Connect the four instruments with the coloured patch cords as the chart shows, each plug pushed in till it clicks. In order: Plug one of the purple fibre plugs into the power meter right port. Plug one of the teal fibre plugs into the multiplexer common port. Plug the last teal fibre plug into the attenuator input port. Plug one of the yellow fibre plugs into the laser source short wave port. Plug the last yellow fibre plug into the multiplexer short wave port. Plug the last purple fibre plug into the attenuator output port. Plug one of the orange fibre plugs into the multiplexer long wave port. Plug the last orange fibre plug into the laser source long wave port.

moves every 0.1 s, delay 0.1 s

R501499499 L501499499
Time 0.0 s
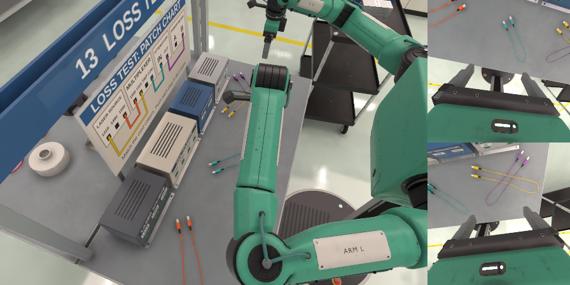C556 R557658469500600500531501595110e635642502 L536653361500600500532500595110e524622271

B500497500
B501488500
B502477500
B503465500
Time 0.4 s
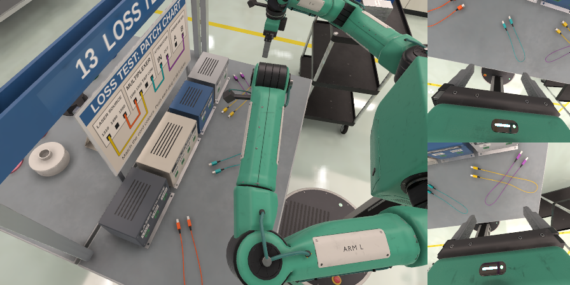C556 R557657472500600500531500595110e636642506 L537653364500600501531499595110e525622276

R502501504 B504455500
L502499503 B505446500
B505441500
B505436500
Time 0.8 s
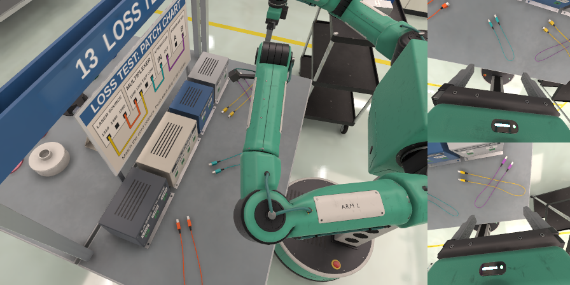C556 R562658492500600500531500595110e640642521 L541653384500600500532500595110e529622291

B505433499
B505433499
B505436500
B505441500
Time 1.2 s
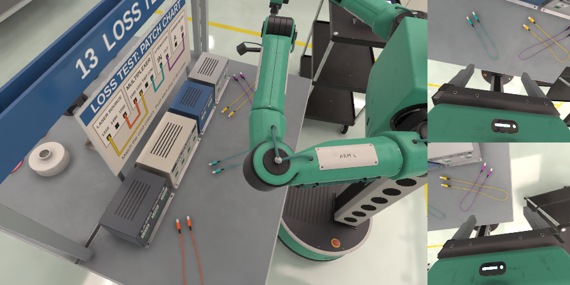C556 R569658519500600499531501595110e647642548 L548653411500600500532500595110e535622318

B504448500
B504456500
B503467500
B502477499
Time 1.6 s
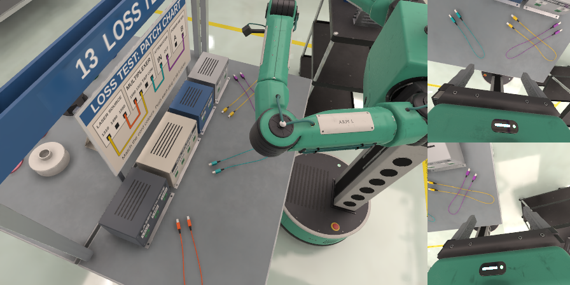C556 R574658541500600499531501595110e652642574 L553653433500600500532500595110e541622343

B501489500
hold
hold
hold
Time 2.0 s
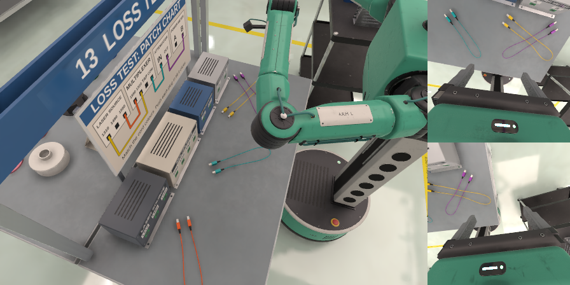C556 R574658543500600499531501595110e653642576 L553653436500600500532500595110e542622346

hold
hold
hold
hold
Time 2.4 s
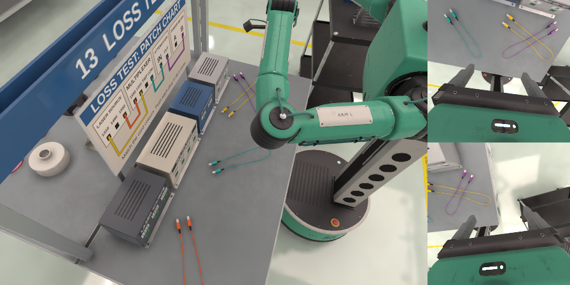C556 R574658544500600499531501595110e653642576 L553653436500600500532500595110e542622346

hold
R495508492503504501460e497495500
R489518486505508503460e493490499
R483527480507511504460e489489498
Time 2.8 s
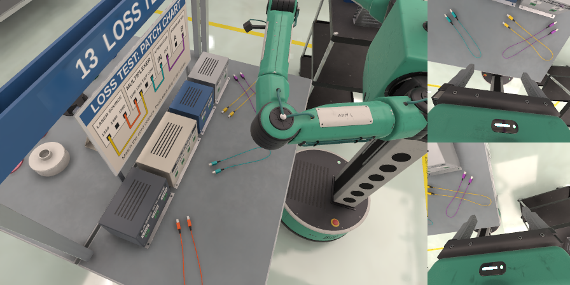C556 R572662541498600503536498593085e652640576 L553653436500600500532500595110e542622346

R480533477509513505460e482495495
R478535475510514506463e474504491
R478535474509514507500e472512489
R478535474509514508500
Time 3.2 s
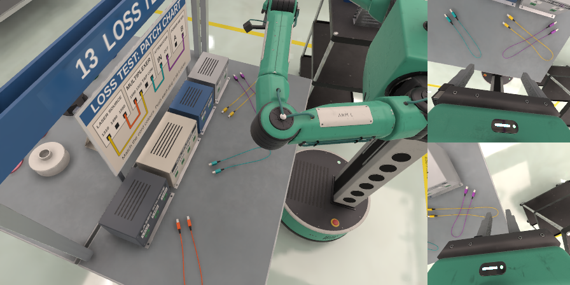C556 R564675533494599516552490585032e646639574 L553653436500600500532500595110e542622346

R478535475509514509500
R478535474508514509500
R478535474508514509500
R477534475508513510500
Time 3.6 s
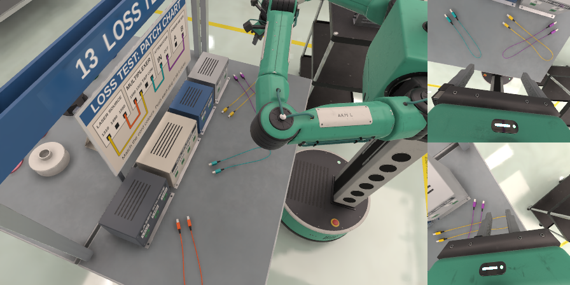C556 R554690522487595530570488570032e633646568 L553653436500600500532500595110e542622346

R477535475508513511500
R477536476508513511500
R478537478507512511500e472518472
R478540485507511510500e475512474
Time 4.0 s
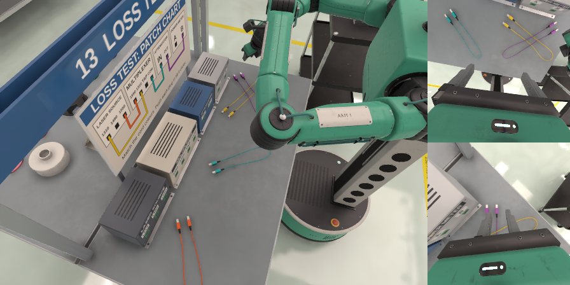C556 R544706512481588544584492554032e620655557 L553653436500600500532500595110e542622346

R478540493506510510500e480514476
R482534499504507508500
R488524503502504505500
R494511503
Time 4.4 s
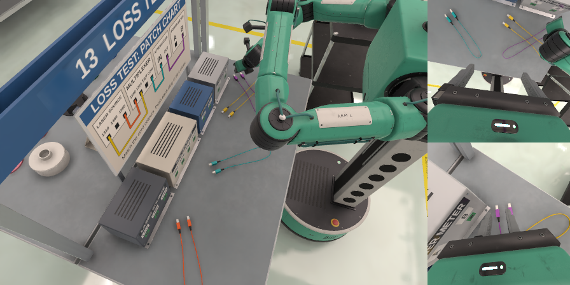C556 R535722509477581553591499542032e612661548 L553653435500600500532500595110e542622346

hold
hold
hold
R501500500
hold
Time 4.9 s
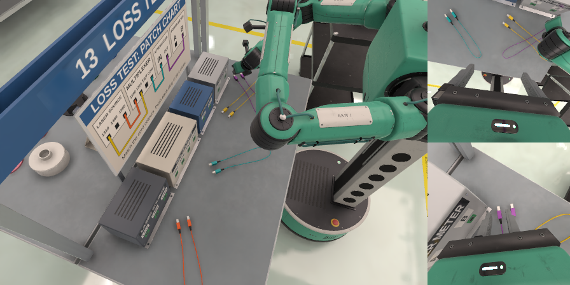C556 R534724509476581553591500541032e612663547 L553653435500600500532500595110e542622346

R502499500
hold
hold
R501499500
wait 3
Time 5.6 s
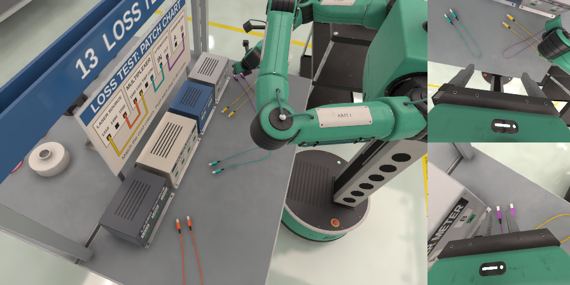C556 R535724509476581553591500541032e612663547 L553653435500600500532500595110e542622346

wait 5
R501498500
hold
hold
R501499499
R501501499500500500492
R500508500
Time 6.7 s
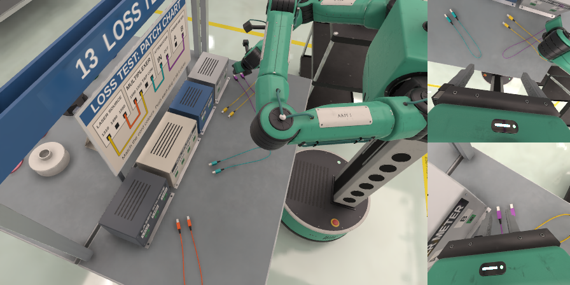C556 R535723509476581553591500541028e612662547 L553653435500600500532500595110e542622346

R499515501501499501500
R500521501
R500522501500499501500
R500517500
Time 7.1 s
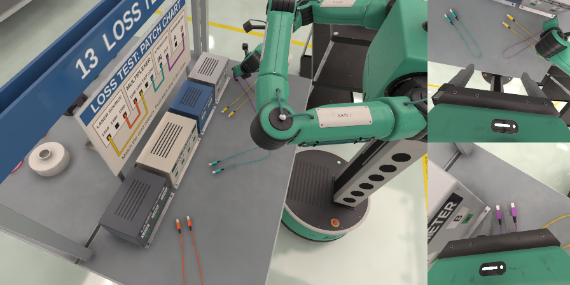C556 R534731510475580554591500542024e612666546 L553653435500600500532500595110e542622346

R500511499
R501504499
hold
R501499500
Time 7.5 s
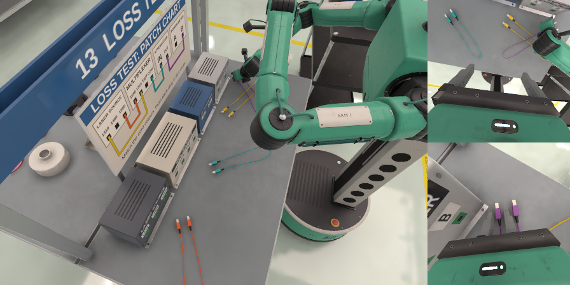C556 R534735510475581554590500543024e612667545 L553653435500600500532500595110e542622346

R500499500500500500476
hold
hold
hold
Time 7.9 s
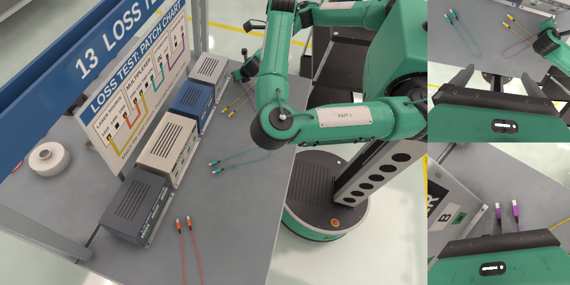C556 R534735510475581554590500543011e612667545 L553653435500600500532500595110e542622346

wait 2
R508487498
R516476496
R531472494e507485515
R545477492e508481517
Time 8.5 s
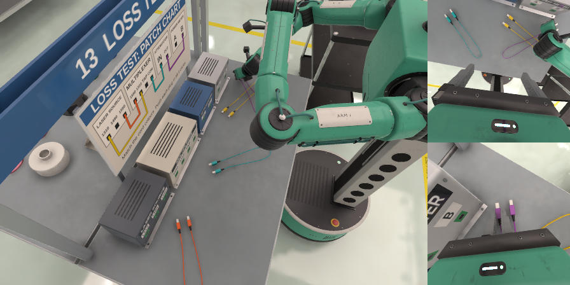C556 R537730509474581553590501543011e613665547 L553653435500600500532500595110e542622346

R553487490500501499500e508480516
R556496489e505480512
R557501489e504482510
R557503489500501499500e501484506
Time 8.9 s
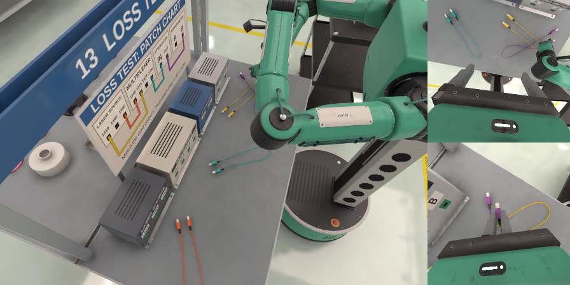C556 R560724504474580553590501543011e618655555 L553653435500600500532500595110e542622346

R558503488500502499500e497482504
R557504488e493484499
R553511489e493494496
R546519490500501499500e497510495
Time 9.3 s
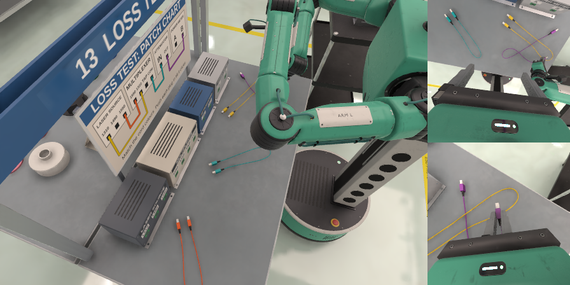C556 R584726500475581553591501542011e616650556 L553653435500600500532500595110e542622346

R531522493
R515519497500500499515
R506511499
hold
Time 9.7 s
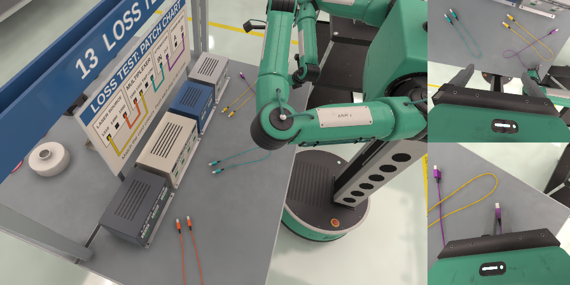C556 R594735497476581554591500541026e616655554 L553653436500600500532500595110e542622346

hold
hold
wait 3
R500486500500501501500
R499474500498502501500
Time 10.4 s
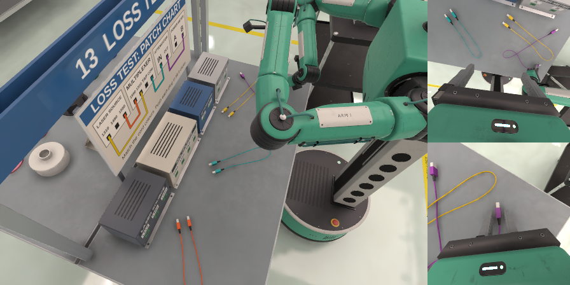C556 R595734497476581554591500541026e616654554 L553653436500600500532500595110e542622346

R493474503494506502500
R489483507490511503500
R486491509488514504500
R486495509488514503500
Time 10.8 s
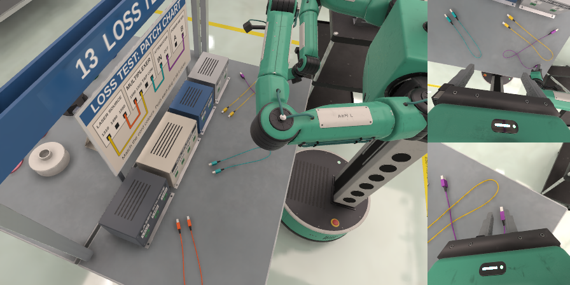C556 R592726499478585549594505533026e620650559 L553653435500600500532500595110e542622346

R485496509488514503500
R485495508488514503500
R486495508489515502500
R486496508489515502500
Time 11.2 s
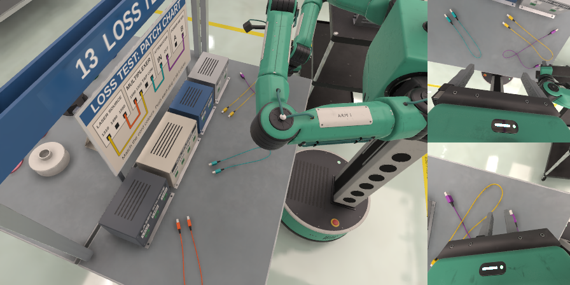C556 R584724503484592536599514508026e631647566 L553653436500600500532500595110e542622346

R485499509489515501500
R485501509489515501500
R485503508489516500500
R486504508489516499500
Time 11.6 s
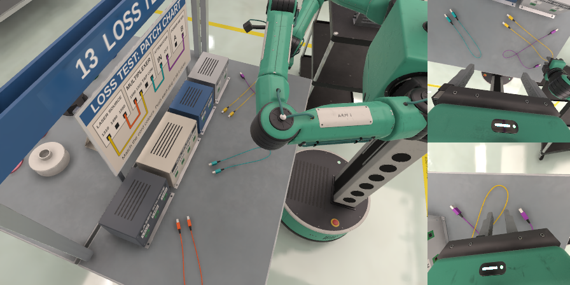C556 R579723507489596525598514486026e635647569 L553653436500600500532500595110e542622346

R486504508490516499500
R485504508490516499500
R485504508490516498500
R486504508491515498500
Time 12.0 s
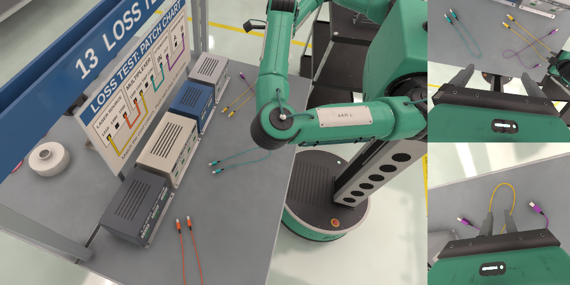C556 R572726511496599511592508461026e638649570 L553653436500600500532500595110e542622346

R489502506493512498500
R493501504495508499500
R497500502498504499500
hold
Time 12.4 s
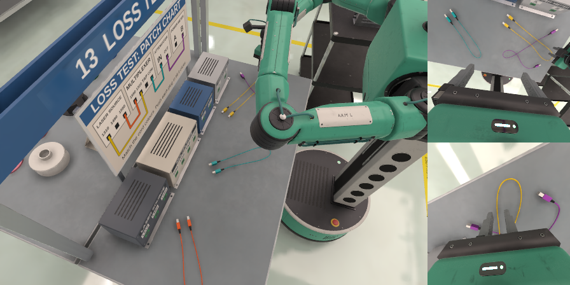C556 R567727514500600500583500444026e639650570 L553653436500600500532500595110e542622346

hold
R501499499500500501500
hold
hold
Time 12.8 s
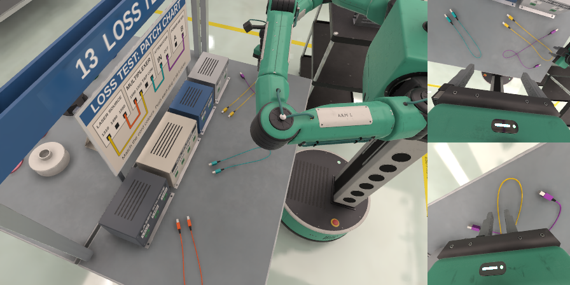C556 R567727514500600500583500444026e639650570 L553653436500600500532500595110e542622346

hold
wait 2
R500506499500501500490
R500514499500502500500
R500520499e493506495
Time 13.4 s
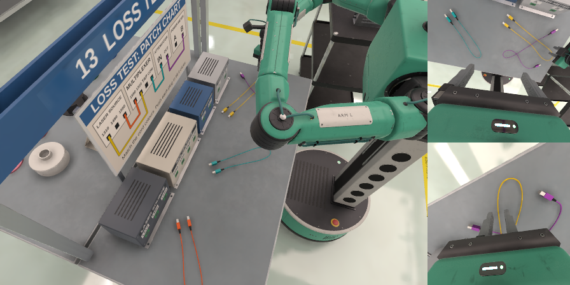C556 R567728514500600500582500443026e639651570 L553653436500600500532500595110e542622346

R500520500501501500500e493506495
R499514500501501500500
R501509499
R501504499
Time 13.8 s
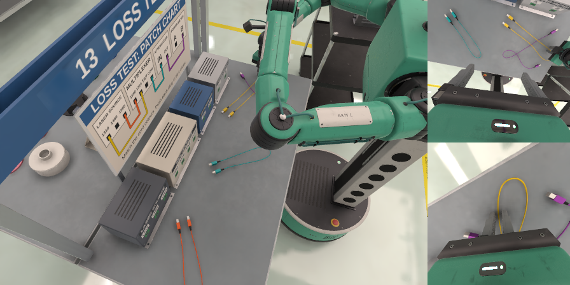C556 R566737514500600500581500442016e638654568 L553653436500600500532500595110e542622346

hold
R501500499500500500484
hold
hold
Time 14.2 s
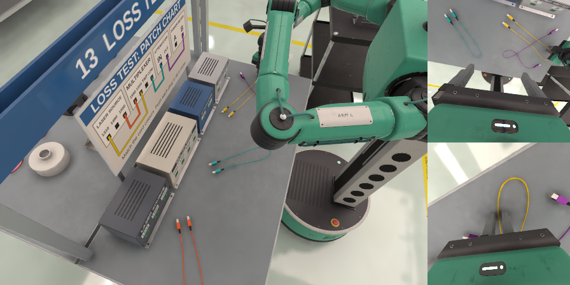C556 R566737514500600500581500442005e638654568 L553653436500600500532500595110e542622346

hold
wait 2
R499488501500499500500
R495477503500496500500
R485471508500491500500
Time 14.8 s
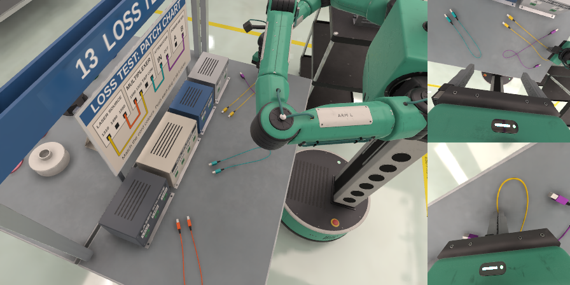C556 R566736514500600500581500442001e638653568 L553653436500600500532500595110e542622346

R477474513500486500500
R471482514499484500500
R469490513500483500500
R468496512500483500500
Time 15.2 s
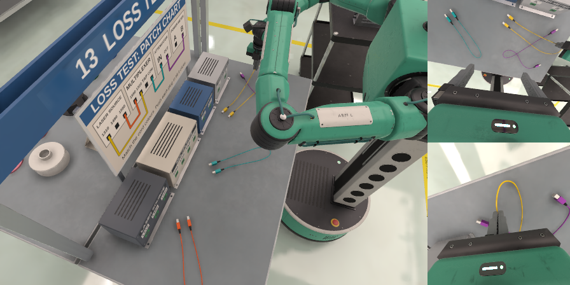C556 R556726520501600500592499460001e633648567 L553653436500600500532500595110e542622346

R467498512500483500500
R467499512500483500500
R468501511501483501500
R474512509501485501500
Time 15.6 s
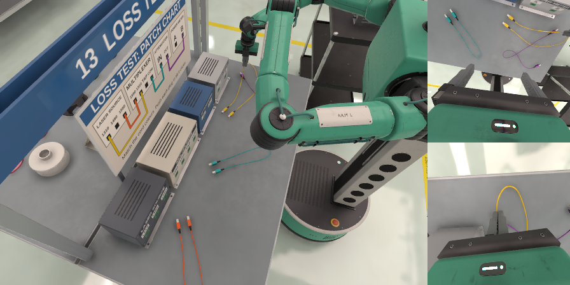C556 R543725525501600500598499482001e626648563 L553653436500600500532500595110e542622346

R481524507500488501500
R490526504500492501500
R497520501
R501510500
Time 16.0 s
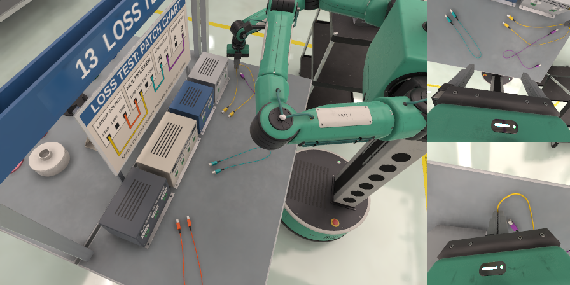C556 R534735528501600500600499500001e620653557 L553653436500600500532500595110e542622346

hold
hold
R501499499
R501499499500500500531 L501501501501500500460
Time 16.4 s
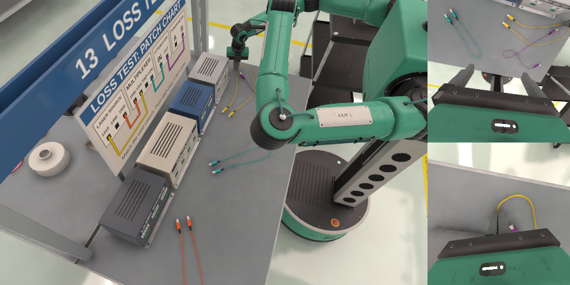C556 R534737528500600500600500500001e620654557 L553653436500600500532500595110e542622346

L499509508504501500460e501496499
Re495498497 L498519517509502499460e501502497
L496529525513504499460e499519497
R500497500 L495535531516505499463e498531499
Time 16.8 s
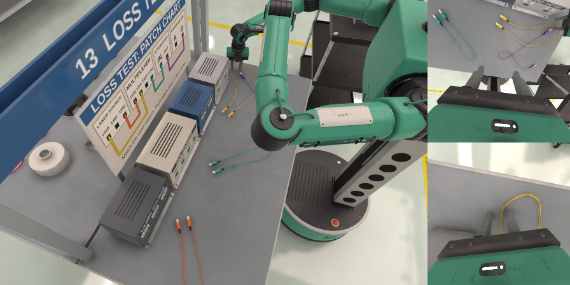C556 R534736528500600500600500500032e619652557 L552660442501599511534489593045e542625345

R503488499500499500500 L494539534518505500500e500538499
R505476499500497501500 L494539535518504500500
R508473496499492504500 L496537535518504500500
R511481493498487506500 L496538535519505500500
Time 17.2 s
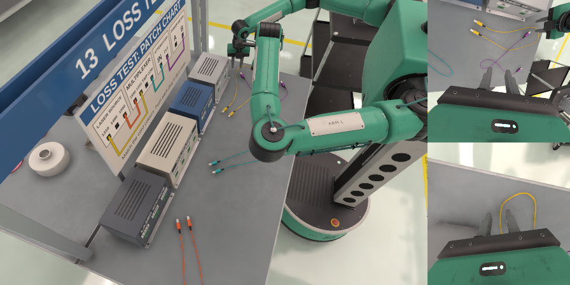C556 R536729527498600500600502506032e622650561 L549677457504593535540466585029e542640346

R510487492497484507500 L495537534519505501500
R508490492497483507500 L495537533518504501500
R506495489498483508500 L495537534518504501500
R504498487499484508500 L495537534519504501500
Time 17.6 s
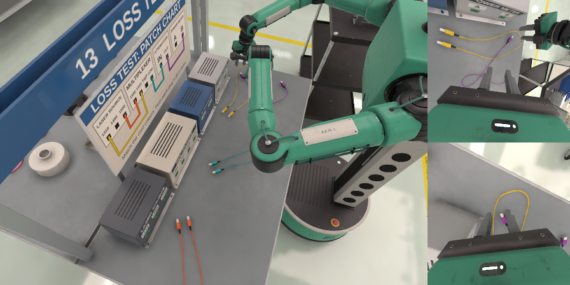C556 R539725524487599494595514529032e630649565 L547693472507581558546446571029e545657347

R503500488499488506500 L495537534519503502500
R502500491499492504500 L494535532518503502500
R502499495500495503500 L496527526514502502500
R501499498 L497519517510501502500
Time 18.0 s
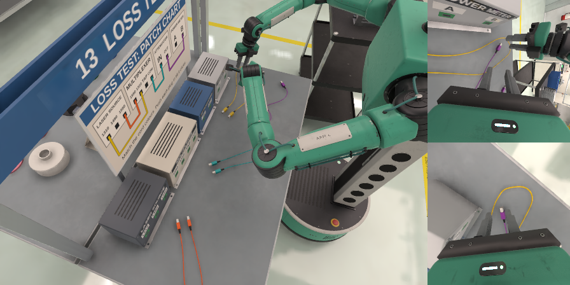C556 R540725520482598491589520541032e632649566 L545706484509567574549433555029e549670350

R501499499500500500500 L499509509506501501500
hold
hold
hold
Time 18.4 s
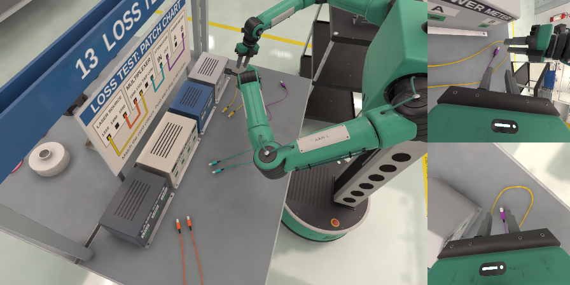C556 R540725520481598491589521542032e632649567 L544710488509561578550429550029e552676352

hold
L502499499
L502498499
L502498499
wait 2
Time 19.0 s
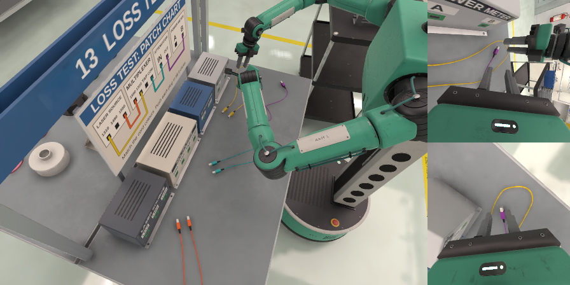C556 R540725520481598491589521542032e632649567 L544709488509561578550429550029e552675352

R500506499500500500482
R500514500
R500520500
R500520500e496507495
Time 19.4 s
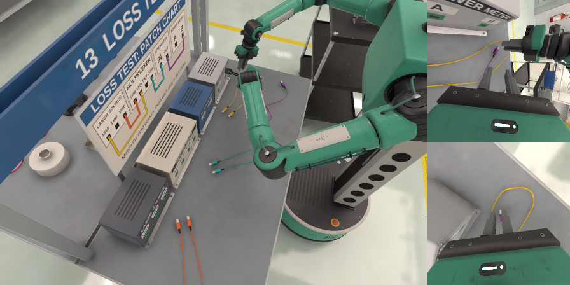C556 R540729520481598491589521542014e631651566 L544709488509561578550429550029e552675352

R501516500
R501509500
hold
R501500499
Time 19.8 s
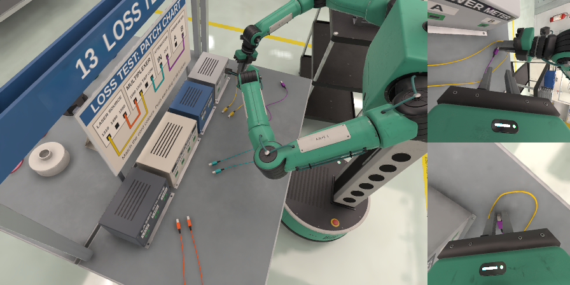C556 R540736521481598491589521542014e631653565 L544709488509561578550429550029e552675352

R501499499500500501486
hold
R501499499500500500500
hold
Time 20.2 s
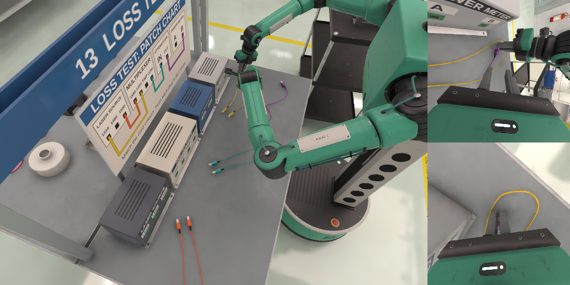C556 R540736521481598491588521542007e631653565 L544709488509561578550429550029e552675352

hold
hold
R501484498499499501500
R501470495498498503500
R502464488494495506500
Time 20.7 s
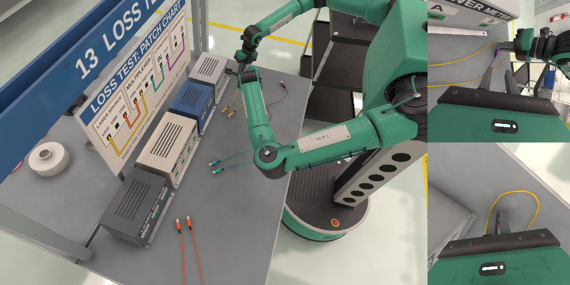C556 R540734520481598491588522542007e631653565 L544709488509561578550429550029e552675352

R502467480491492509500
R503476477490490512500
R503485474489490513500
R504491474489490514500 L500500499
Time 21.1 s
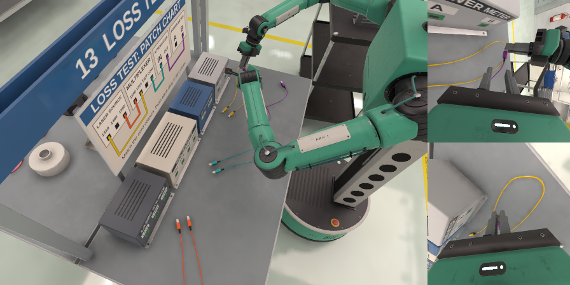C556 R540720513468592476578540548007e640651570 L544709488509561578550429550029e552675352

R504491474490490515500
R505491473491491515500
R504491474491492514500
R504493479493493512500
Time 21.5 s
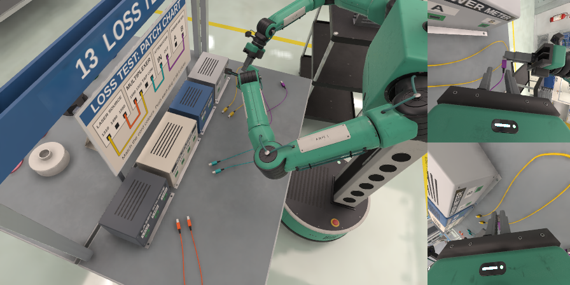C556 R542717502455579458560562551007e647655572 L544709488509561578550429550029e552675352

R503495486495495509500
R502496492
R501498496499499501500
hold
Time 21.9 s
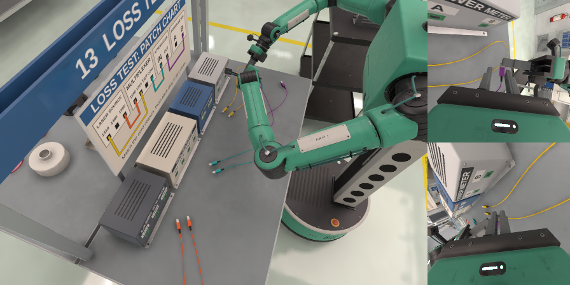C556 R543715497450571451550570550007e649657572 L544709488509561578550429550029e552675352

hold
hold
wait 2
L505500502499497499500
L509502506498495497500
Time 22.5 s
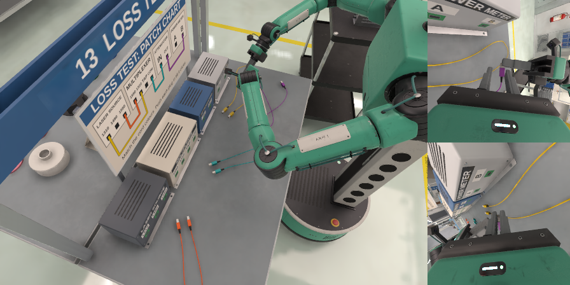C556 R543715497450571450550571550007e649657572 L544710488508562578550429550029e552675352

L513505509497494497500
L514507510497494497500
L512507508498496498500
L508506505499499499500
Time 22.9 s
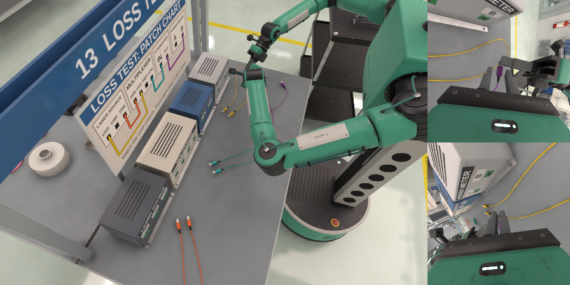C556 R543715497450571450550571550007e649657572 L548712492505564576543429556029e552677356

L504503502
hold
hold
L500499499500500500471
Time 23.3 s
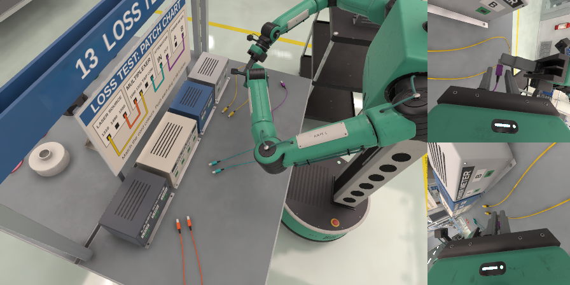C556 R543715497450571450550571550007e649657572 L550714493505565576542430558029e553678358

hold
hold
L501499498
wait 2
R500499500500501500525
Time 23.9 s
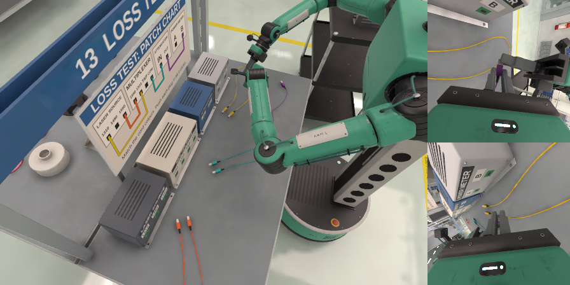C556 R543715497450571450550571550007e649657572 L550714493505565576542430558013e553678358

hold
R501499499
hold
R502498499
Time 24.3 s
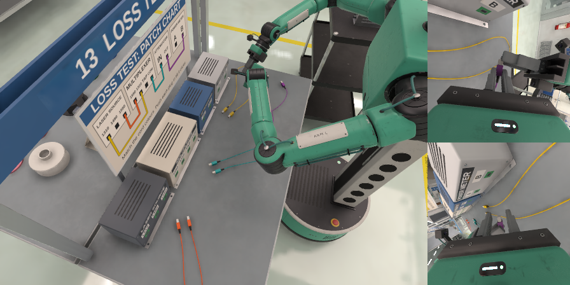C556 R543715497450571450551571550032e649657572 L550714493505565576542430558013e553678358

R508490505
R516481512501500499500e516485509 L500499500
R529478516503502494500 L498501501497498503500
R538482517505505488500 L495504502493496505500
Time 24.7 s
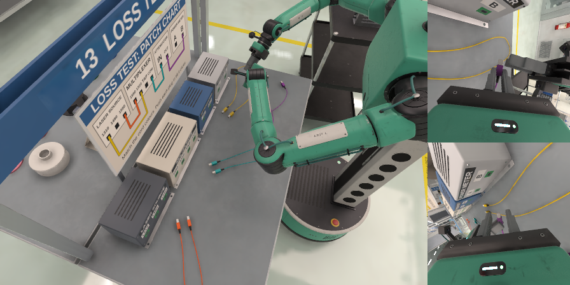C556 R546712500450571451551570550032e652654574 L550714493505565576542430558013e553678358

R541488515506507485500 L492507503490494507500
R541493513507508484523 L489508504488492508500
R541499511508509484500 L488509503487491509500
R541502511509509484500 L488508503487491510500
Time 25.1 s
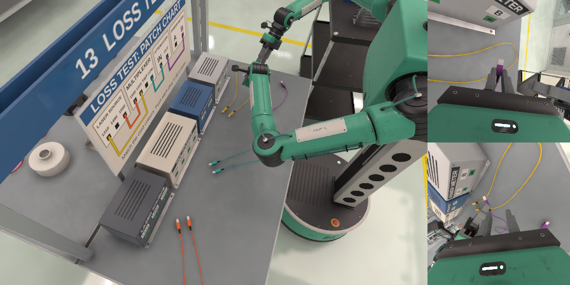C556 R562706507461584461568554549032e662646578 L547717495493575566542442570013e552676365

R541504512509509484500 L488508503487491511500
R541504513510509485500 L488507504487491511500
R542505513510510485500 L488507504488491511500
R542505512510510486500e507494501 L488506503488491511500
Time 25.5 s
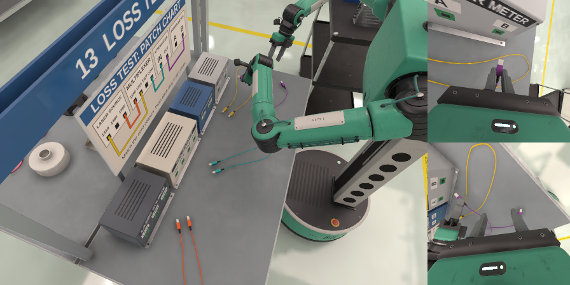C556 R581708513478595479585529544055e669642579 L541721497471584547538466586013e551671380

R541504512511510486500e506493502 L487506502489491511500
R539503511511509487500 L487505501489491512500
R532503509509508490500 L486505500489491512500
R523502507506506493500 L485503501490491512500
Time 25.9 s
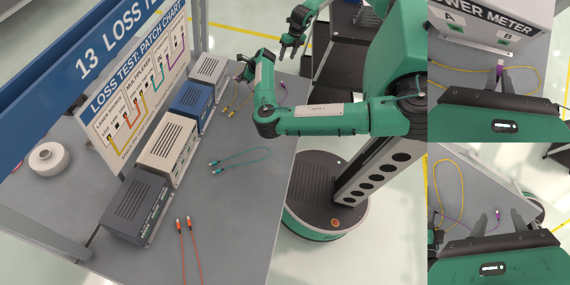C556 R596710518493600494593508535055e671640580 L536724498454584530531484594013e553669389

R513501503504503496500 L488502500492493510500
L492501499495495507500e504492518
L496500498498497504500
L499499499
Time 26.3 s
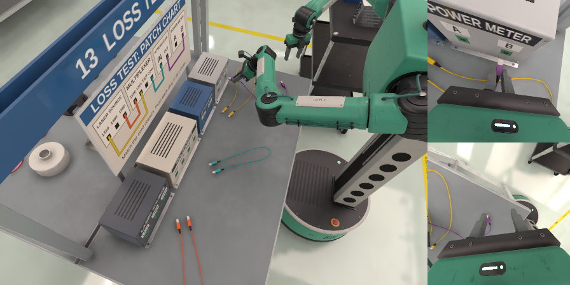C556 R602710520499600501595500530055e672639580 L530726499440579514522500598013e555666400

hold
hold
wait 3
R500499498
hold
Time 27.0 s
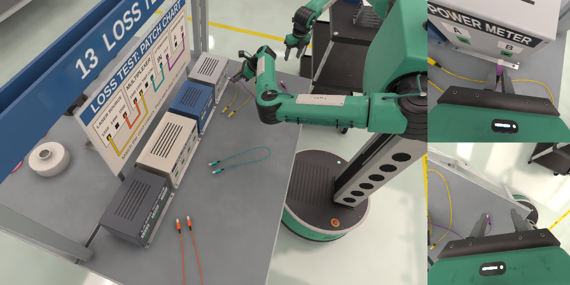C556 R602710520499600501595500530055e672640580 L530726499439578514521500598013e555666400

hold
hold
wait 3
L496497504e500491508
L491495508e500485515
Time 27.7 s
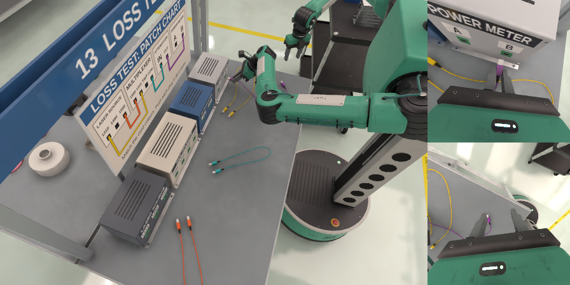C556 R602710520499600501595500530055e672640580 L530726500439578514522500598013e555665401

L490496508e501488512
L494500503e501495507
L497500500e501500503
L498499499
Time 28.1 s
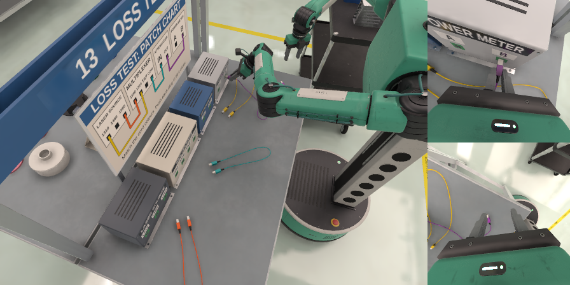C556 R602711520499600501595500530055e672640580 L527726502440579513521500598013e555661403

hold
hold
L499500499
L500501500
L501501501
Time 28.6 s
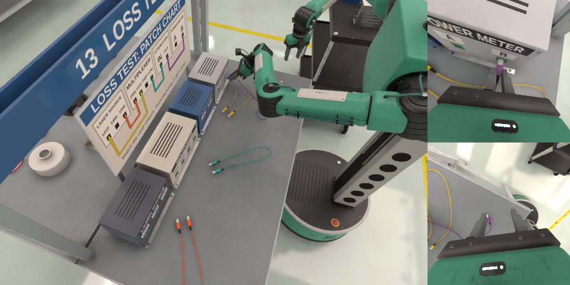C556 R602710520499600501595500530055e672640580 L527726502440579513521500598013e555661404

L501500502
hold
L499499501500501499500
L498498500499505495500
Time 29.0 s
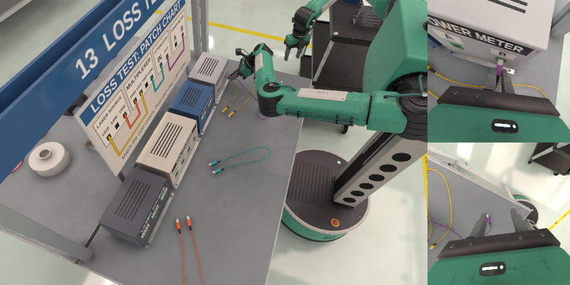C556 R602710520499600501595500530055e672640580 L527726503440579513521500598013e556662404

L496497498498508492500
L495497498498509492500
L495497498498509493500
L496497498499506495500
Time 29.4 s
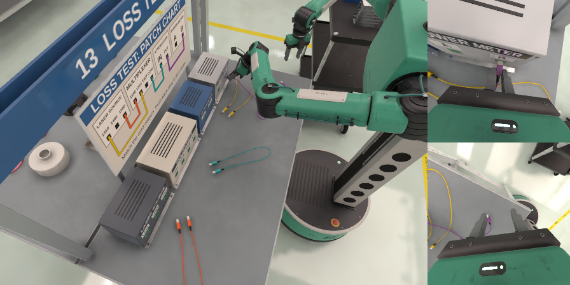C556 R602710520499600501595500530055e672640580 L526725502449585517531500595013e554660402

hold
hold
hold
L496499500
L493499501
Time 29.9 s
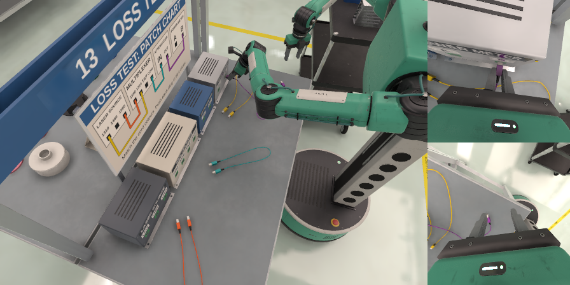C556 R602710520499600501595500530055e672640580 L526725502453587518535499594013e553659400

L492499502
L491499503
L491499502
hold
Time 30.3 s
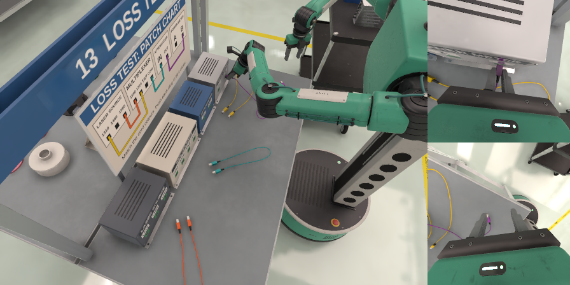C556 R602710520499600501595500530055e672640580 L524725503454587517535500594013e554659402

hold
L498499500
L502499498
hold
hold
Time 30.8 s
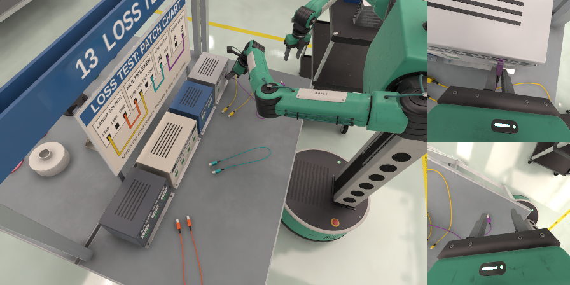C556 R602711520500600500595500530055e672640580 L524725503453586518535500594013e553659401

R502498498500500500500
hold
L502499499500499500516
R500499499 L501499499
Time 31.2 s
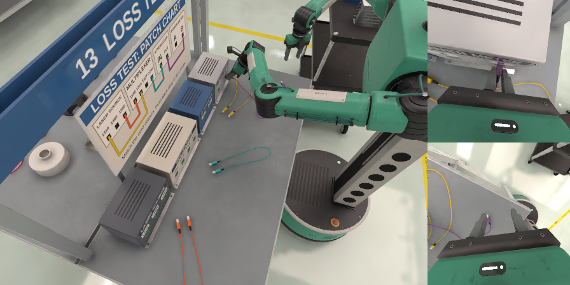C556 R602710520500600500595500530055e672640580 L524725503452586518534500594013e553659401

L500499499500500500500
hold
hold
hold
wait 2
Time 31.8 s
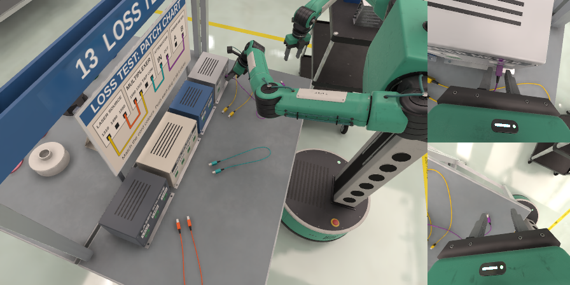C556 R602710520500600500595500530055e672640580 L524725503452586518534500594029e553659401

L501498499
L503493498
L508486497
L515477493
L523473490
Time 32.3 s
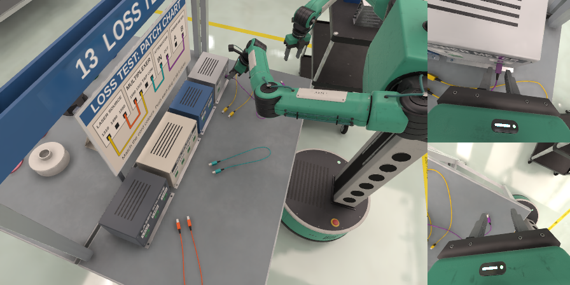C556 R602710520500600500595500530055e672640580 L527720502452586518535500594029e552657399

L531477487
L535485487e497499493
L529491488
L522495492
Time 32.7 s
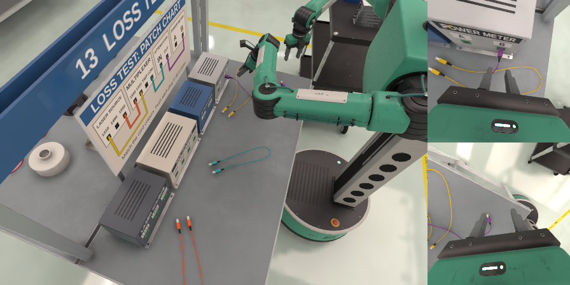C556 R602710520500600500595500530055e672640580 L539713497452586518535499594029e550654396

L511497495
hold
hold
hold
B500503500
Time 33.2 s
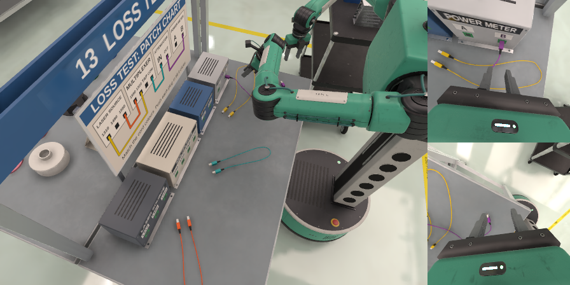C556 R602710520500600500595500530055e672640580 L542712496452586518534500594029e549654395

B501514500
B501529500
L499499495 B502543500
B502553500
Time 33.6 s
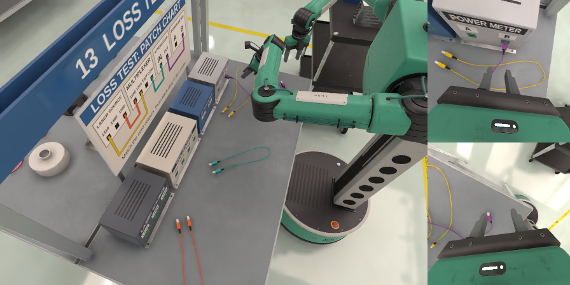C556 R599711513499600500595501530055e667640570 L540712489452586517534500594029e545654384

B503558500
B503558500
B502554500
B501545500
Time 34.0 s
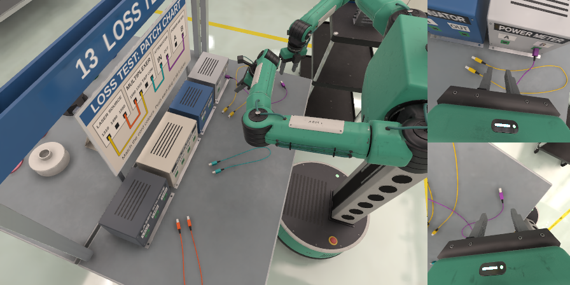C556 R590710489500600501595500530055e660640547 L531712465452586518534499594029e537654362

B501534500
B501519500
hold
hold
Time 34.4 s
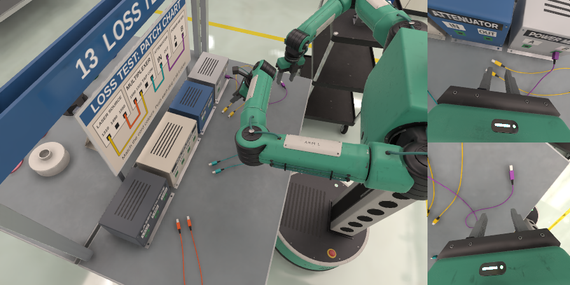C556 R586710477500600501595500530055e657640538 L527712453453586518535499594029e534655353

hold
hold
hold
hold
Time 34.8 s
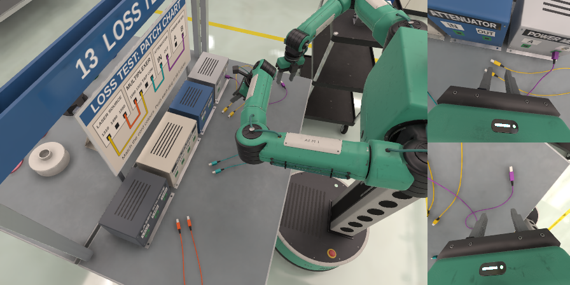C556 R587710479500600500595500530055e657640538 L527712455452586518534500594029e534654353

hold
hold
R493499491498496502474 L496500487501497497503
R484499482495492504500 L491502472502493494500
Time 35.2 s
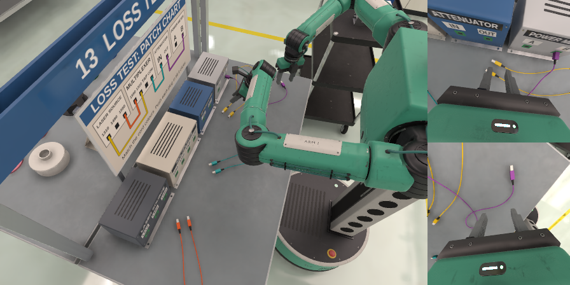C556 R586710478499600500595501530053e656640538 L527712454453586518534500594029e533655352

R476498474493489505500 L486504458502489490500
R471498470492487507500 L484505451502487488500
R470498469492486508500 L482505449502486488500
R470499469492486509500 L483505449502486488500e496509454
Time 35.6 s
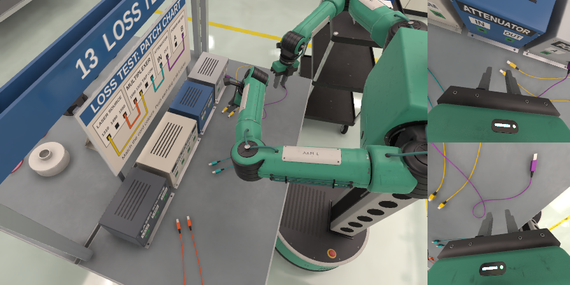C556 R575710467492599489588513546029e646643537 L520714437463592513518493598032e530657334

R470498469492486510500 L484504449501486489500e499509456
R469498468492486510500 L483505448500486489500
R469498468493487510500 L483505449500485488500
R469498469493487511500e475508491 L482505448499485488500
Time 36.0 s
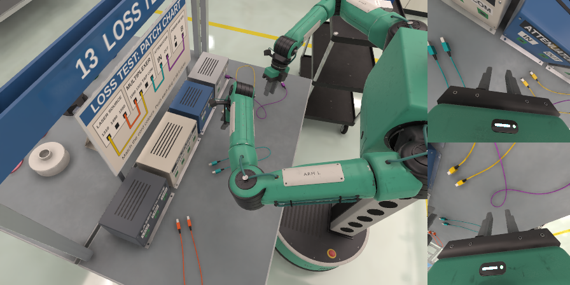C556 R564710456484596477576527559029e639646534 L514716418475596509499490600032e529659319

R469497469493487512500 L482505448499485489500
R469497469494487512500 L483507448498485490500
R470498469494487512500 L483510450498486491500
R471498470494488512500 L484513453497488492500
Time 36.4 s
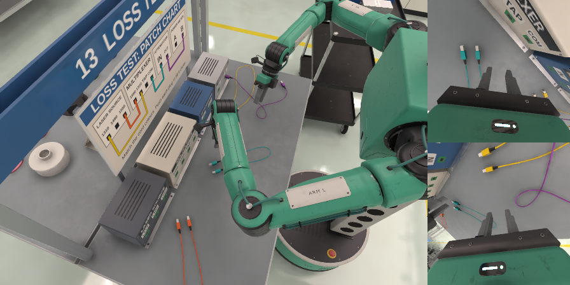C556 R550709443475590464558544568029e629650530 L506719396490599504476494597032e531660303

R477497476496491510500 L488513464498491494500
R485498483497494508500 L492511475499494496500
R493499492498497505500 L497506487499497498500
hold
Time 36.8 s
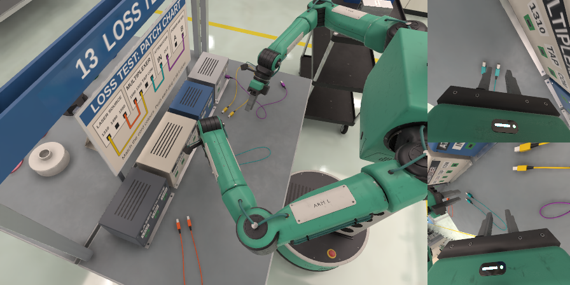C556 R540709432468582453540556572029e621655526 L500725380500600501461499592032e534661292

hold
hold
R501499499 L500499500
hold
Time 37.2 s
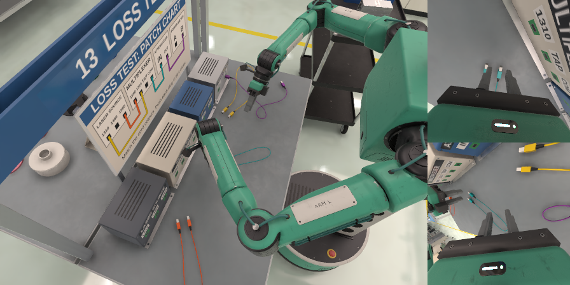C556 R539709432467582453539557572029e621655526 L500725380500600500461500592032e534661293

hold
hold
L500507502500501500489
L500515503
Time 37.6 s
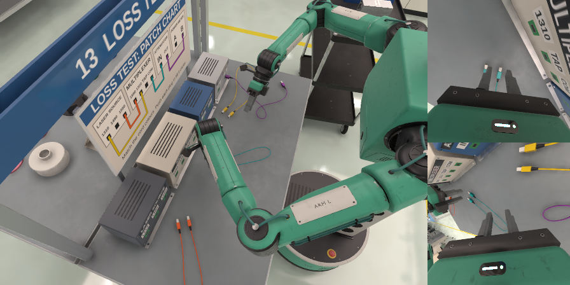C556 R539709432467582453539557572029e621655526 L500726380500600500462500592026e534661293

L500520503
L501520502
L501516501
L501510500
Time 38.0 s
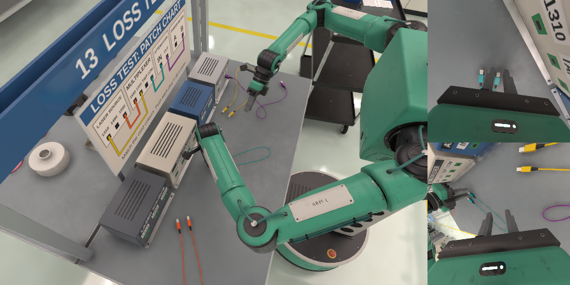C556 R539709432467582453539557572029e621655526 L500735381500600500462500592021e535665296

L501505499
hold
hold
L500498500500500500479
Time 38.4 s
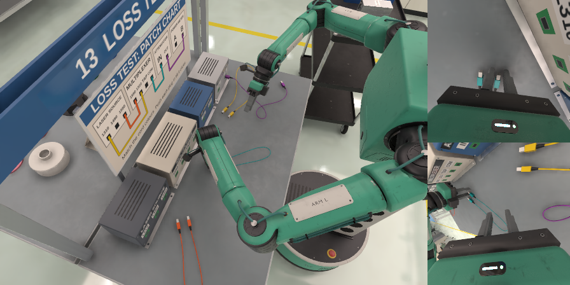C556 R539709432467582453539557572029e621655526 L500736381500600500462500592021e535666296

hold
L501499500
hold
hold
hold
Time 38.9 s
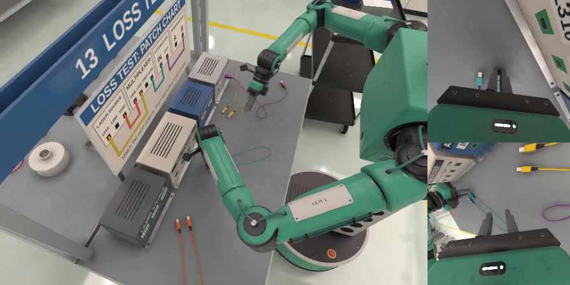C556 R539709432467582453539557572029e621655526 L500736381500600500462500592007e535666296

R495498495500498502500 L501487500502501500500
R489497490499496504500 L501474502504502501500
R484496485498495505500 L502467505509503501500
R481496483498495506500e484504490 L504470508513505501500
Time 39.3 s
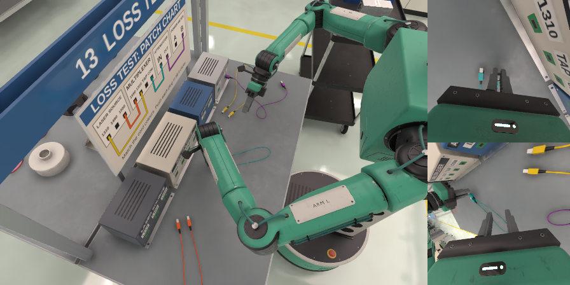C556 R535708428466580450533560573029e618656524 L500728382499600506464494593007e535663292

R479495480498494508500e482502489 L505477510515506502500
R479495481498494508500e483504488 L506486511516506502500
R479495482498494508500 L506492512516506503500
R479495482498494508500 L505494511516506503500
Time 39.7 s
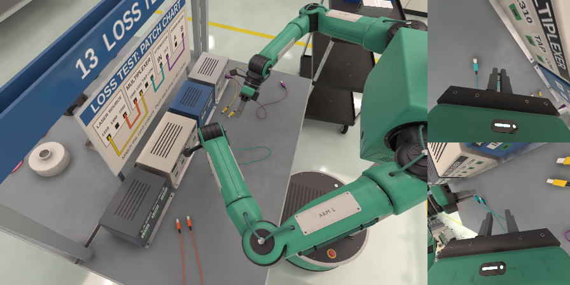C556 R527707421463575445522565573029e612657520 L501721386498597526472475593007e537662286

R479495481498495508500 L506495512516506504500
R480496481498495508500 L506495511516506504500
R482497480498495508500 L506494511516506504500
R483499479498495508500 L505494511516505504500
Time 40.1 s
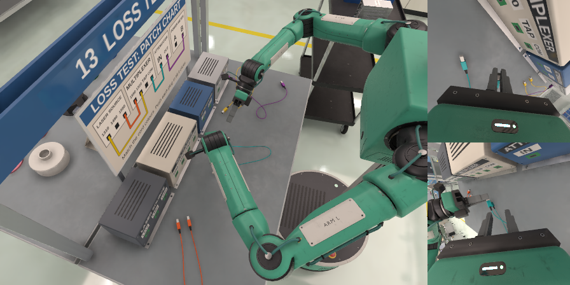C556 R517705412459568439506569572029e604660513 L504719392496586550484450585007e542667278

R487504479498495508500 L506494512516505505500
R492509479498496507500 L506494511515505505500
R497510483499498505500 L505494508512504504500
R500508489500499503500 L504495505509502503500
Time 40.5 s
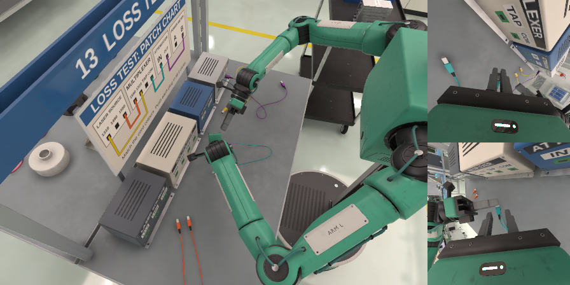C556 R513708404456563435496570571029e601664509 L505717396495575566492434574007e546670274

R502504495500499502500 L503497503505501502500
hold
hold
hold
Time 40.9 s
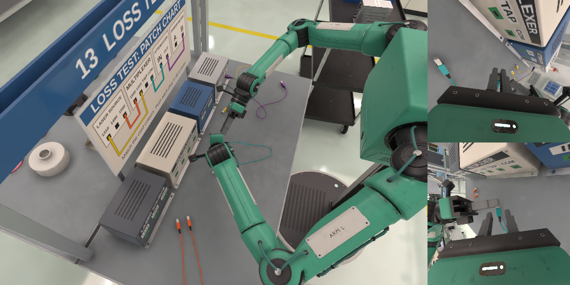C556 R513709402456562435494570571029e600666507 L506716397494570571494429570007e548671273

R501499500
hold
L501499500
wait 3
R501504495
R501509489
R502513485499501501500
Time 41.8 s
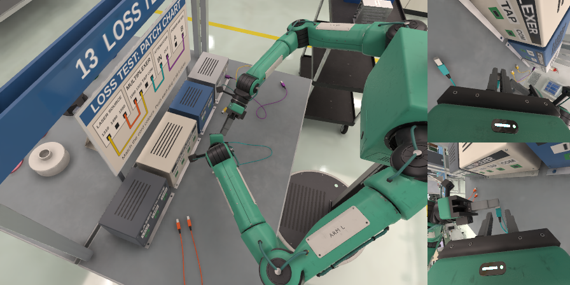C556 R513711401456562435494570571029e600666506 L506716397494571571494429570007e548671273

R502513485
R502510489
R502505493
R502502496
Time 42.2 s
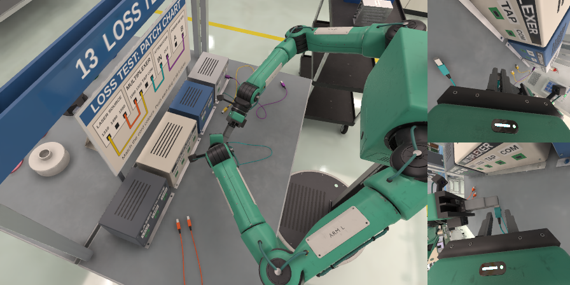C556 R513716395455561435494571570029e598671502 L506716397494571571494429570007e548671273

R501500499
hold
R501499501500500500471
hold
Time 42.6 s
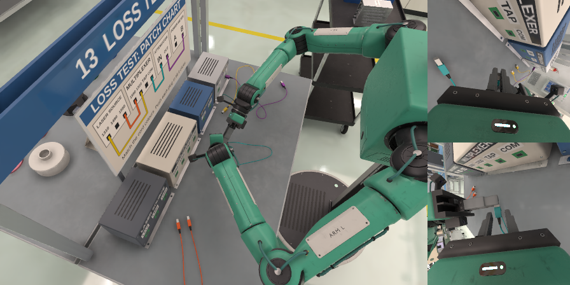C556 R513716395455561435494571570018e598672502 L506716397494571571494429570007e548671273

hold
hold
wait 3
L501499500500500500525
hold
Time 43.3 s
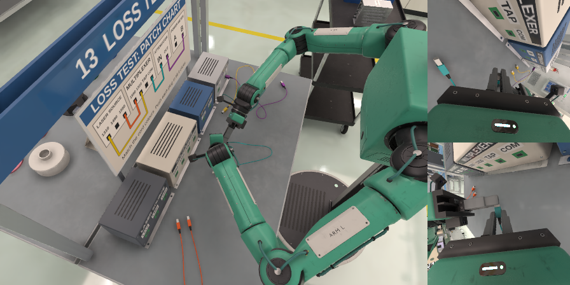C556 R513716395455561435494571570013e598672502 L506716397494571571494429570007e548672273

hold
hold
L502497499
L502489491
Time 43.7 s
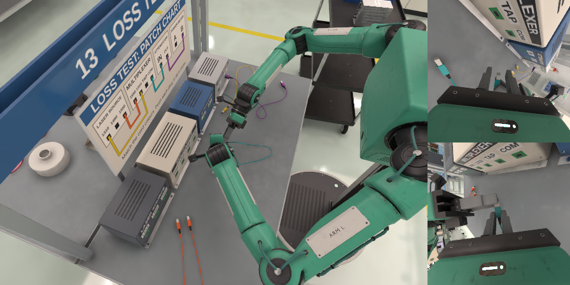C556 R513716395455561435494571570013e598672502 L506716396494571571494429570032e548671272

R501499500501500500500 L502481481499500500500
R499501500504502499500 L500479470494498497500
R496503501508505498500 L497482463489495494500
R493505502512508497500 L494487462485494494500
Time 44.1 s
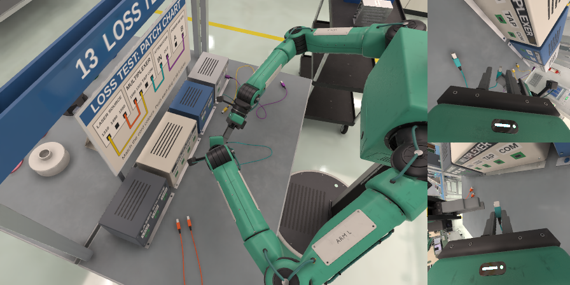C556 R512717395454565440498567575013e597671500 L505708385495576564489436576032e549664265

R491505503515509497500 L494492465484493494523
R489505504517510497500 L494496466483492493500
R490505504517511498500 L495500465483492494500
R491505504516511499500 L495502465484492495500
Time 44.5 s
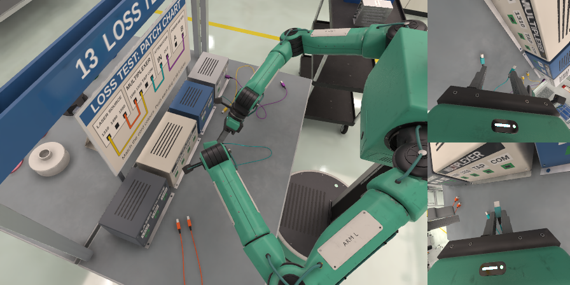C556 R508720396450577460510550586013e591669495 L503707372496588547477454586055e548659263

R490505504516512499500 L494503465483492495500
R490504504516512499500 L494504465483492496500
R490504505516511500500 L494503466483492496500
R490504507516511501500 L494503464483491497500
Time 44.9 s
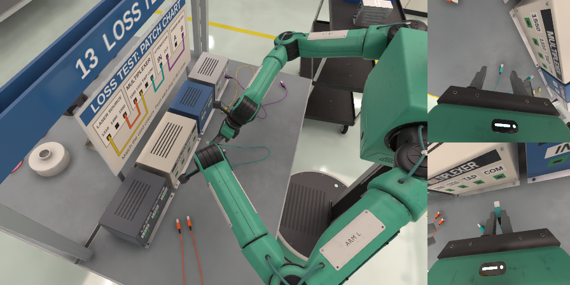C556 R503722398447584488526529592013e583667485 L500709356498597524464477590055e547654262

R489504508516511502500 L494502466484492498500
R489504509516512502500 L496501473487493498500
R489503509515511503500 L498500482490495499500
R491503508512508503500 L500500491
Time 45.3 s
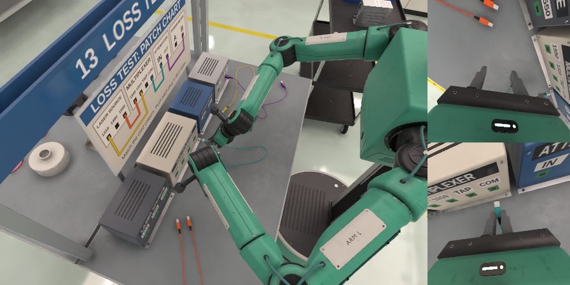C556 R498724401446582517541508591013e576664473 L497710343500600503453497588055e547652262

R494502506509506502500
R498500503
hold
hold
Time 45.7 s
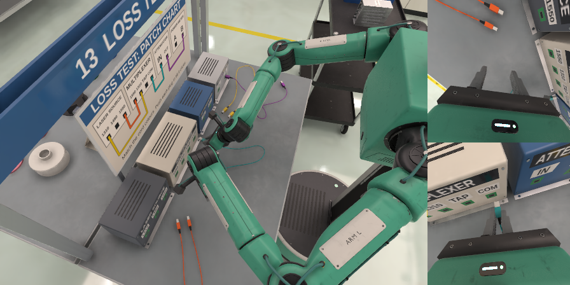C556 R496725403446579529547500588013e573663465 L497710342500600501452500588055e546651262

R501499501500500500500
hold
hold
R502499501
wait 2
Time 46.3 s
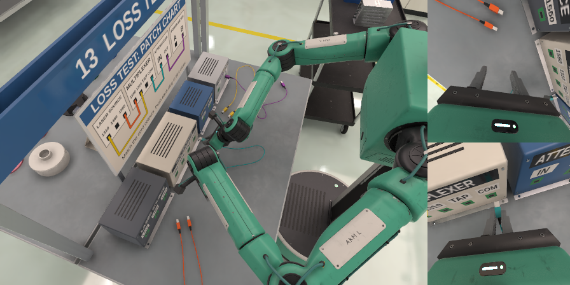C556 R496725403446579529547500588013e573663466 L497710342500600501452500588055e546651262

hold
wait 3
R493498500
R485498500500501501500
R486500500
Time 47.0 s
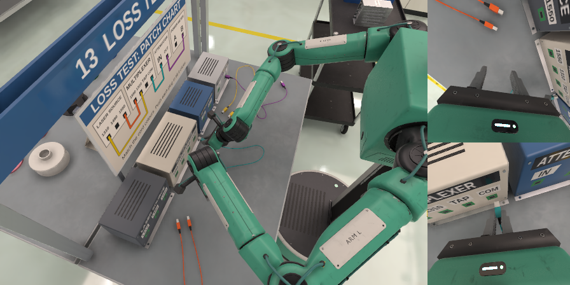C556 R493725403446579530548500588013e573663465 L497710342500600501452500588055e546651262

R492501501
R498500502
hold
R500499502
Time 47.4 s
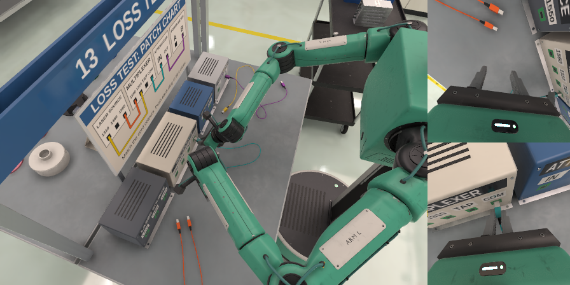C556 R490726403446579530548500588013e572663462 L497710342500600501452500588055e546651262

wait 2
R500500501
R500501501
R500501500
R500500499
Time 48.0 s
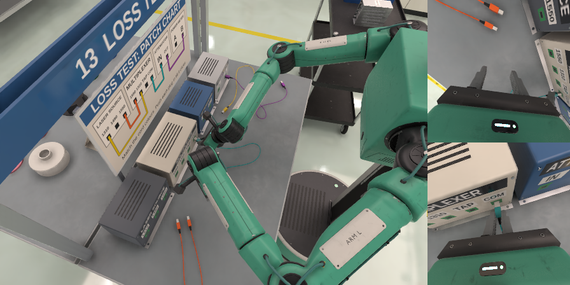C556 R490726402445578530548500588013e572663462 L497710342500600501452500588055e546651262

R500500499499499499500
R499500500499498498500
R499499502497494496500
R498498504496491494500
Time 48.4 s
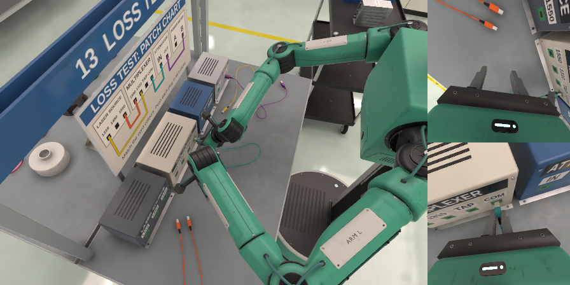C556 R490726402447579529547500588013e572663462 L497710342500600501452500588055e546651262

R497497505496491492500
R497497505497492492500
R498498504498495496500
hold
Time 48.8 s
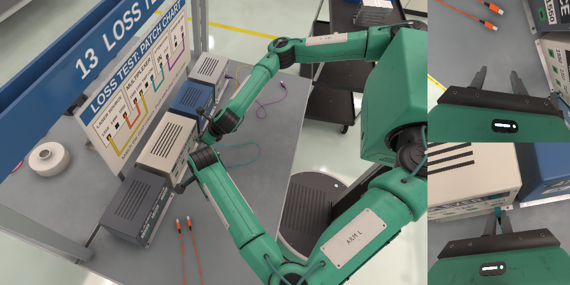C556 R489725404453586518535500594013e573660467 L497710342500600501452500588055e546651262

hold
R497499502
R494499503
R493499504
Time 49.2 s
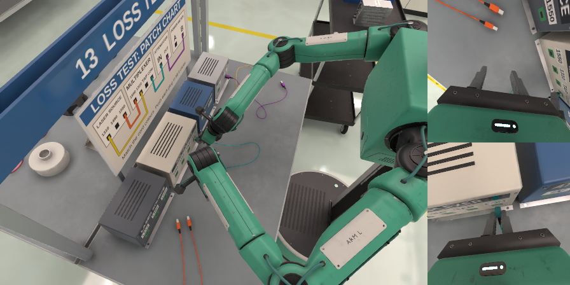C556 R489725404453587517535500594013e573660466 L497710342500600501452499588055e546651262

R491499505
hold
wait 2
R499499502
R503499500
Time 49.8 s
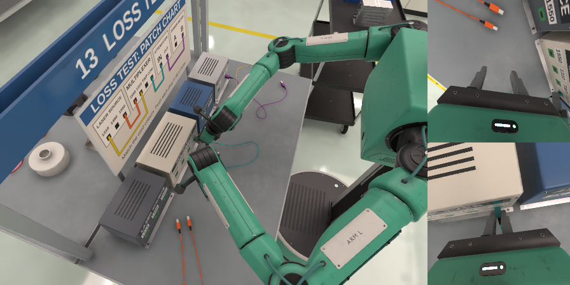C556 R488725404453587517535500594013e572660466 L497710342500600501452499588055e546651262

hold
hold
hold
hold
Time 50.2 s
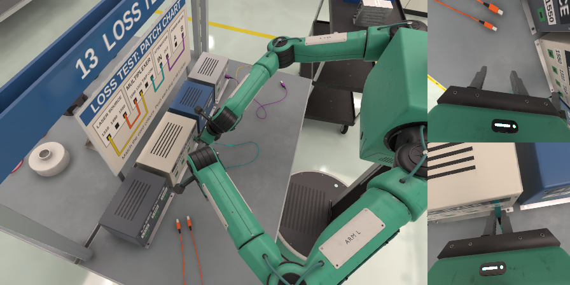C556 R488725404452586518535500594013e572660467 L497710342500600501452500588055e546651262

R501499501500500500516 L501498501500500500477
R500499501
hold
hold
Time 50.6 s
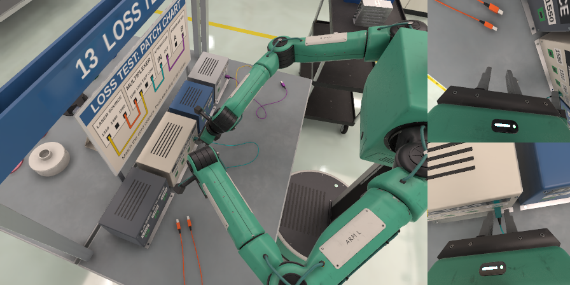C556 R488725404452586518535500594029e573660466 L497710342500600501452500588032e546651262

hold
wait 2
R502497500 L502500502
R505492499 L504504513500501500500
R509486499499500500500 L507508526499503500500
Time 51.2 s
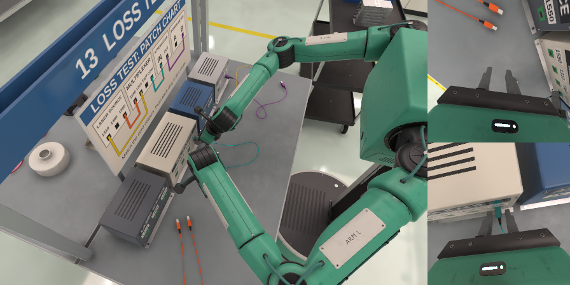C556 R488724404452586518535500594029e572660467 L497711344500600501453499588032e546652263

R517478501496500501500 L510512539499505500500
R523474505493500503500 L511515547500505500500
R526479510490500504500 L512519550500505501500
R526488514487500505500 L512521547500505501500
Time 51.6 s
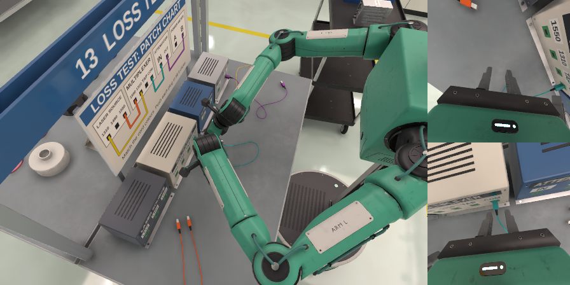C556 R496715406449586510535510593029e576657478 L501718362500600500459500591032e539658277

R525494516486500506500 L509521534
R522495515486500506500e528515538 L505518521500502500500
R518497512489500504500 L503510509e497503510
R513498509492500503500
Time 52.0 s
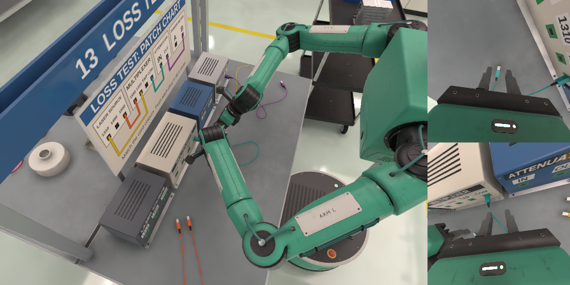C556 R505713412443582494533530589029e587662494 L504725372500600499462501593032e537662285

hold
hold
hold
R501499500
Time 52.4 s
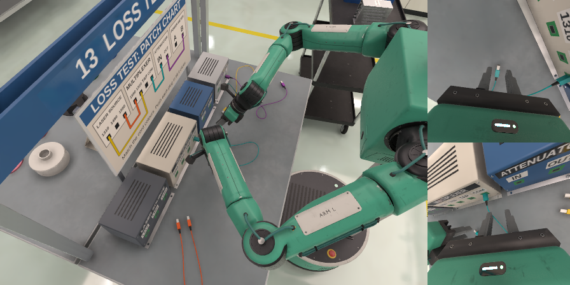C556 R506713413441581491533534588029e589663497 L504725372500600500462500593032e537661285

L501500500500500500489
L501507499
L500514499500500501500
L500519499
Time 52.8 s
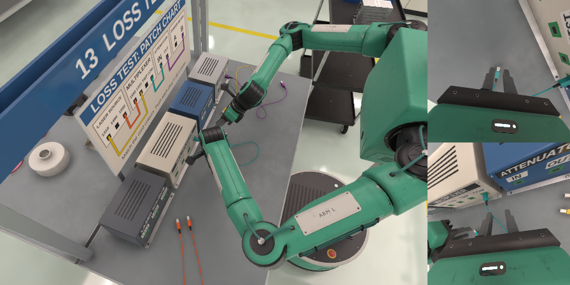C556 R506713413442581491533534588029e589663497 L504727372500600500462500593021e537662285

L501521499
L501516500
L501510500
L501504500
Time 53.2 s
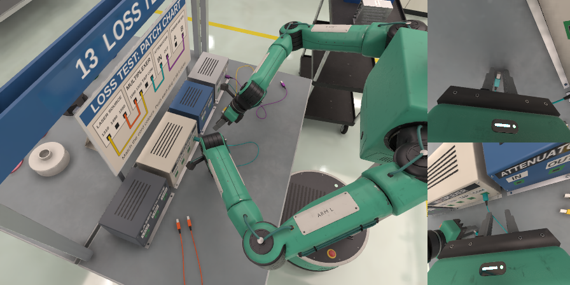C556 R506713413442581491533533588029e589663497 L503735372500600500462500593021e538665286

hold
hold
L501498500500500500479
hold
hold
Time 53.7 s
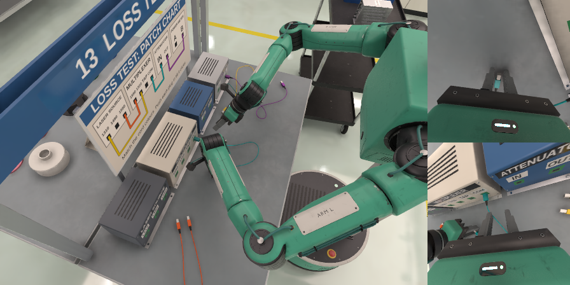C556 R506713413442581491533533588029e589663497 L503736372500600500462500593010e538666286

hold
hold
hold
R505497504498500501500 L502486503502502500500
R509495508496500501500 L503473508504504499500
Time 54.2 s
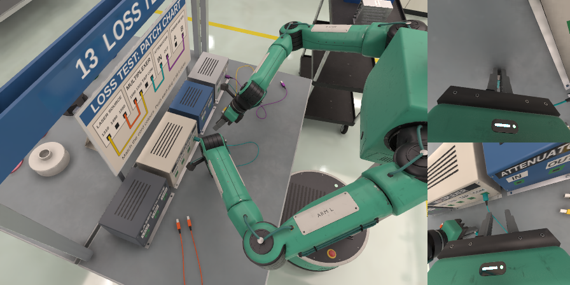C556 R507713414441580490533535588029e590663498 L503734372500600501463499593007e538665286

R513494511494500502500 L505467517508507498500
R514494513493500503500 L507471525511511497500
R515493514492500503500 L507478530513512496500
R515492514492500502500 L508488532513513497500
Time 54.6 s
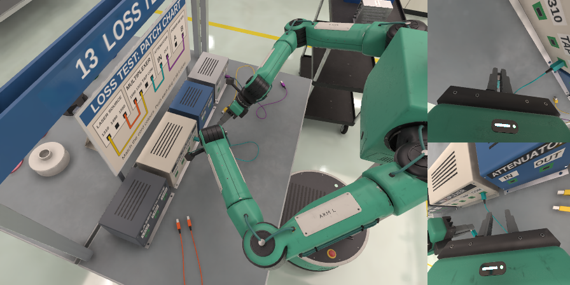C556 R512710419438577483531544584029e598664506 L506722381505599515476487596007e537663286

R515493514492499502500 L509494534514513498500
R515493514492499503500 L509495534515512498500
R515493514493500503500 L509495534515512499500
R515493513493500503500 L509495534515512500500
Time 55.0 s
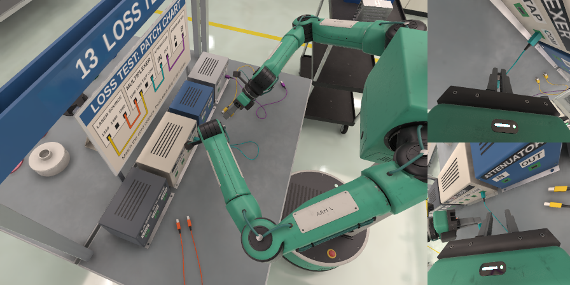C556 R518708425436572474529554579029e609665515 L509720396512593534494467594007e537667290

R515493512492500502500 L508495534515511501500
R514494511492500502500 L509495533515511501500
R512496509493500502500 L509495533515511501500
R511498506493499503500 L509495533515511502500
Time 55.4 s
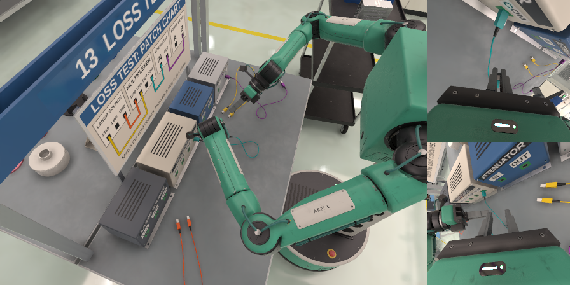C556 R523705430434567466527564572029e619665521 L512718410519584551509447584007e538672296

R507504500493499502500 L508495533516510503500
R502508493494500502500 L508494531515509503500
R499509491496500501500 L507495525512507502500
R498507492497500501500 L504496517509505502500
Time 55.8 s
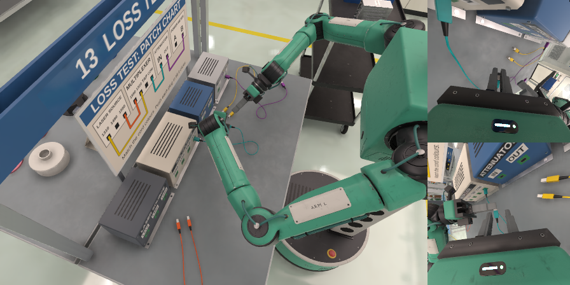C556 R525708428432562460525570567029e623669521 L515716423523573564522432570007e539678302

R499503495 L503498509505503501500
hold
hold
hold
hold
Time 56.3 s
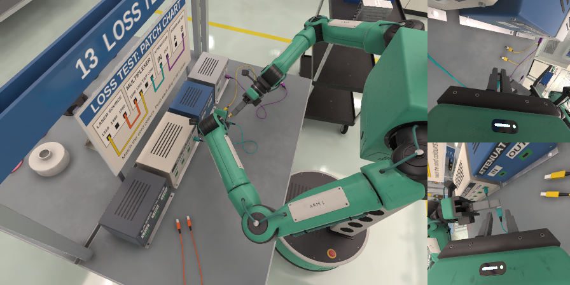C556 R524709427432561460525571566029e623670521 L516716426524571567524429566007e540679303

hold
R500500499 L500499499
hold
hold
L501499499
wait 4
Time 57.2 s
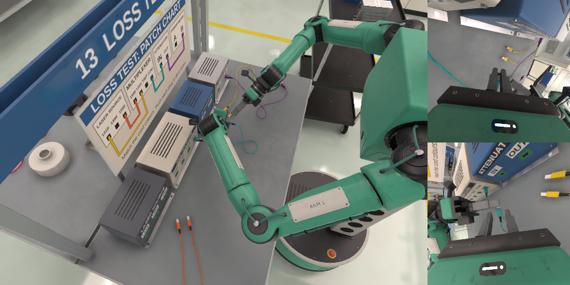C556 R524710427432561460525571566029e623670520 L516716425524571567524429566007e540679303

hold
R499504494501500500500
R496510489
R494513486
R494514487
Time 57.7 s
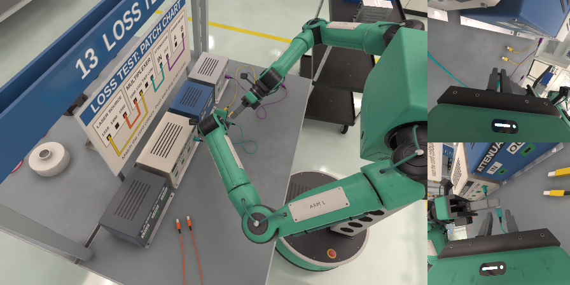C556 R523712424432561460525571566029e621672518 L516716425524571566524429566007e540679303

R497511489
R499506493
R500502497
hold
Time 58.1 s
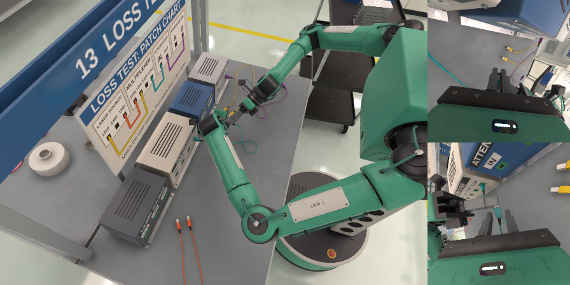C556 R521717421432561460525571566029e618676515 L516716425524571567524429566007e540679303

hold
R501499499501499500471
hold
hold
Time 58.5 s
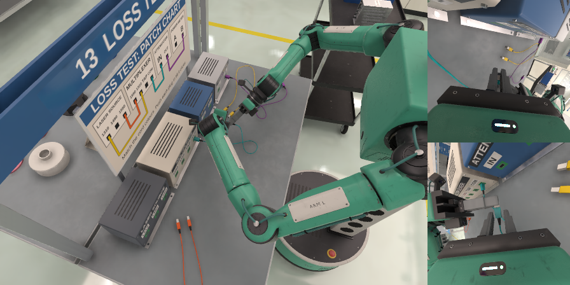C556 R521717420432562460524570567013e618676514 L516716425524571567524429566007e540679303

hold
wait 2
L501499499500500500525
hold
hold
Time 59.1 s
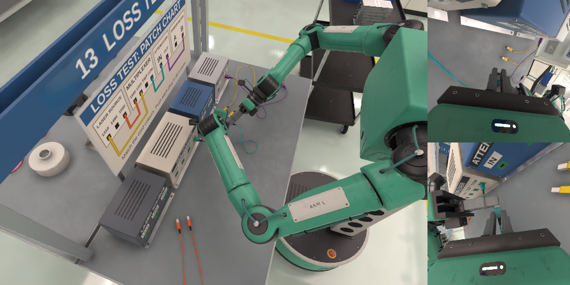C556 R521717420432562460524570567013e618676514 L516716425524571567524429566019e540679303

hold
L499494495
L496484486
R499500500502501500500 L492478472499497502500
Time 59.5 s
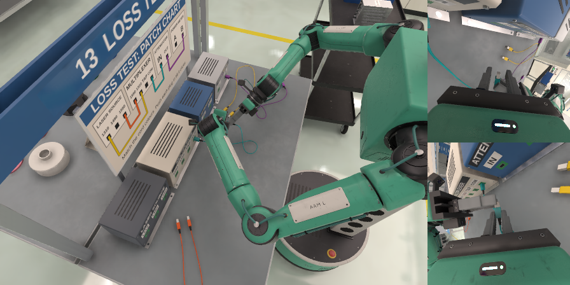C556 R521717420432562460524570567013e618676514 L515713423524571566524429566032e540678300

R496501501506502499500 L491480459498492504500
R493504501511503497500 L490485451497487506500
R490506502515504496500 L489489449497484508500
R488506504517504496500 L490494450498483508500
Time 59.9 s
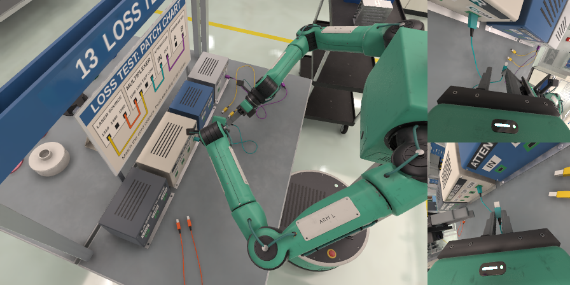C556 R518719421433569472529559575013e612675511 L510707404507575566518434573032e543671281

R488506505517504496500 L490498449498483509500
R488506505517505495500 L490501449499483509500
R489505505517505495500 L490503449500483509500
R489505505518504496500 L491504449502483509500
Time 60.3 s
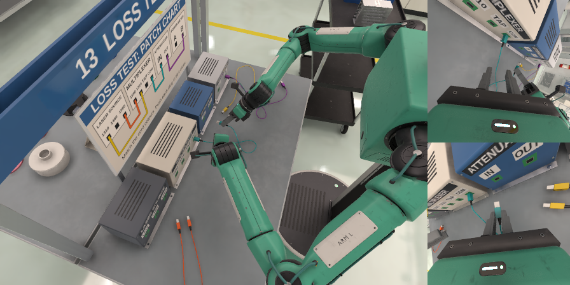C556 R513722423437578494538537585013e600672503 L505707382480575564507436577032e553667261

R488505506518504496500 L491503450503484509500
R488506508517505496500 L491502451504484509500
R488506510517505496500 L490502450504484509500
R489505509515504496500 L492501457504486508500
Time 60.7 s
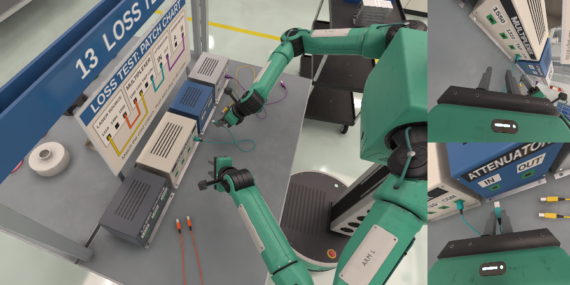C556 R507725426442580519545512589013e590669494 L500709360456567560497432574032e567662245

R492503507511503497500 L495500468504490507500
R495502505507501498500 L498500481503494505500
L500500493
hold
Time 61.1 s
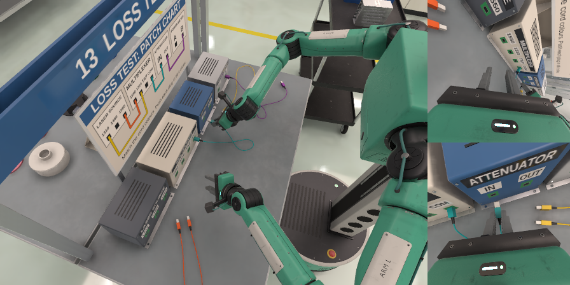C556 R504726428446579529547500588013e586668489 L499709350445561557495429570032e574659239

L501499501
hold
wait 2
R502499501
L501499502
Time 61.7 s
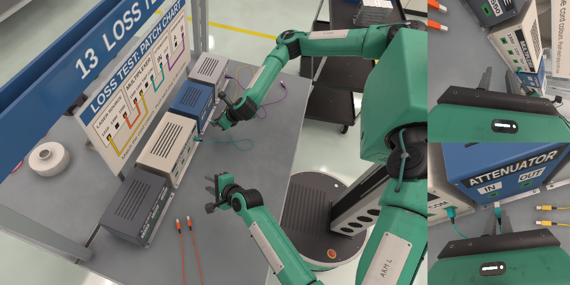C556 R504726428446579529547500588013e586668489 L499709350445561557495429570032e574659239

hold
hold
hold
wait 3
R493498503500501501500
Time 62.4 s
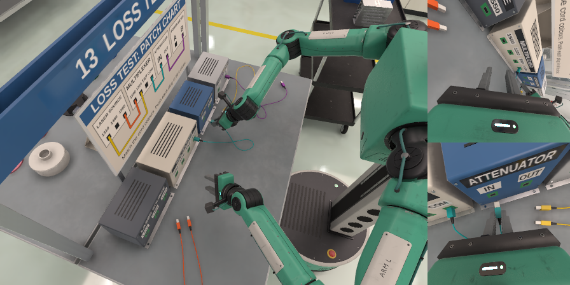C556 R504726428446579529547500588013e586668489 L498709351445561557495429570032e574659239

R486498504501501502500
R487499504
R493501503
R497500503
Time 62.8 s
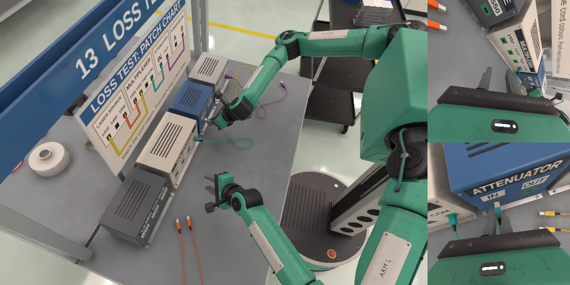C556 R500726429445578530548500588013e585667487 L498709351445561557495429570032e574659239

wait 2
R500499501
hold
R500500500
R501501500
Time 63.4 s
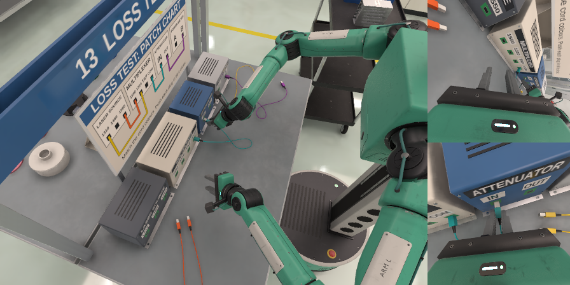C556 R499726429445578530548500588013e585667487 L498709351445561557495429570032e574659239

R501501499
R500499498
hold
R499499500499499499500
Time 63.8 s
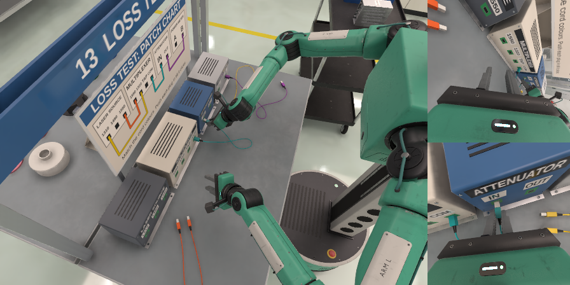C556 R499726428445578530548500588013e584667487 L498709351445561557495429570032e574659239

R499498502497495496500
R498497504496492493500
R498496505496491492500
R498496505497492493500
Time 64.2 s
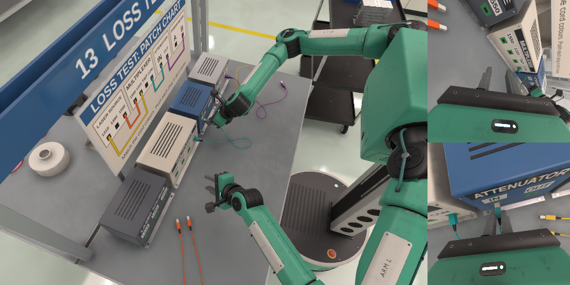C556 R499726429450584522540500592013e585665489 L499709351445561557495429570032e574659239

R498497504498495496500
hold
hold
R498498503
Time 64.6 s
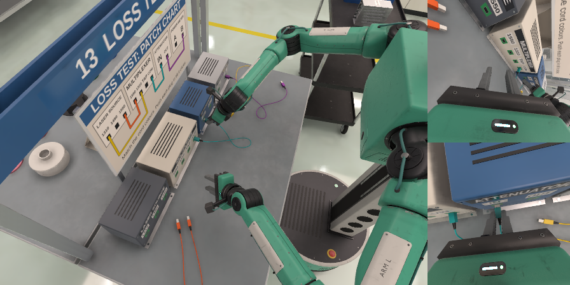C556 R498725430452586518535500594013e585664491 L498709351445561557495429570032e574659239

R495499504
R493499504
R492499505 L501499501
R492499505
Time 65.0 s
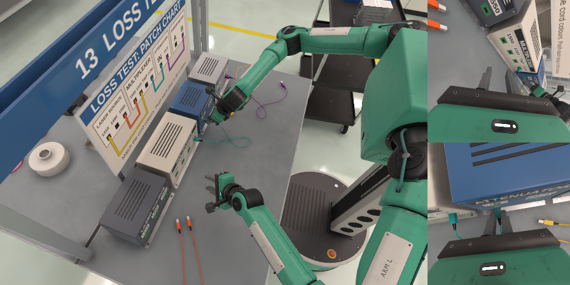C556 R497725430453586518535500594013e585664490 L499709351445561557495429570032e574659239

hold
hold
R500499502
R503499501
hold
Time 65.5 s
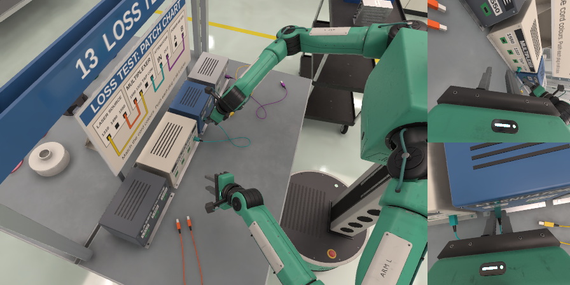C556 R497725430452586518535500594013e585663490 L498709351445561557495429570032e574659239

hold
R503499500
hold
R503499501500500500516 L502499500500500500497
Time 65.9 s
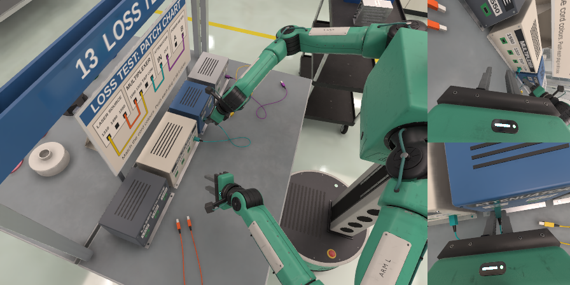C556 R497726430452586518535500594013e585664490 L498709351445561557495429570032e574659239

R502499501
R501498501
R499498501 L501499501
hold
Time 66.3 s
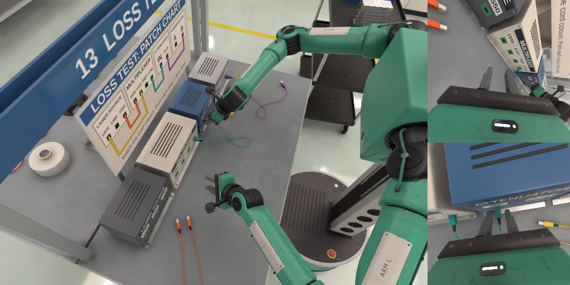C556 R497725431452586518535500594029e585663490 L499709351445561557495429570029e574659239

hold
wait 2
R502498500
R506491499
R510483498499501500500
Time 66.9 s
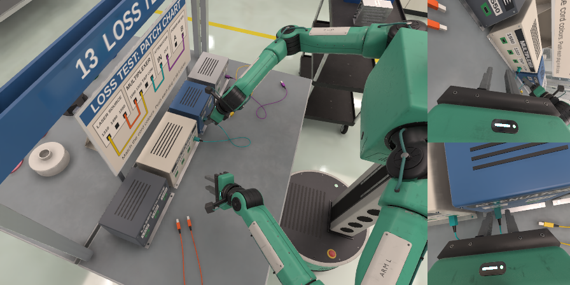C556 R497725431452586518535500594029e585663491 L499709351445561557495429570029e574659239

R514477499496505500500
R516476501493510501503
R513485504490514501500
R508495506489515501500
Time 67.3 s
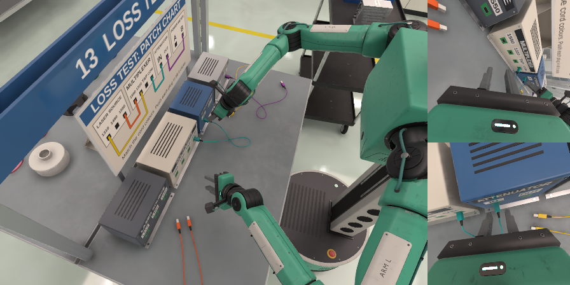C556 R502717430452586517542506591030e586661494 L499709351445561557495429570029e574659239

R506500507489516501500
R505500508489516501500
R505501508489516501500
R505500508489516501500e509513503
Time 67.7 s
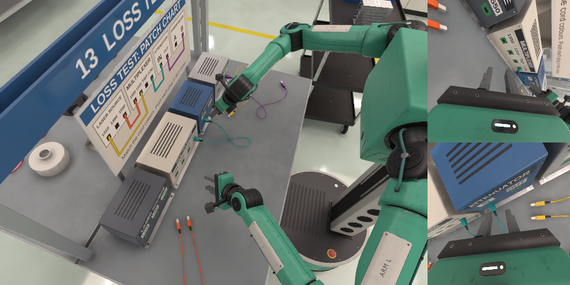C556 R504716433455588513562520576032e590664497 L498709351445561557495429570029e574659239

R506500508489516500500 L502499501500499500500
R506500508489517500500
R505500507490517500500
R505500507490516500500
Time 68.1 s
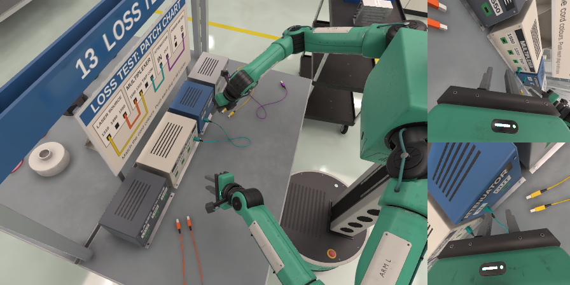C556 R506716437458590509579532552032e595670499 L499709351445561557494429570029e574659239

R505500508489516500500 L501499500
R506501508490517500500
R506500508490517499500
R505500507490516499500
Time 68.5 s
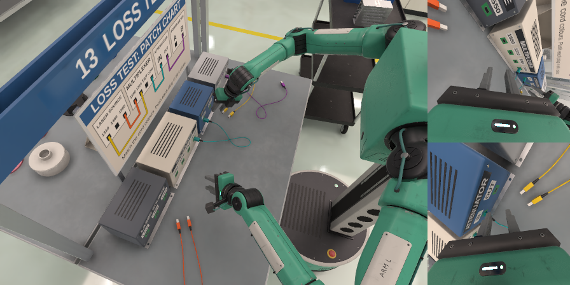C556 R508717439460591506588537529032e598673501 L499709351445561557494429570029e574659239

R505500508490517499500
R506500508490517499500
R506500508490517499500
R505500508491517498500
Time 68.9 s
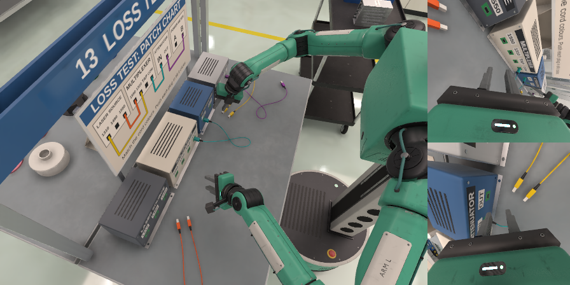C556 R510717443463593501593537497032e603677502 L499709351445561557494429570029e574659239

R505500508491517498500
R505500508491517498500
R506503508490517498500e509512499
R505505508491517498500
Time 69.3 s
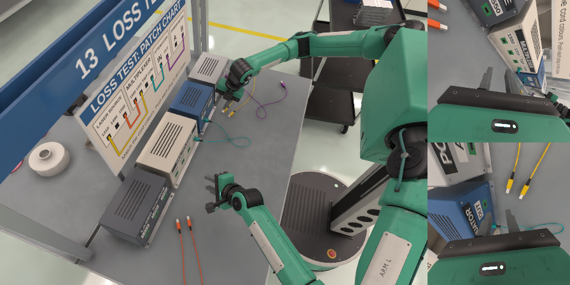C556 R512718446466594498589532469032e606680503 L499709351445561557494429570029e574659239

R506509509491517498500
R506512509492516498500
R506512508493513498500
R504508506495509498500
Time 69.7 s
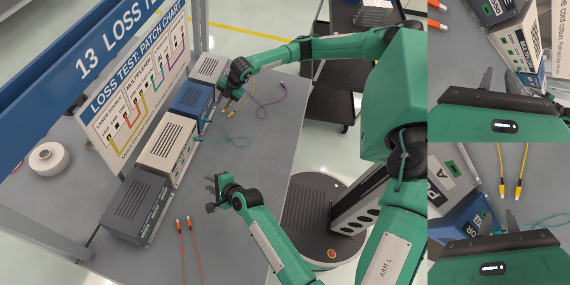C556 R514722449468594494581524447032e609684503 L499709351445561557494429570029e574659239

R502504503498505499500
hold
hold
hold
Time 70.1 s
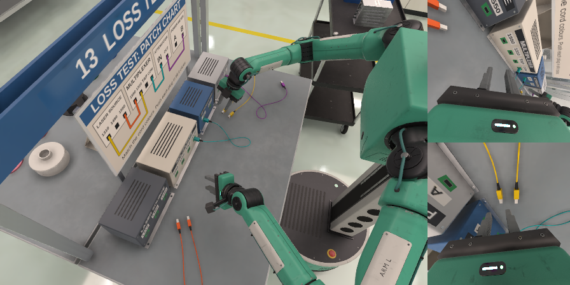C556 R514724451469595493576521439032e611686503 L499709351445561557494429570029e574659239

hold
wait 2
R501507500499499500489
R502516500499499501500
R502522500
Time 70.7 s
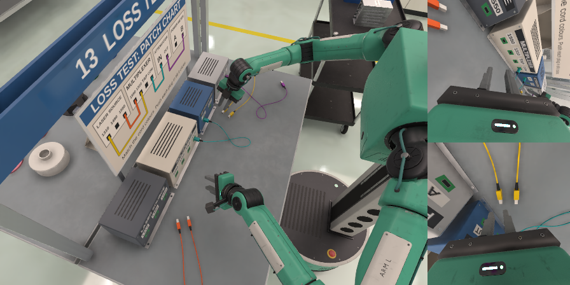C556 R514727451469595492577520439021e611686503 L499709351445561557494429570029e574659239

R502522500
R501517500
R501510500
R501504501
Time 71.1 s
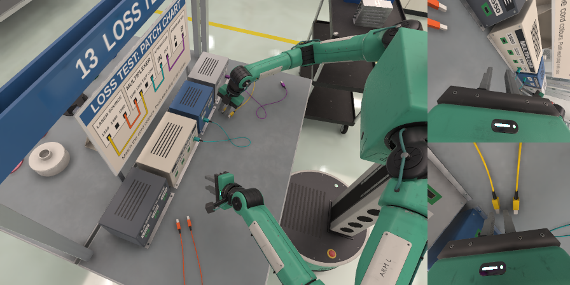C556 R514735450468594492577521439021e613689501 L499709351445561557494429570029e574659239

hold
hold
R501499500500500500479
hold
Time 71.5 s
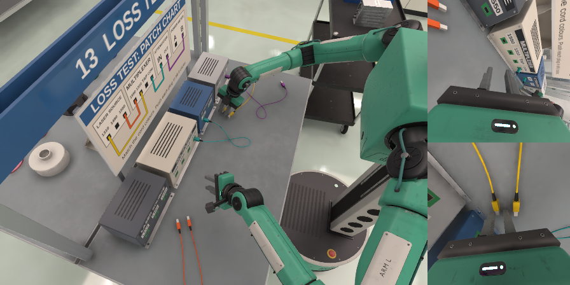C556 R514736450468594492577521439021e613689501 L499709351445561557494429570029e574659239

hold
hold
hold
hold
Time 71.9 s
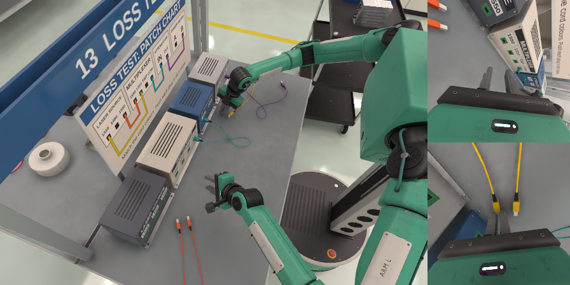C556 R514736450468594492577521439007e613689501 L499709351445561557494429570029e574659239

R500486496498501500500
R499473489495503499500
R495467476491507498500
R492471464487510497500
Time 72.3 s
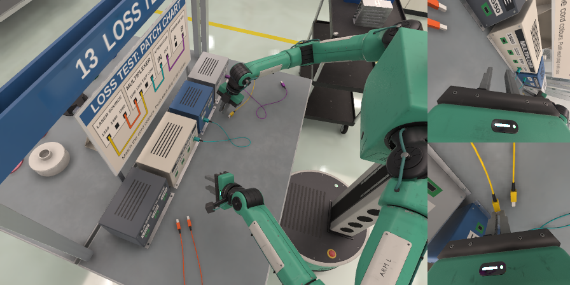C556 R514729447469594488575517436007e612688501 L499709351445561557494429570029e574659239

R489479456485512496500e480508472
R488487451485512496500e480511467
R488492449485512496500e481511465 L501499500
R488494448485512495500e482509464
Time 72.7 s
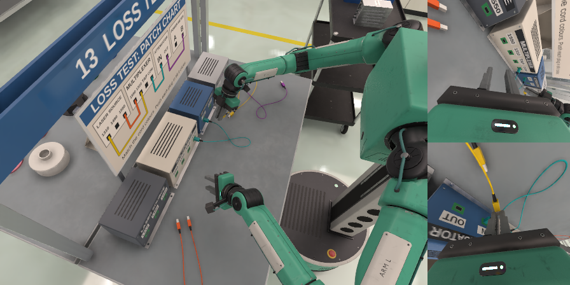C556 R508721425471591472561495421007e602692487 L499710351445561557494429570029e574660239

R488495448485511494500e482508462
R487495448486511494500e483507461 L501499501
R487495448486511494500
R487495447485511493500
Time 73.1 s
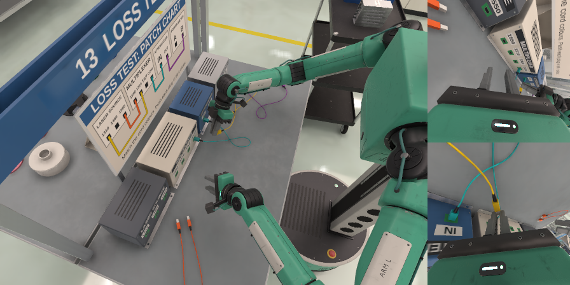C556 R503719405474587459548474416007e597694475 L498710351445561557494429570029e574660239

R487495448485511493500
R487494448485511492500
R488494448486510492500
R487494449486510491500e489497456 L501498500
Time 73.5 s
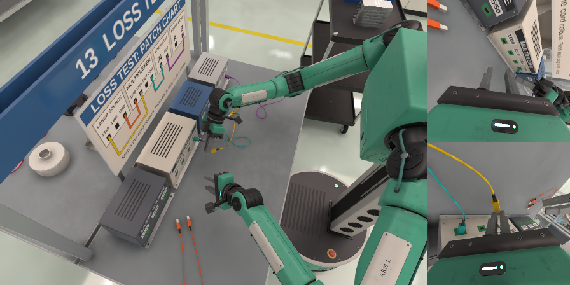C556 R496717380477579443528449419007e589695454 L498709351445561557494429570029e574660239

R487493449486510491500e489494455
R488494450487509491500e490491457
R491495461490507493500 L501499501
R494496473492505494500
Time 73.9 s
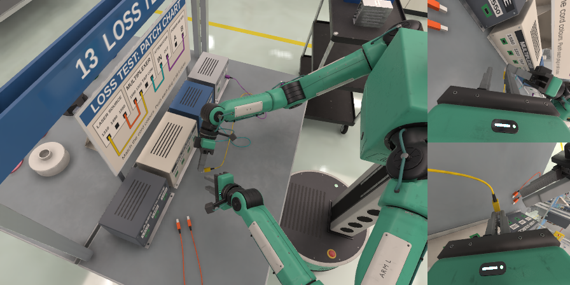C556 R491716359480570432510432427007e585692437 L498709350445561557494429570029e574659239

R497497488
R500498497
hold
hold
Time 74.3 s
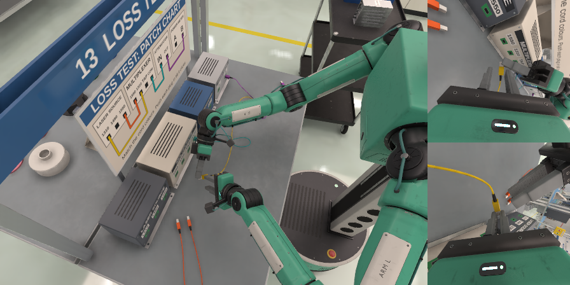C556 R490715355480568430506430429007e585691434 L498709351445561557494429570029e574660239

hold
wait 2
L502501506500499498500
R501498501500501500500 L503503512500497497500
L503507516500495496500
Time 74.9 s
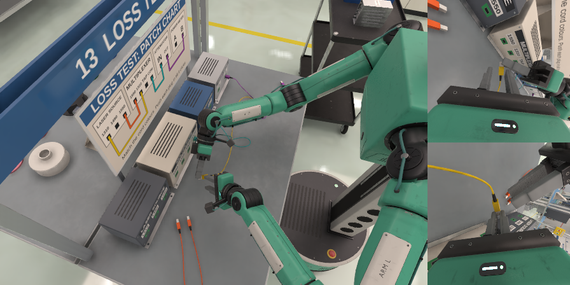C556 R490715355480568430507430429007e585691434 L498710351445562557493429570029e574660240

L503509517500495496500
L502507514
L501505509
L501503504
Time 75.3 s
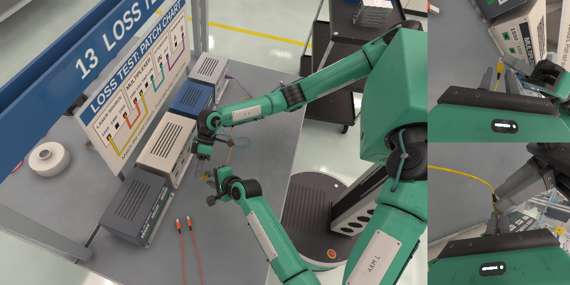C556 R490715356479569430506430429007e585691435 L499713358445564554485429569029e570667245

hold
hold
L502498501500500500471
hold
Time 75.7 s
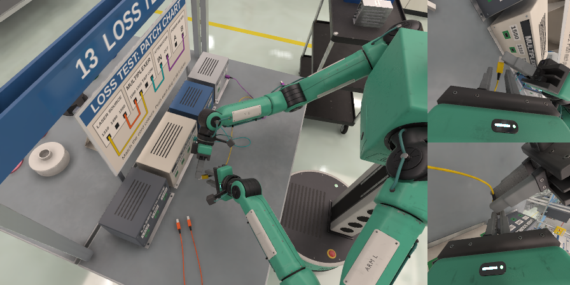C556 R490715355479569430506430429007e585691435 L499714359445564554485430569028e570669246

L501499500
hold
L501499500
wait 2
R502499501500500500525
hold
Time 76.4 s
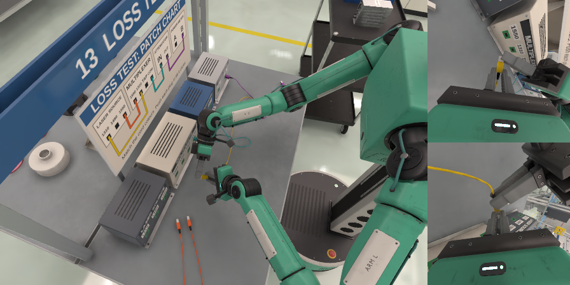C556 R490715355479569430506430429007e585691434 L499714359445564554485429569013e570669246

hold
hold
R503493506
R506485516
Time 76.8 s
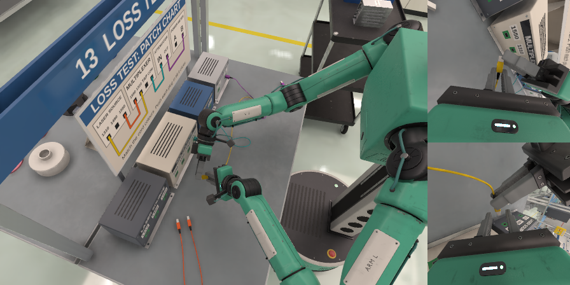C556 R490715356479569430506430429032e585691435 L499714359445564554485430569013e570669246

R510482528503497502500 L498499495498501501500
R515486541508494503500 L491501484494502503500
R518493547512491504500e503501533 L483502472491503504500
R519499548514489505500e503499532 L478503461488504505500
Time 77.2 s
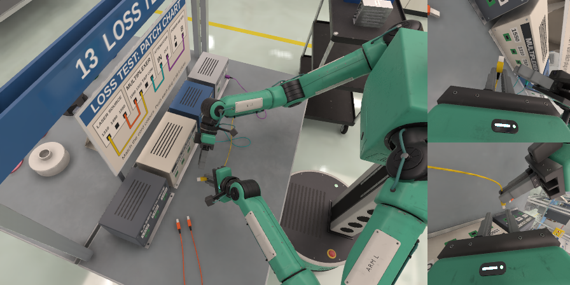C556 R493710366480572433510434426032e586692444 L497714356445565552487432572013e570667245

R519504545515488504523e503497531 L475503456486505505500
R518506546516488504500e502495532 L473503454485505505500
R518508547515488503500e504495532 L473504455485505505500
R518510548515487502500e505494531 L474504455485505505500
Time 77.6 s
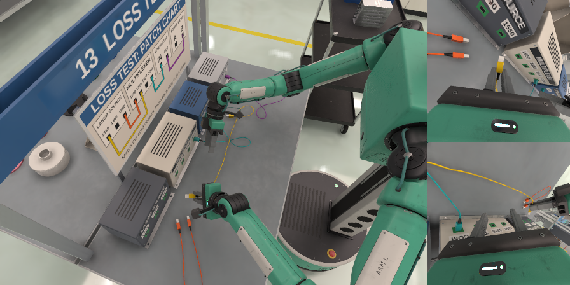C556 R502711388485585449529455416055e589692462 L485717336443571541498449586013e571656240

R519512547515487502500e506494530 L474503455485505504500
R519513547515486502500e507494529 L474503454485505504500
R518512547514486501500e507493528 L474503455485506504500
R517512547514487500500e507492527 L474504458484506504500
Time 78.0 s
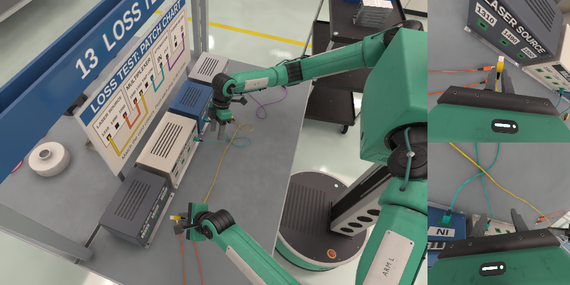C556 R509716408490594466547474416055e592689475 L473719316442575530509469595013e572652238

R518512547514487499500e508492526 L475507466484506504500
R518511547514486498500e508492525 L478513480484506503500
R518511547513486498500 L483514492485505503500
R518511547513486498500 L488511500488504502500
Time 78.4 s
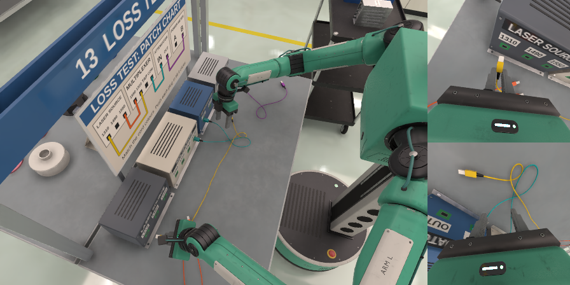C556 R516722428496599484563490423055e597686487 L462724304440578518519491598013e568654242

R516510541511487498500 L494506502493502501500
R513506531509490498500
R508503518505494498500 L501500500
R504501508 L501499500
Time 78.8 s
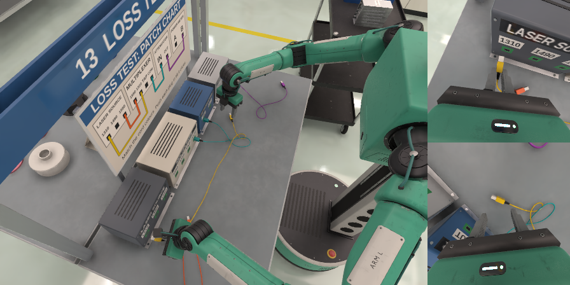C556 R521725443500600498575499433055e600684494 L460726304440579513521500598013e566656244

hold
hold
R501499500
hold
hold
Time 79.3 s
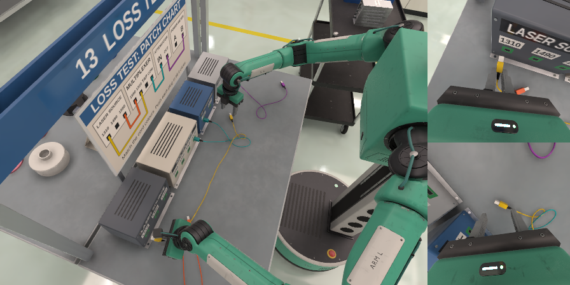C556 R522726445501600499576499435055e600683495 L460726304440579513521500598013e566656244

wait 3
L495497506
L489495511
L489497511
L493500506
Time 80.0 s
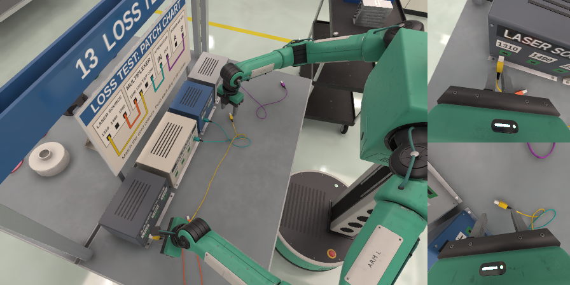C556 R522726444501600499576499435055e600683495 L457726306440579513521500598013e564657246

L498500501500500501500
L498499501
hold
hold
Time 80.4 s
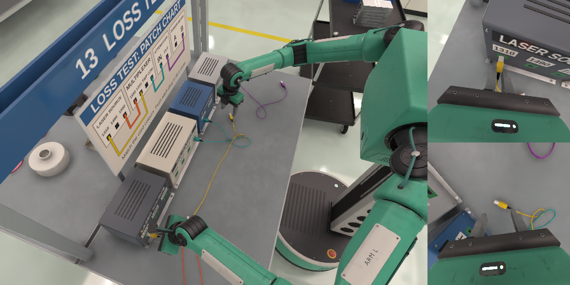C556 R522726444501600499576499435055e600683495 L456726307439579513521500598013e562658247

L500500501
L501501502
L502501503
L502499504
L501499504500501499500
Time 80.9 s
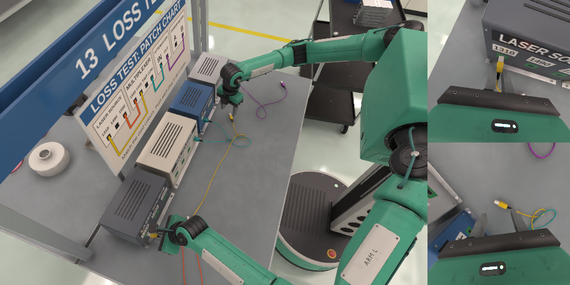C556 R522726444501600499576499435055e600683495 L456726308439578513521500598013e562658247

L500498503500502498500
L499497501499505495500
L497496500498508493500
L496496499498509492500
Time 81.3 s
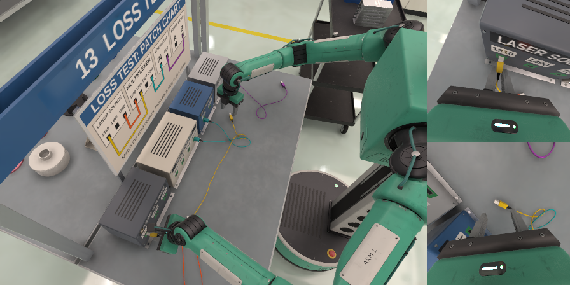C556 R522726444501600499576499435055e600683495 L455726308444581515525500597013e561657248

L496496499498508493500
L497496499499505496500
L498497500
hold
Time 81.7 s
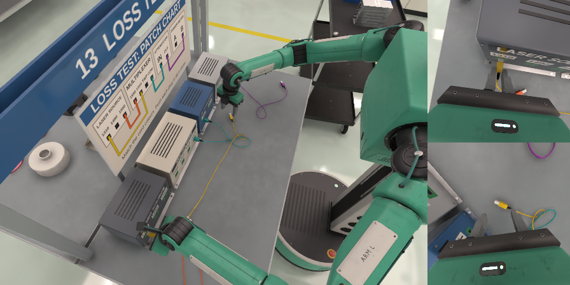C556 R522726445501600499576499435055e600683495 L454725307453586518535499594013e559656250

hold
L496498502500500501500
L494499503
L492499504
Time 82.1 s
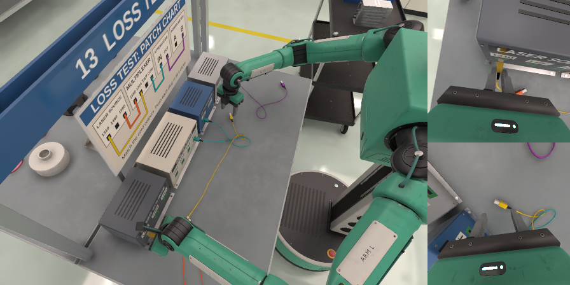C556 R522726444501600499576499435055e600683495 L454725307453587518535499594013e558657251

L491499504
hold
L493500503
hold
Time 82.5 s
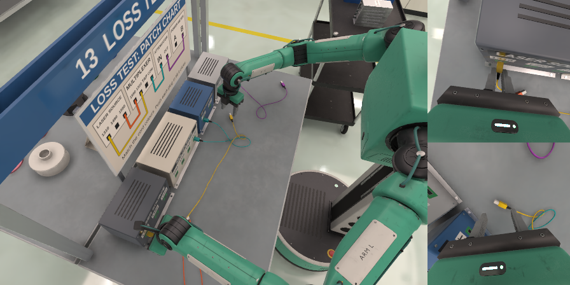C556 R522726444501600499576499435055e600683494 L453725308454587518535499594013e557657252

hold
L499499501
L503499500
hold
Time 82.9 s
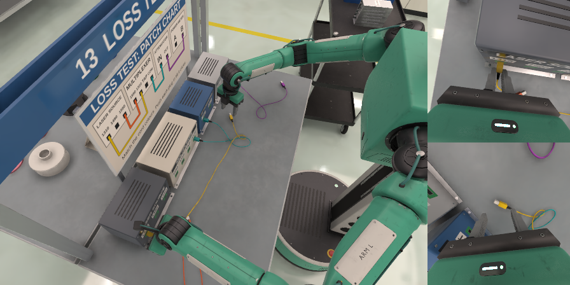C556 R522726444501600499576499435055e600683494 L453725308453587518535499594013e557657252

hold
hold
hold
R502499501501496500477 L501499501500500500516
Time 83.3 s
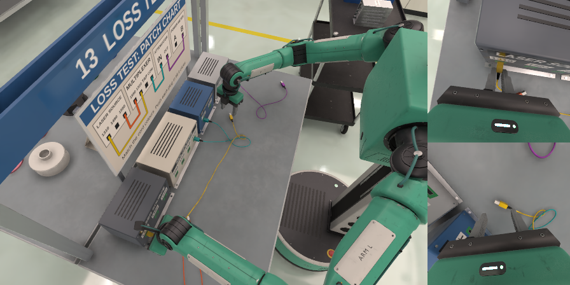C556 R522726445501600499576499435055e600683495 L453725308452586518535500594013e558657251

R502499502501491500500 L500499502
R502499503500486500500
R503499504500483500500
R503499505500482501500
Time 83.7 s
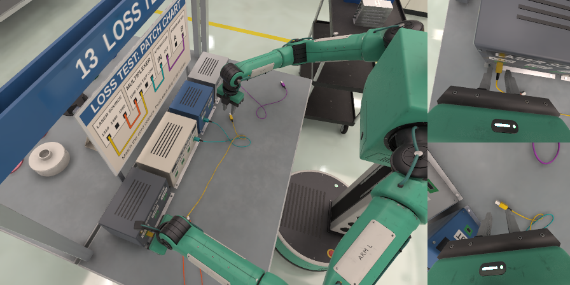C556 R522726445501600500585499447032e600681496 L453726308453586518535500594029e558657251

R503499504500482501500
R503499504500482500500
R503499504500482500500 L502497500
R503499504500482500500e501498502 L505492499
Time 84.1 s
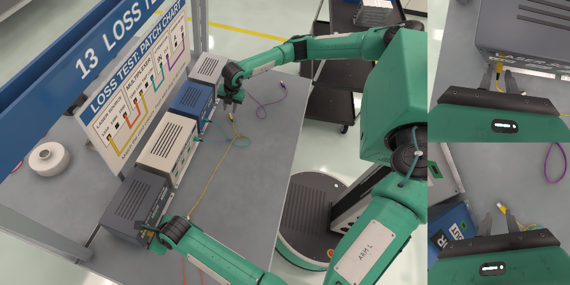C556 R523726447500600500595500468032e600679498 L453725308453586518535500594029e558657251

R503499503500482500500 L509484499
R503499503500483500500 L518477507502500500500
R503499504500482500500 L526474517505500499500
R503499504500482500500 L529480529508500497500
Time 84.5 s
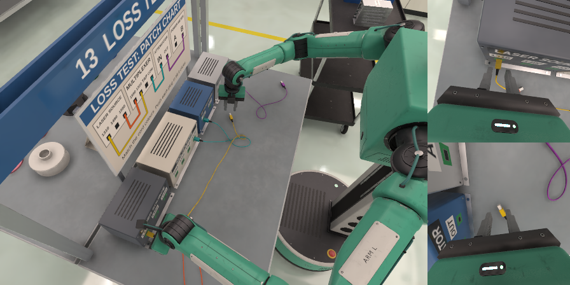C556 R523726448500600501600500494032e601678500 L456720309453586519534499594029e560654248

R503499504500483500500 L528489538510500496500
R502500504500487500500 L527495544511500496500
R501499503500491500500 L527497544511500497500e498504503
R501499501500495500500 L529497545511501497500e497504504
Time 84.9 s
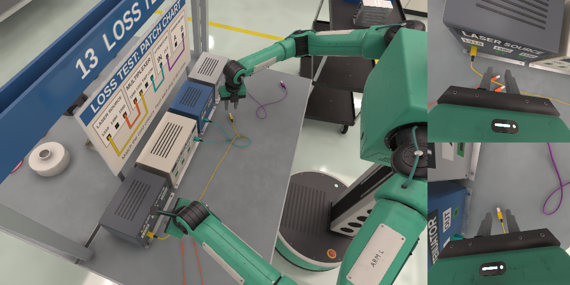C556 R524726450500600501598500520032e602676502 L469714325457584532534482593029e562653246

R502499500 L527496542511501496500
L522497534509500497500
L515497523506500498500
L509498512
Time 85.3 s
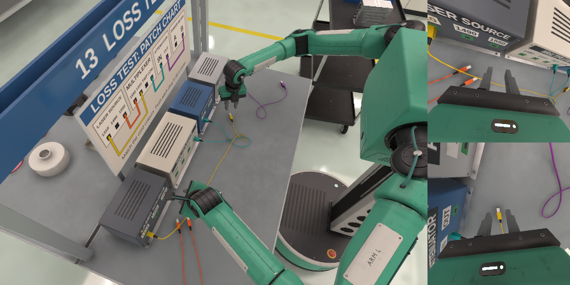C556 R524726449500600501597500523032e602675502 L479713341461581543533468589029e562655247

hold
L501499501
hold
hold
hold
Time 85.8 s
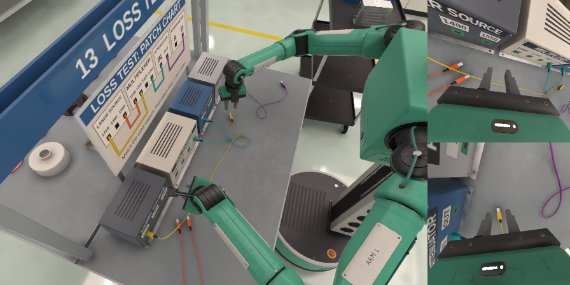C556 R524726450500600501597500523032e602675502 L480713343461581545533467588029e561656247

R501499501
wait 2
R500507502499500500489
R500516502
R500521501
R500521501
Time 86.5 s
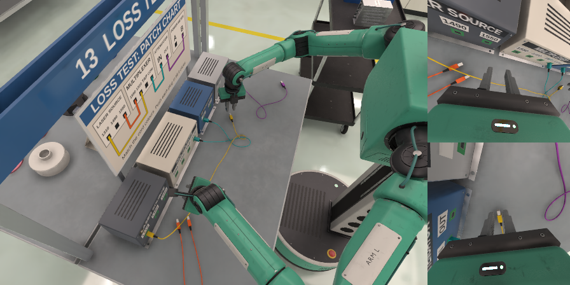C556 R524731450500600500597500523021e602677502 L480713343461581545533467588029e561656247

R500517501
R501510501
R501504501
hold
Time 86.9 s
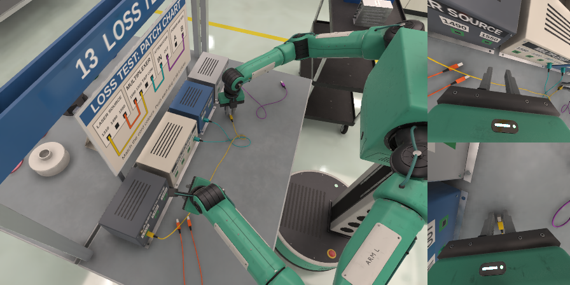C556 R523737450500600500597500523021e603679501 L480713343461581545533467588029e561656247

hold
R502499500500500500479
hold
hold
hold
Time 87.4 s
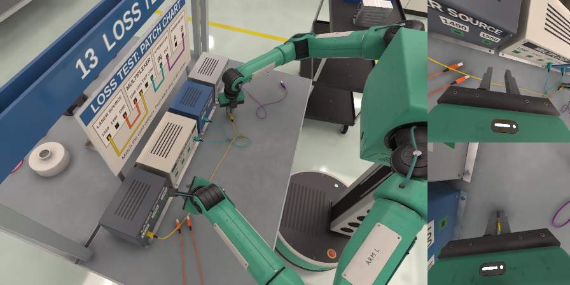C556 R524737450500600500597500523007e603679501 L480713343461581545533467588029e561656247

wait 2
R500486498498498501500 L506497507502500500500
R498473494496495502500 L510496514504500499500
R496467487493491503500 L514494520505500498500
R494470480490487504500e495497498 L517493525506500498500
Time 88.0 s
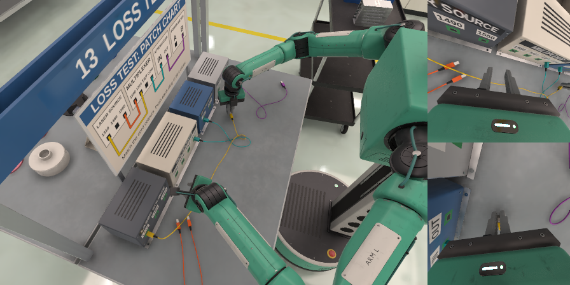C556 R523731449499600497597502526007e603677502 L482713345462580547533464588029e561656247

R492480475489485505500 L518493526506500498500
R491488473489485506500 L518493527506500498500
R491493472490485507500 L517493527506500497500
R491494472490485508500 L518493526506500497500
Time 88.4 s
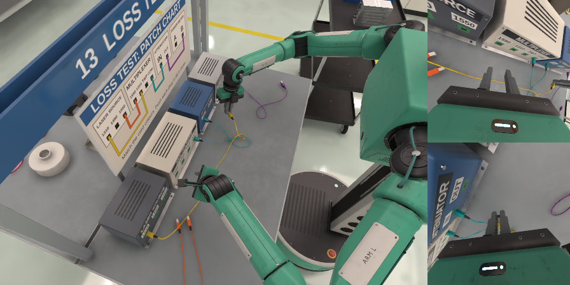C556 R519722438493598480587516546007e600677500 L490710357465576554531455584029e560659250

R491495471490485509500 L518493526507500498500
R491495472490486509500 L518493526507501498500
R491495472490486510500 L519493526506501497500
R491495472490486510500 L518493526506500497500
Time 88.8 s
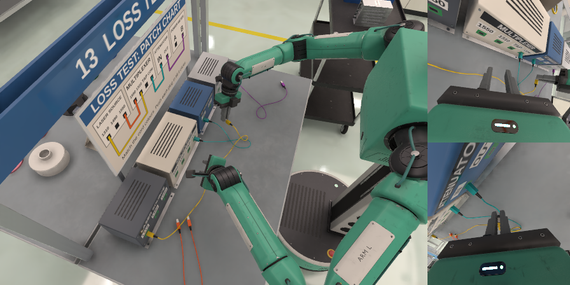C556 R515720425487593464573533560007e599680496 L497708368468572562529446579029e559662252

R491495472491487511500 L518494526506500498500
R491495472491487511500 L518494527507500498500e494508511
R491494472491487512500 L517496527507500497500
R491494473491488512500 L517497526506501497500
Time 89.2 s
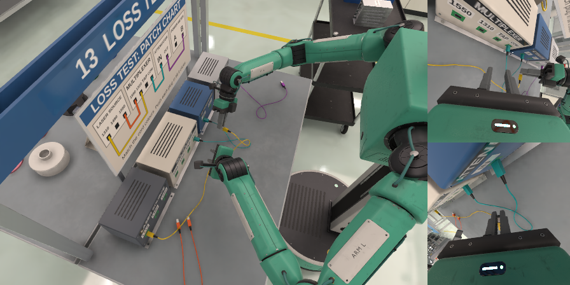C556 R510718413482584449553552567007e598683492 L504705379471567568527438573029e557666256

R491494472492489513500 L516503526506501497500
R492494473492489513500 L514508524506500498500
R494495479494491511500 L510510518504500499500
R496497486496494508500 L506508512502500499500
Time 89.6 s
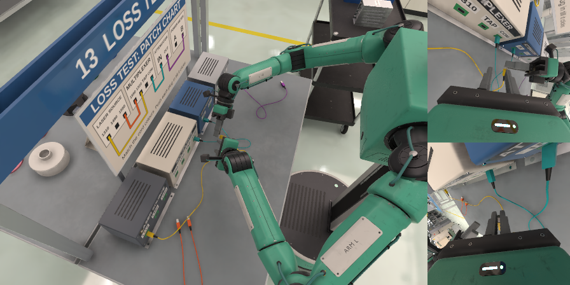C556 R506716401477574436531568567007e597687487 L510708389474562574525430568029e556672261

R498498493 L503504506
R500498498e500504495 L502501502501500500500
hold
hold
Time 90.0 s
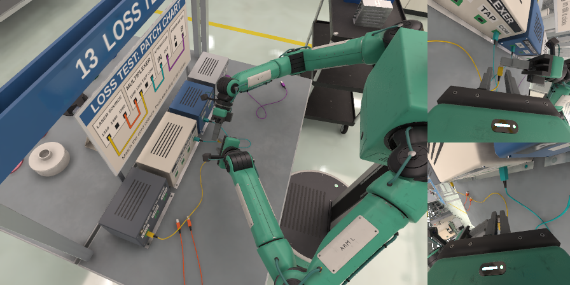C556 R505716399476571434525571566007e597688485 L510709391474561575524429566029e556673262

hold
hold
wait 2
L504501506
L506504512
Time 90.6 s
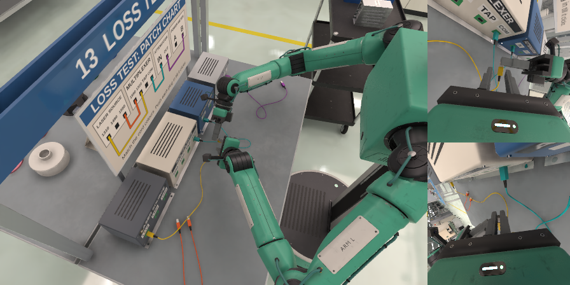C556 R505716399476571434525570566007e597688485 L511710392474561575524429566029e556674263

L507508515
L506509514
L505508511
L504505506
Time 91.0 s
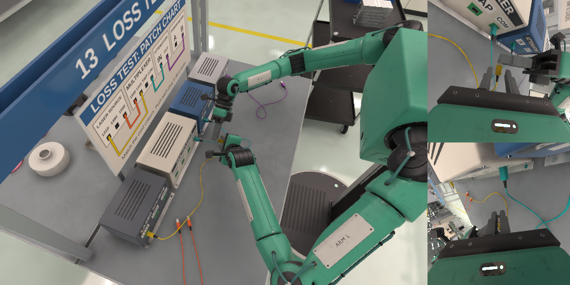C556 R505716399476571434525570566007e597688485 L513713398474561575524429566029e555678267

L503502503
hold
hold
L501499500500501500471
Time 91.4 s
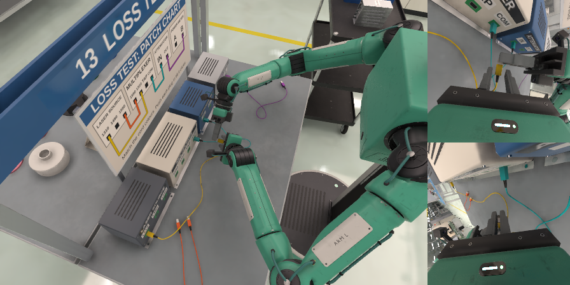C556 R505716399476571434525570566007e597688485 L513714398474561575524429566029e555679268

hold
hold
hold
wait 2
R502500500499500500525
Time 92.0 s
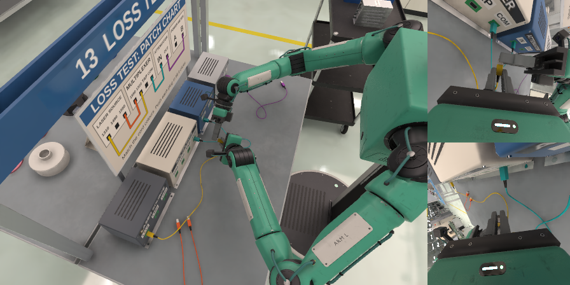C556 R505716399476571434525570566007e597688485 L513714398475561575525429566013e555679268

hold
R501499501
hold
R503494505
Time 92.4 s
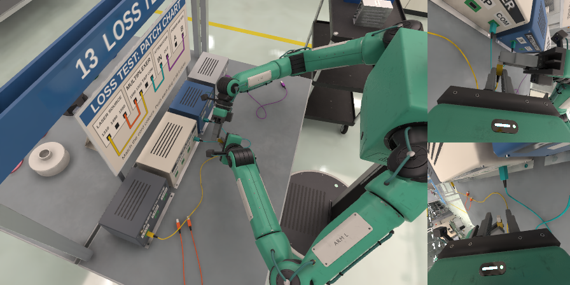C556 R505716399476570433525571566032e597688485 L513714398475561575525429566013e555679268

R507485513
R514481524501501499500 L498500498497499501500
R524485535503503495500 L493501492494498503500
R532491541505506492500 L487503487490497505500
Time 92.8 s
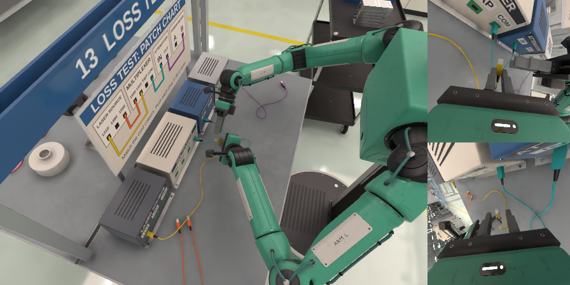C556 R509711406476572435527570566032e599687490 L512715397474563573525431568013e555679268

R536497542506508491500 L482504481486496507500
R538501542506508490500 L479504479484496508500
R538502542506508490500 L478504477484496508500
R538503542507509490500 L478504477484496508500
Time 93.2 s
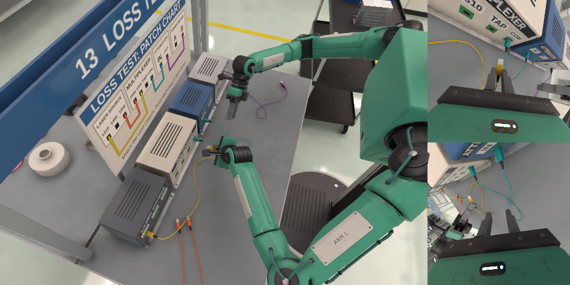C556 R525710426479581445545558568032e613682508 L503717388462574556527451583013e552675268

R538504541507509491500 L479504477483495508500
R538506541507509491500e531492523 L478504477483495508500
R537508542507509491500 L478504478484496508500
R537509541507510491500 L479507482484496508500
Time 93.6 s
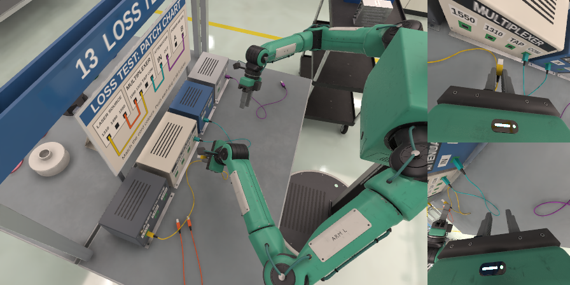C556 R539712441483587455559546566032e624679516 L494719380451579537526473593013e550673270

R537509541507510492500 L479512488484496508500
R538509541508510492500 L482514495485496507500
R537509541508510493500 L486512500489497506500
R537509541508510493500 L492508501493498504500
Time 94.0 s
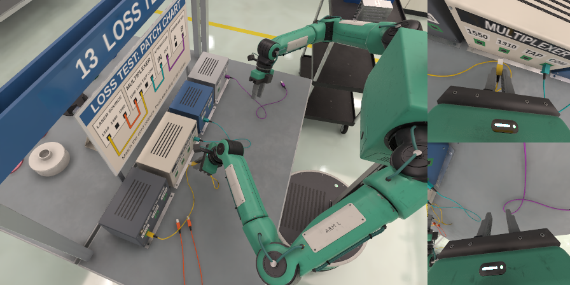C556 R556717461488594468575530560032e643671527 L485725376441579515522498598013e546674278

R537508541507510493500
R537507540507510494500
R536507540508510494500
R536508541509511494500
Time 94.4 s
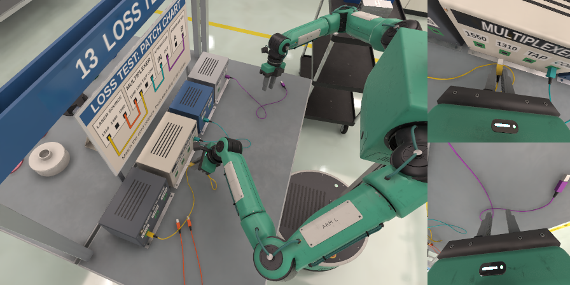C556 R570720477492597479584518551032e655665532 L484726376440579513521501598013e545675280

R536508541509511495500
R537508540508511496500
R537507540508511496500
R533506536508509496500
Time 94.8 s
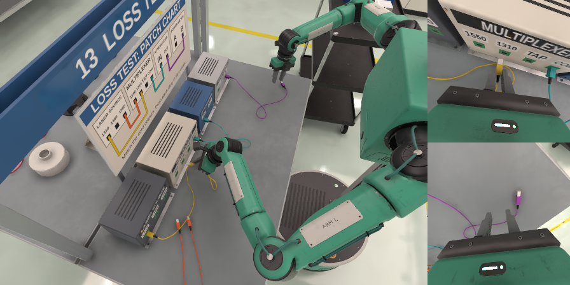C556 R587724497497600493593505536032e674651536 L484726376440579513521500598013e545675280

R524504526506507497500
R515502516504505498500
hold
hold
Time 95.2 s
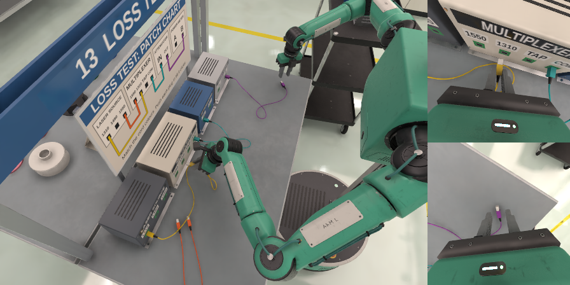C556 R594725505500600499595501530032e679646536 L484726376440579513521501598013e545675280

R500499499
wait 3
R500499498 L500499498
R500499497
hold
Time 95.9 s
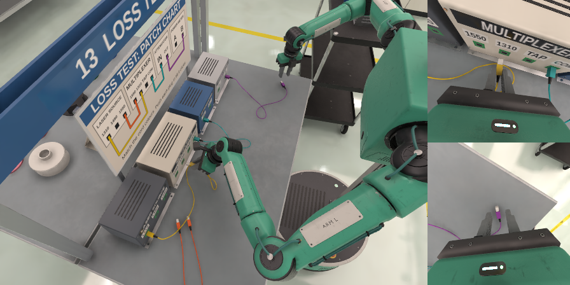C556 R594725505500600500595500530032e679647536 L484726376440579513521501598013e545675280

hold
hold
L495498502501500501500
L489497505
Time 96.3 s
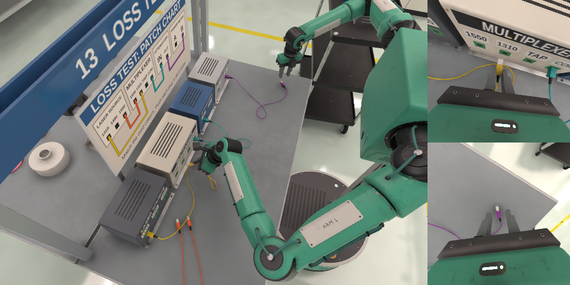C556 R594725504500600500595500530032e679647536 L483726376439578513521500598013e545675280

L489499505501499501500
L493501503
L497501500
hold
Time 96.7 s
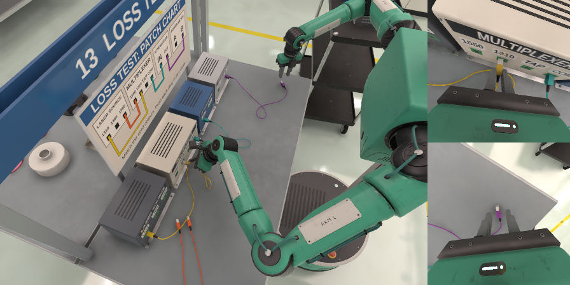C556 R594725504500600500595501530032e679647536 L480726378439578513520500598013e544675282

hold
hold
L500501500
L501501500
L501501501
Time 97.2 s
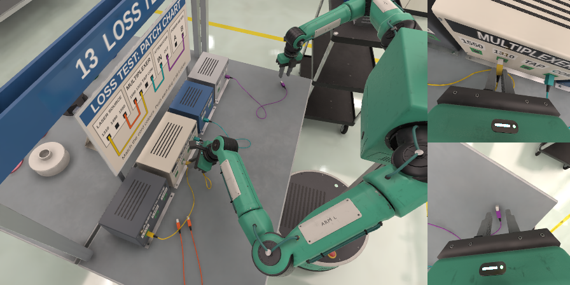C556 R594725504500600500595500530032e679647536 L480726378438578513520500598013e544675282

L502500502
L501500503500501499500
L500500501500502498500
L498499499499505495500
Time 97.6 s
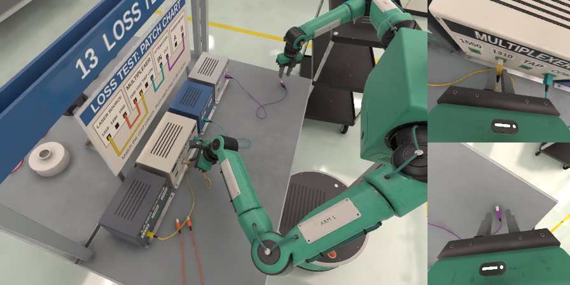C556 R594725504500600500595501530032e679647536 L481726378439578513520500598013e544675283

L496498498499508493500
L495497497498509491500
L495497497498508492500
L496498498499505496500
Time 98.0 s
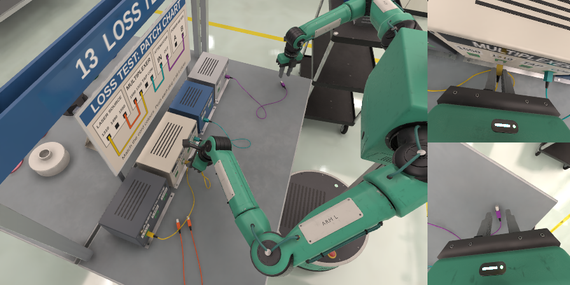C556 R594725504500600500595501530032e679647536 L480725378450585517531499595013e543672282

hold
hold
L496499500
L494499501
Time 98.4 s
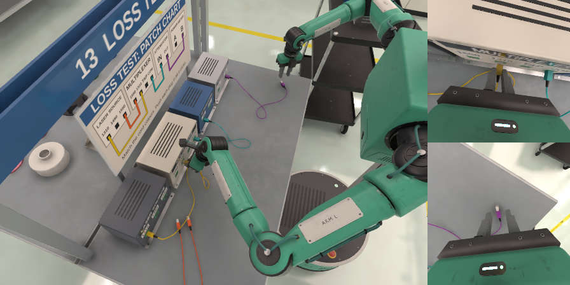C556 R594725504500600500595501530032e679647536 L479725378452586518534499594013e542670282

L492499502
L491499502
hold
L495499501
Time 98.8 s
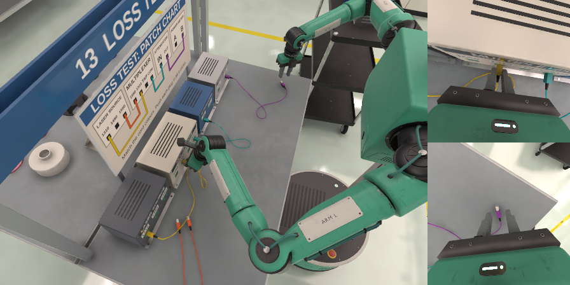C556 R594725504500600500595501530032e679647536 L478725379453586518534499594013e541670283

hold
hold
L499499499
L502499498
hold
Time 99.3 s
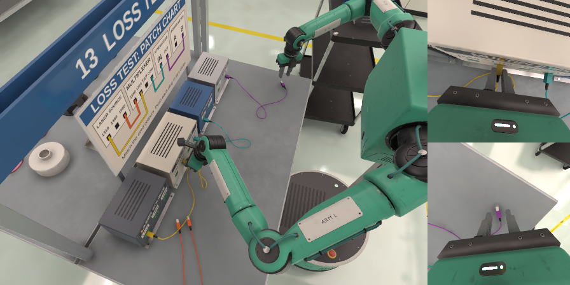C556 R594726505500600500595500530032e679647536 L478725379452586518534499594013e541670283

hold
L502499499
hold
R501500500500500500489 L502499499500500500516
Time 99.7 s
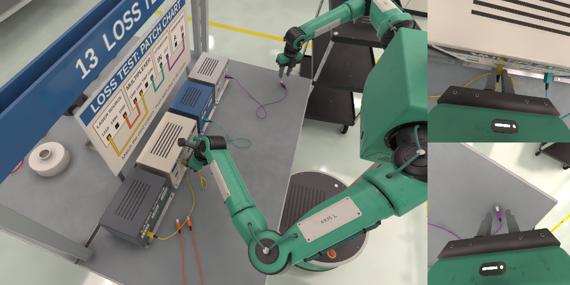C556 R594725505500600500595500530032e679647536 L478725379452586518534499594013e541670283

R499507500500499500500 L501499499
R498515501500498500500 L500499500
R498520501 L499499500
R499522501501499500500
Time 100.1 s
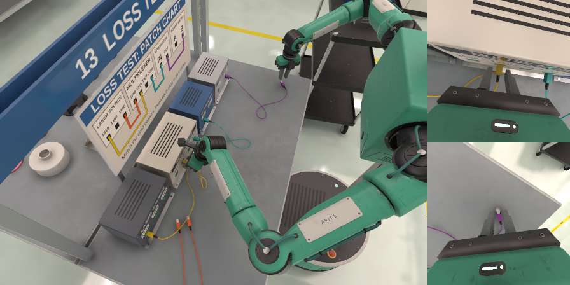C556 R593731505500600499595500532021e678649536 L477725379452586518534499594029e541670283

R500517500
R500510500
R501504500500500500500
hold
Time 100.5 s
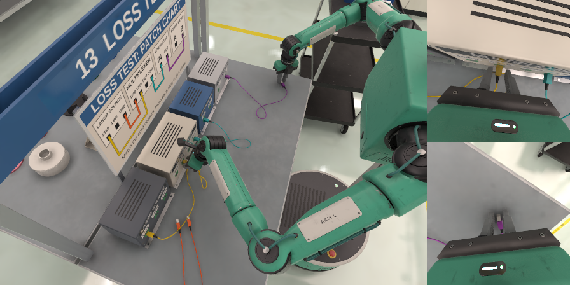C556 R593737506500600500595500532021e677652536 L477725379452586518534499594029e541670283

hold
R500499499500500500479
hold
hold
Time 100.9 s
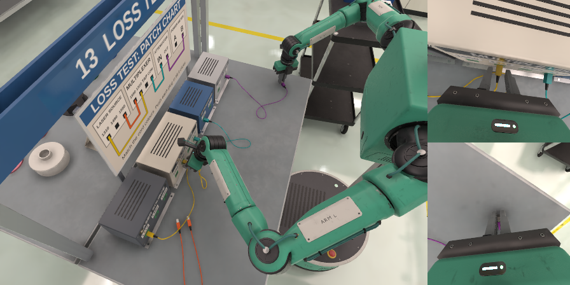C556 R593737506500600500595500532007e677652536 L477725379452586518534499594029e541670283

hold
L501498499
L504492497
L510484498
L520477508503502497500
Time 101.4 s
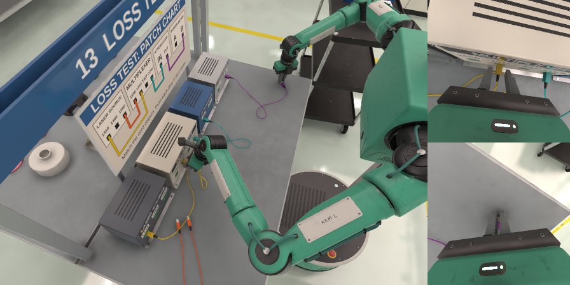C556 R593737506500600500595500532007e676652536 L478723378452586518534499594029e541670282

L529475521506504494500
R501499499 L532481534508506492500
L532491543510507491500
L531496547511508491500
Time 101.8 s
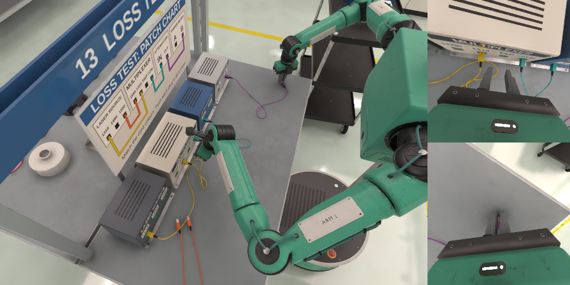C556 R593737505500600500595500532007e676652536 L492714391463587531540485590029e540669285

L531497548512508491500
L531496547512508491500
L531496546512508492500
L525497536510506494500
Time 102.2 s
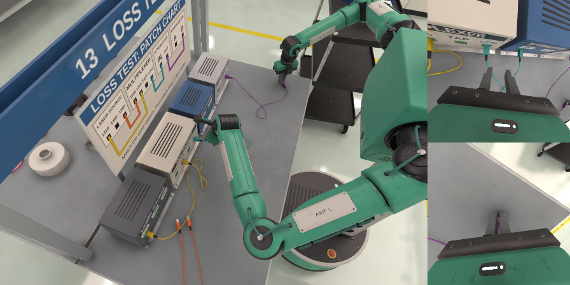C556 R593737505500600500595500532007e676652536 L505713412479584549547465581029e539673294

L518498525507504496500
L508498511504502498500
L503498503
hold
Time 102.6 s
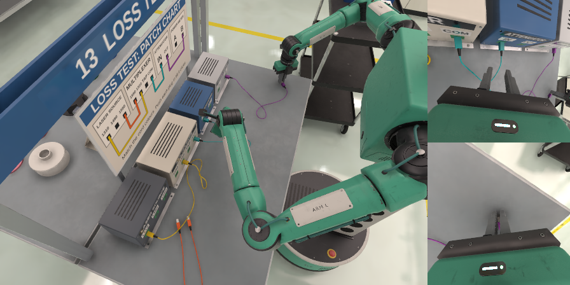C556 R593737505500600500595500532007e676652536 L509713419484582556549458576029e539676297

hold
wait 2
R498486497499499501500 L504498504501501499500
R493473493498498503500 L507496511503502498500
R481467485495495507500 L511493517505503497500
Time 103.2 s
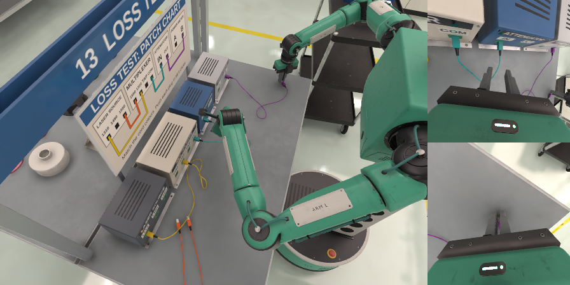C556 R591732504498600498594502534007e677650536 L510712421486581557549456575029e539676299

R469469477491493510500 L513492521506504496500
R459477470490491511500 L514492523507504496500
R454486467490491512500 L514493522507503496500
R453492465490491513500 L514492522506503496500
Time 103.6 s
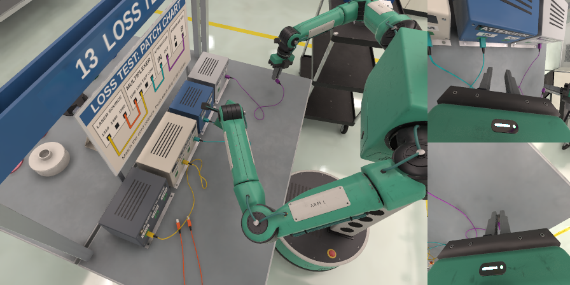C556 R575722493484597484588521543007e670655535 L516709431494576565550446568029e539678304

R453493465491491514500 L514492522506504497500
R454494466491492515500 L515492522507504497500
R453493466491492515500 L515493522507504496500e505511515
R453493465492492515500 L515495522507503497500
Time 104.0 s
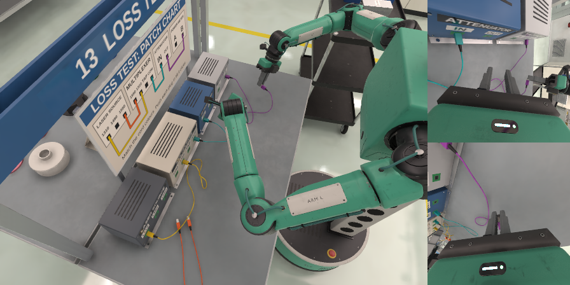C556 R558720481470591470577542548007e662663533 L521706439500570571551439561029e539680308

R452493465493492515500 L515497522507503497500
R453493466493493516500 L515503519506503497500
R455492468493494516500e471520485 L515507516505503498500
R465494473494495513500 L512509511504502499500
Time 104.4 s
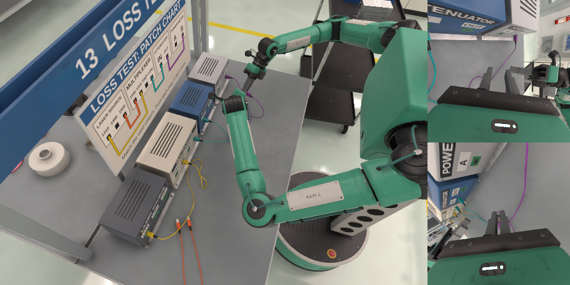C556 R535717465454576455558564550007e646676526 L528707449507563577550431552029e542685316

R476495481496496509500 L509507507
R488497490 L505504502501500499500
R497498496500500502500 L502500500
R501499499
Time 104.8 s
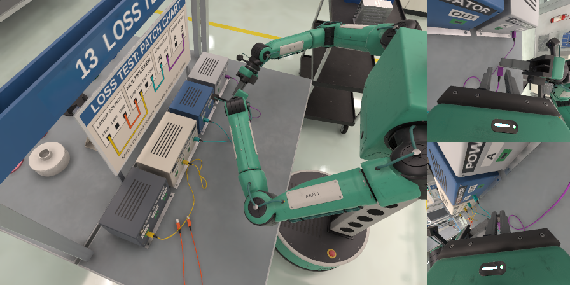C556 R528716460450571450550571550007e642679523 L530710451509561579550429550029e544687317

hold
hold
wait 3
L505502503
L509505506500500501500
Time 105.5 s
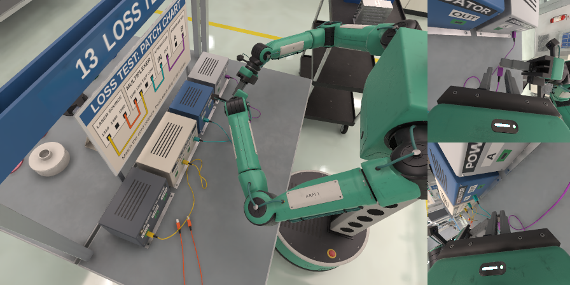C556 R528716460449571451550571550007e642679523 L530710451509561579550429550029e544688317

L512509509
L512509509
L509508506
L505505503
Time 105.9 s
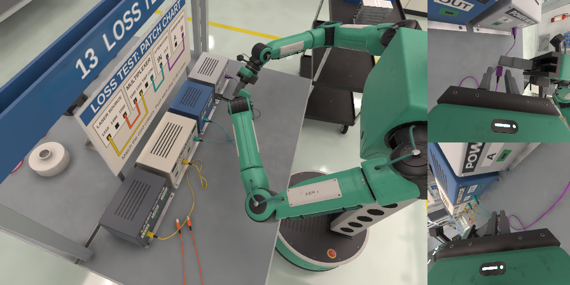C556 R528716460449571451550571550007e642679523 L534713455508562578550430550029e545689320

L503502501
L502500499501501500500
hold
L500499499500500500471
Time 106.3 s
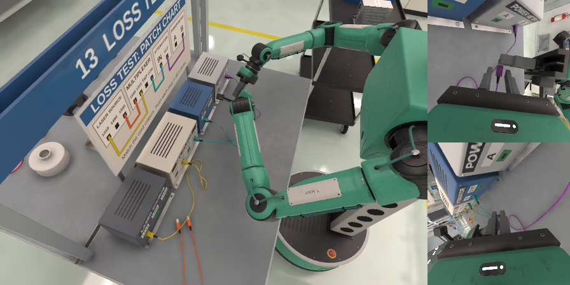C556 R528716460449571451550571550007e642679523 L535715456509561579551429549029e546690321

hold
hold
hold
L501499498
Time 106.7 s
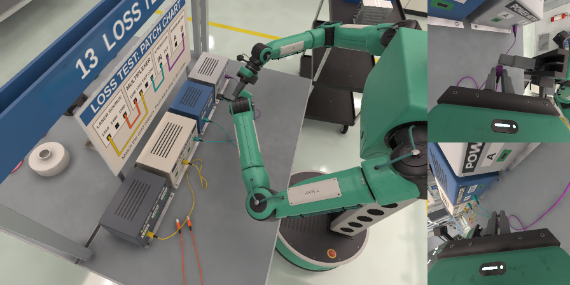C556 R528716460449571451550571550007e642679523 L535715456509561579551429549013e546690321

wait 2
R500498500500500500525
hold
R501499499
hold
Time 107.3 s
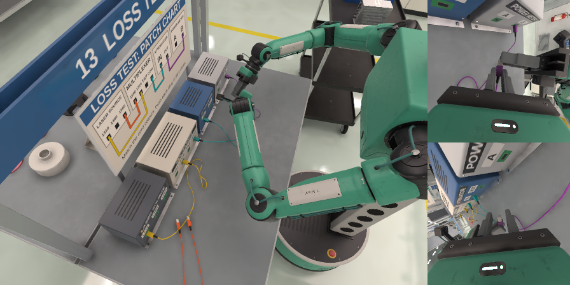C556 R528716460449571451550571550032e642679523 L535715456509561579551429549013e546690321

R502498499
R507490505
R514481511501500499500 L500499499500500501500
R521475516504500496500 L497501497497498502500
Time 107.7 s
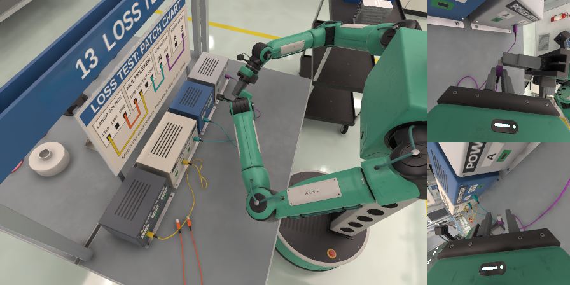C556 R530714462449571451550571550032e645676525 L535715456509561579551429549013e546690321

R525473517508500492500 L493503495493495504500
R525477517510500489500 L488505493489492506500
R523484516512499487500 L486507492486490508500
R523491515512499487500 L485507491486489508500
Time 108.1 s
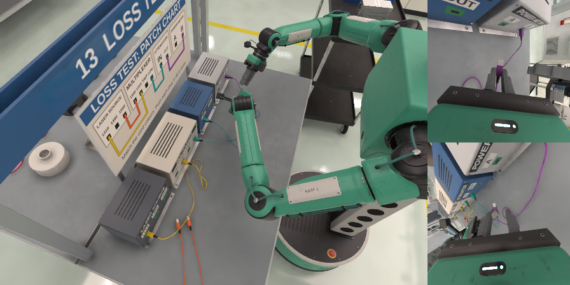C556 R540704469458582460558558557032e647666530 L531717454498570571550439562013e543687323

R523495515512500487500 L485507491486489509500
R523496515513500487500 L485506491486489509500
R523496514513500488500 L484506491487489510500
R519496511510500490500 L484506490488489510500
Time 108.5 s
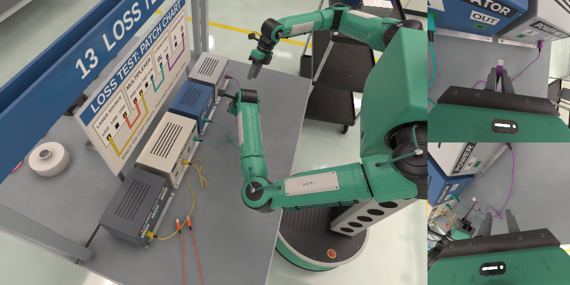C556 R549702476475594476567535566032e645661532 L525720451478582553545460580013e541683329

R513497508506500493500 L485505491488489510500
R507498504503500496500 L484505493488488511500
L484504496489488512500
L485505498489489512500e498487527
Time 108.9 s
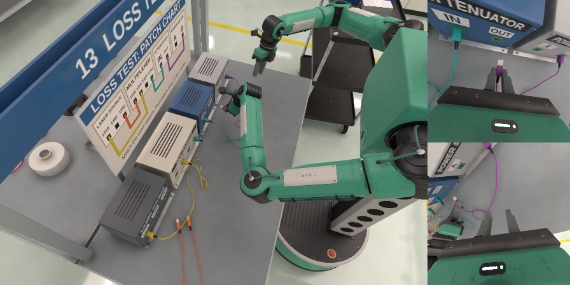C556 R554701479483597483569524568032e645660532 L517723448458584533535481592013e541680338

L485504499490489512500e494477529
L487502499492491510500e495478525
L491501499495494507500e498486518
L496500498497497504500e500493510
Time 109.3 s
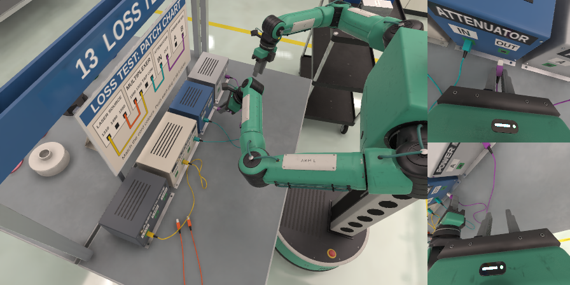C556 R554701480483597483569524568032e645660532 L512725448442580515523499597013e539673347

hold
L501499499500500500500
hold
L501499499
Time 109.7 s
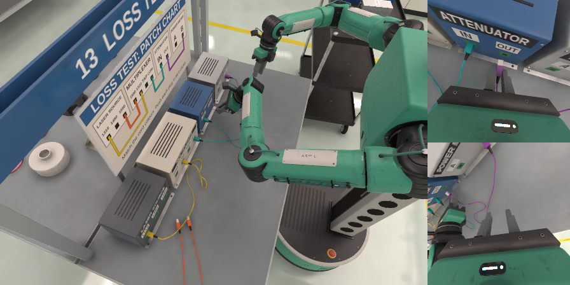C556 R554701479483597483569524568032e645660532 L511726448440579513521501598013e539672348

hold
hold
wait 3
L495498502501500500500e497492505
L490498505e495485508
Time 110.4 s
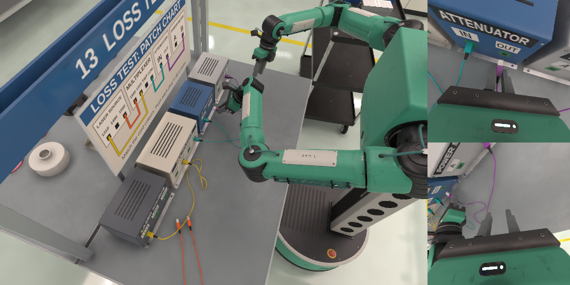C556 R554701479483597483569524568032e645660532 L511726448440579513522501598013e539672348

L491499505501500499500e496485508
L494500503e498490506
L497500501501500500500e499494504
Le500499502
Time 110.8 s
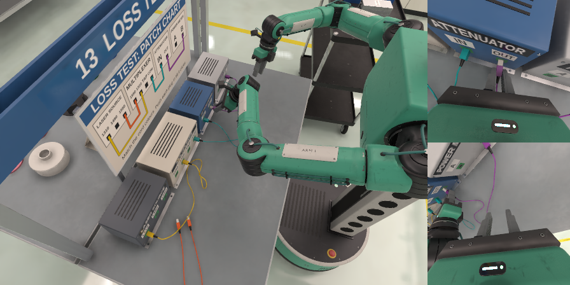C556 R554701479483597483569524568032e645660532 L508726451440579514521499598013e537666351

hold
hold
L500500499
L500501500
L501501501
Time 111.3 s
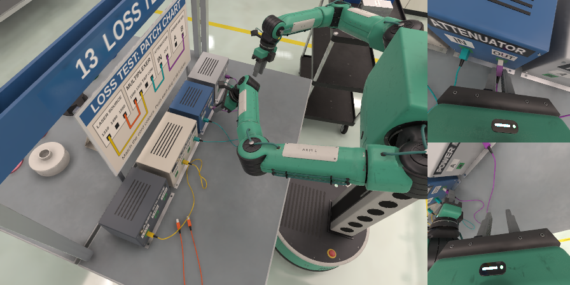C556 R554701479483597483569524568032e645660532 L507726451440579514521499598013e537666351

L501500502
hold
L500499501500502498500
L498498500499505495500
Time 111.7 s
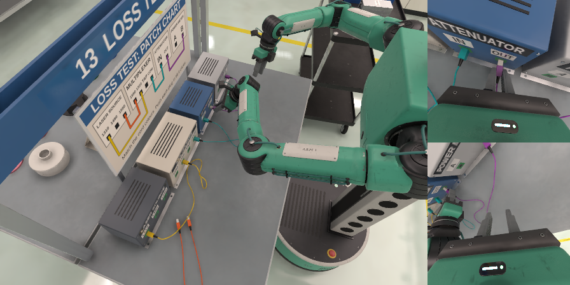C556 R554701479483597483569524568032e645660532 L508726451440579513521499598013e537666352

L496497498499508492500
L495497498498510491500
L495497497498509493500
L496498498499505496500
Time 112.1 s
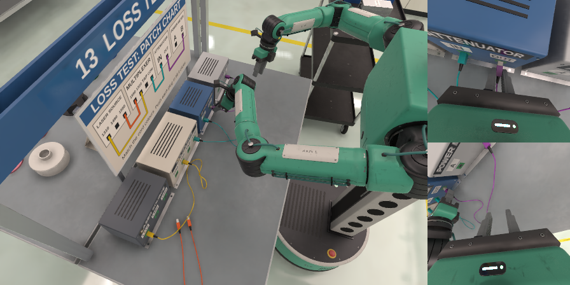C556 R554701479483597483569524568032e645660532 L507725451451585517532499595013e535664348

hold
hold
L496499500
L494499501
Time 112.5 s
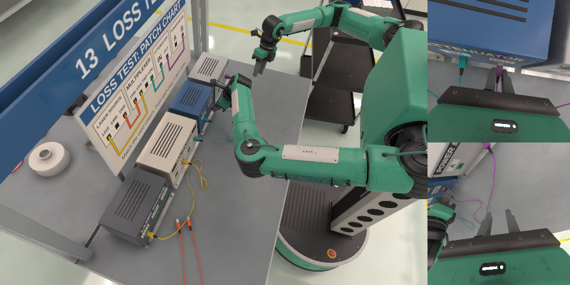C556 R554701479483597483569524568032e645660532 L506725451454587518535499594013e535663348

L492499502
L491499502
L491499502
hold
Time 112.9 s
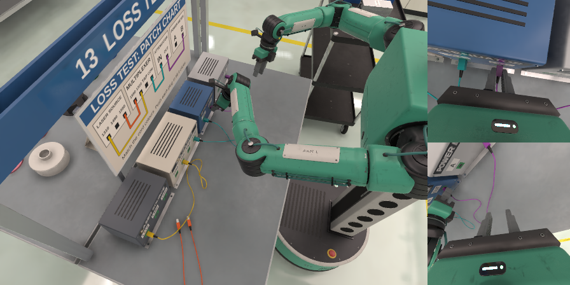C556 R554701479483597483569524568032e645660532 L505725451454587518535499594013e535663349

R500499499
hold
L495499500
L498499499
L502499498
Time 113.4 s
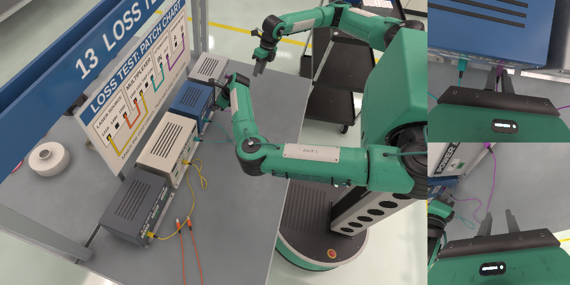C556 R554701479483597483569524568032e644660532 L505725451454587518535499594013e535663349

hold
hold
L502499498
hold
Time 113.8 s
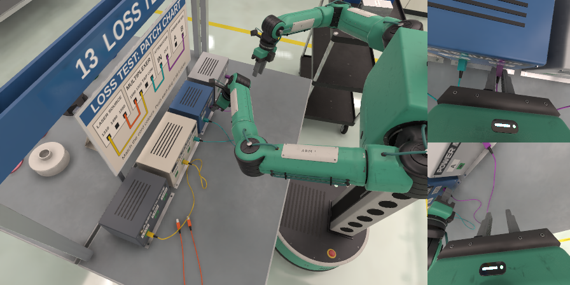C556 R554701479483597483569524568032e645660532 L505725451453586518535499594013e535663349

L502499499500500500516
L501499499
L499499499
hold
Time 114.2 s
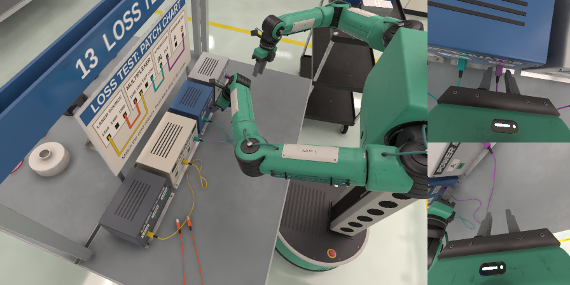C556 R554701479483597483569524568032e645660532 L505725451453587518535499594029e535663349

hold
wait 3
L501498499
L504493498
L508486497
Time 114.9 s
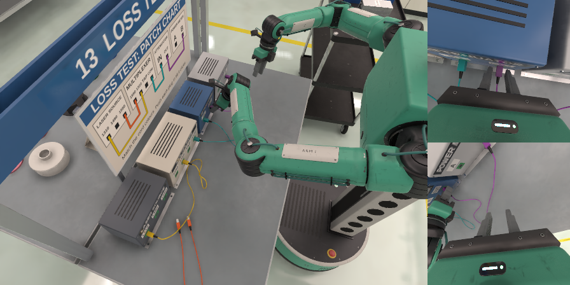C556 R554701479483597483569524568032e645660532 L505725451453587518535499594029e535663349

L516478493
L523473490
L531476488e496496491
L535484487
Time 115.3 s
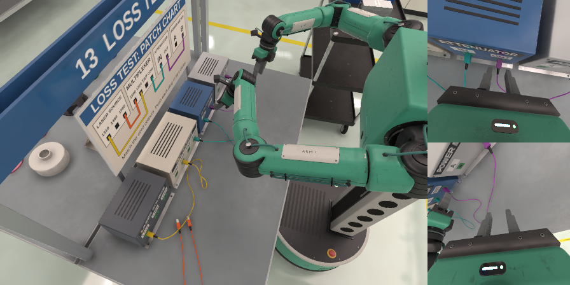C556 R554701479483597483569524568032e645660532 L512716449453586518535499594029e533659344

L530491489
L520495491
L511498495
hold
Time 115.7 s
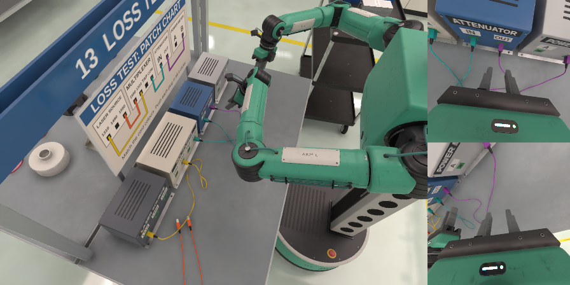C556 R554701479483597483569524568032e645660532 L523712445453586518535499594029e532660342

hold
hold
B500501500
B500506500
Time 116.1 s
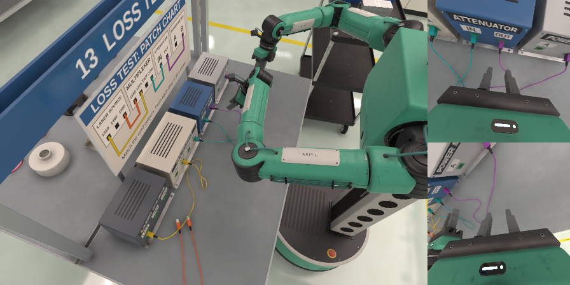C556 R554701479483597483569524568032e645660532 L523712445453586518535499594029e532660342

B501516500
B501529500
L499498495 B502540500
B502550500
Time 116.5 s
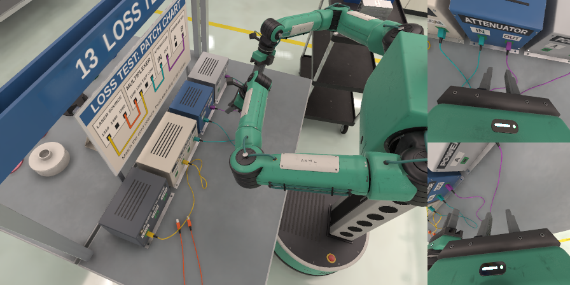C556 R551701472483597483569524568032e642660526 L520713437453587518535499594029e530660336

R500498498501500500500 B502557500
B502562500
R502499500 B503566500
B503567500
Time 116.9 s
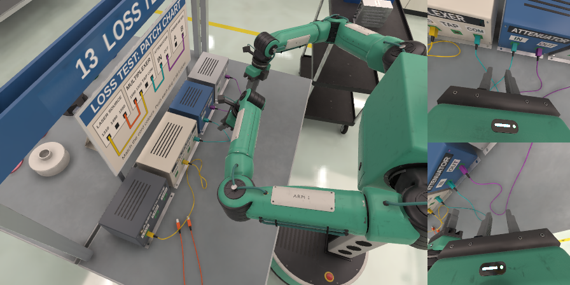C556 R542701448483597483569524568032e634660504 L512712413453586518535499594029e522660314

B503566500
B502561500
B502556500
B502548500
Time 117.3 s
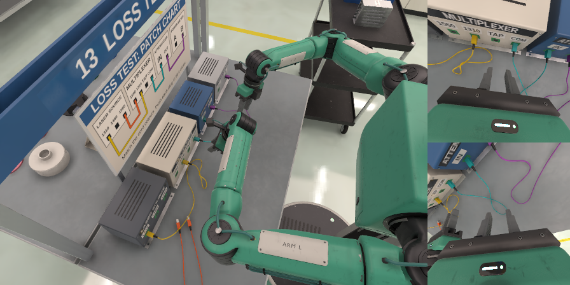C556 R532701420483597484569523568032e623660473 L501712385453586518535499594029e510660283

B502538500
B501526500
B501514500
hold
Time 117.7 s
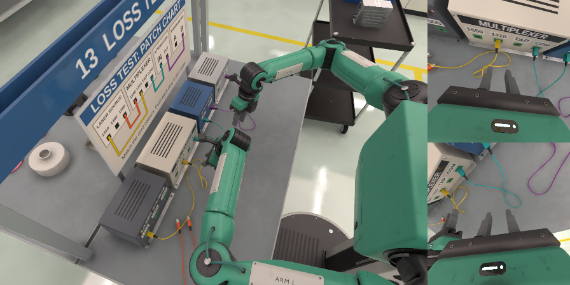C556 R527701409483597484569523568032e619660463 L497712374453587519535499594029e506660273

hold
hold
hold
hold
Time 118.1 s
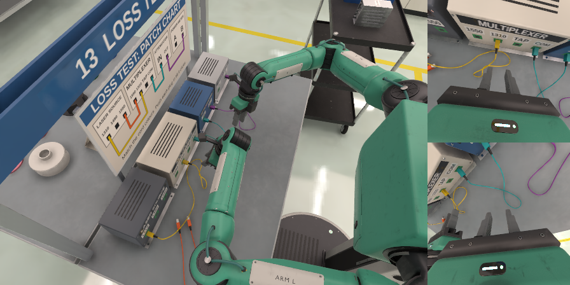C556 R528701409483597483569524568032e618660462 L497712375453587518535499594029e506660272

hold
hold
hold
L499500494501496498497
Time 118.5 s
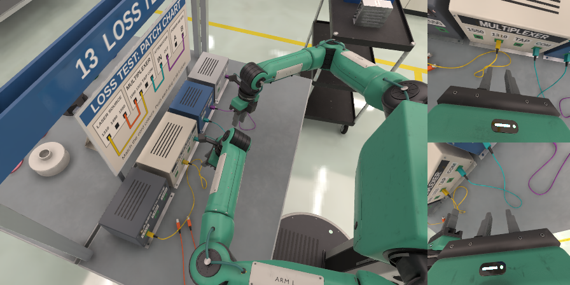C556 R528701409483597483569524568032e618660462 L497712374453586518535499594029e506660272

L497502489503492495500
L496503485504488493500
L496504483505486491500
L495504482505485491500
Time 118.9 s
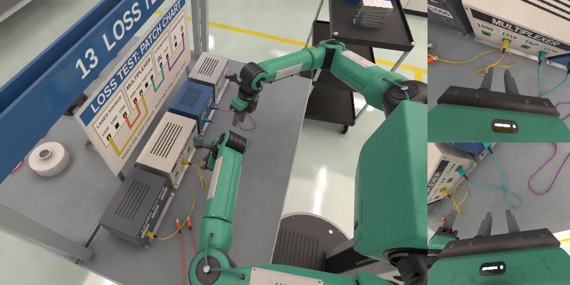C556 R528701409483597483569524568032e618660462 L495714369459590516519491598026e506662267

L495504482504484491500
L495504482504483491500
L495504481503484491500
L495505481503484492500
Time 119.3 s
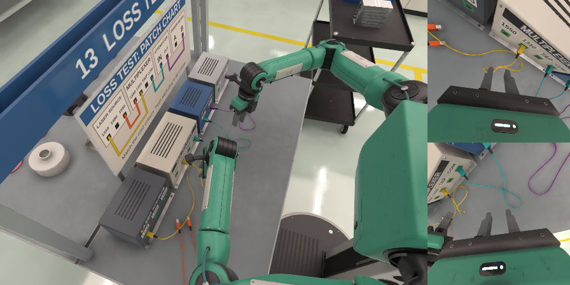C556 R528701409483597483569524568032e618660462 L493716361468594512494485599026e506666261

L495503482503483492500
L495504481502483492500
L496504482501484492500e504510490
L495504482501483492500e504511491
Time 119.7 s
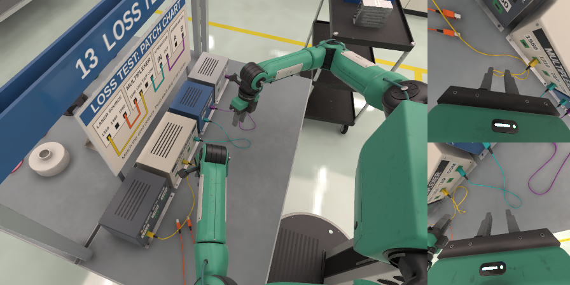C556 R528701409483597483569524568032e618660462 L491718355476597509471484594026e507668257

L495504481501483492500
L495503481501483493500
L496504482500483493500
L496506482499483493500
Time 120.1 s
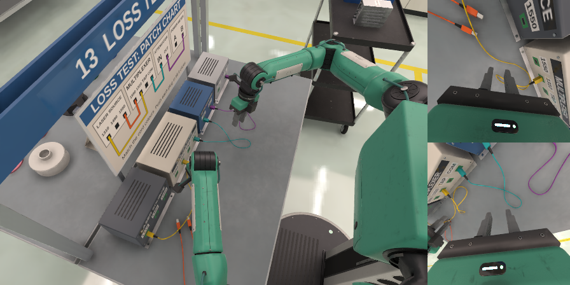C556 R528701409483597483569524568032e618660462 L488719348486599506447487584026e508672252

L496507484499483493500
L497510485499482493500
L498513486499483494500
L498512488499487495500
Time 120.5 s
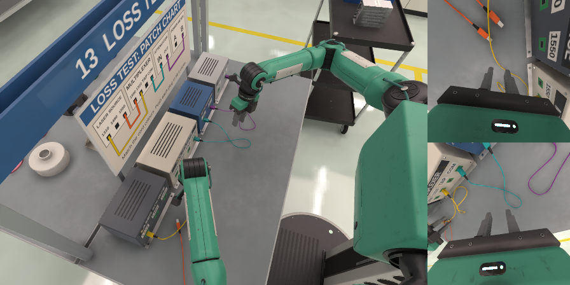C556 R528701409483597483569524568032e618660462 L487724341496600502426496567026e509675249

L500509492499491497500
L500505496499495498500
hold
hold
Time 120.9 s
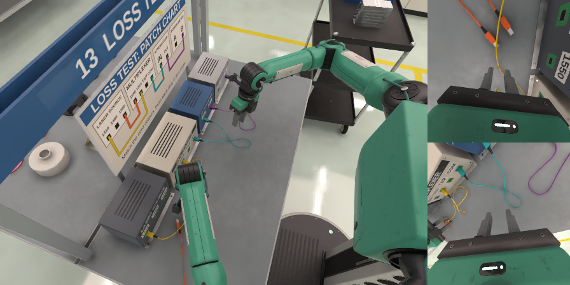C556 R528701409483597483569524568032e618660462 L486727339500600500419500558026e510677248

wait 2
L501499498
hold
L501499499
hold
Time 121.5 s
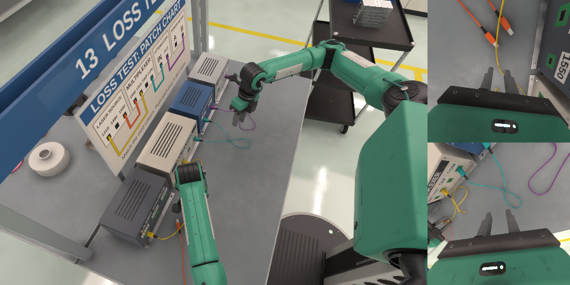C556 R528701409483597483569524568032e618660462 L486727339500600500419500558026e510677248

hold
L500504498500494500492
L500508498500488501500
L500512498501485501500
L500514498501485500500
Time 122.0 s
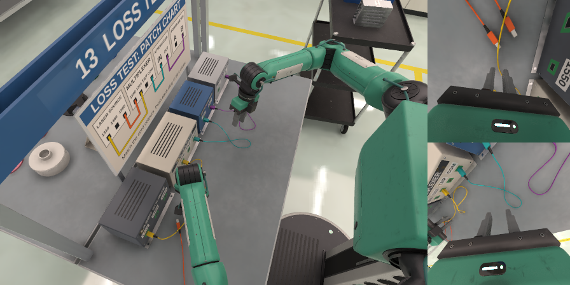C556 R528701409483597483569524568032e618660462 L486730339500600500413500549018e511678249

L501516498500489500500
L501515498
L501509499
hold
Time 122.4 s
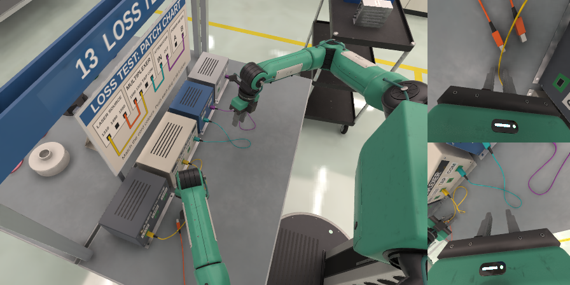C556 R528701409483597483569524568032e618660462 L486736338500600500407500537018e513682249

L500501499500500500482
hold
hold
hold
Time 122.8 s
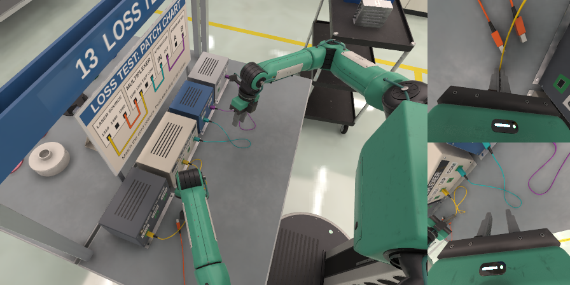C556 R528701409483597483569524568032e618660462 L486736338500600500407500537001e513682249

hold
hold
L503490497e501501498
L505480493
L511475482500502500500
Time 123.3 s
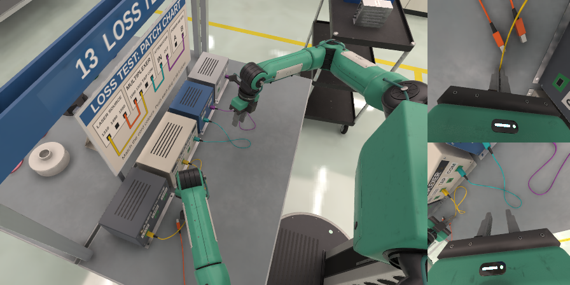C556 R527701409483597483569524568032e618660462 L486734338500600500407500537001e513682248

L517477470500504500500
L520486461500505500500
L518494457500505500500
L516499456500505499500
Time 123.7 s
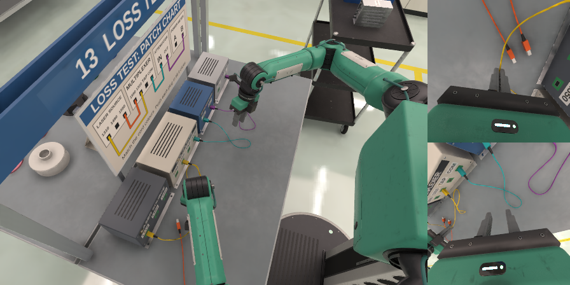C556 R528701409483597483569524568032e618660462 L494726323499600500410499543001e514680231

L515501457500505499500
L514510461500504499500
L512518467500503500500
L507521479
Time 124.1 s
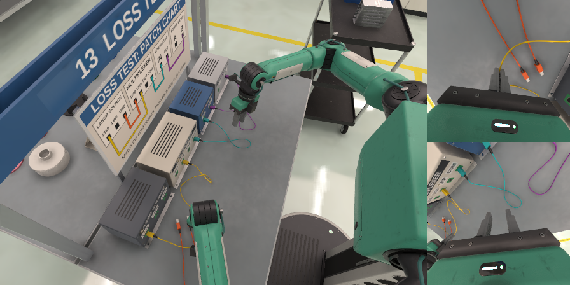C556 R528701409483597483569524568032e619660462 L499729308499600500412499548001e518679218

L503518491500501499500
L501510498
L501503500
hold
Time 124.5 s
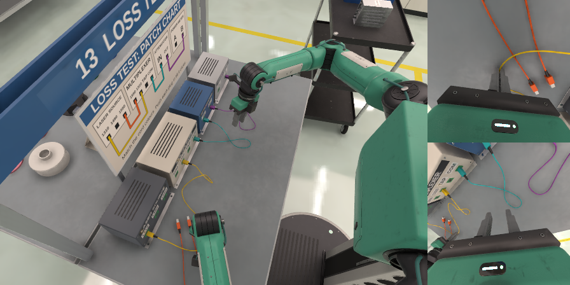C556 R527701409483597483569523568032e618660462 L500736304500600500413500550001e521681213

hold
R496501490500502499500 L500499499500500501528
R490504481501503498500
R484507472501504498500 L500500499
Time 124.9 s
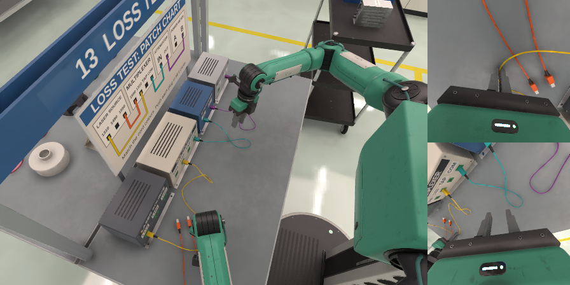C556 R526702405484597484571522567032e614662460 L500735304499600500413499549025e521681213

R482508467501506498500 L501498499
R481508465502507497500 L501486499
R481508465502506497500 L500473499501501500500
R481508464502506498500 L496468496504506501500
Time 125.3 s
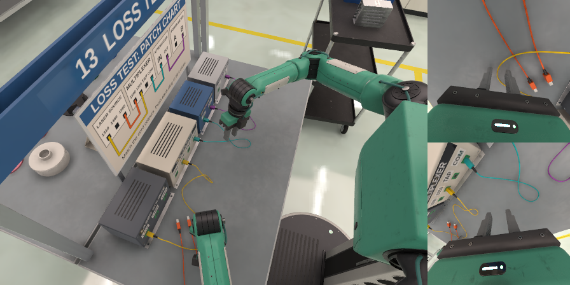C556 R517706391487598487578518560032e598667453 L499730304499600501413499550029e520679212

R481508465501506498500 L494471493508512503500
R481508464501506498500 L493477490509514505500e507490476
R481508465502507497500 L492483490510515505500
R480508465502507497500 L492487490510515505500
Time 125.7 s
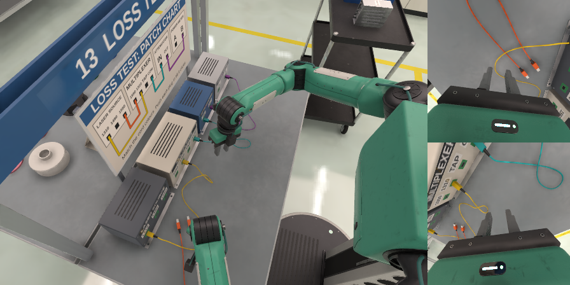C556 R510709378490599490583514554032e587671445 L497721301495599512423489563029e521675206

R480508466502506498500 L491488490509514506500
R481508466502506498500 L492488491509514507500
R481508465501506498500 L492487491509515507500
R481508465501506499500 L492487490509514508500
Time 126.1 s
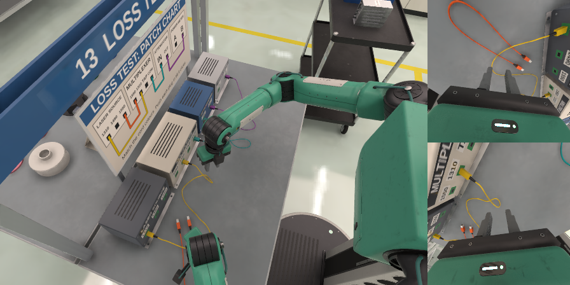C556 R500714361494600494589508545032e570674428 L492715296490595528442471577029e527669192

R481508466502507499500 L492487490509514508500
R481508466502507498500 L492488490509514509500
R481509466502506498500e477503460 L492487491509513510500
R481510467502506499500e479503460 L492486491508513510500
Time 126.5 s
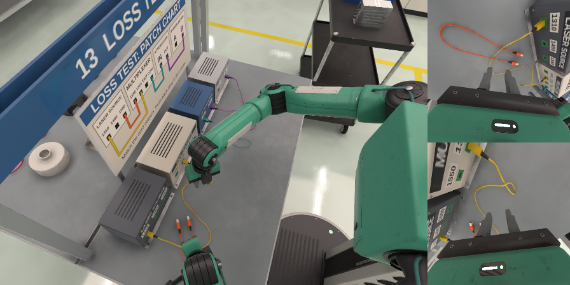C556 R491718346497600497593504537032e560674413 L488710292484589543464454581029e533664182

R482510467501506499500e481501461 L493486491508513510500
R481512467501505499500e482499459 L492487491508513511500
R482512469501504499500e484498459 L492487491507511511500
R486511475501504500500 L494489492505509509500
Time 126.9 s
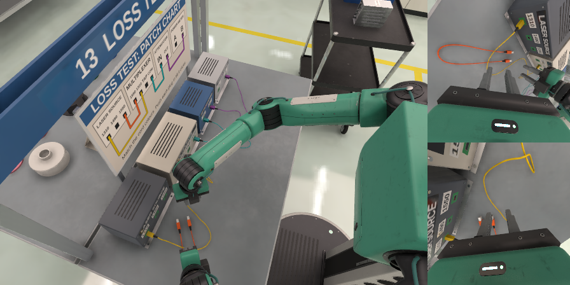C556 R483723332500600499596500530032e552674396 L484705288480581556487441580029e539659175

R491507483501503500500 L496492495504506507500
R496503493 L499495499502503504500
L501498500501501501500
R501500501 L501499501
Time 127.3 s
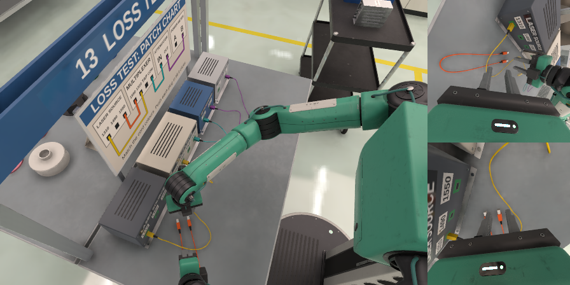C556 R481725327501600501596499527032e550674390 L483703286479577560496438578029e541657173

hold
hold
hold
R502498501 L502499502
R502498502
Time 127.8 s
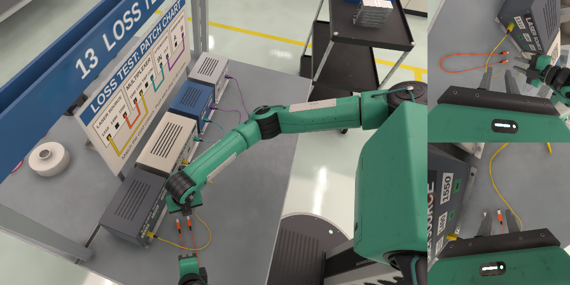C556 R481725327500600500596500527032e550674390 L483703287479577560495438578029e541657173

L502499502
L502499501
hold
hold
R502507499500500500483
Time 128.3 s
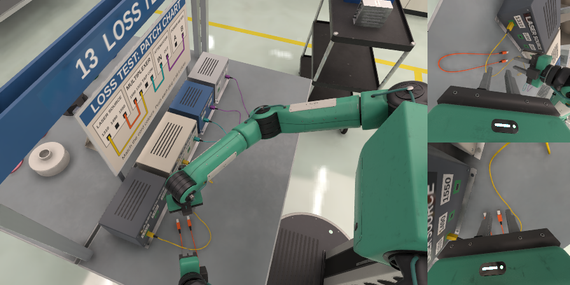C556 R481725327500600500596500527032e550674390 L483703287479577560495438578029e541657173

R502515497
R501521497
R501521498500500501500
R501517499
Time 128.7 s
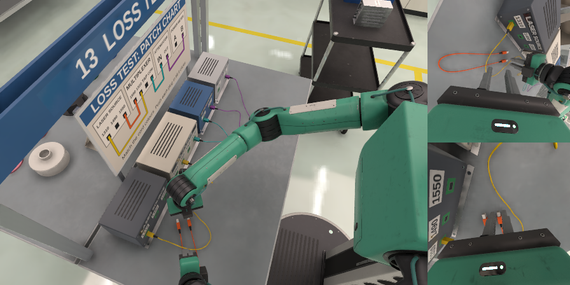C556 R481732326500600500596499527015e551677388 L483703287479577560495438578029e541657173

R502510500
hold
R501500501
hold
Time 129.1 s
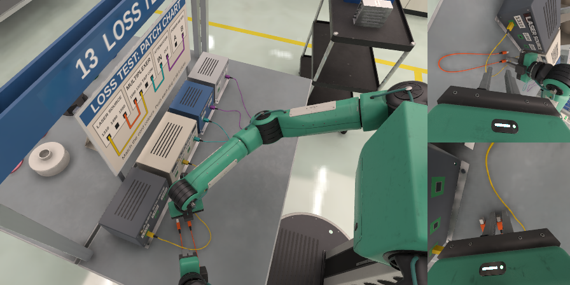C556 R481736326500600500596500527015e552678387 L483703287479577560495438578029e541657173

R501499500499501500485
hold
R502499501500500500500
hold
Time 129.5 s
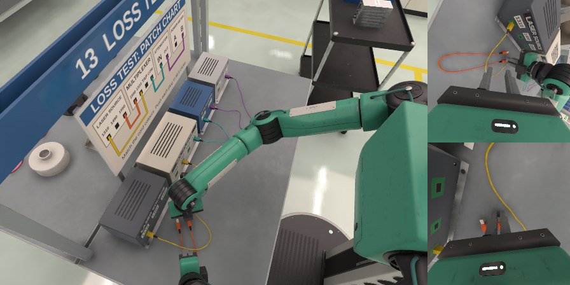C556 R481736326500600500597500526007e552678388 L483703287479577560495438578029e541657173

hold
hold
R501486502498498501500 L503499509500501501500
R502473504496495502500 L504499518501502502500
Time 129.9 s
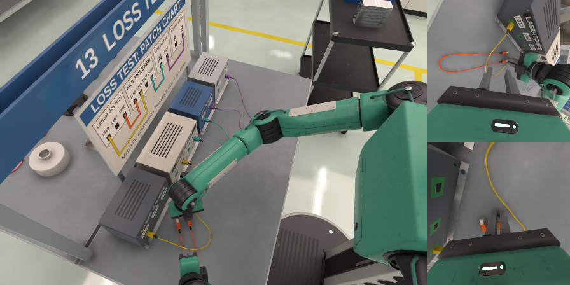C556 R481736326500600500596500527007e552678388 L483703287479577560496438578029e541657173

R504467508493491503500e503496521 L506499527502502503500
R506471511491488504500 L507499532502502503500
R506479514490486505500 L508499535502503503500
R506488516489485506500 L507499535502503504500
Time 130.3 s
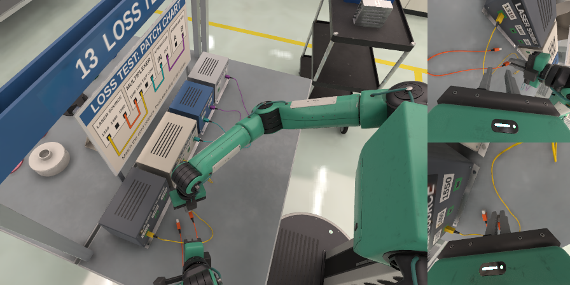C556 R482724329495599489591509540007e554676397 L485703299478575563500436577029e537663178

R507493517489485506500 L508499535502503504500
R507495517490486507500 L508499534502503504500
R507495517490486508500 L508499535503503504500
R507496518490486508500 L507499534503503504500
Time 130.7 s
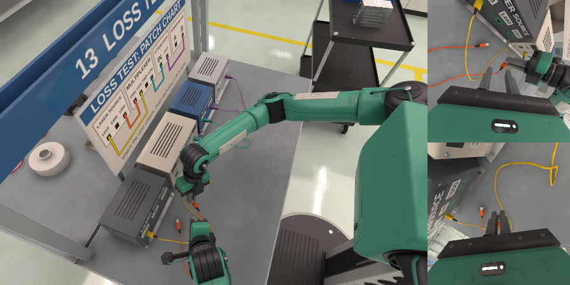C556 R485721337488595470577527557007e563679413 L488703315477571567508433574029e530672190

R507495518490486509500 L507499534502503503500
R507495518491487509500 L508499534502502503500
R507494518491487510500 L508500534502502504500
R507495517491487511500 L508500534502503504500
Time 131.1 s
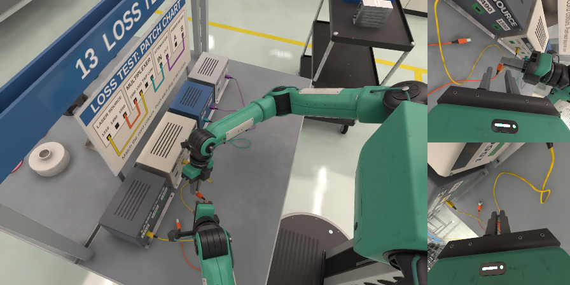C556 R486719344484589457562543565007e570681421 L491703328476568569513432572029e527677198

R507495517491488511500e524511516 L508501534503503504500
R507495517491488511500 L508502533503502504500
R507494518492488512500 L508507531502502504500
R506494517492489513500 L508511529502502504500
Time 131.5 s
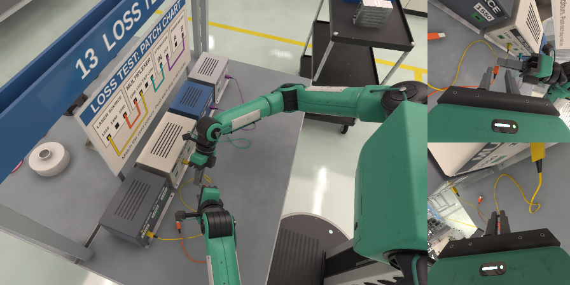C556 R489717352479579442541561568007e580685429 L494704342475564573520430569029e524683210

R505495513493492510500 L507512521502502503500
R504496509496495507500 L506510513501501502500
R503498504498497504500 L503505505
L502501501500500501500
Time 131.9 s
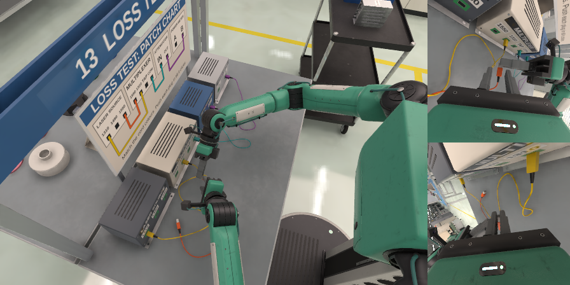C556 R491716357475571434524571566007e588687434 L496709350474562574524430567029e525689218

hold
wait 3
L500499499
R500499499 L500499498
hold
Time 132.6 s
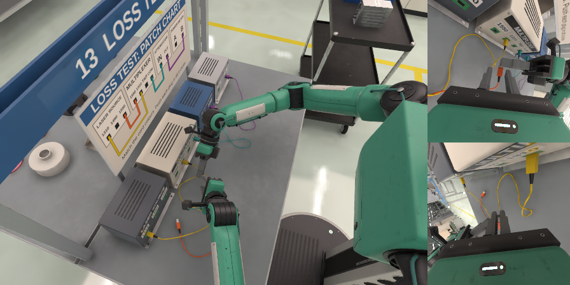C556 R491716357475570433524571566007e588688434 L496709350474562574525430567029e525689218

R501499499
hold
hold
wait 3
L503502505
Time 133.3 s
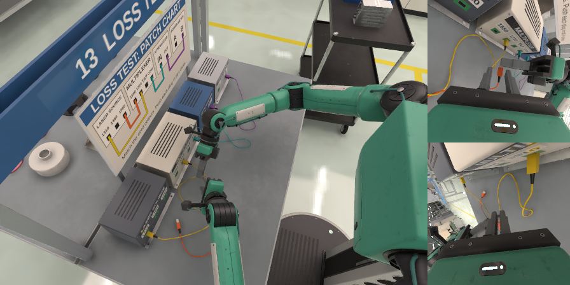C556 R491716357475570433524571566007e588688434 L496709350474562574524430567029e525689218

L505505510501501500500
L507508513
L507509512
L505508509
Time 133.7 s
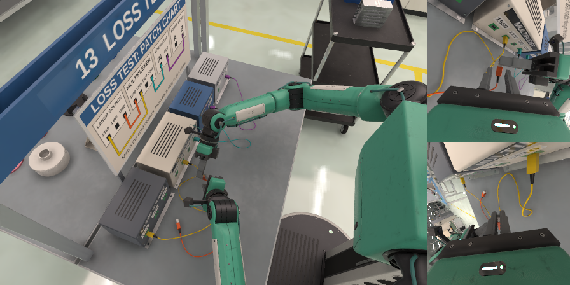C556 R491716357475570433524571566007e588688434 L498712354475561575525429566029e525691221

L503505505
L502502502
hold
hold
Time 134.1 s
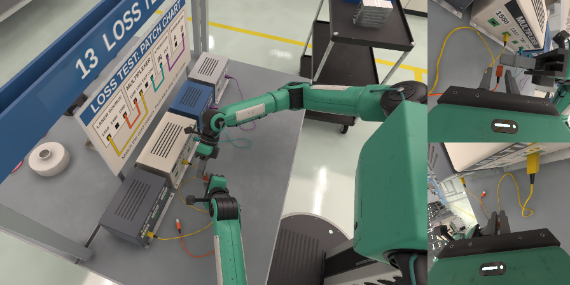C556 R491716357475570433524571566007e588688434 L498714356475561575525429566029e526693223

L501499500500500500471
hold
hold
hold
hold
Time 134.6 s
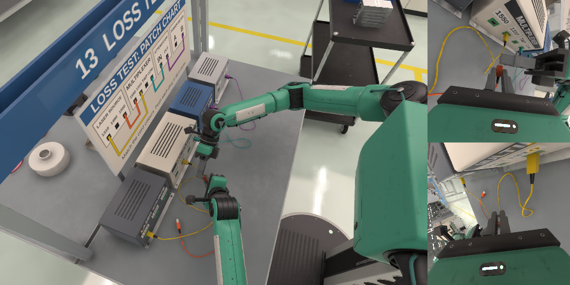C556 R491716357475570433524571566007e588688434 L498714356475561575525429566013e526693223

hold
R501499499500500500525
hold
hold
R501499500
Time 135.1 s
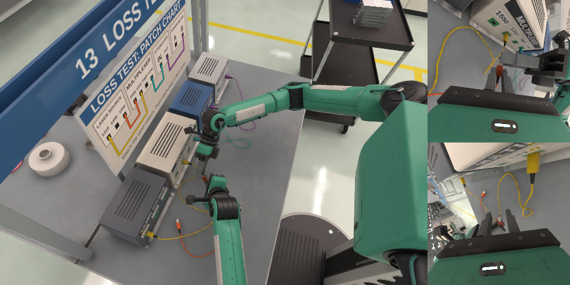C556 R491716357475570433525571566032e588688434 L498714356475561575525429566013e526693223

R503494505
R506485514
R510479522501503497500 L499500500498499501500
R514481526503507492500 L496502502494498503500
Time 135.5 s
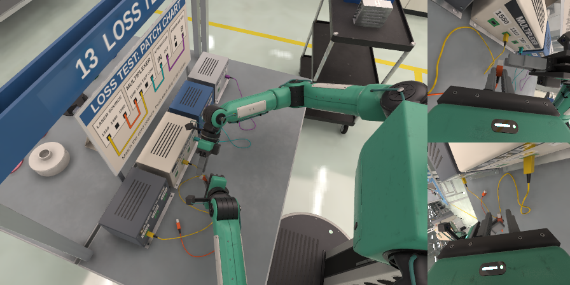C556 R493711362475571434527570566032e590685437 L498715356474562574525430567013e526693224

R515485526504511489500 L493505504490497505500
R514490524505513488500 L489508505486496507500
R514493522505514488523 L487508505484496508500
R514494521505515488500 L487508505484496508500
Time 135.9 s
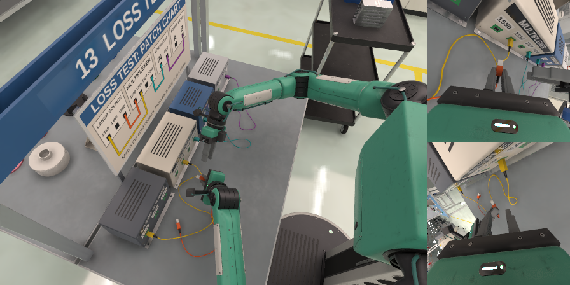C556 R498706371477578442547561564032e593680443 L494717358466570563527443578013e523692230

R514496521505515488500 L487507505484496508500
R513497521506515489500 L487508505484495508500
R513499520506515490500 L487507504484495508500
R513500521506515490500 L486507503484496508500
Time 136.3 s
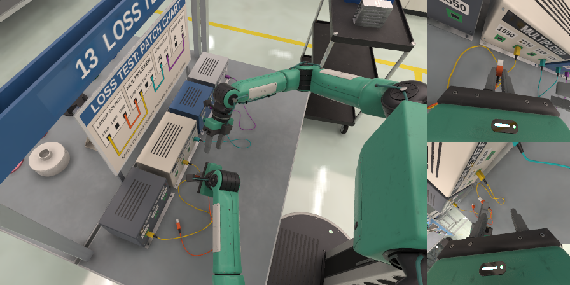C556 R504705382479587455572545553055e597674449 L488722361453579540526469592013e517688246

R514501521506516490500 L485506503484496508500e490486532
R513501520506516491500 L485506502484496508500e488479532
R513501520506516492500 L486504500486496507500e488477528
R513500521506516493500 L489503499489497505500e491481522
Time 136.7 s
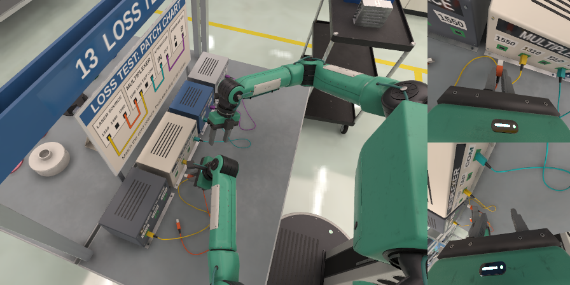C556 R509706391482593467588530538055e601671452 L481725362442579519523494597013e513680258

R514501521506517493500 L493502499493498503500e495489514
R514500521506517494500 Le498495507
R514500520507517494500
R513500520507517494500
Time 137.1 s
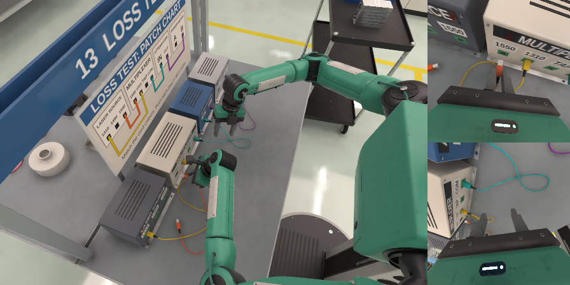C556 R515707401484597480597519516055e605668455 L480725362440579513521500598013e511677262

R513500520507518495500
R513500521507518496500
R512500518506515497500
R509500513505511498500
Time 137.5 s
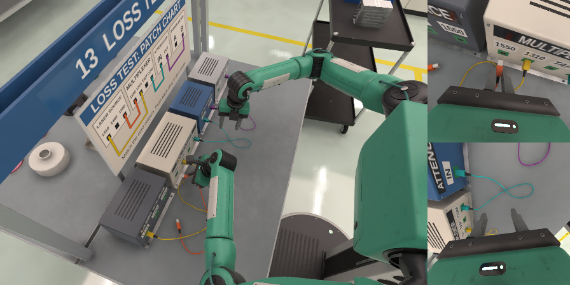C556 R519707409487599492599513495055e608666457 L480726362440579513521500598013e511677262

R506500508503507499500
hold
hold
hold
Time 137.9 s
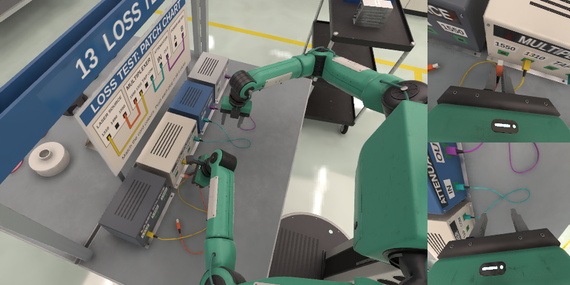C556 R521707412488599496598512487055e610665458 L480726362440579513521500598013e511677262

hold
hold
R500498498
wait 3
L494498500501500501500e496492503
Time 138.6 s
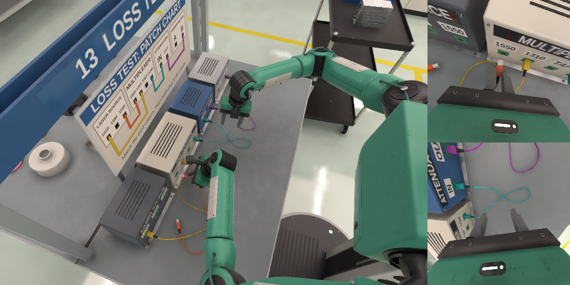C556 R521707412488599496598512487055e609665458 L480726362440579513521500598013e511677262

L487497502501499501500e492483504
L487499502e493484505
L492501502501500500500e496490504
Le498495502
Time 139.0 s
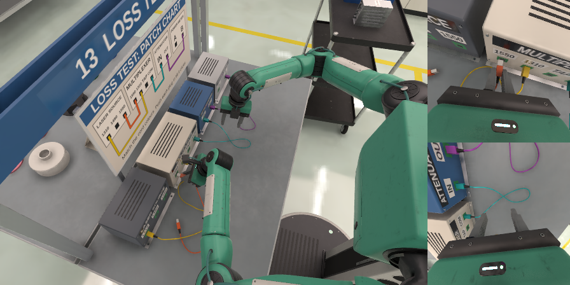C556 R521707412488599496598512487055e609665458 L476725363439578513520500598013e509672263

hold
hold
hold
L499500499e499497502
L500501500e498494504
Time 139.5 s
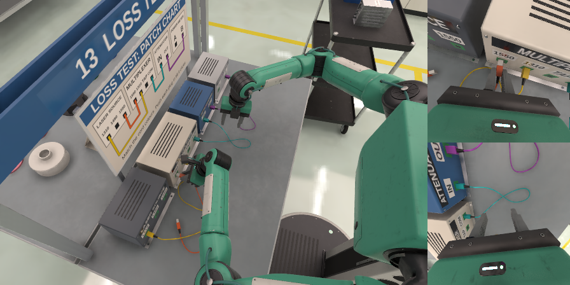C556 R521707412488599496598512487055e609665458 L475726364439578513520499598013e508671263

L501501501e497492505
L501500502e497492506
L500499502
L499499501500502499500
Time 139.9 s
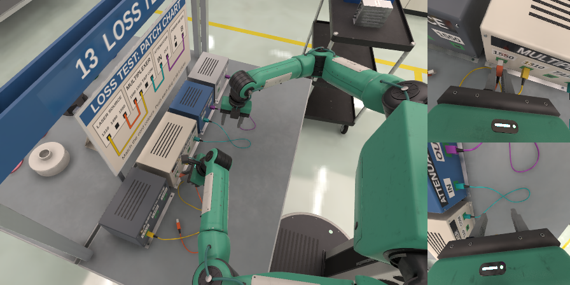C556 R521707412488599496598512487055e609665458 L475726364439578513520499598013e507668265

L498498499499505495500
L496497498498508492500
L495497497498509491500
L495497497498508493500
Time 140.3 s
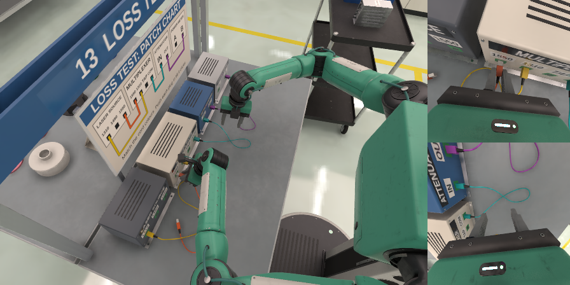C556 R521707412487599496598512487055e609665458 L475725364447583516528499596013e506665262

L496498498499505496500
L498498498
hold
hold
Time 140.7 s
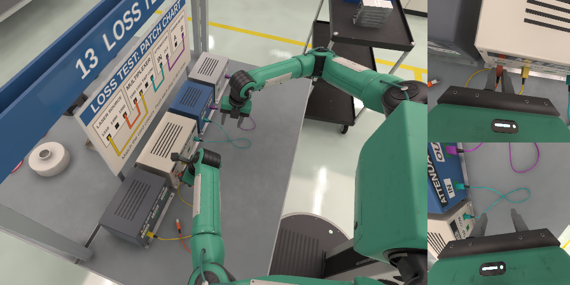C556 R521707412488599496598512487055e609665458 L474725364453586518534499594013e505664261

L496499500
L493499501
L491499502
R500500499 L490498502
hold
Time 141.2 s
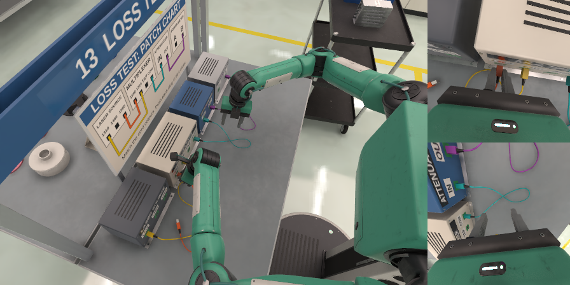C556 R521707412487599496598512487055e609665458 L473725364453587518534499594013e505664262

hold
hold
L498499499
L502499498
hold
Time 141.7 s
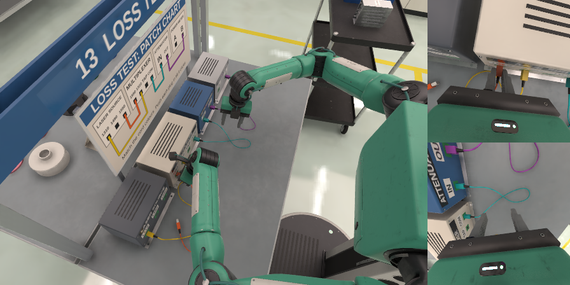C556 R521707412488599496598512487055e609666458 L472725365453586518534499594013e505664262

hold
L502499498
hold
R501499499500500500477 L502499498500500500516
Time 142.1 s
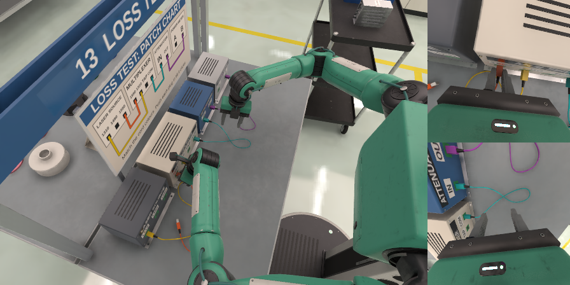C556 R521707412488599496598512487055e609665458 L472725365452586518534499594013e505664262

L501499498
L500499499
L499498500
hold
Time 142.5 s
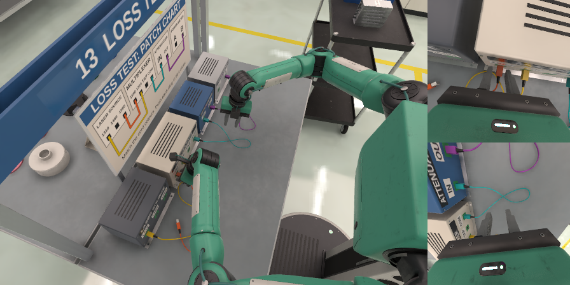C556 R521707412488599496598512487032e610665458 L472725365452586518534499594029e505664262

L500499499
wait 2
R499499496 L501497498
R494500487501499500500 L505491497
R488502476501497500500 L508484494
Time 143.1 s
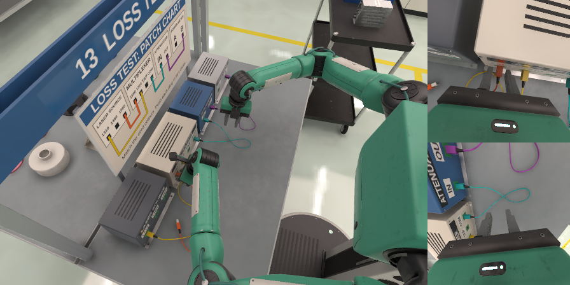C556 R521707411488599496598512487032e609666458 L472725364452586518534499594029e505664262

R481504464501496501500 L511477483501500498500
R477505457501495502500 L512474470502500497500
R475505452501494502500 L508478458504501495500
R475505452501494502500 L504486451505502494500e501498444
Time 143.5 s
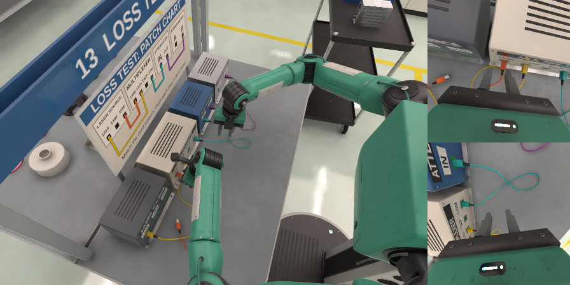C556 R512710395487599496599513494032e593671448 L477715356455587520534496594029e503659248

R475506452501494502500 L501491449505502494500
R475506453500494502500 L501493449505501494500
R475506454500494502500e465509466 L500493449505501493500
R475505454501494502500e466508464 L500494449505502493500
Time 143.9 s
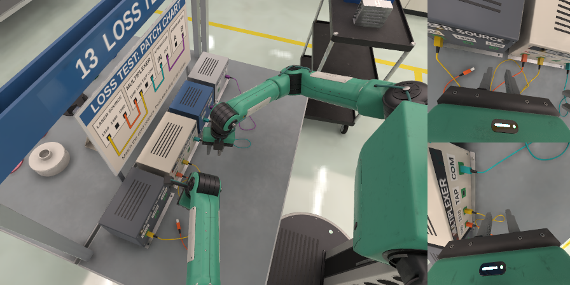C556 R501713375485599496599515503032e578674435 L477711335463589528536486592029e506657223

R475505454501494502500 L500493450505502494500
R475505453501494502500 L500493449505501494500
R475506453501494502500 L500492450505501494500
R475506454500494502500 L500492450505501494500
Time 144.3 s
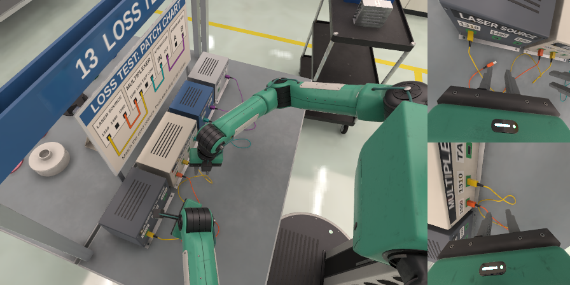C556 R491715358484599496598517511032e568675424 L476709316470589534536477590029e512655206

R475507455500494502500 L500492450506502494500
R476509456501495502500 L500493451505502494500
R476512455501495503500e480500454 L500492451505502494500
R477513458500495503500e483501455 L501492453505501494500
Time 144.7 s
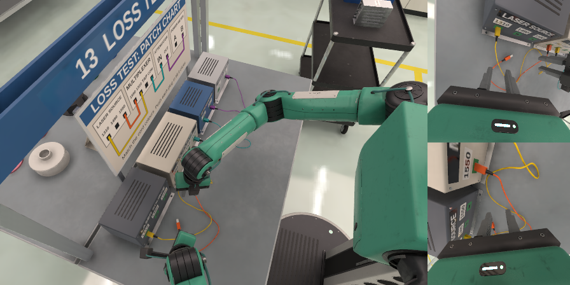C556 R480719338482598496596518519032e556674407 L476706294479588542536467587029e524650186

R482513467500496502500e488500463 L501494462504501495500
R488509479e492499474 L501495475503501497500
R494504490 L500496488
L501499497500500499500
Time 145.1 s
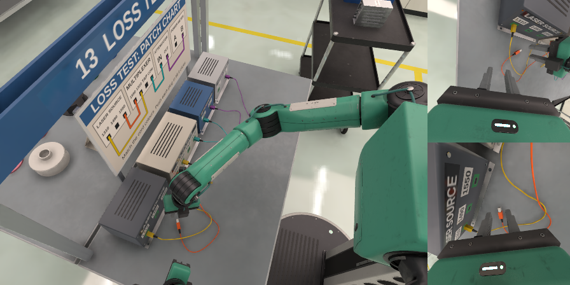C556 R472724323481598496595520525032e551674391 L476704278486587548535459584029e535645174

hold
hold
hold
hold
R502499502
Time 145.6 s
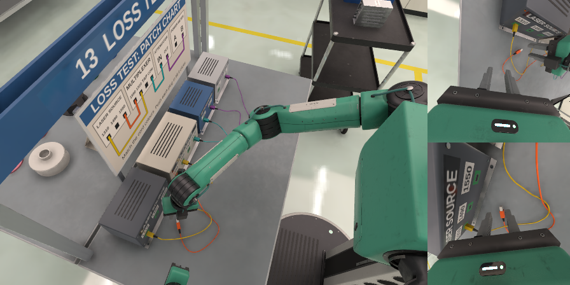C556 R472725322480598495595520525032e551674390 L475704277487587548535459584029e535645174

R502499503 L502499501
hold
hold
hold
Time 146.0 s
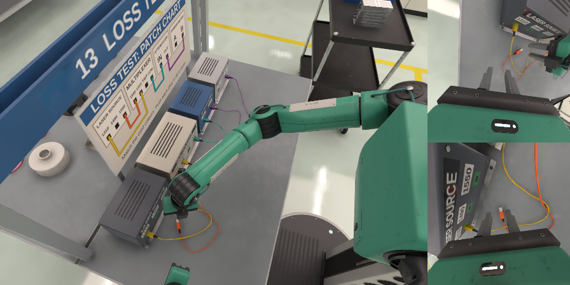C556 R472725323480598495595521525032e551674391 L476704277487587548535459584029e535645174

R501507501500499500489
R500516502
R500522502
R500522501
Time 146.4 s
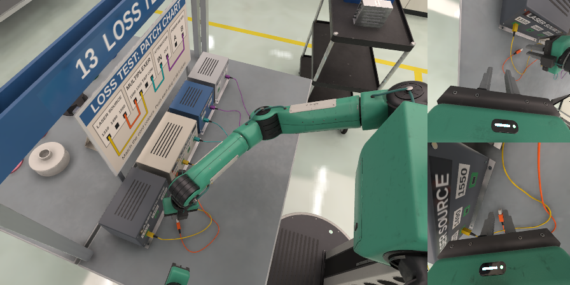C556 R472729323480598495595520525021e551675390 L476704277487587548535459584029e535645174

R500517501499499501500
R501510501
R501504501
hold
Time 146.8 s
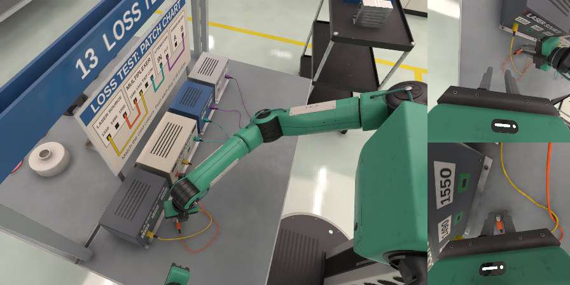C556 R471736323480598494594521526021e553678389 L476704277487587548535459584029e535645174

hold
R501499501500500500479
hold
hold
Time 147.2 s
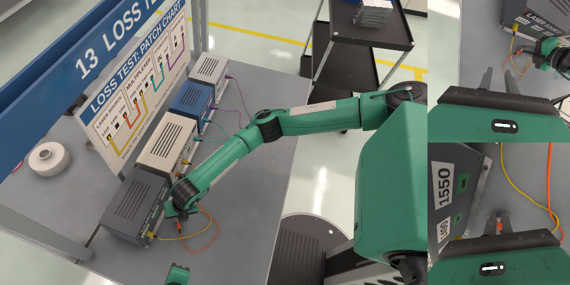C556 R471736324480598494594521526007e553678389 L476704277487587548535459584029e535645174

hold
hold
hold
R508487499 L503498514502502500500
R515474499498498502500 L506499529504503499500
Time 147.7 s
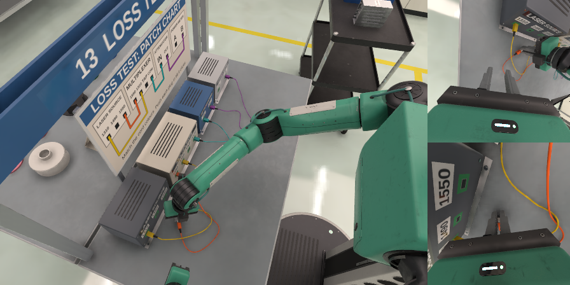C556 R472735323480598494594521526007e553678390 L476704279487586549536458583029e535645174

R522465503496494505500e509501529 L508499543506505499500
R527464509493490507500e515504538 L509499550507506499500
R526469516492488508500e521505544 L510499553508506498500
R522476522491487510500 L510498554509506498500
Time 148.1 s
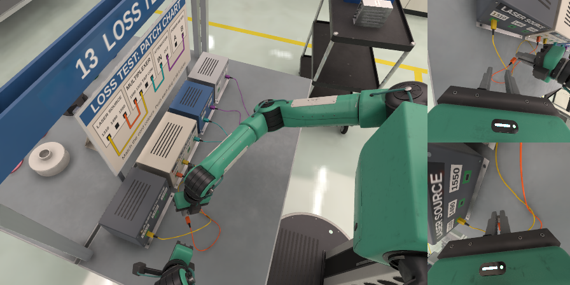C556 R481722325472595485589531533007e556678401 L479704296493582557540450577029e528649181

R517483524492487511500 L510499553509506499500
R514487525492487512500 L510498553509506499500e481514531
R511492526492488512500 L510499552509506499500
R509496527492488513500 L511500552510506500500
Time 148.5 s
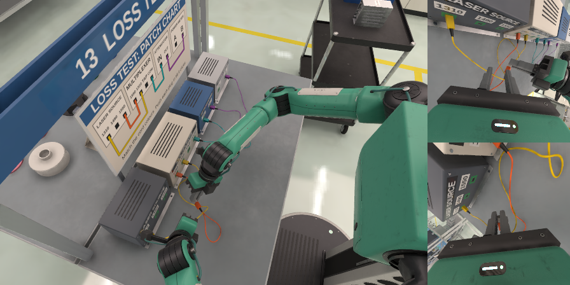C556 R487715337460585466573552545007e572681424 L483704321501573569546438564029e518658197

R505499528493489513500 L513504551510505500500
R503501527494490513500 L515508547509505500500
R503501521495492511500 L515511533507504500500
R502500515496494508500 L513512518505502500500
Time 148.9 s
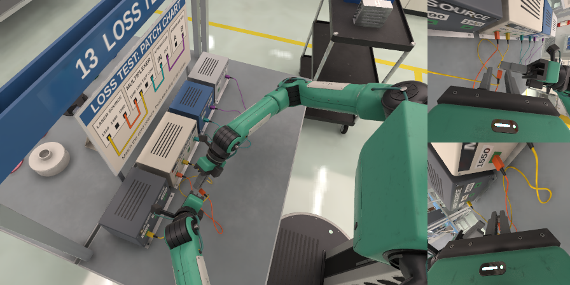C556 R488715348452575454556566549007e583682434 L488706339507564576550431553029e515665207

R502500507498497505500 L508508507503501500500
hold
hold
hold
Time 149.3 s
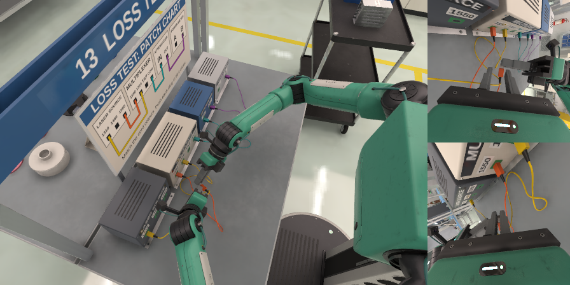C556 R489715350449571450550571550007e588683438 L490709342508561579550429550029e515669210

R501499500
hold
hold
R501499500
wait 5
L507501504
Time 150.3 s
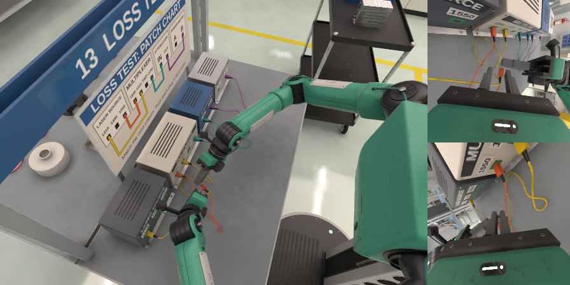C556 R489716350449571451550571549007e588683438 L490709342508561578550430550029e515669210

L512504508500501500500
L515508510
L514509511
L511508508
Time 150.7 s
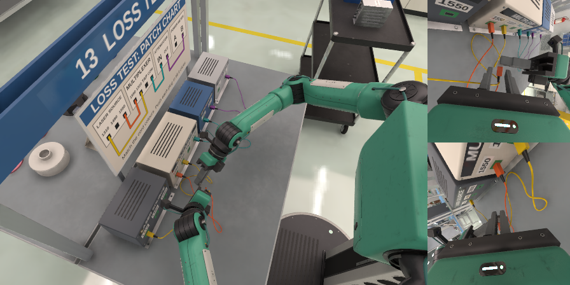C556 R489716350449571451550571550007e588683438 L494711344509561578551429550029e515670212

L506506505
L503503502
hold
hold
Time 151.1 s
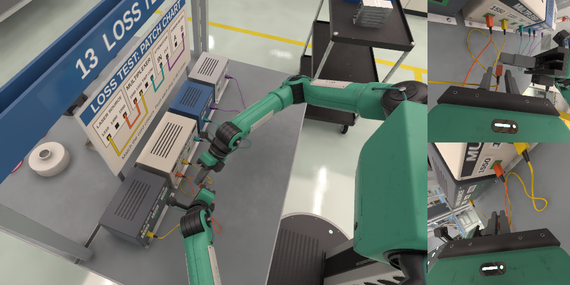C556 R489716350449571451550571549007e588683438 L496714347509561578551429550029e515672214

L501499500500500500471
hold
hold
hold
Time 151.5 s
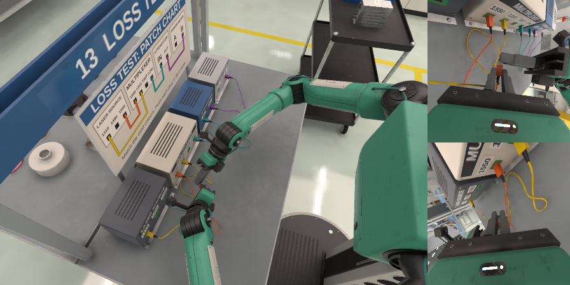C556 R489716351449571451550571549007e588683438 L496714347509561578550429550013e515672214

hold
hold
R501499500500500500525
hold
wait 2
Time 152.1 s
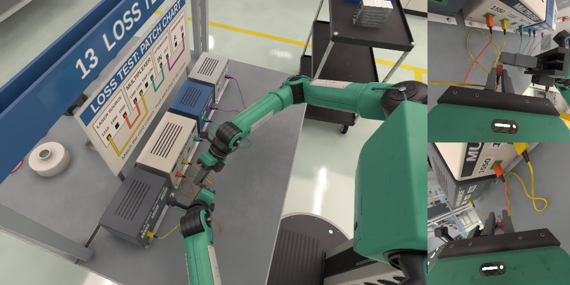C556 R489716351449571451550571549028e588683438 L496714347509561578551429550013e515672214

R505494503
R511486508
R518478515502500497500 L499500499499499501500
R523473519506499493500 L495502497495497503500
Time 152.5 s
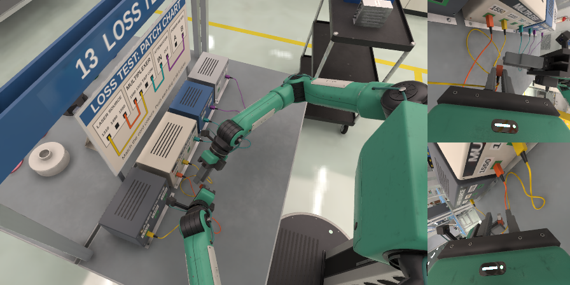C556 R491713352449571451551571549032e590681440 L496714347509561578551429550013e515672214

R525474519509500490500 L491504494490494505500
R524481517511500489500 L487507493487491507500
R524488516512500488500 L485508492486490508500
R523493517513500487500 L484508491486489508500
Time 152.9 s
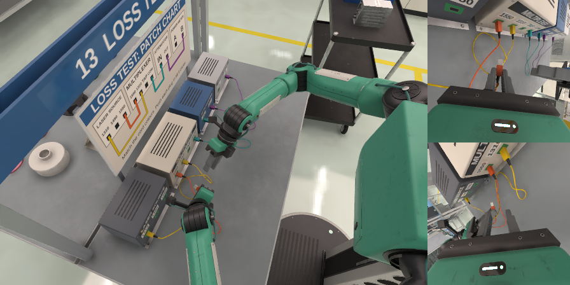C556 R500703360459581459558558557032e590672446 L492717345498571571550440562013e513669215

R524495517513500486500 L483507491486489509500
R524496516513500486500 L483506491487489510500
R521496514511500488500 L484506491487489510500
R516496510509500491500 L484506490488489511500
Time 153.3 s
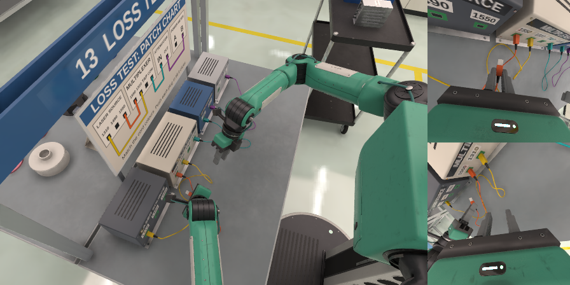C556 R510701367475594475567535565032e587664448 L485720342479582554545460579013e511667220

R510497506506500495500 L484506492488489511500
R505499502 L484506495488488511500
L484505498489488512500
L484504500490489513500
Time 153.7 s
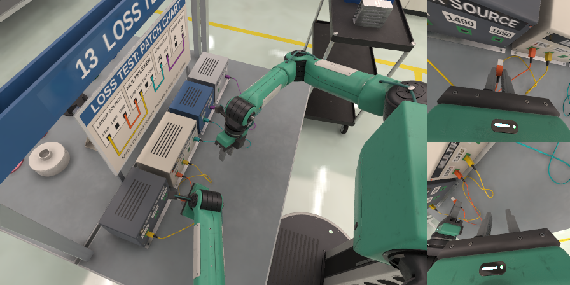C556 R514700370483597484570523568032e585661448 L478723338458585533535481592013e508667227

R501499500 L487504500491490511500
L491502500493493509500
L495501500496496506500
hold
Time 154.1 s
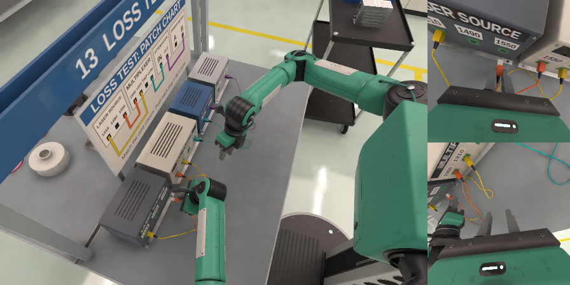C556 R514700370483597484570523568032e585661448 L472725339442580516523498597013e507668237

hold
hold
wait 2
R500500498
hold
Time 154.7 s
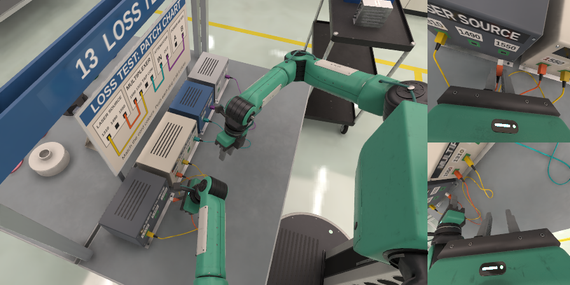C556 R514700370483597484570523568032e585661448 L471725339440579514522500598013e507669238

L500499499
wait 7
L501499499
hold
hold
L493499502500499501500
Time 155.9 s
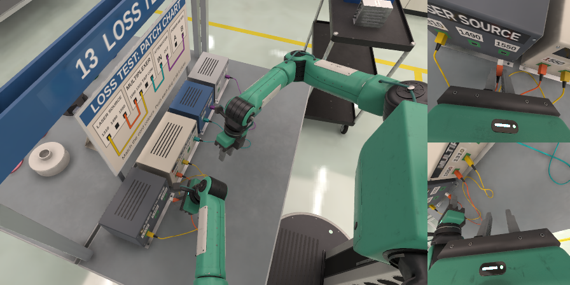C556 R514701370483597484570523568032e585661448 L471725339440579514522500598013e507668238

L487499505500498501500
L488499505
L493501503
L497500500
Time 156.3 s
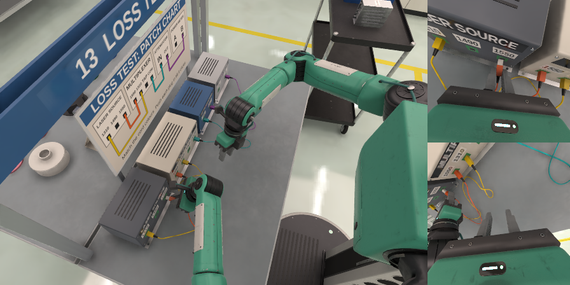C556 R514701370483597484570523568032e585661448 L467726340439578513520500598013e507668241

hold
L498499499
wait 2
L499500500
L500501500
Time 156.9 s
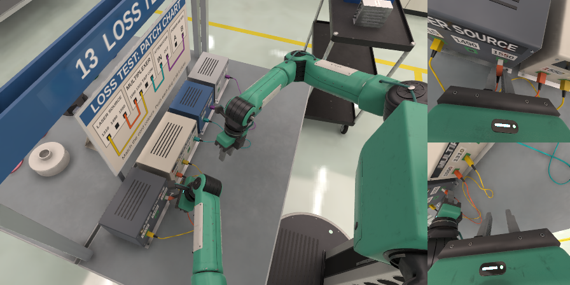C556 R514701370483597484570523568032e585661448 L467726341439579513521500598013e507668241

L501501501
L501500502
L500500503
L499500501500502498500
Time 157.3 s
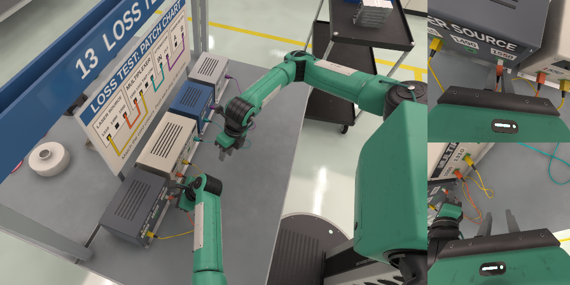C556 R514701370483597484570523568032e585661447 L467726341439578513520500598013e507669242

L498499500499505495500
L496498499498508493500
L495497498498509492500
L495497498498508492500
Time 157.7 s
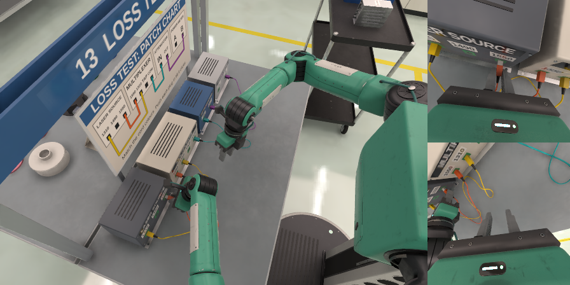C556 R514700370483597484570523568032e585661447 L466725341446583516528500596013e506666241

L496498498499505495500
hold
hold
hold
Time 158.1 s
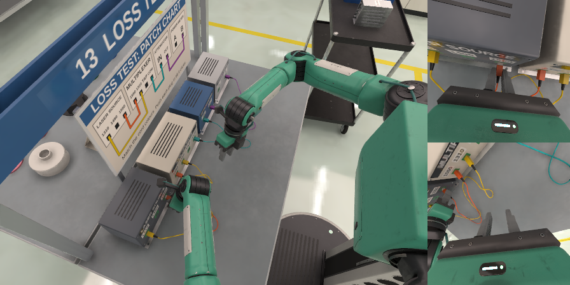C556 R514701370483597484570523568032e585662448 L465725341453586518534499594013e505664239

L496499500
L493499501
L491499502
L490499502
hold
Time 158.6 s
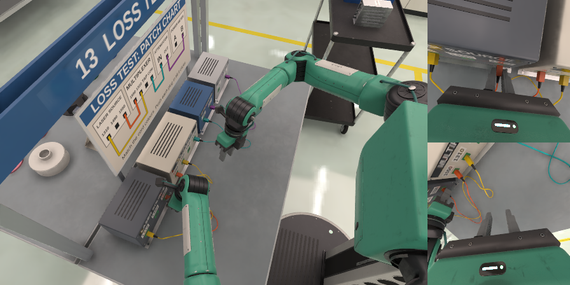C556 R514700370483597484570523568032e585661447 L464725341453587518534499594013e505664240

L494499501
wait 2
L498500499
L502500498
hold
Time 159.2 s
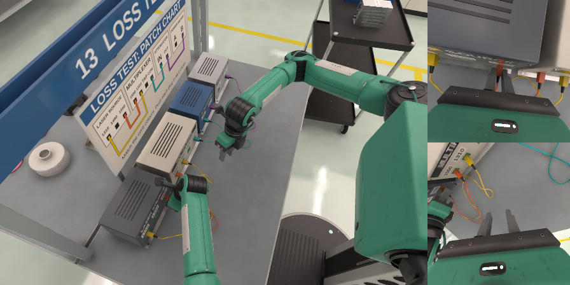C556 R514701370483597484570523568032e585662447 L464725341453586518534499594013e505664240

L502499498
hold
hold
L501499499500500500516
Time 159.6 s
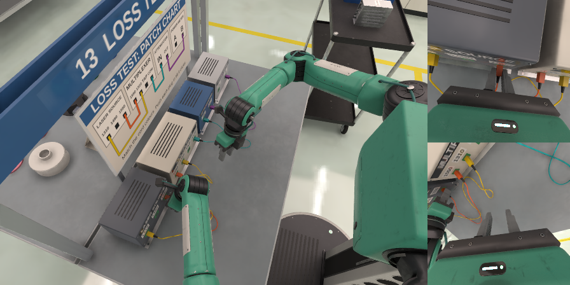C556 R514701370483597484570523568032e585661448 L464725341452586518534499594013e505664240

L500499499
L499499499
hold
hold
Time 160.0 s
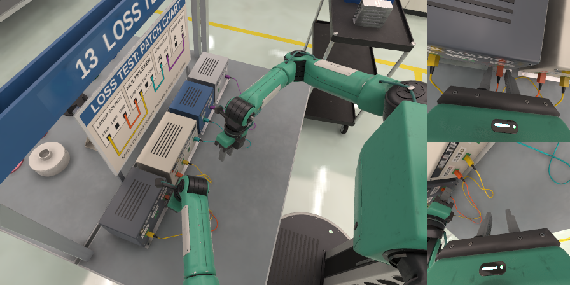C556 R514701370483597484570523568032e585661448 L463725341452586518534499594029e505664240

L501499500
hold
L502498499
L505492498
L509484496
L518474493
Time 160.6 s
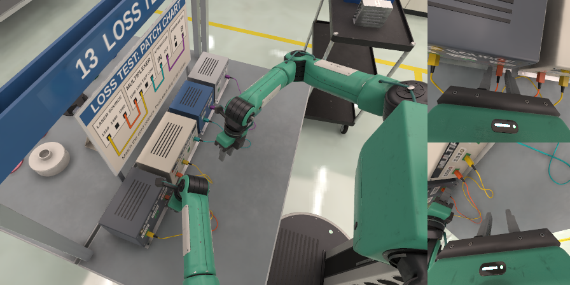C556 R514701370483597484570523568032e585661448 L464724341452586518534499594029e505663239

L528468490
L535468488
L538472486
L540474485
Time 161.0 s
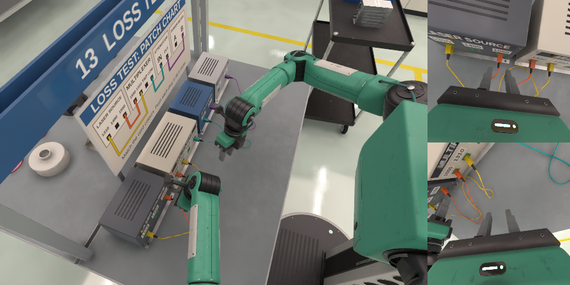C556 R514701370483597484570523568032e585661448 L477711336452586518534499594029e504658232

L540475485
L541476486
L540477486
L533481488
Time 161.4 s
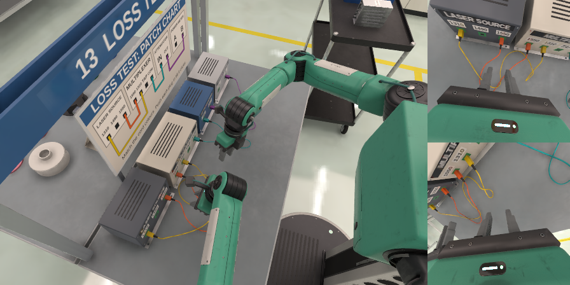C556 R514701370483597484570523568032e585662448 L493701330452586518534499594029e504655228

L523487492
L512493496
L505497498
hold
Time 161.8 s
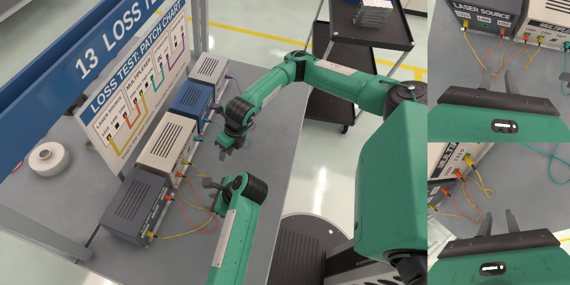C556 R514701370483597484570523568032e585662448 L501696327452586518534499594029e504653227

hold
hold
hold
hold
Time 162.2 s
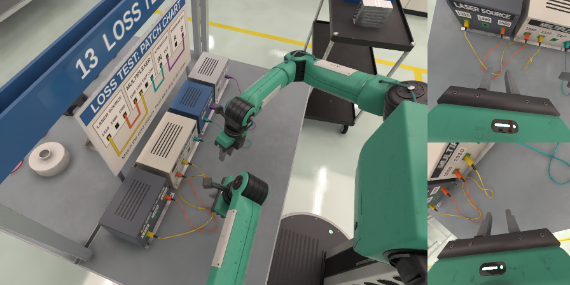C556 R514701370483597484570523568032e585662447 L501696327452586518534499594029e504653227

hold
hold
hold
hold
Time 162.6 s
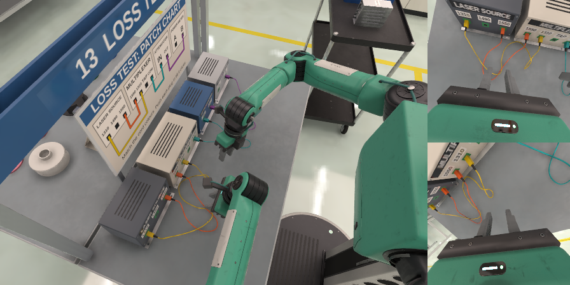C556 R514701370483597484570523568032e585661448 L501696327452586518534499594029e504653227

done
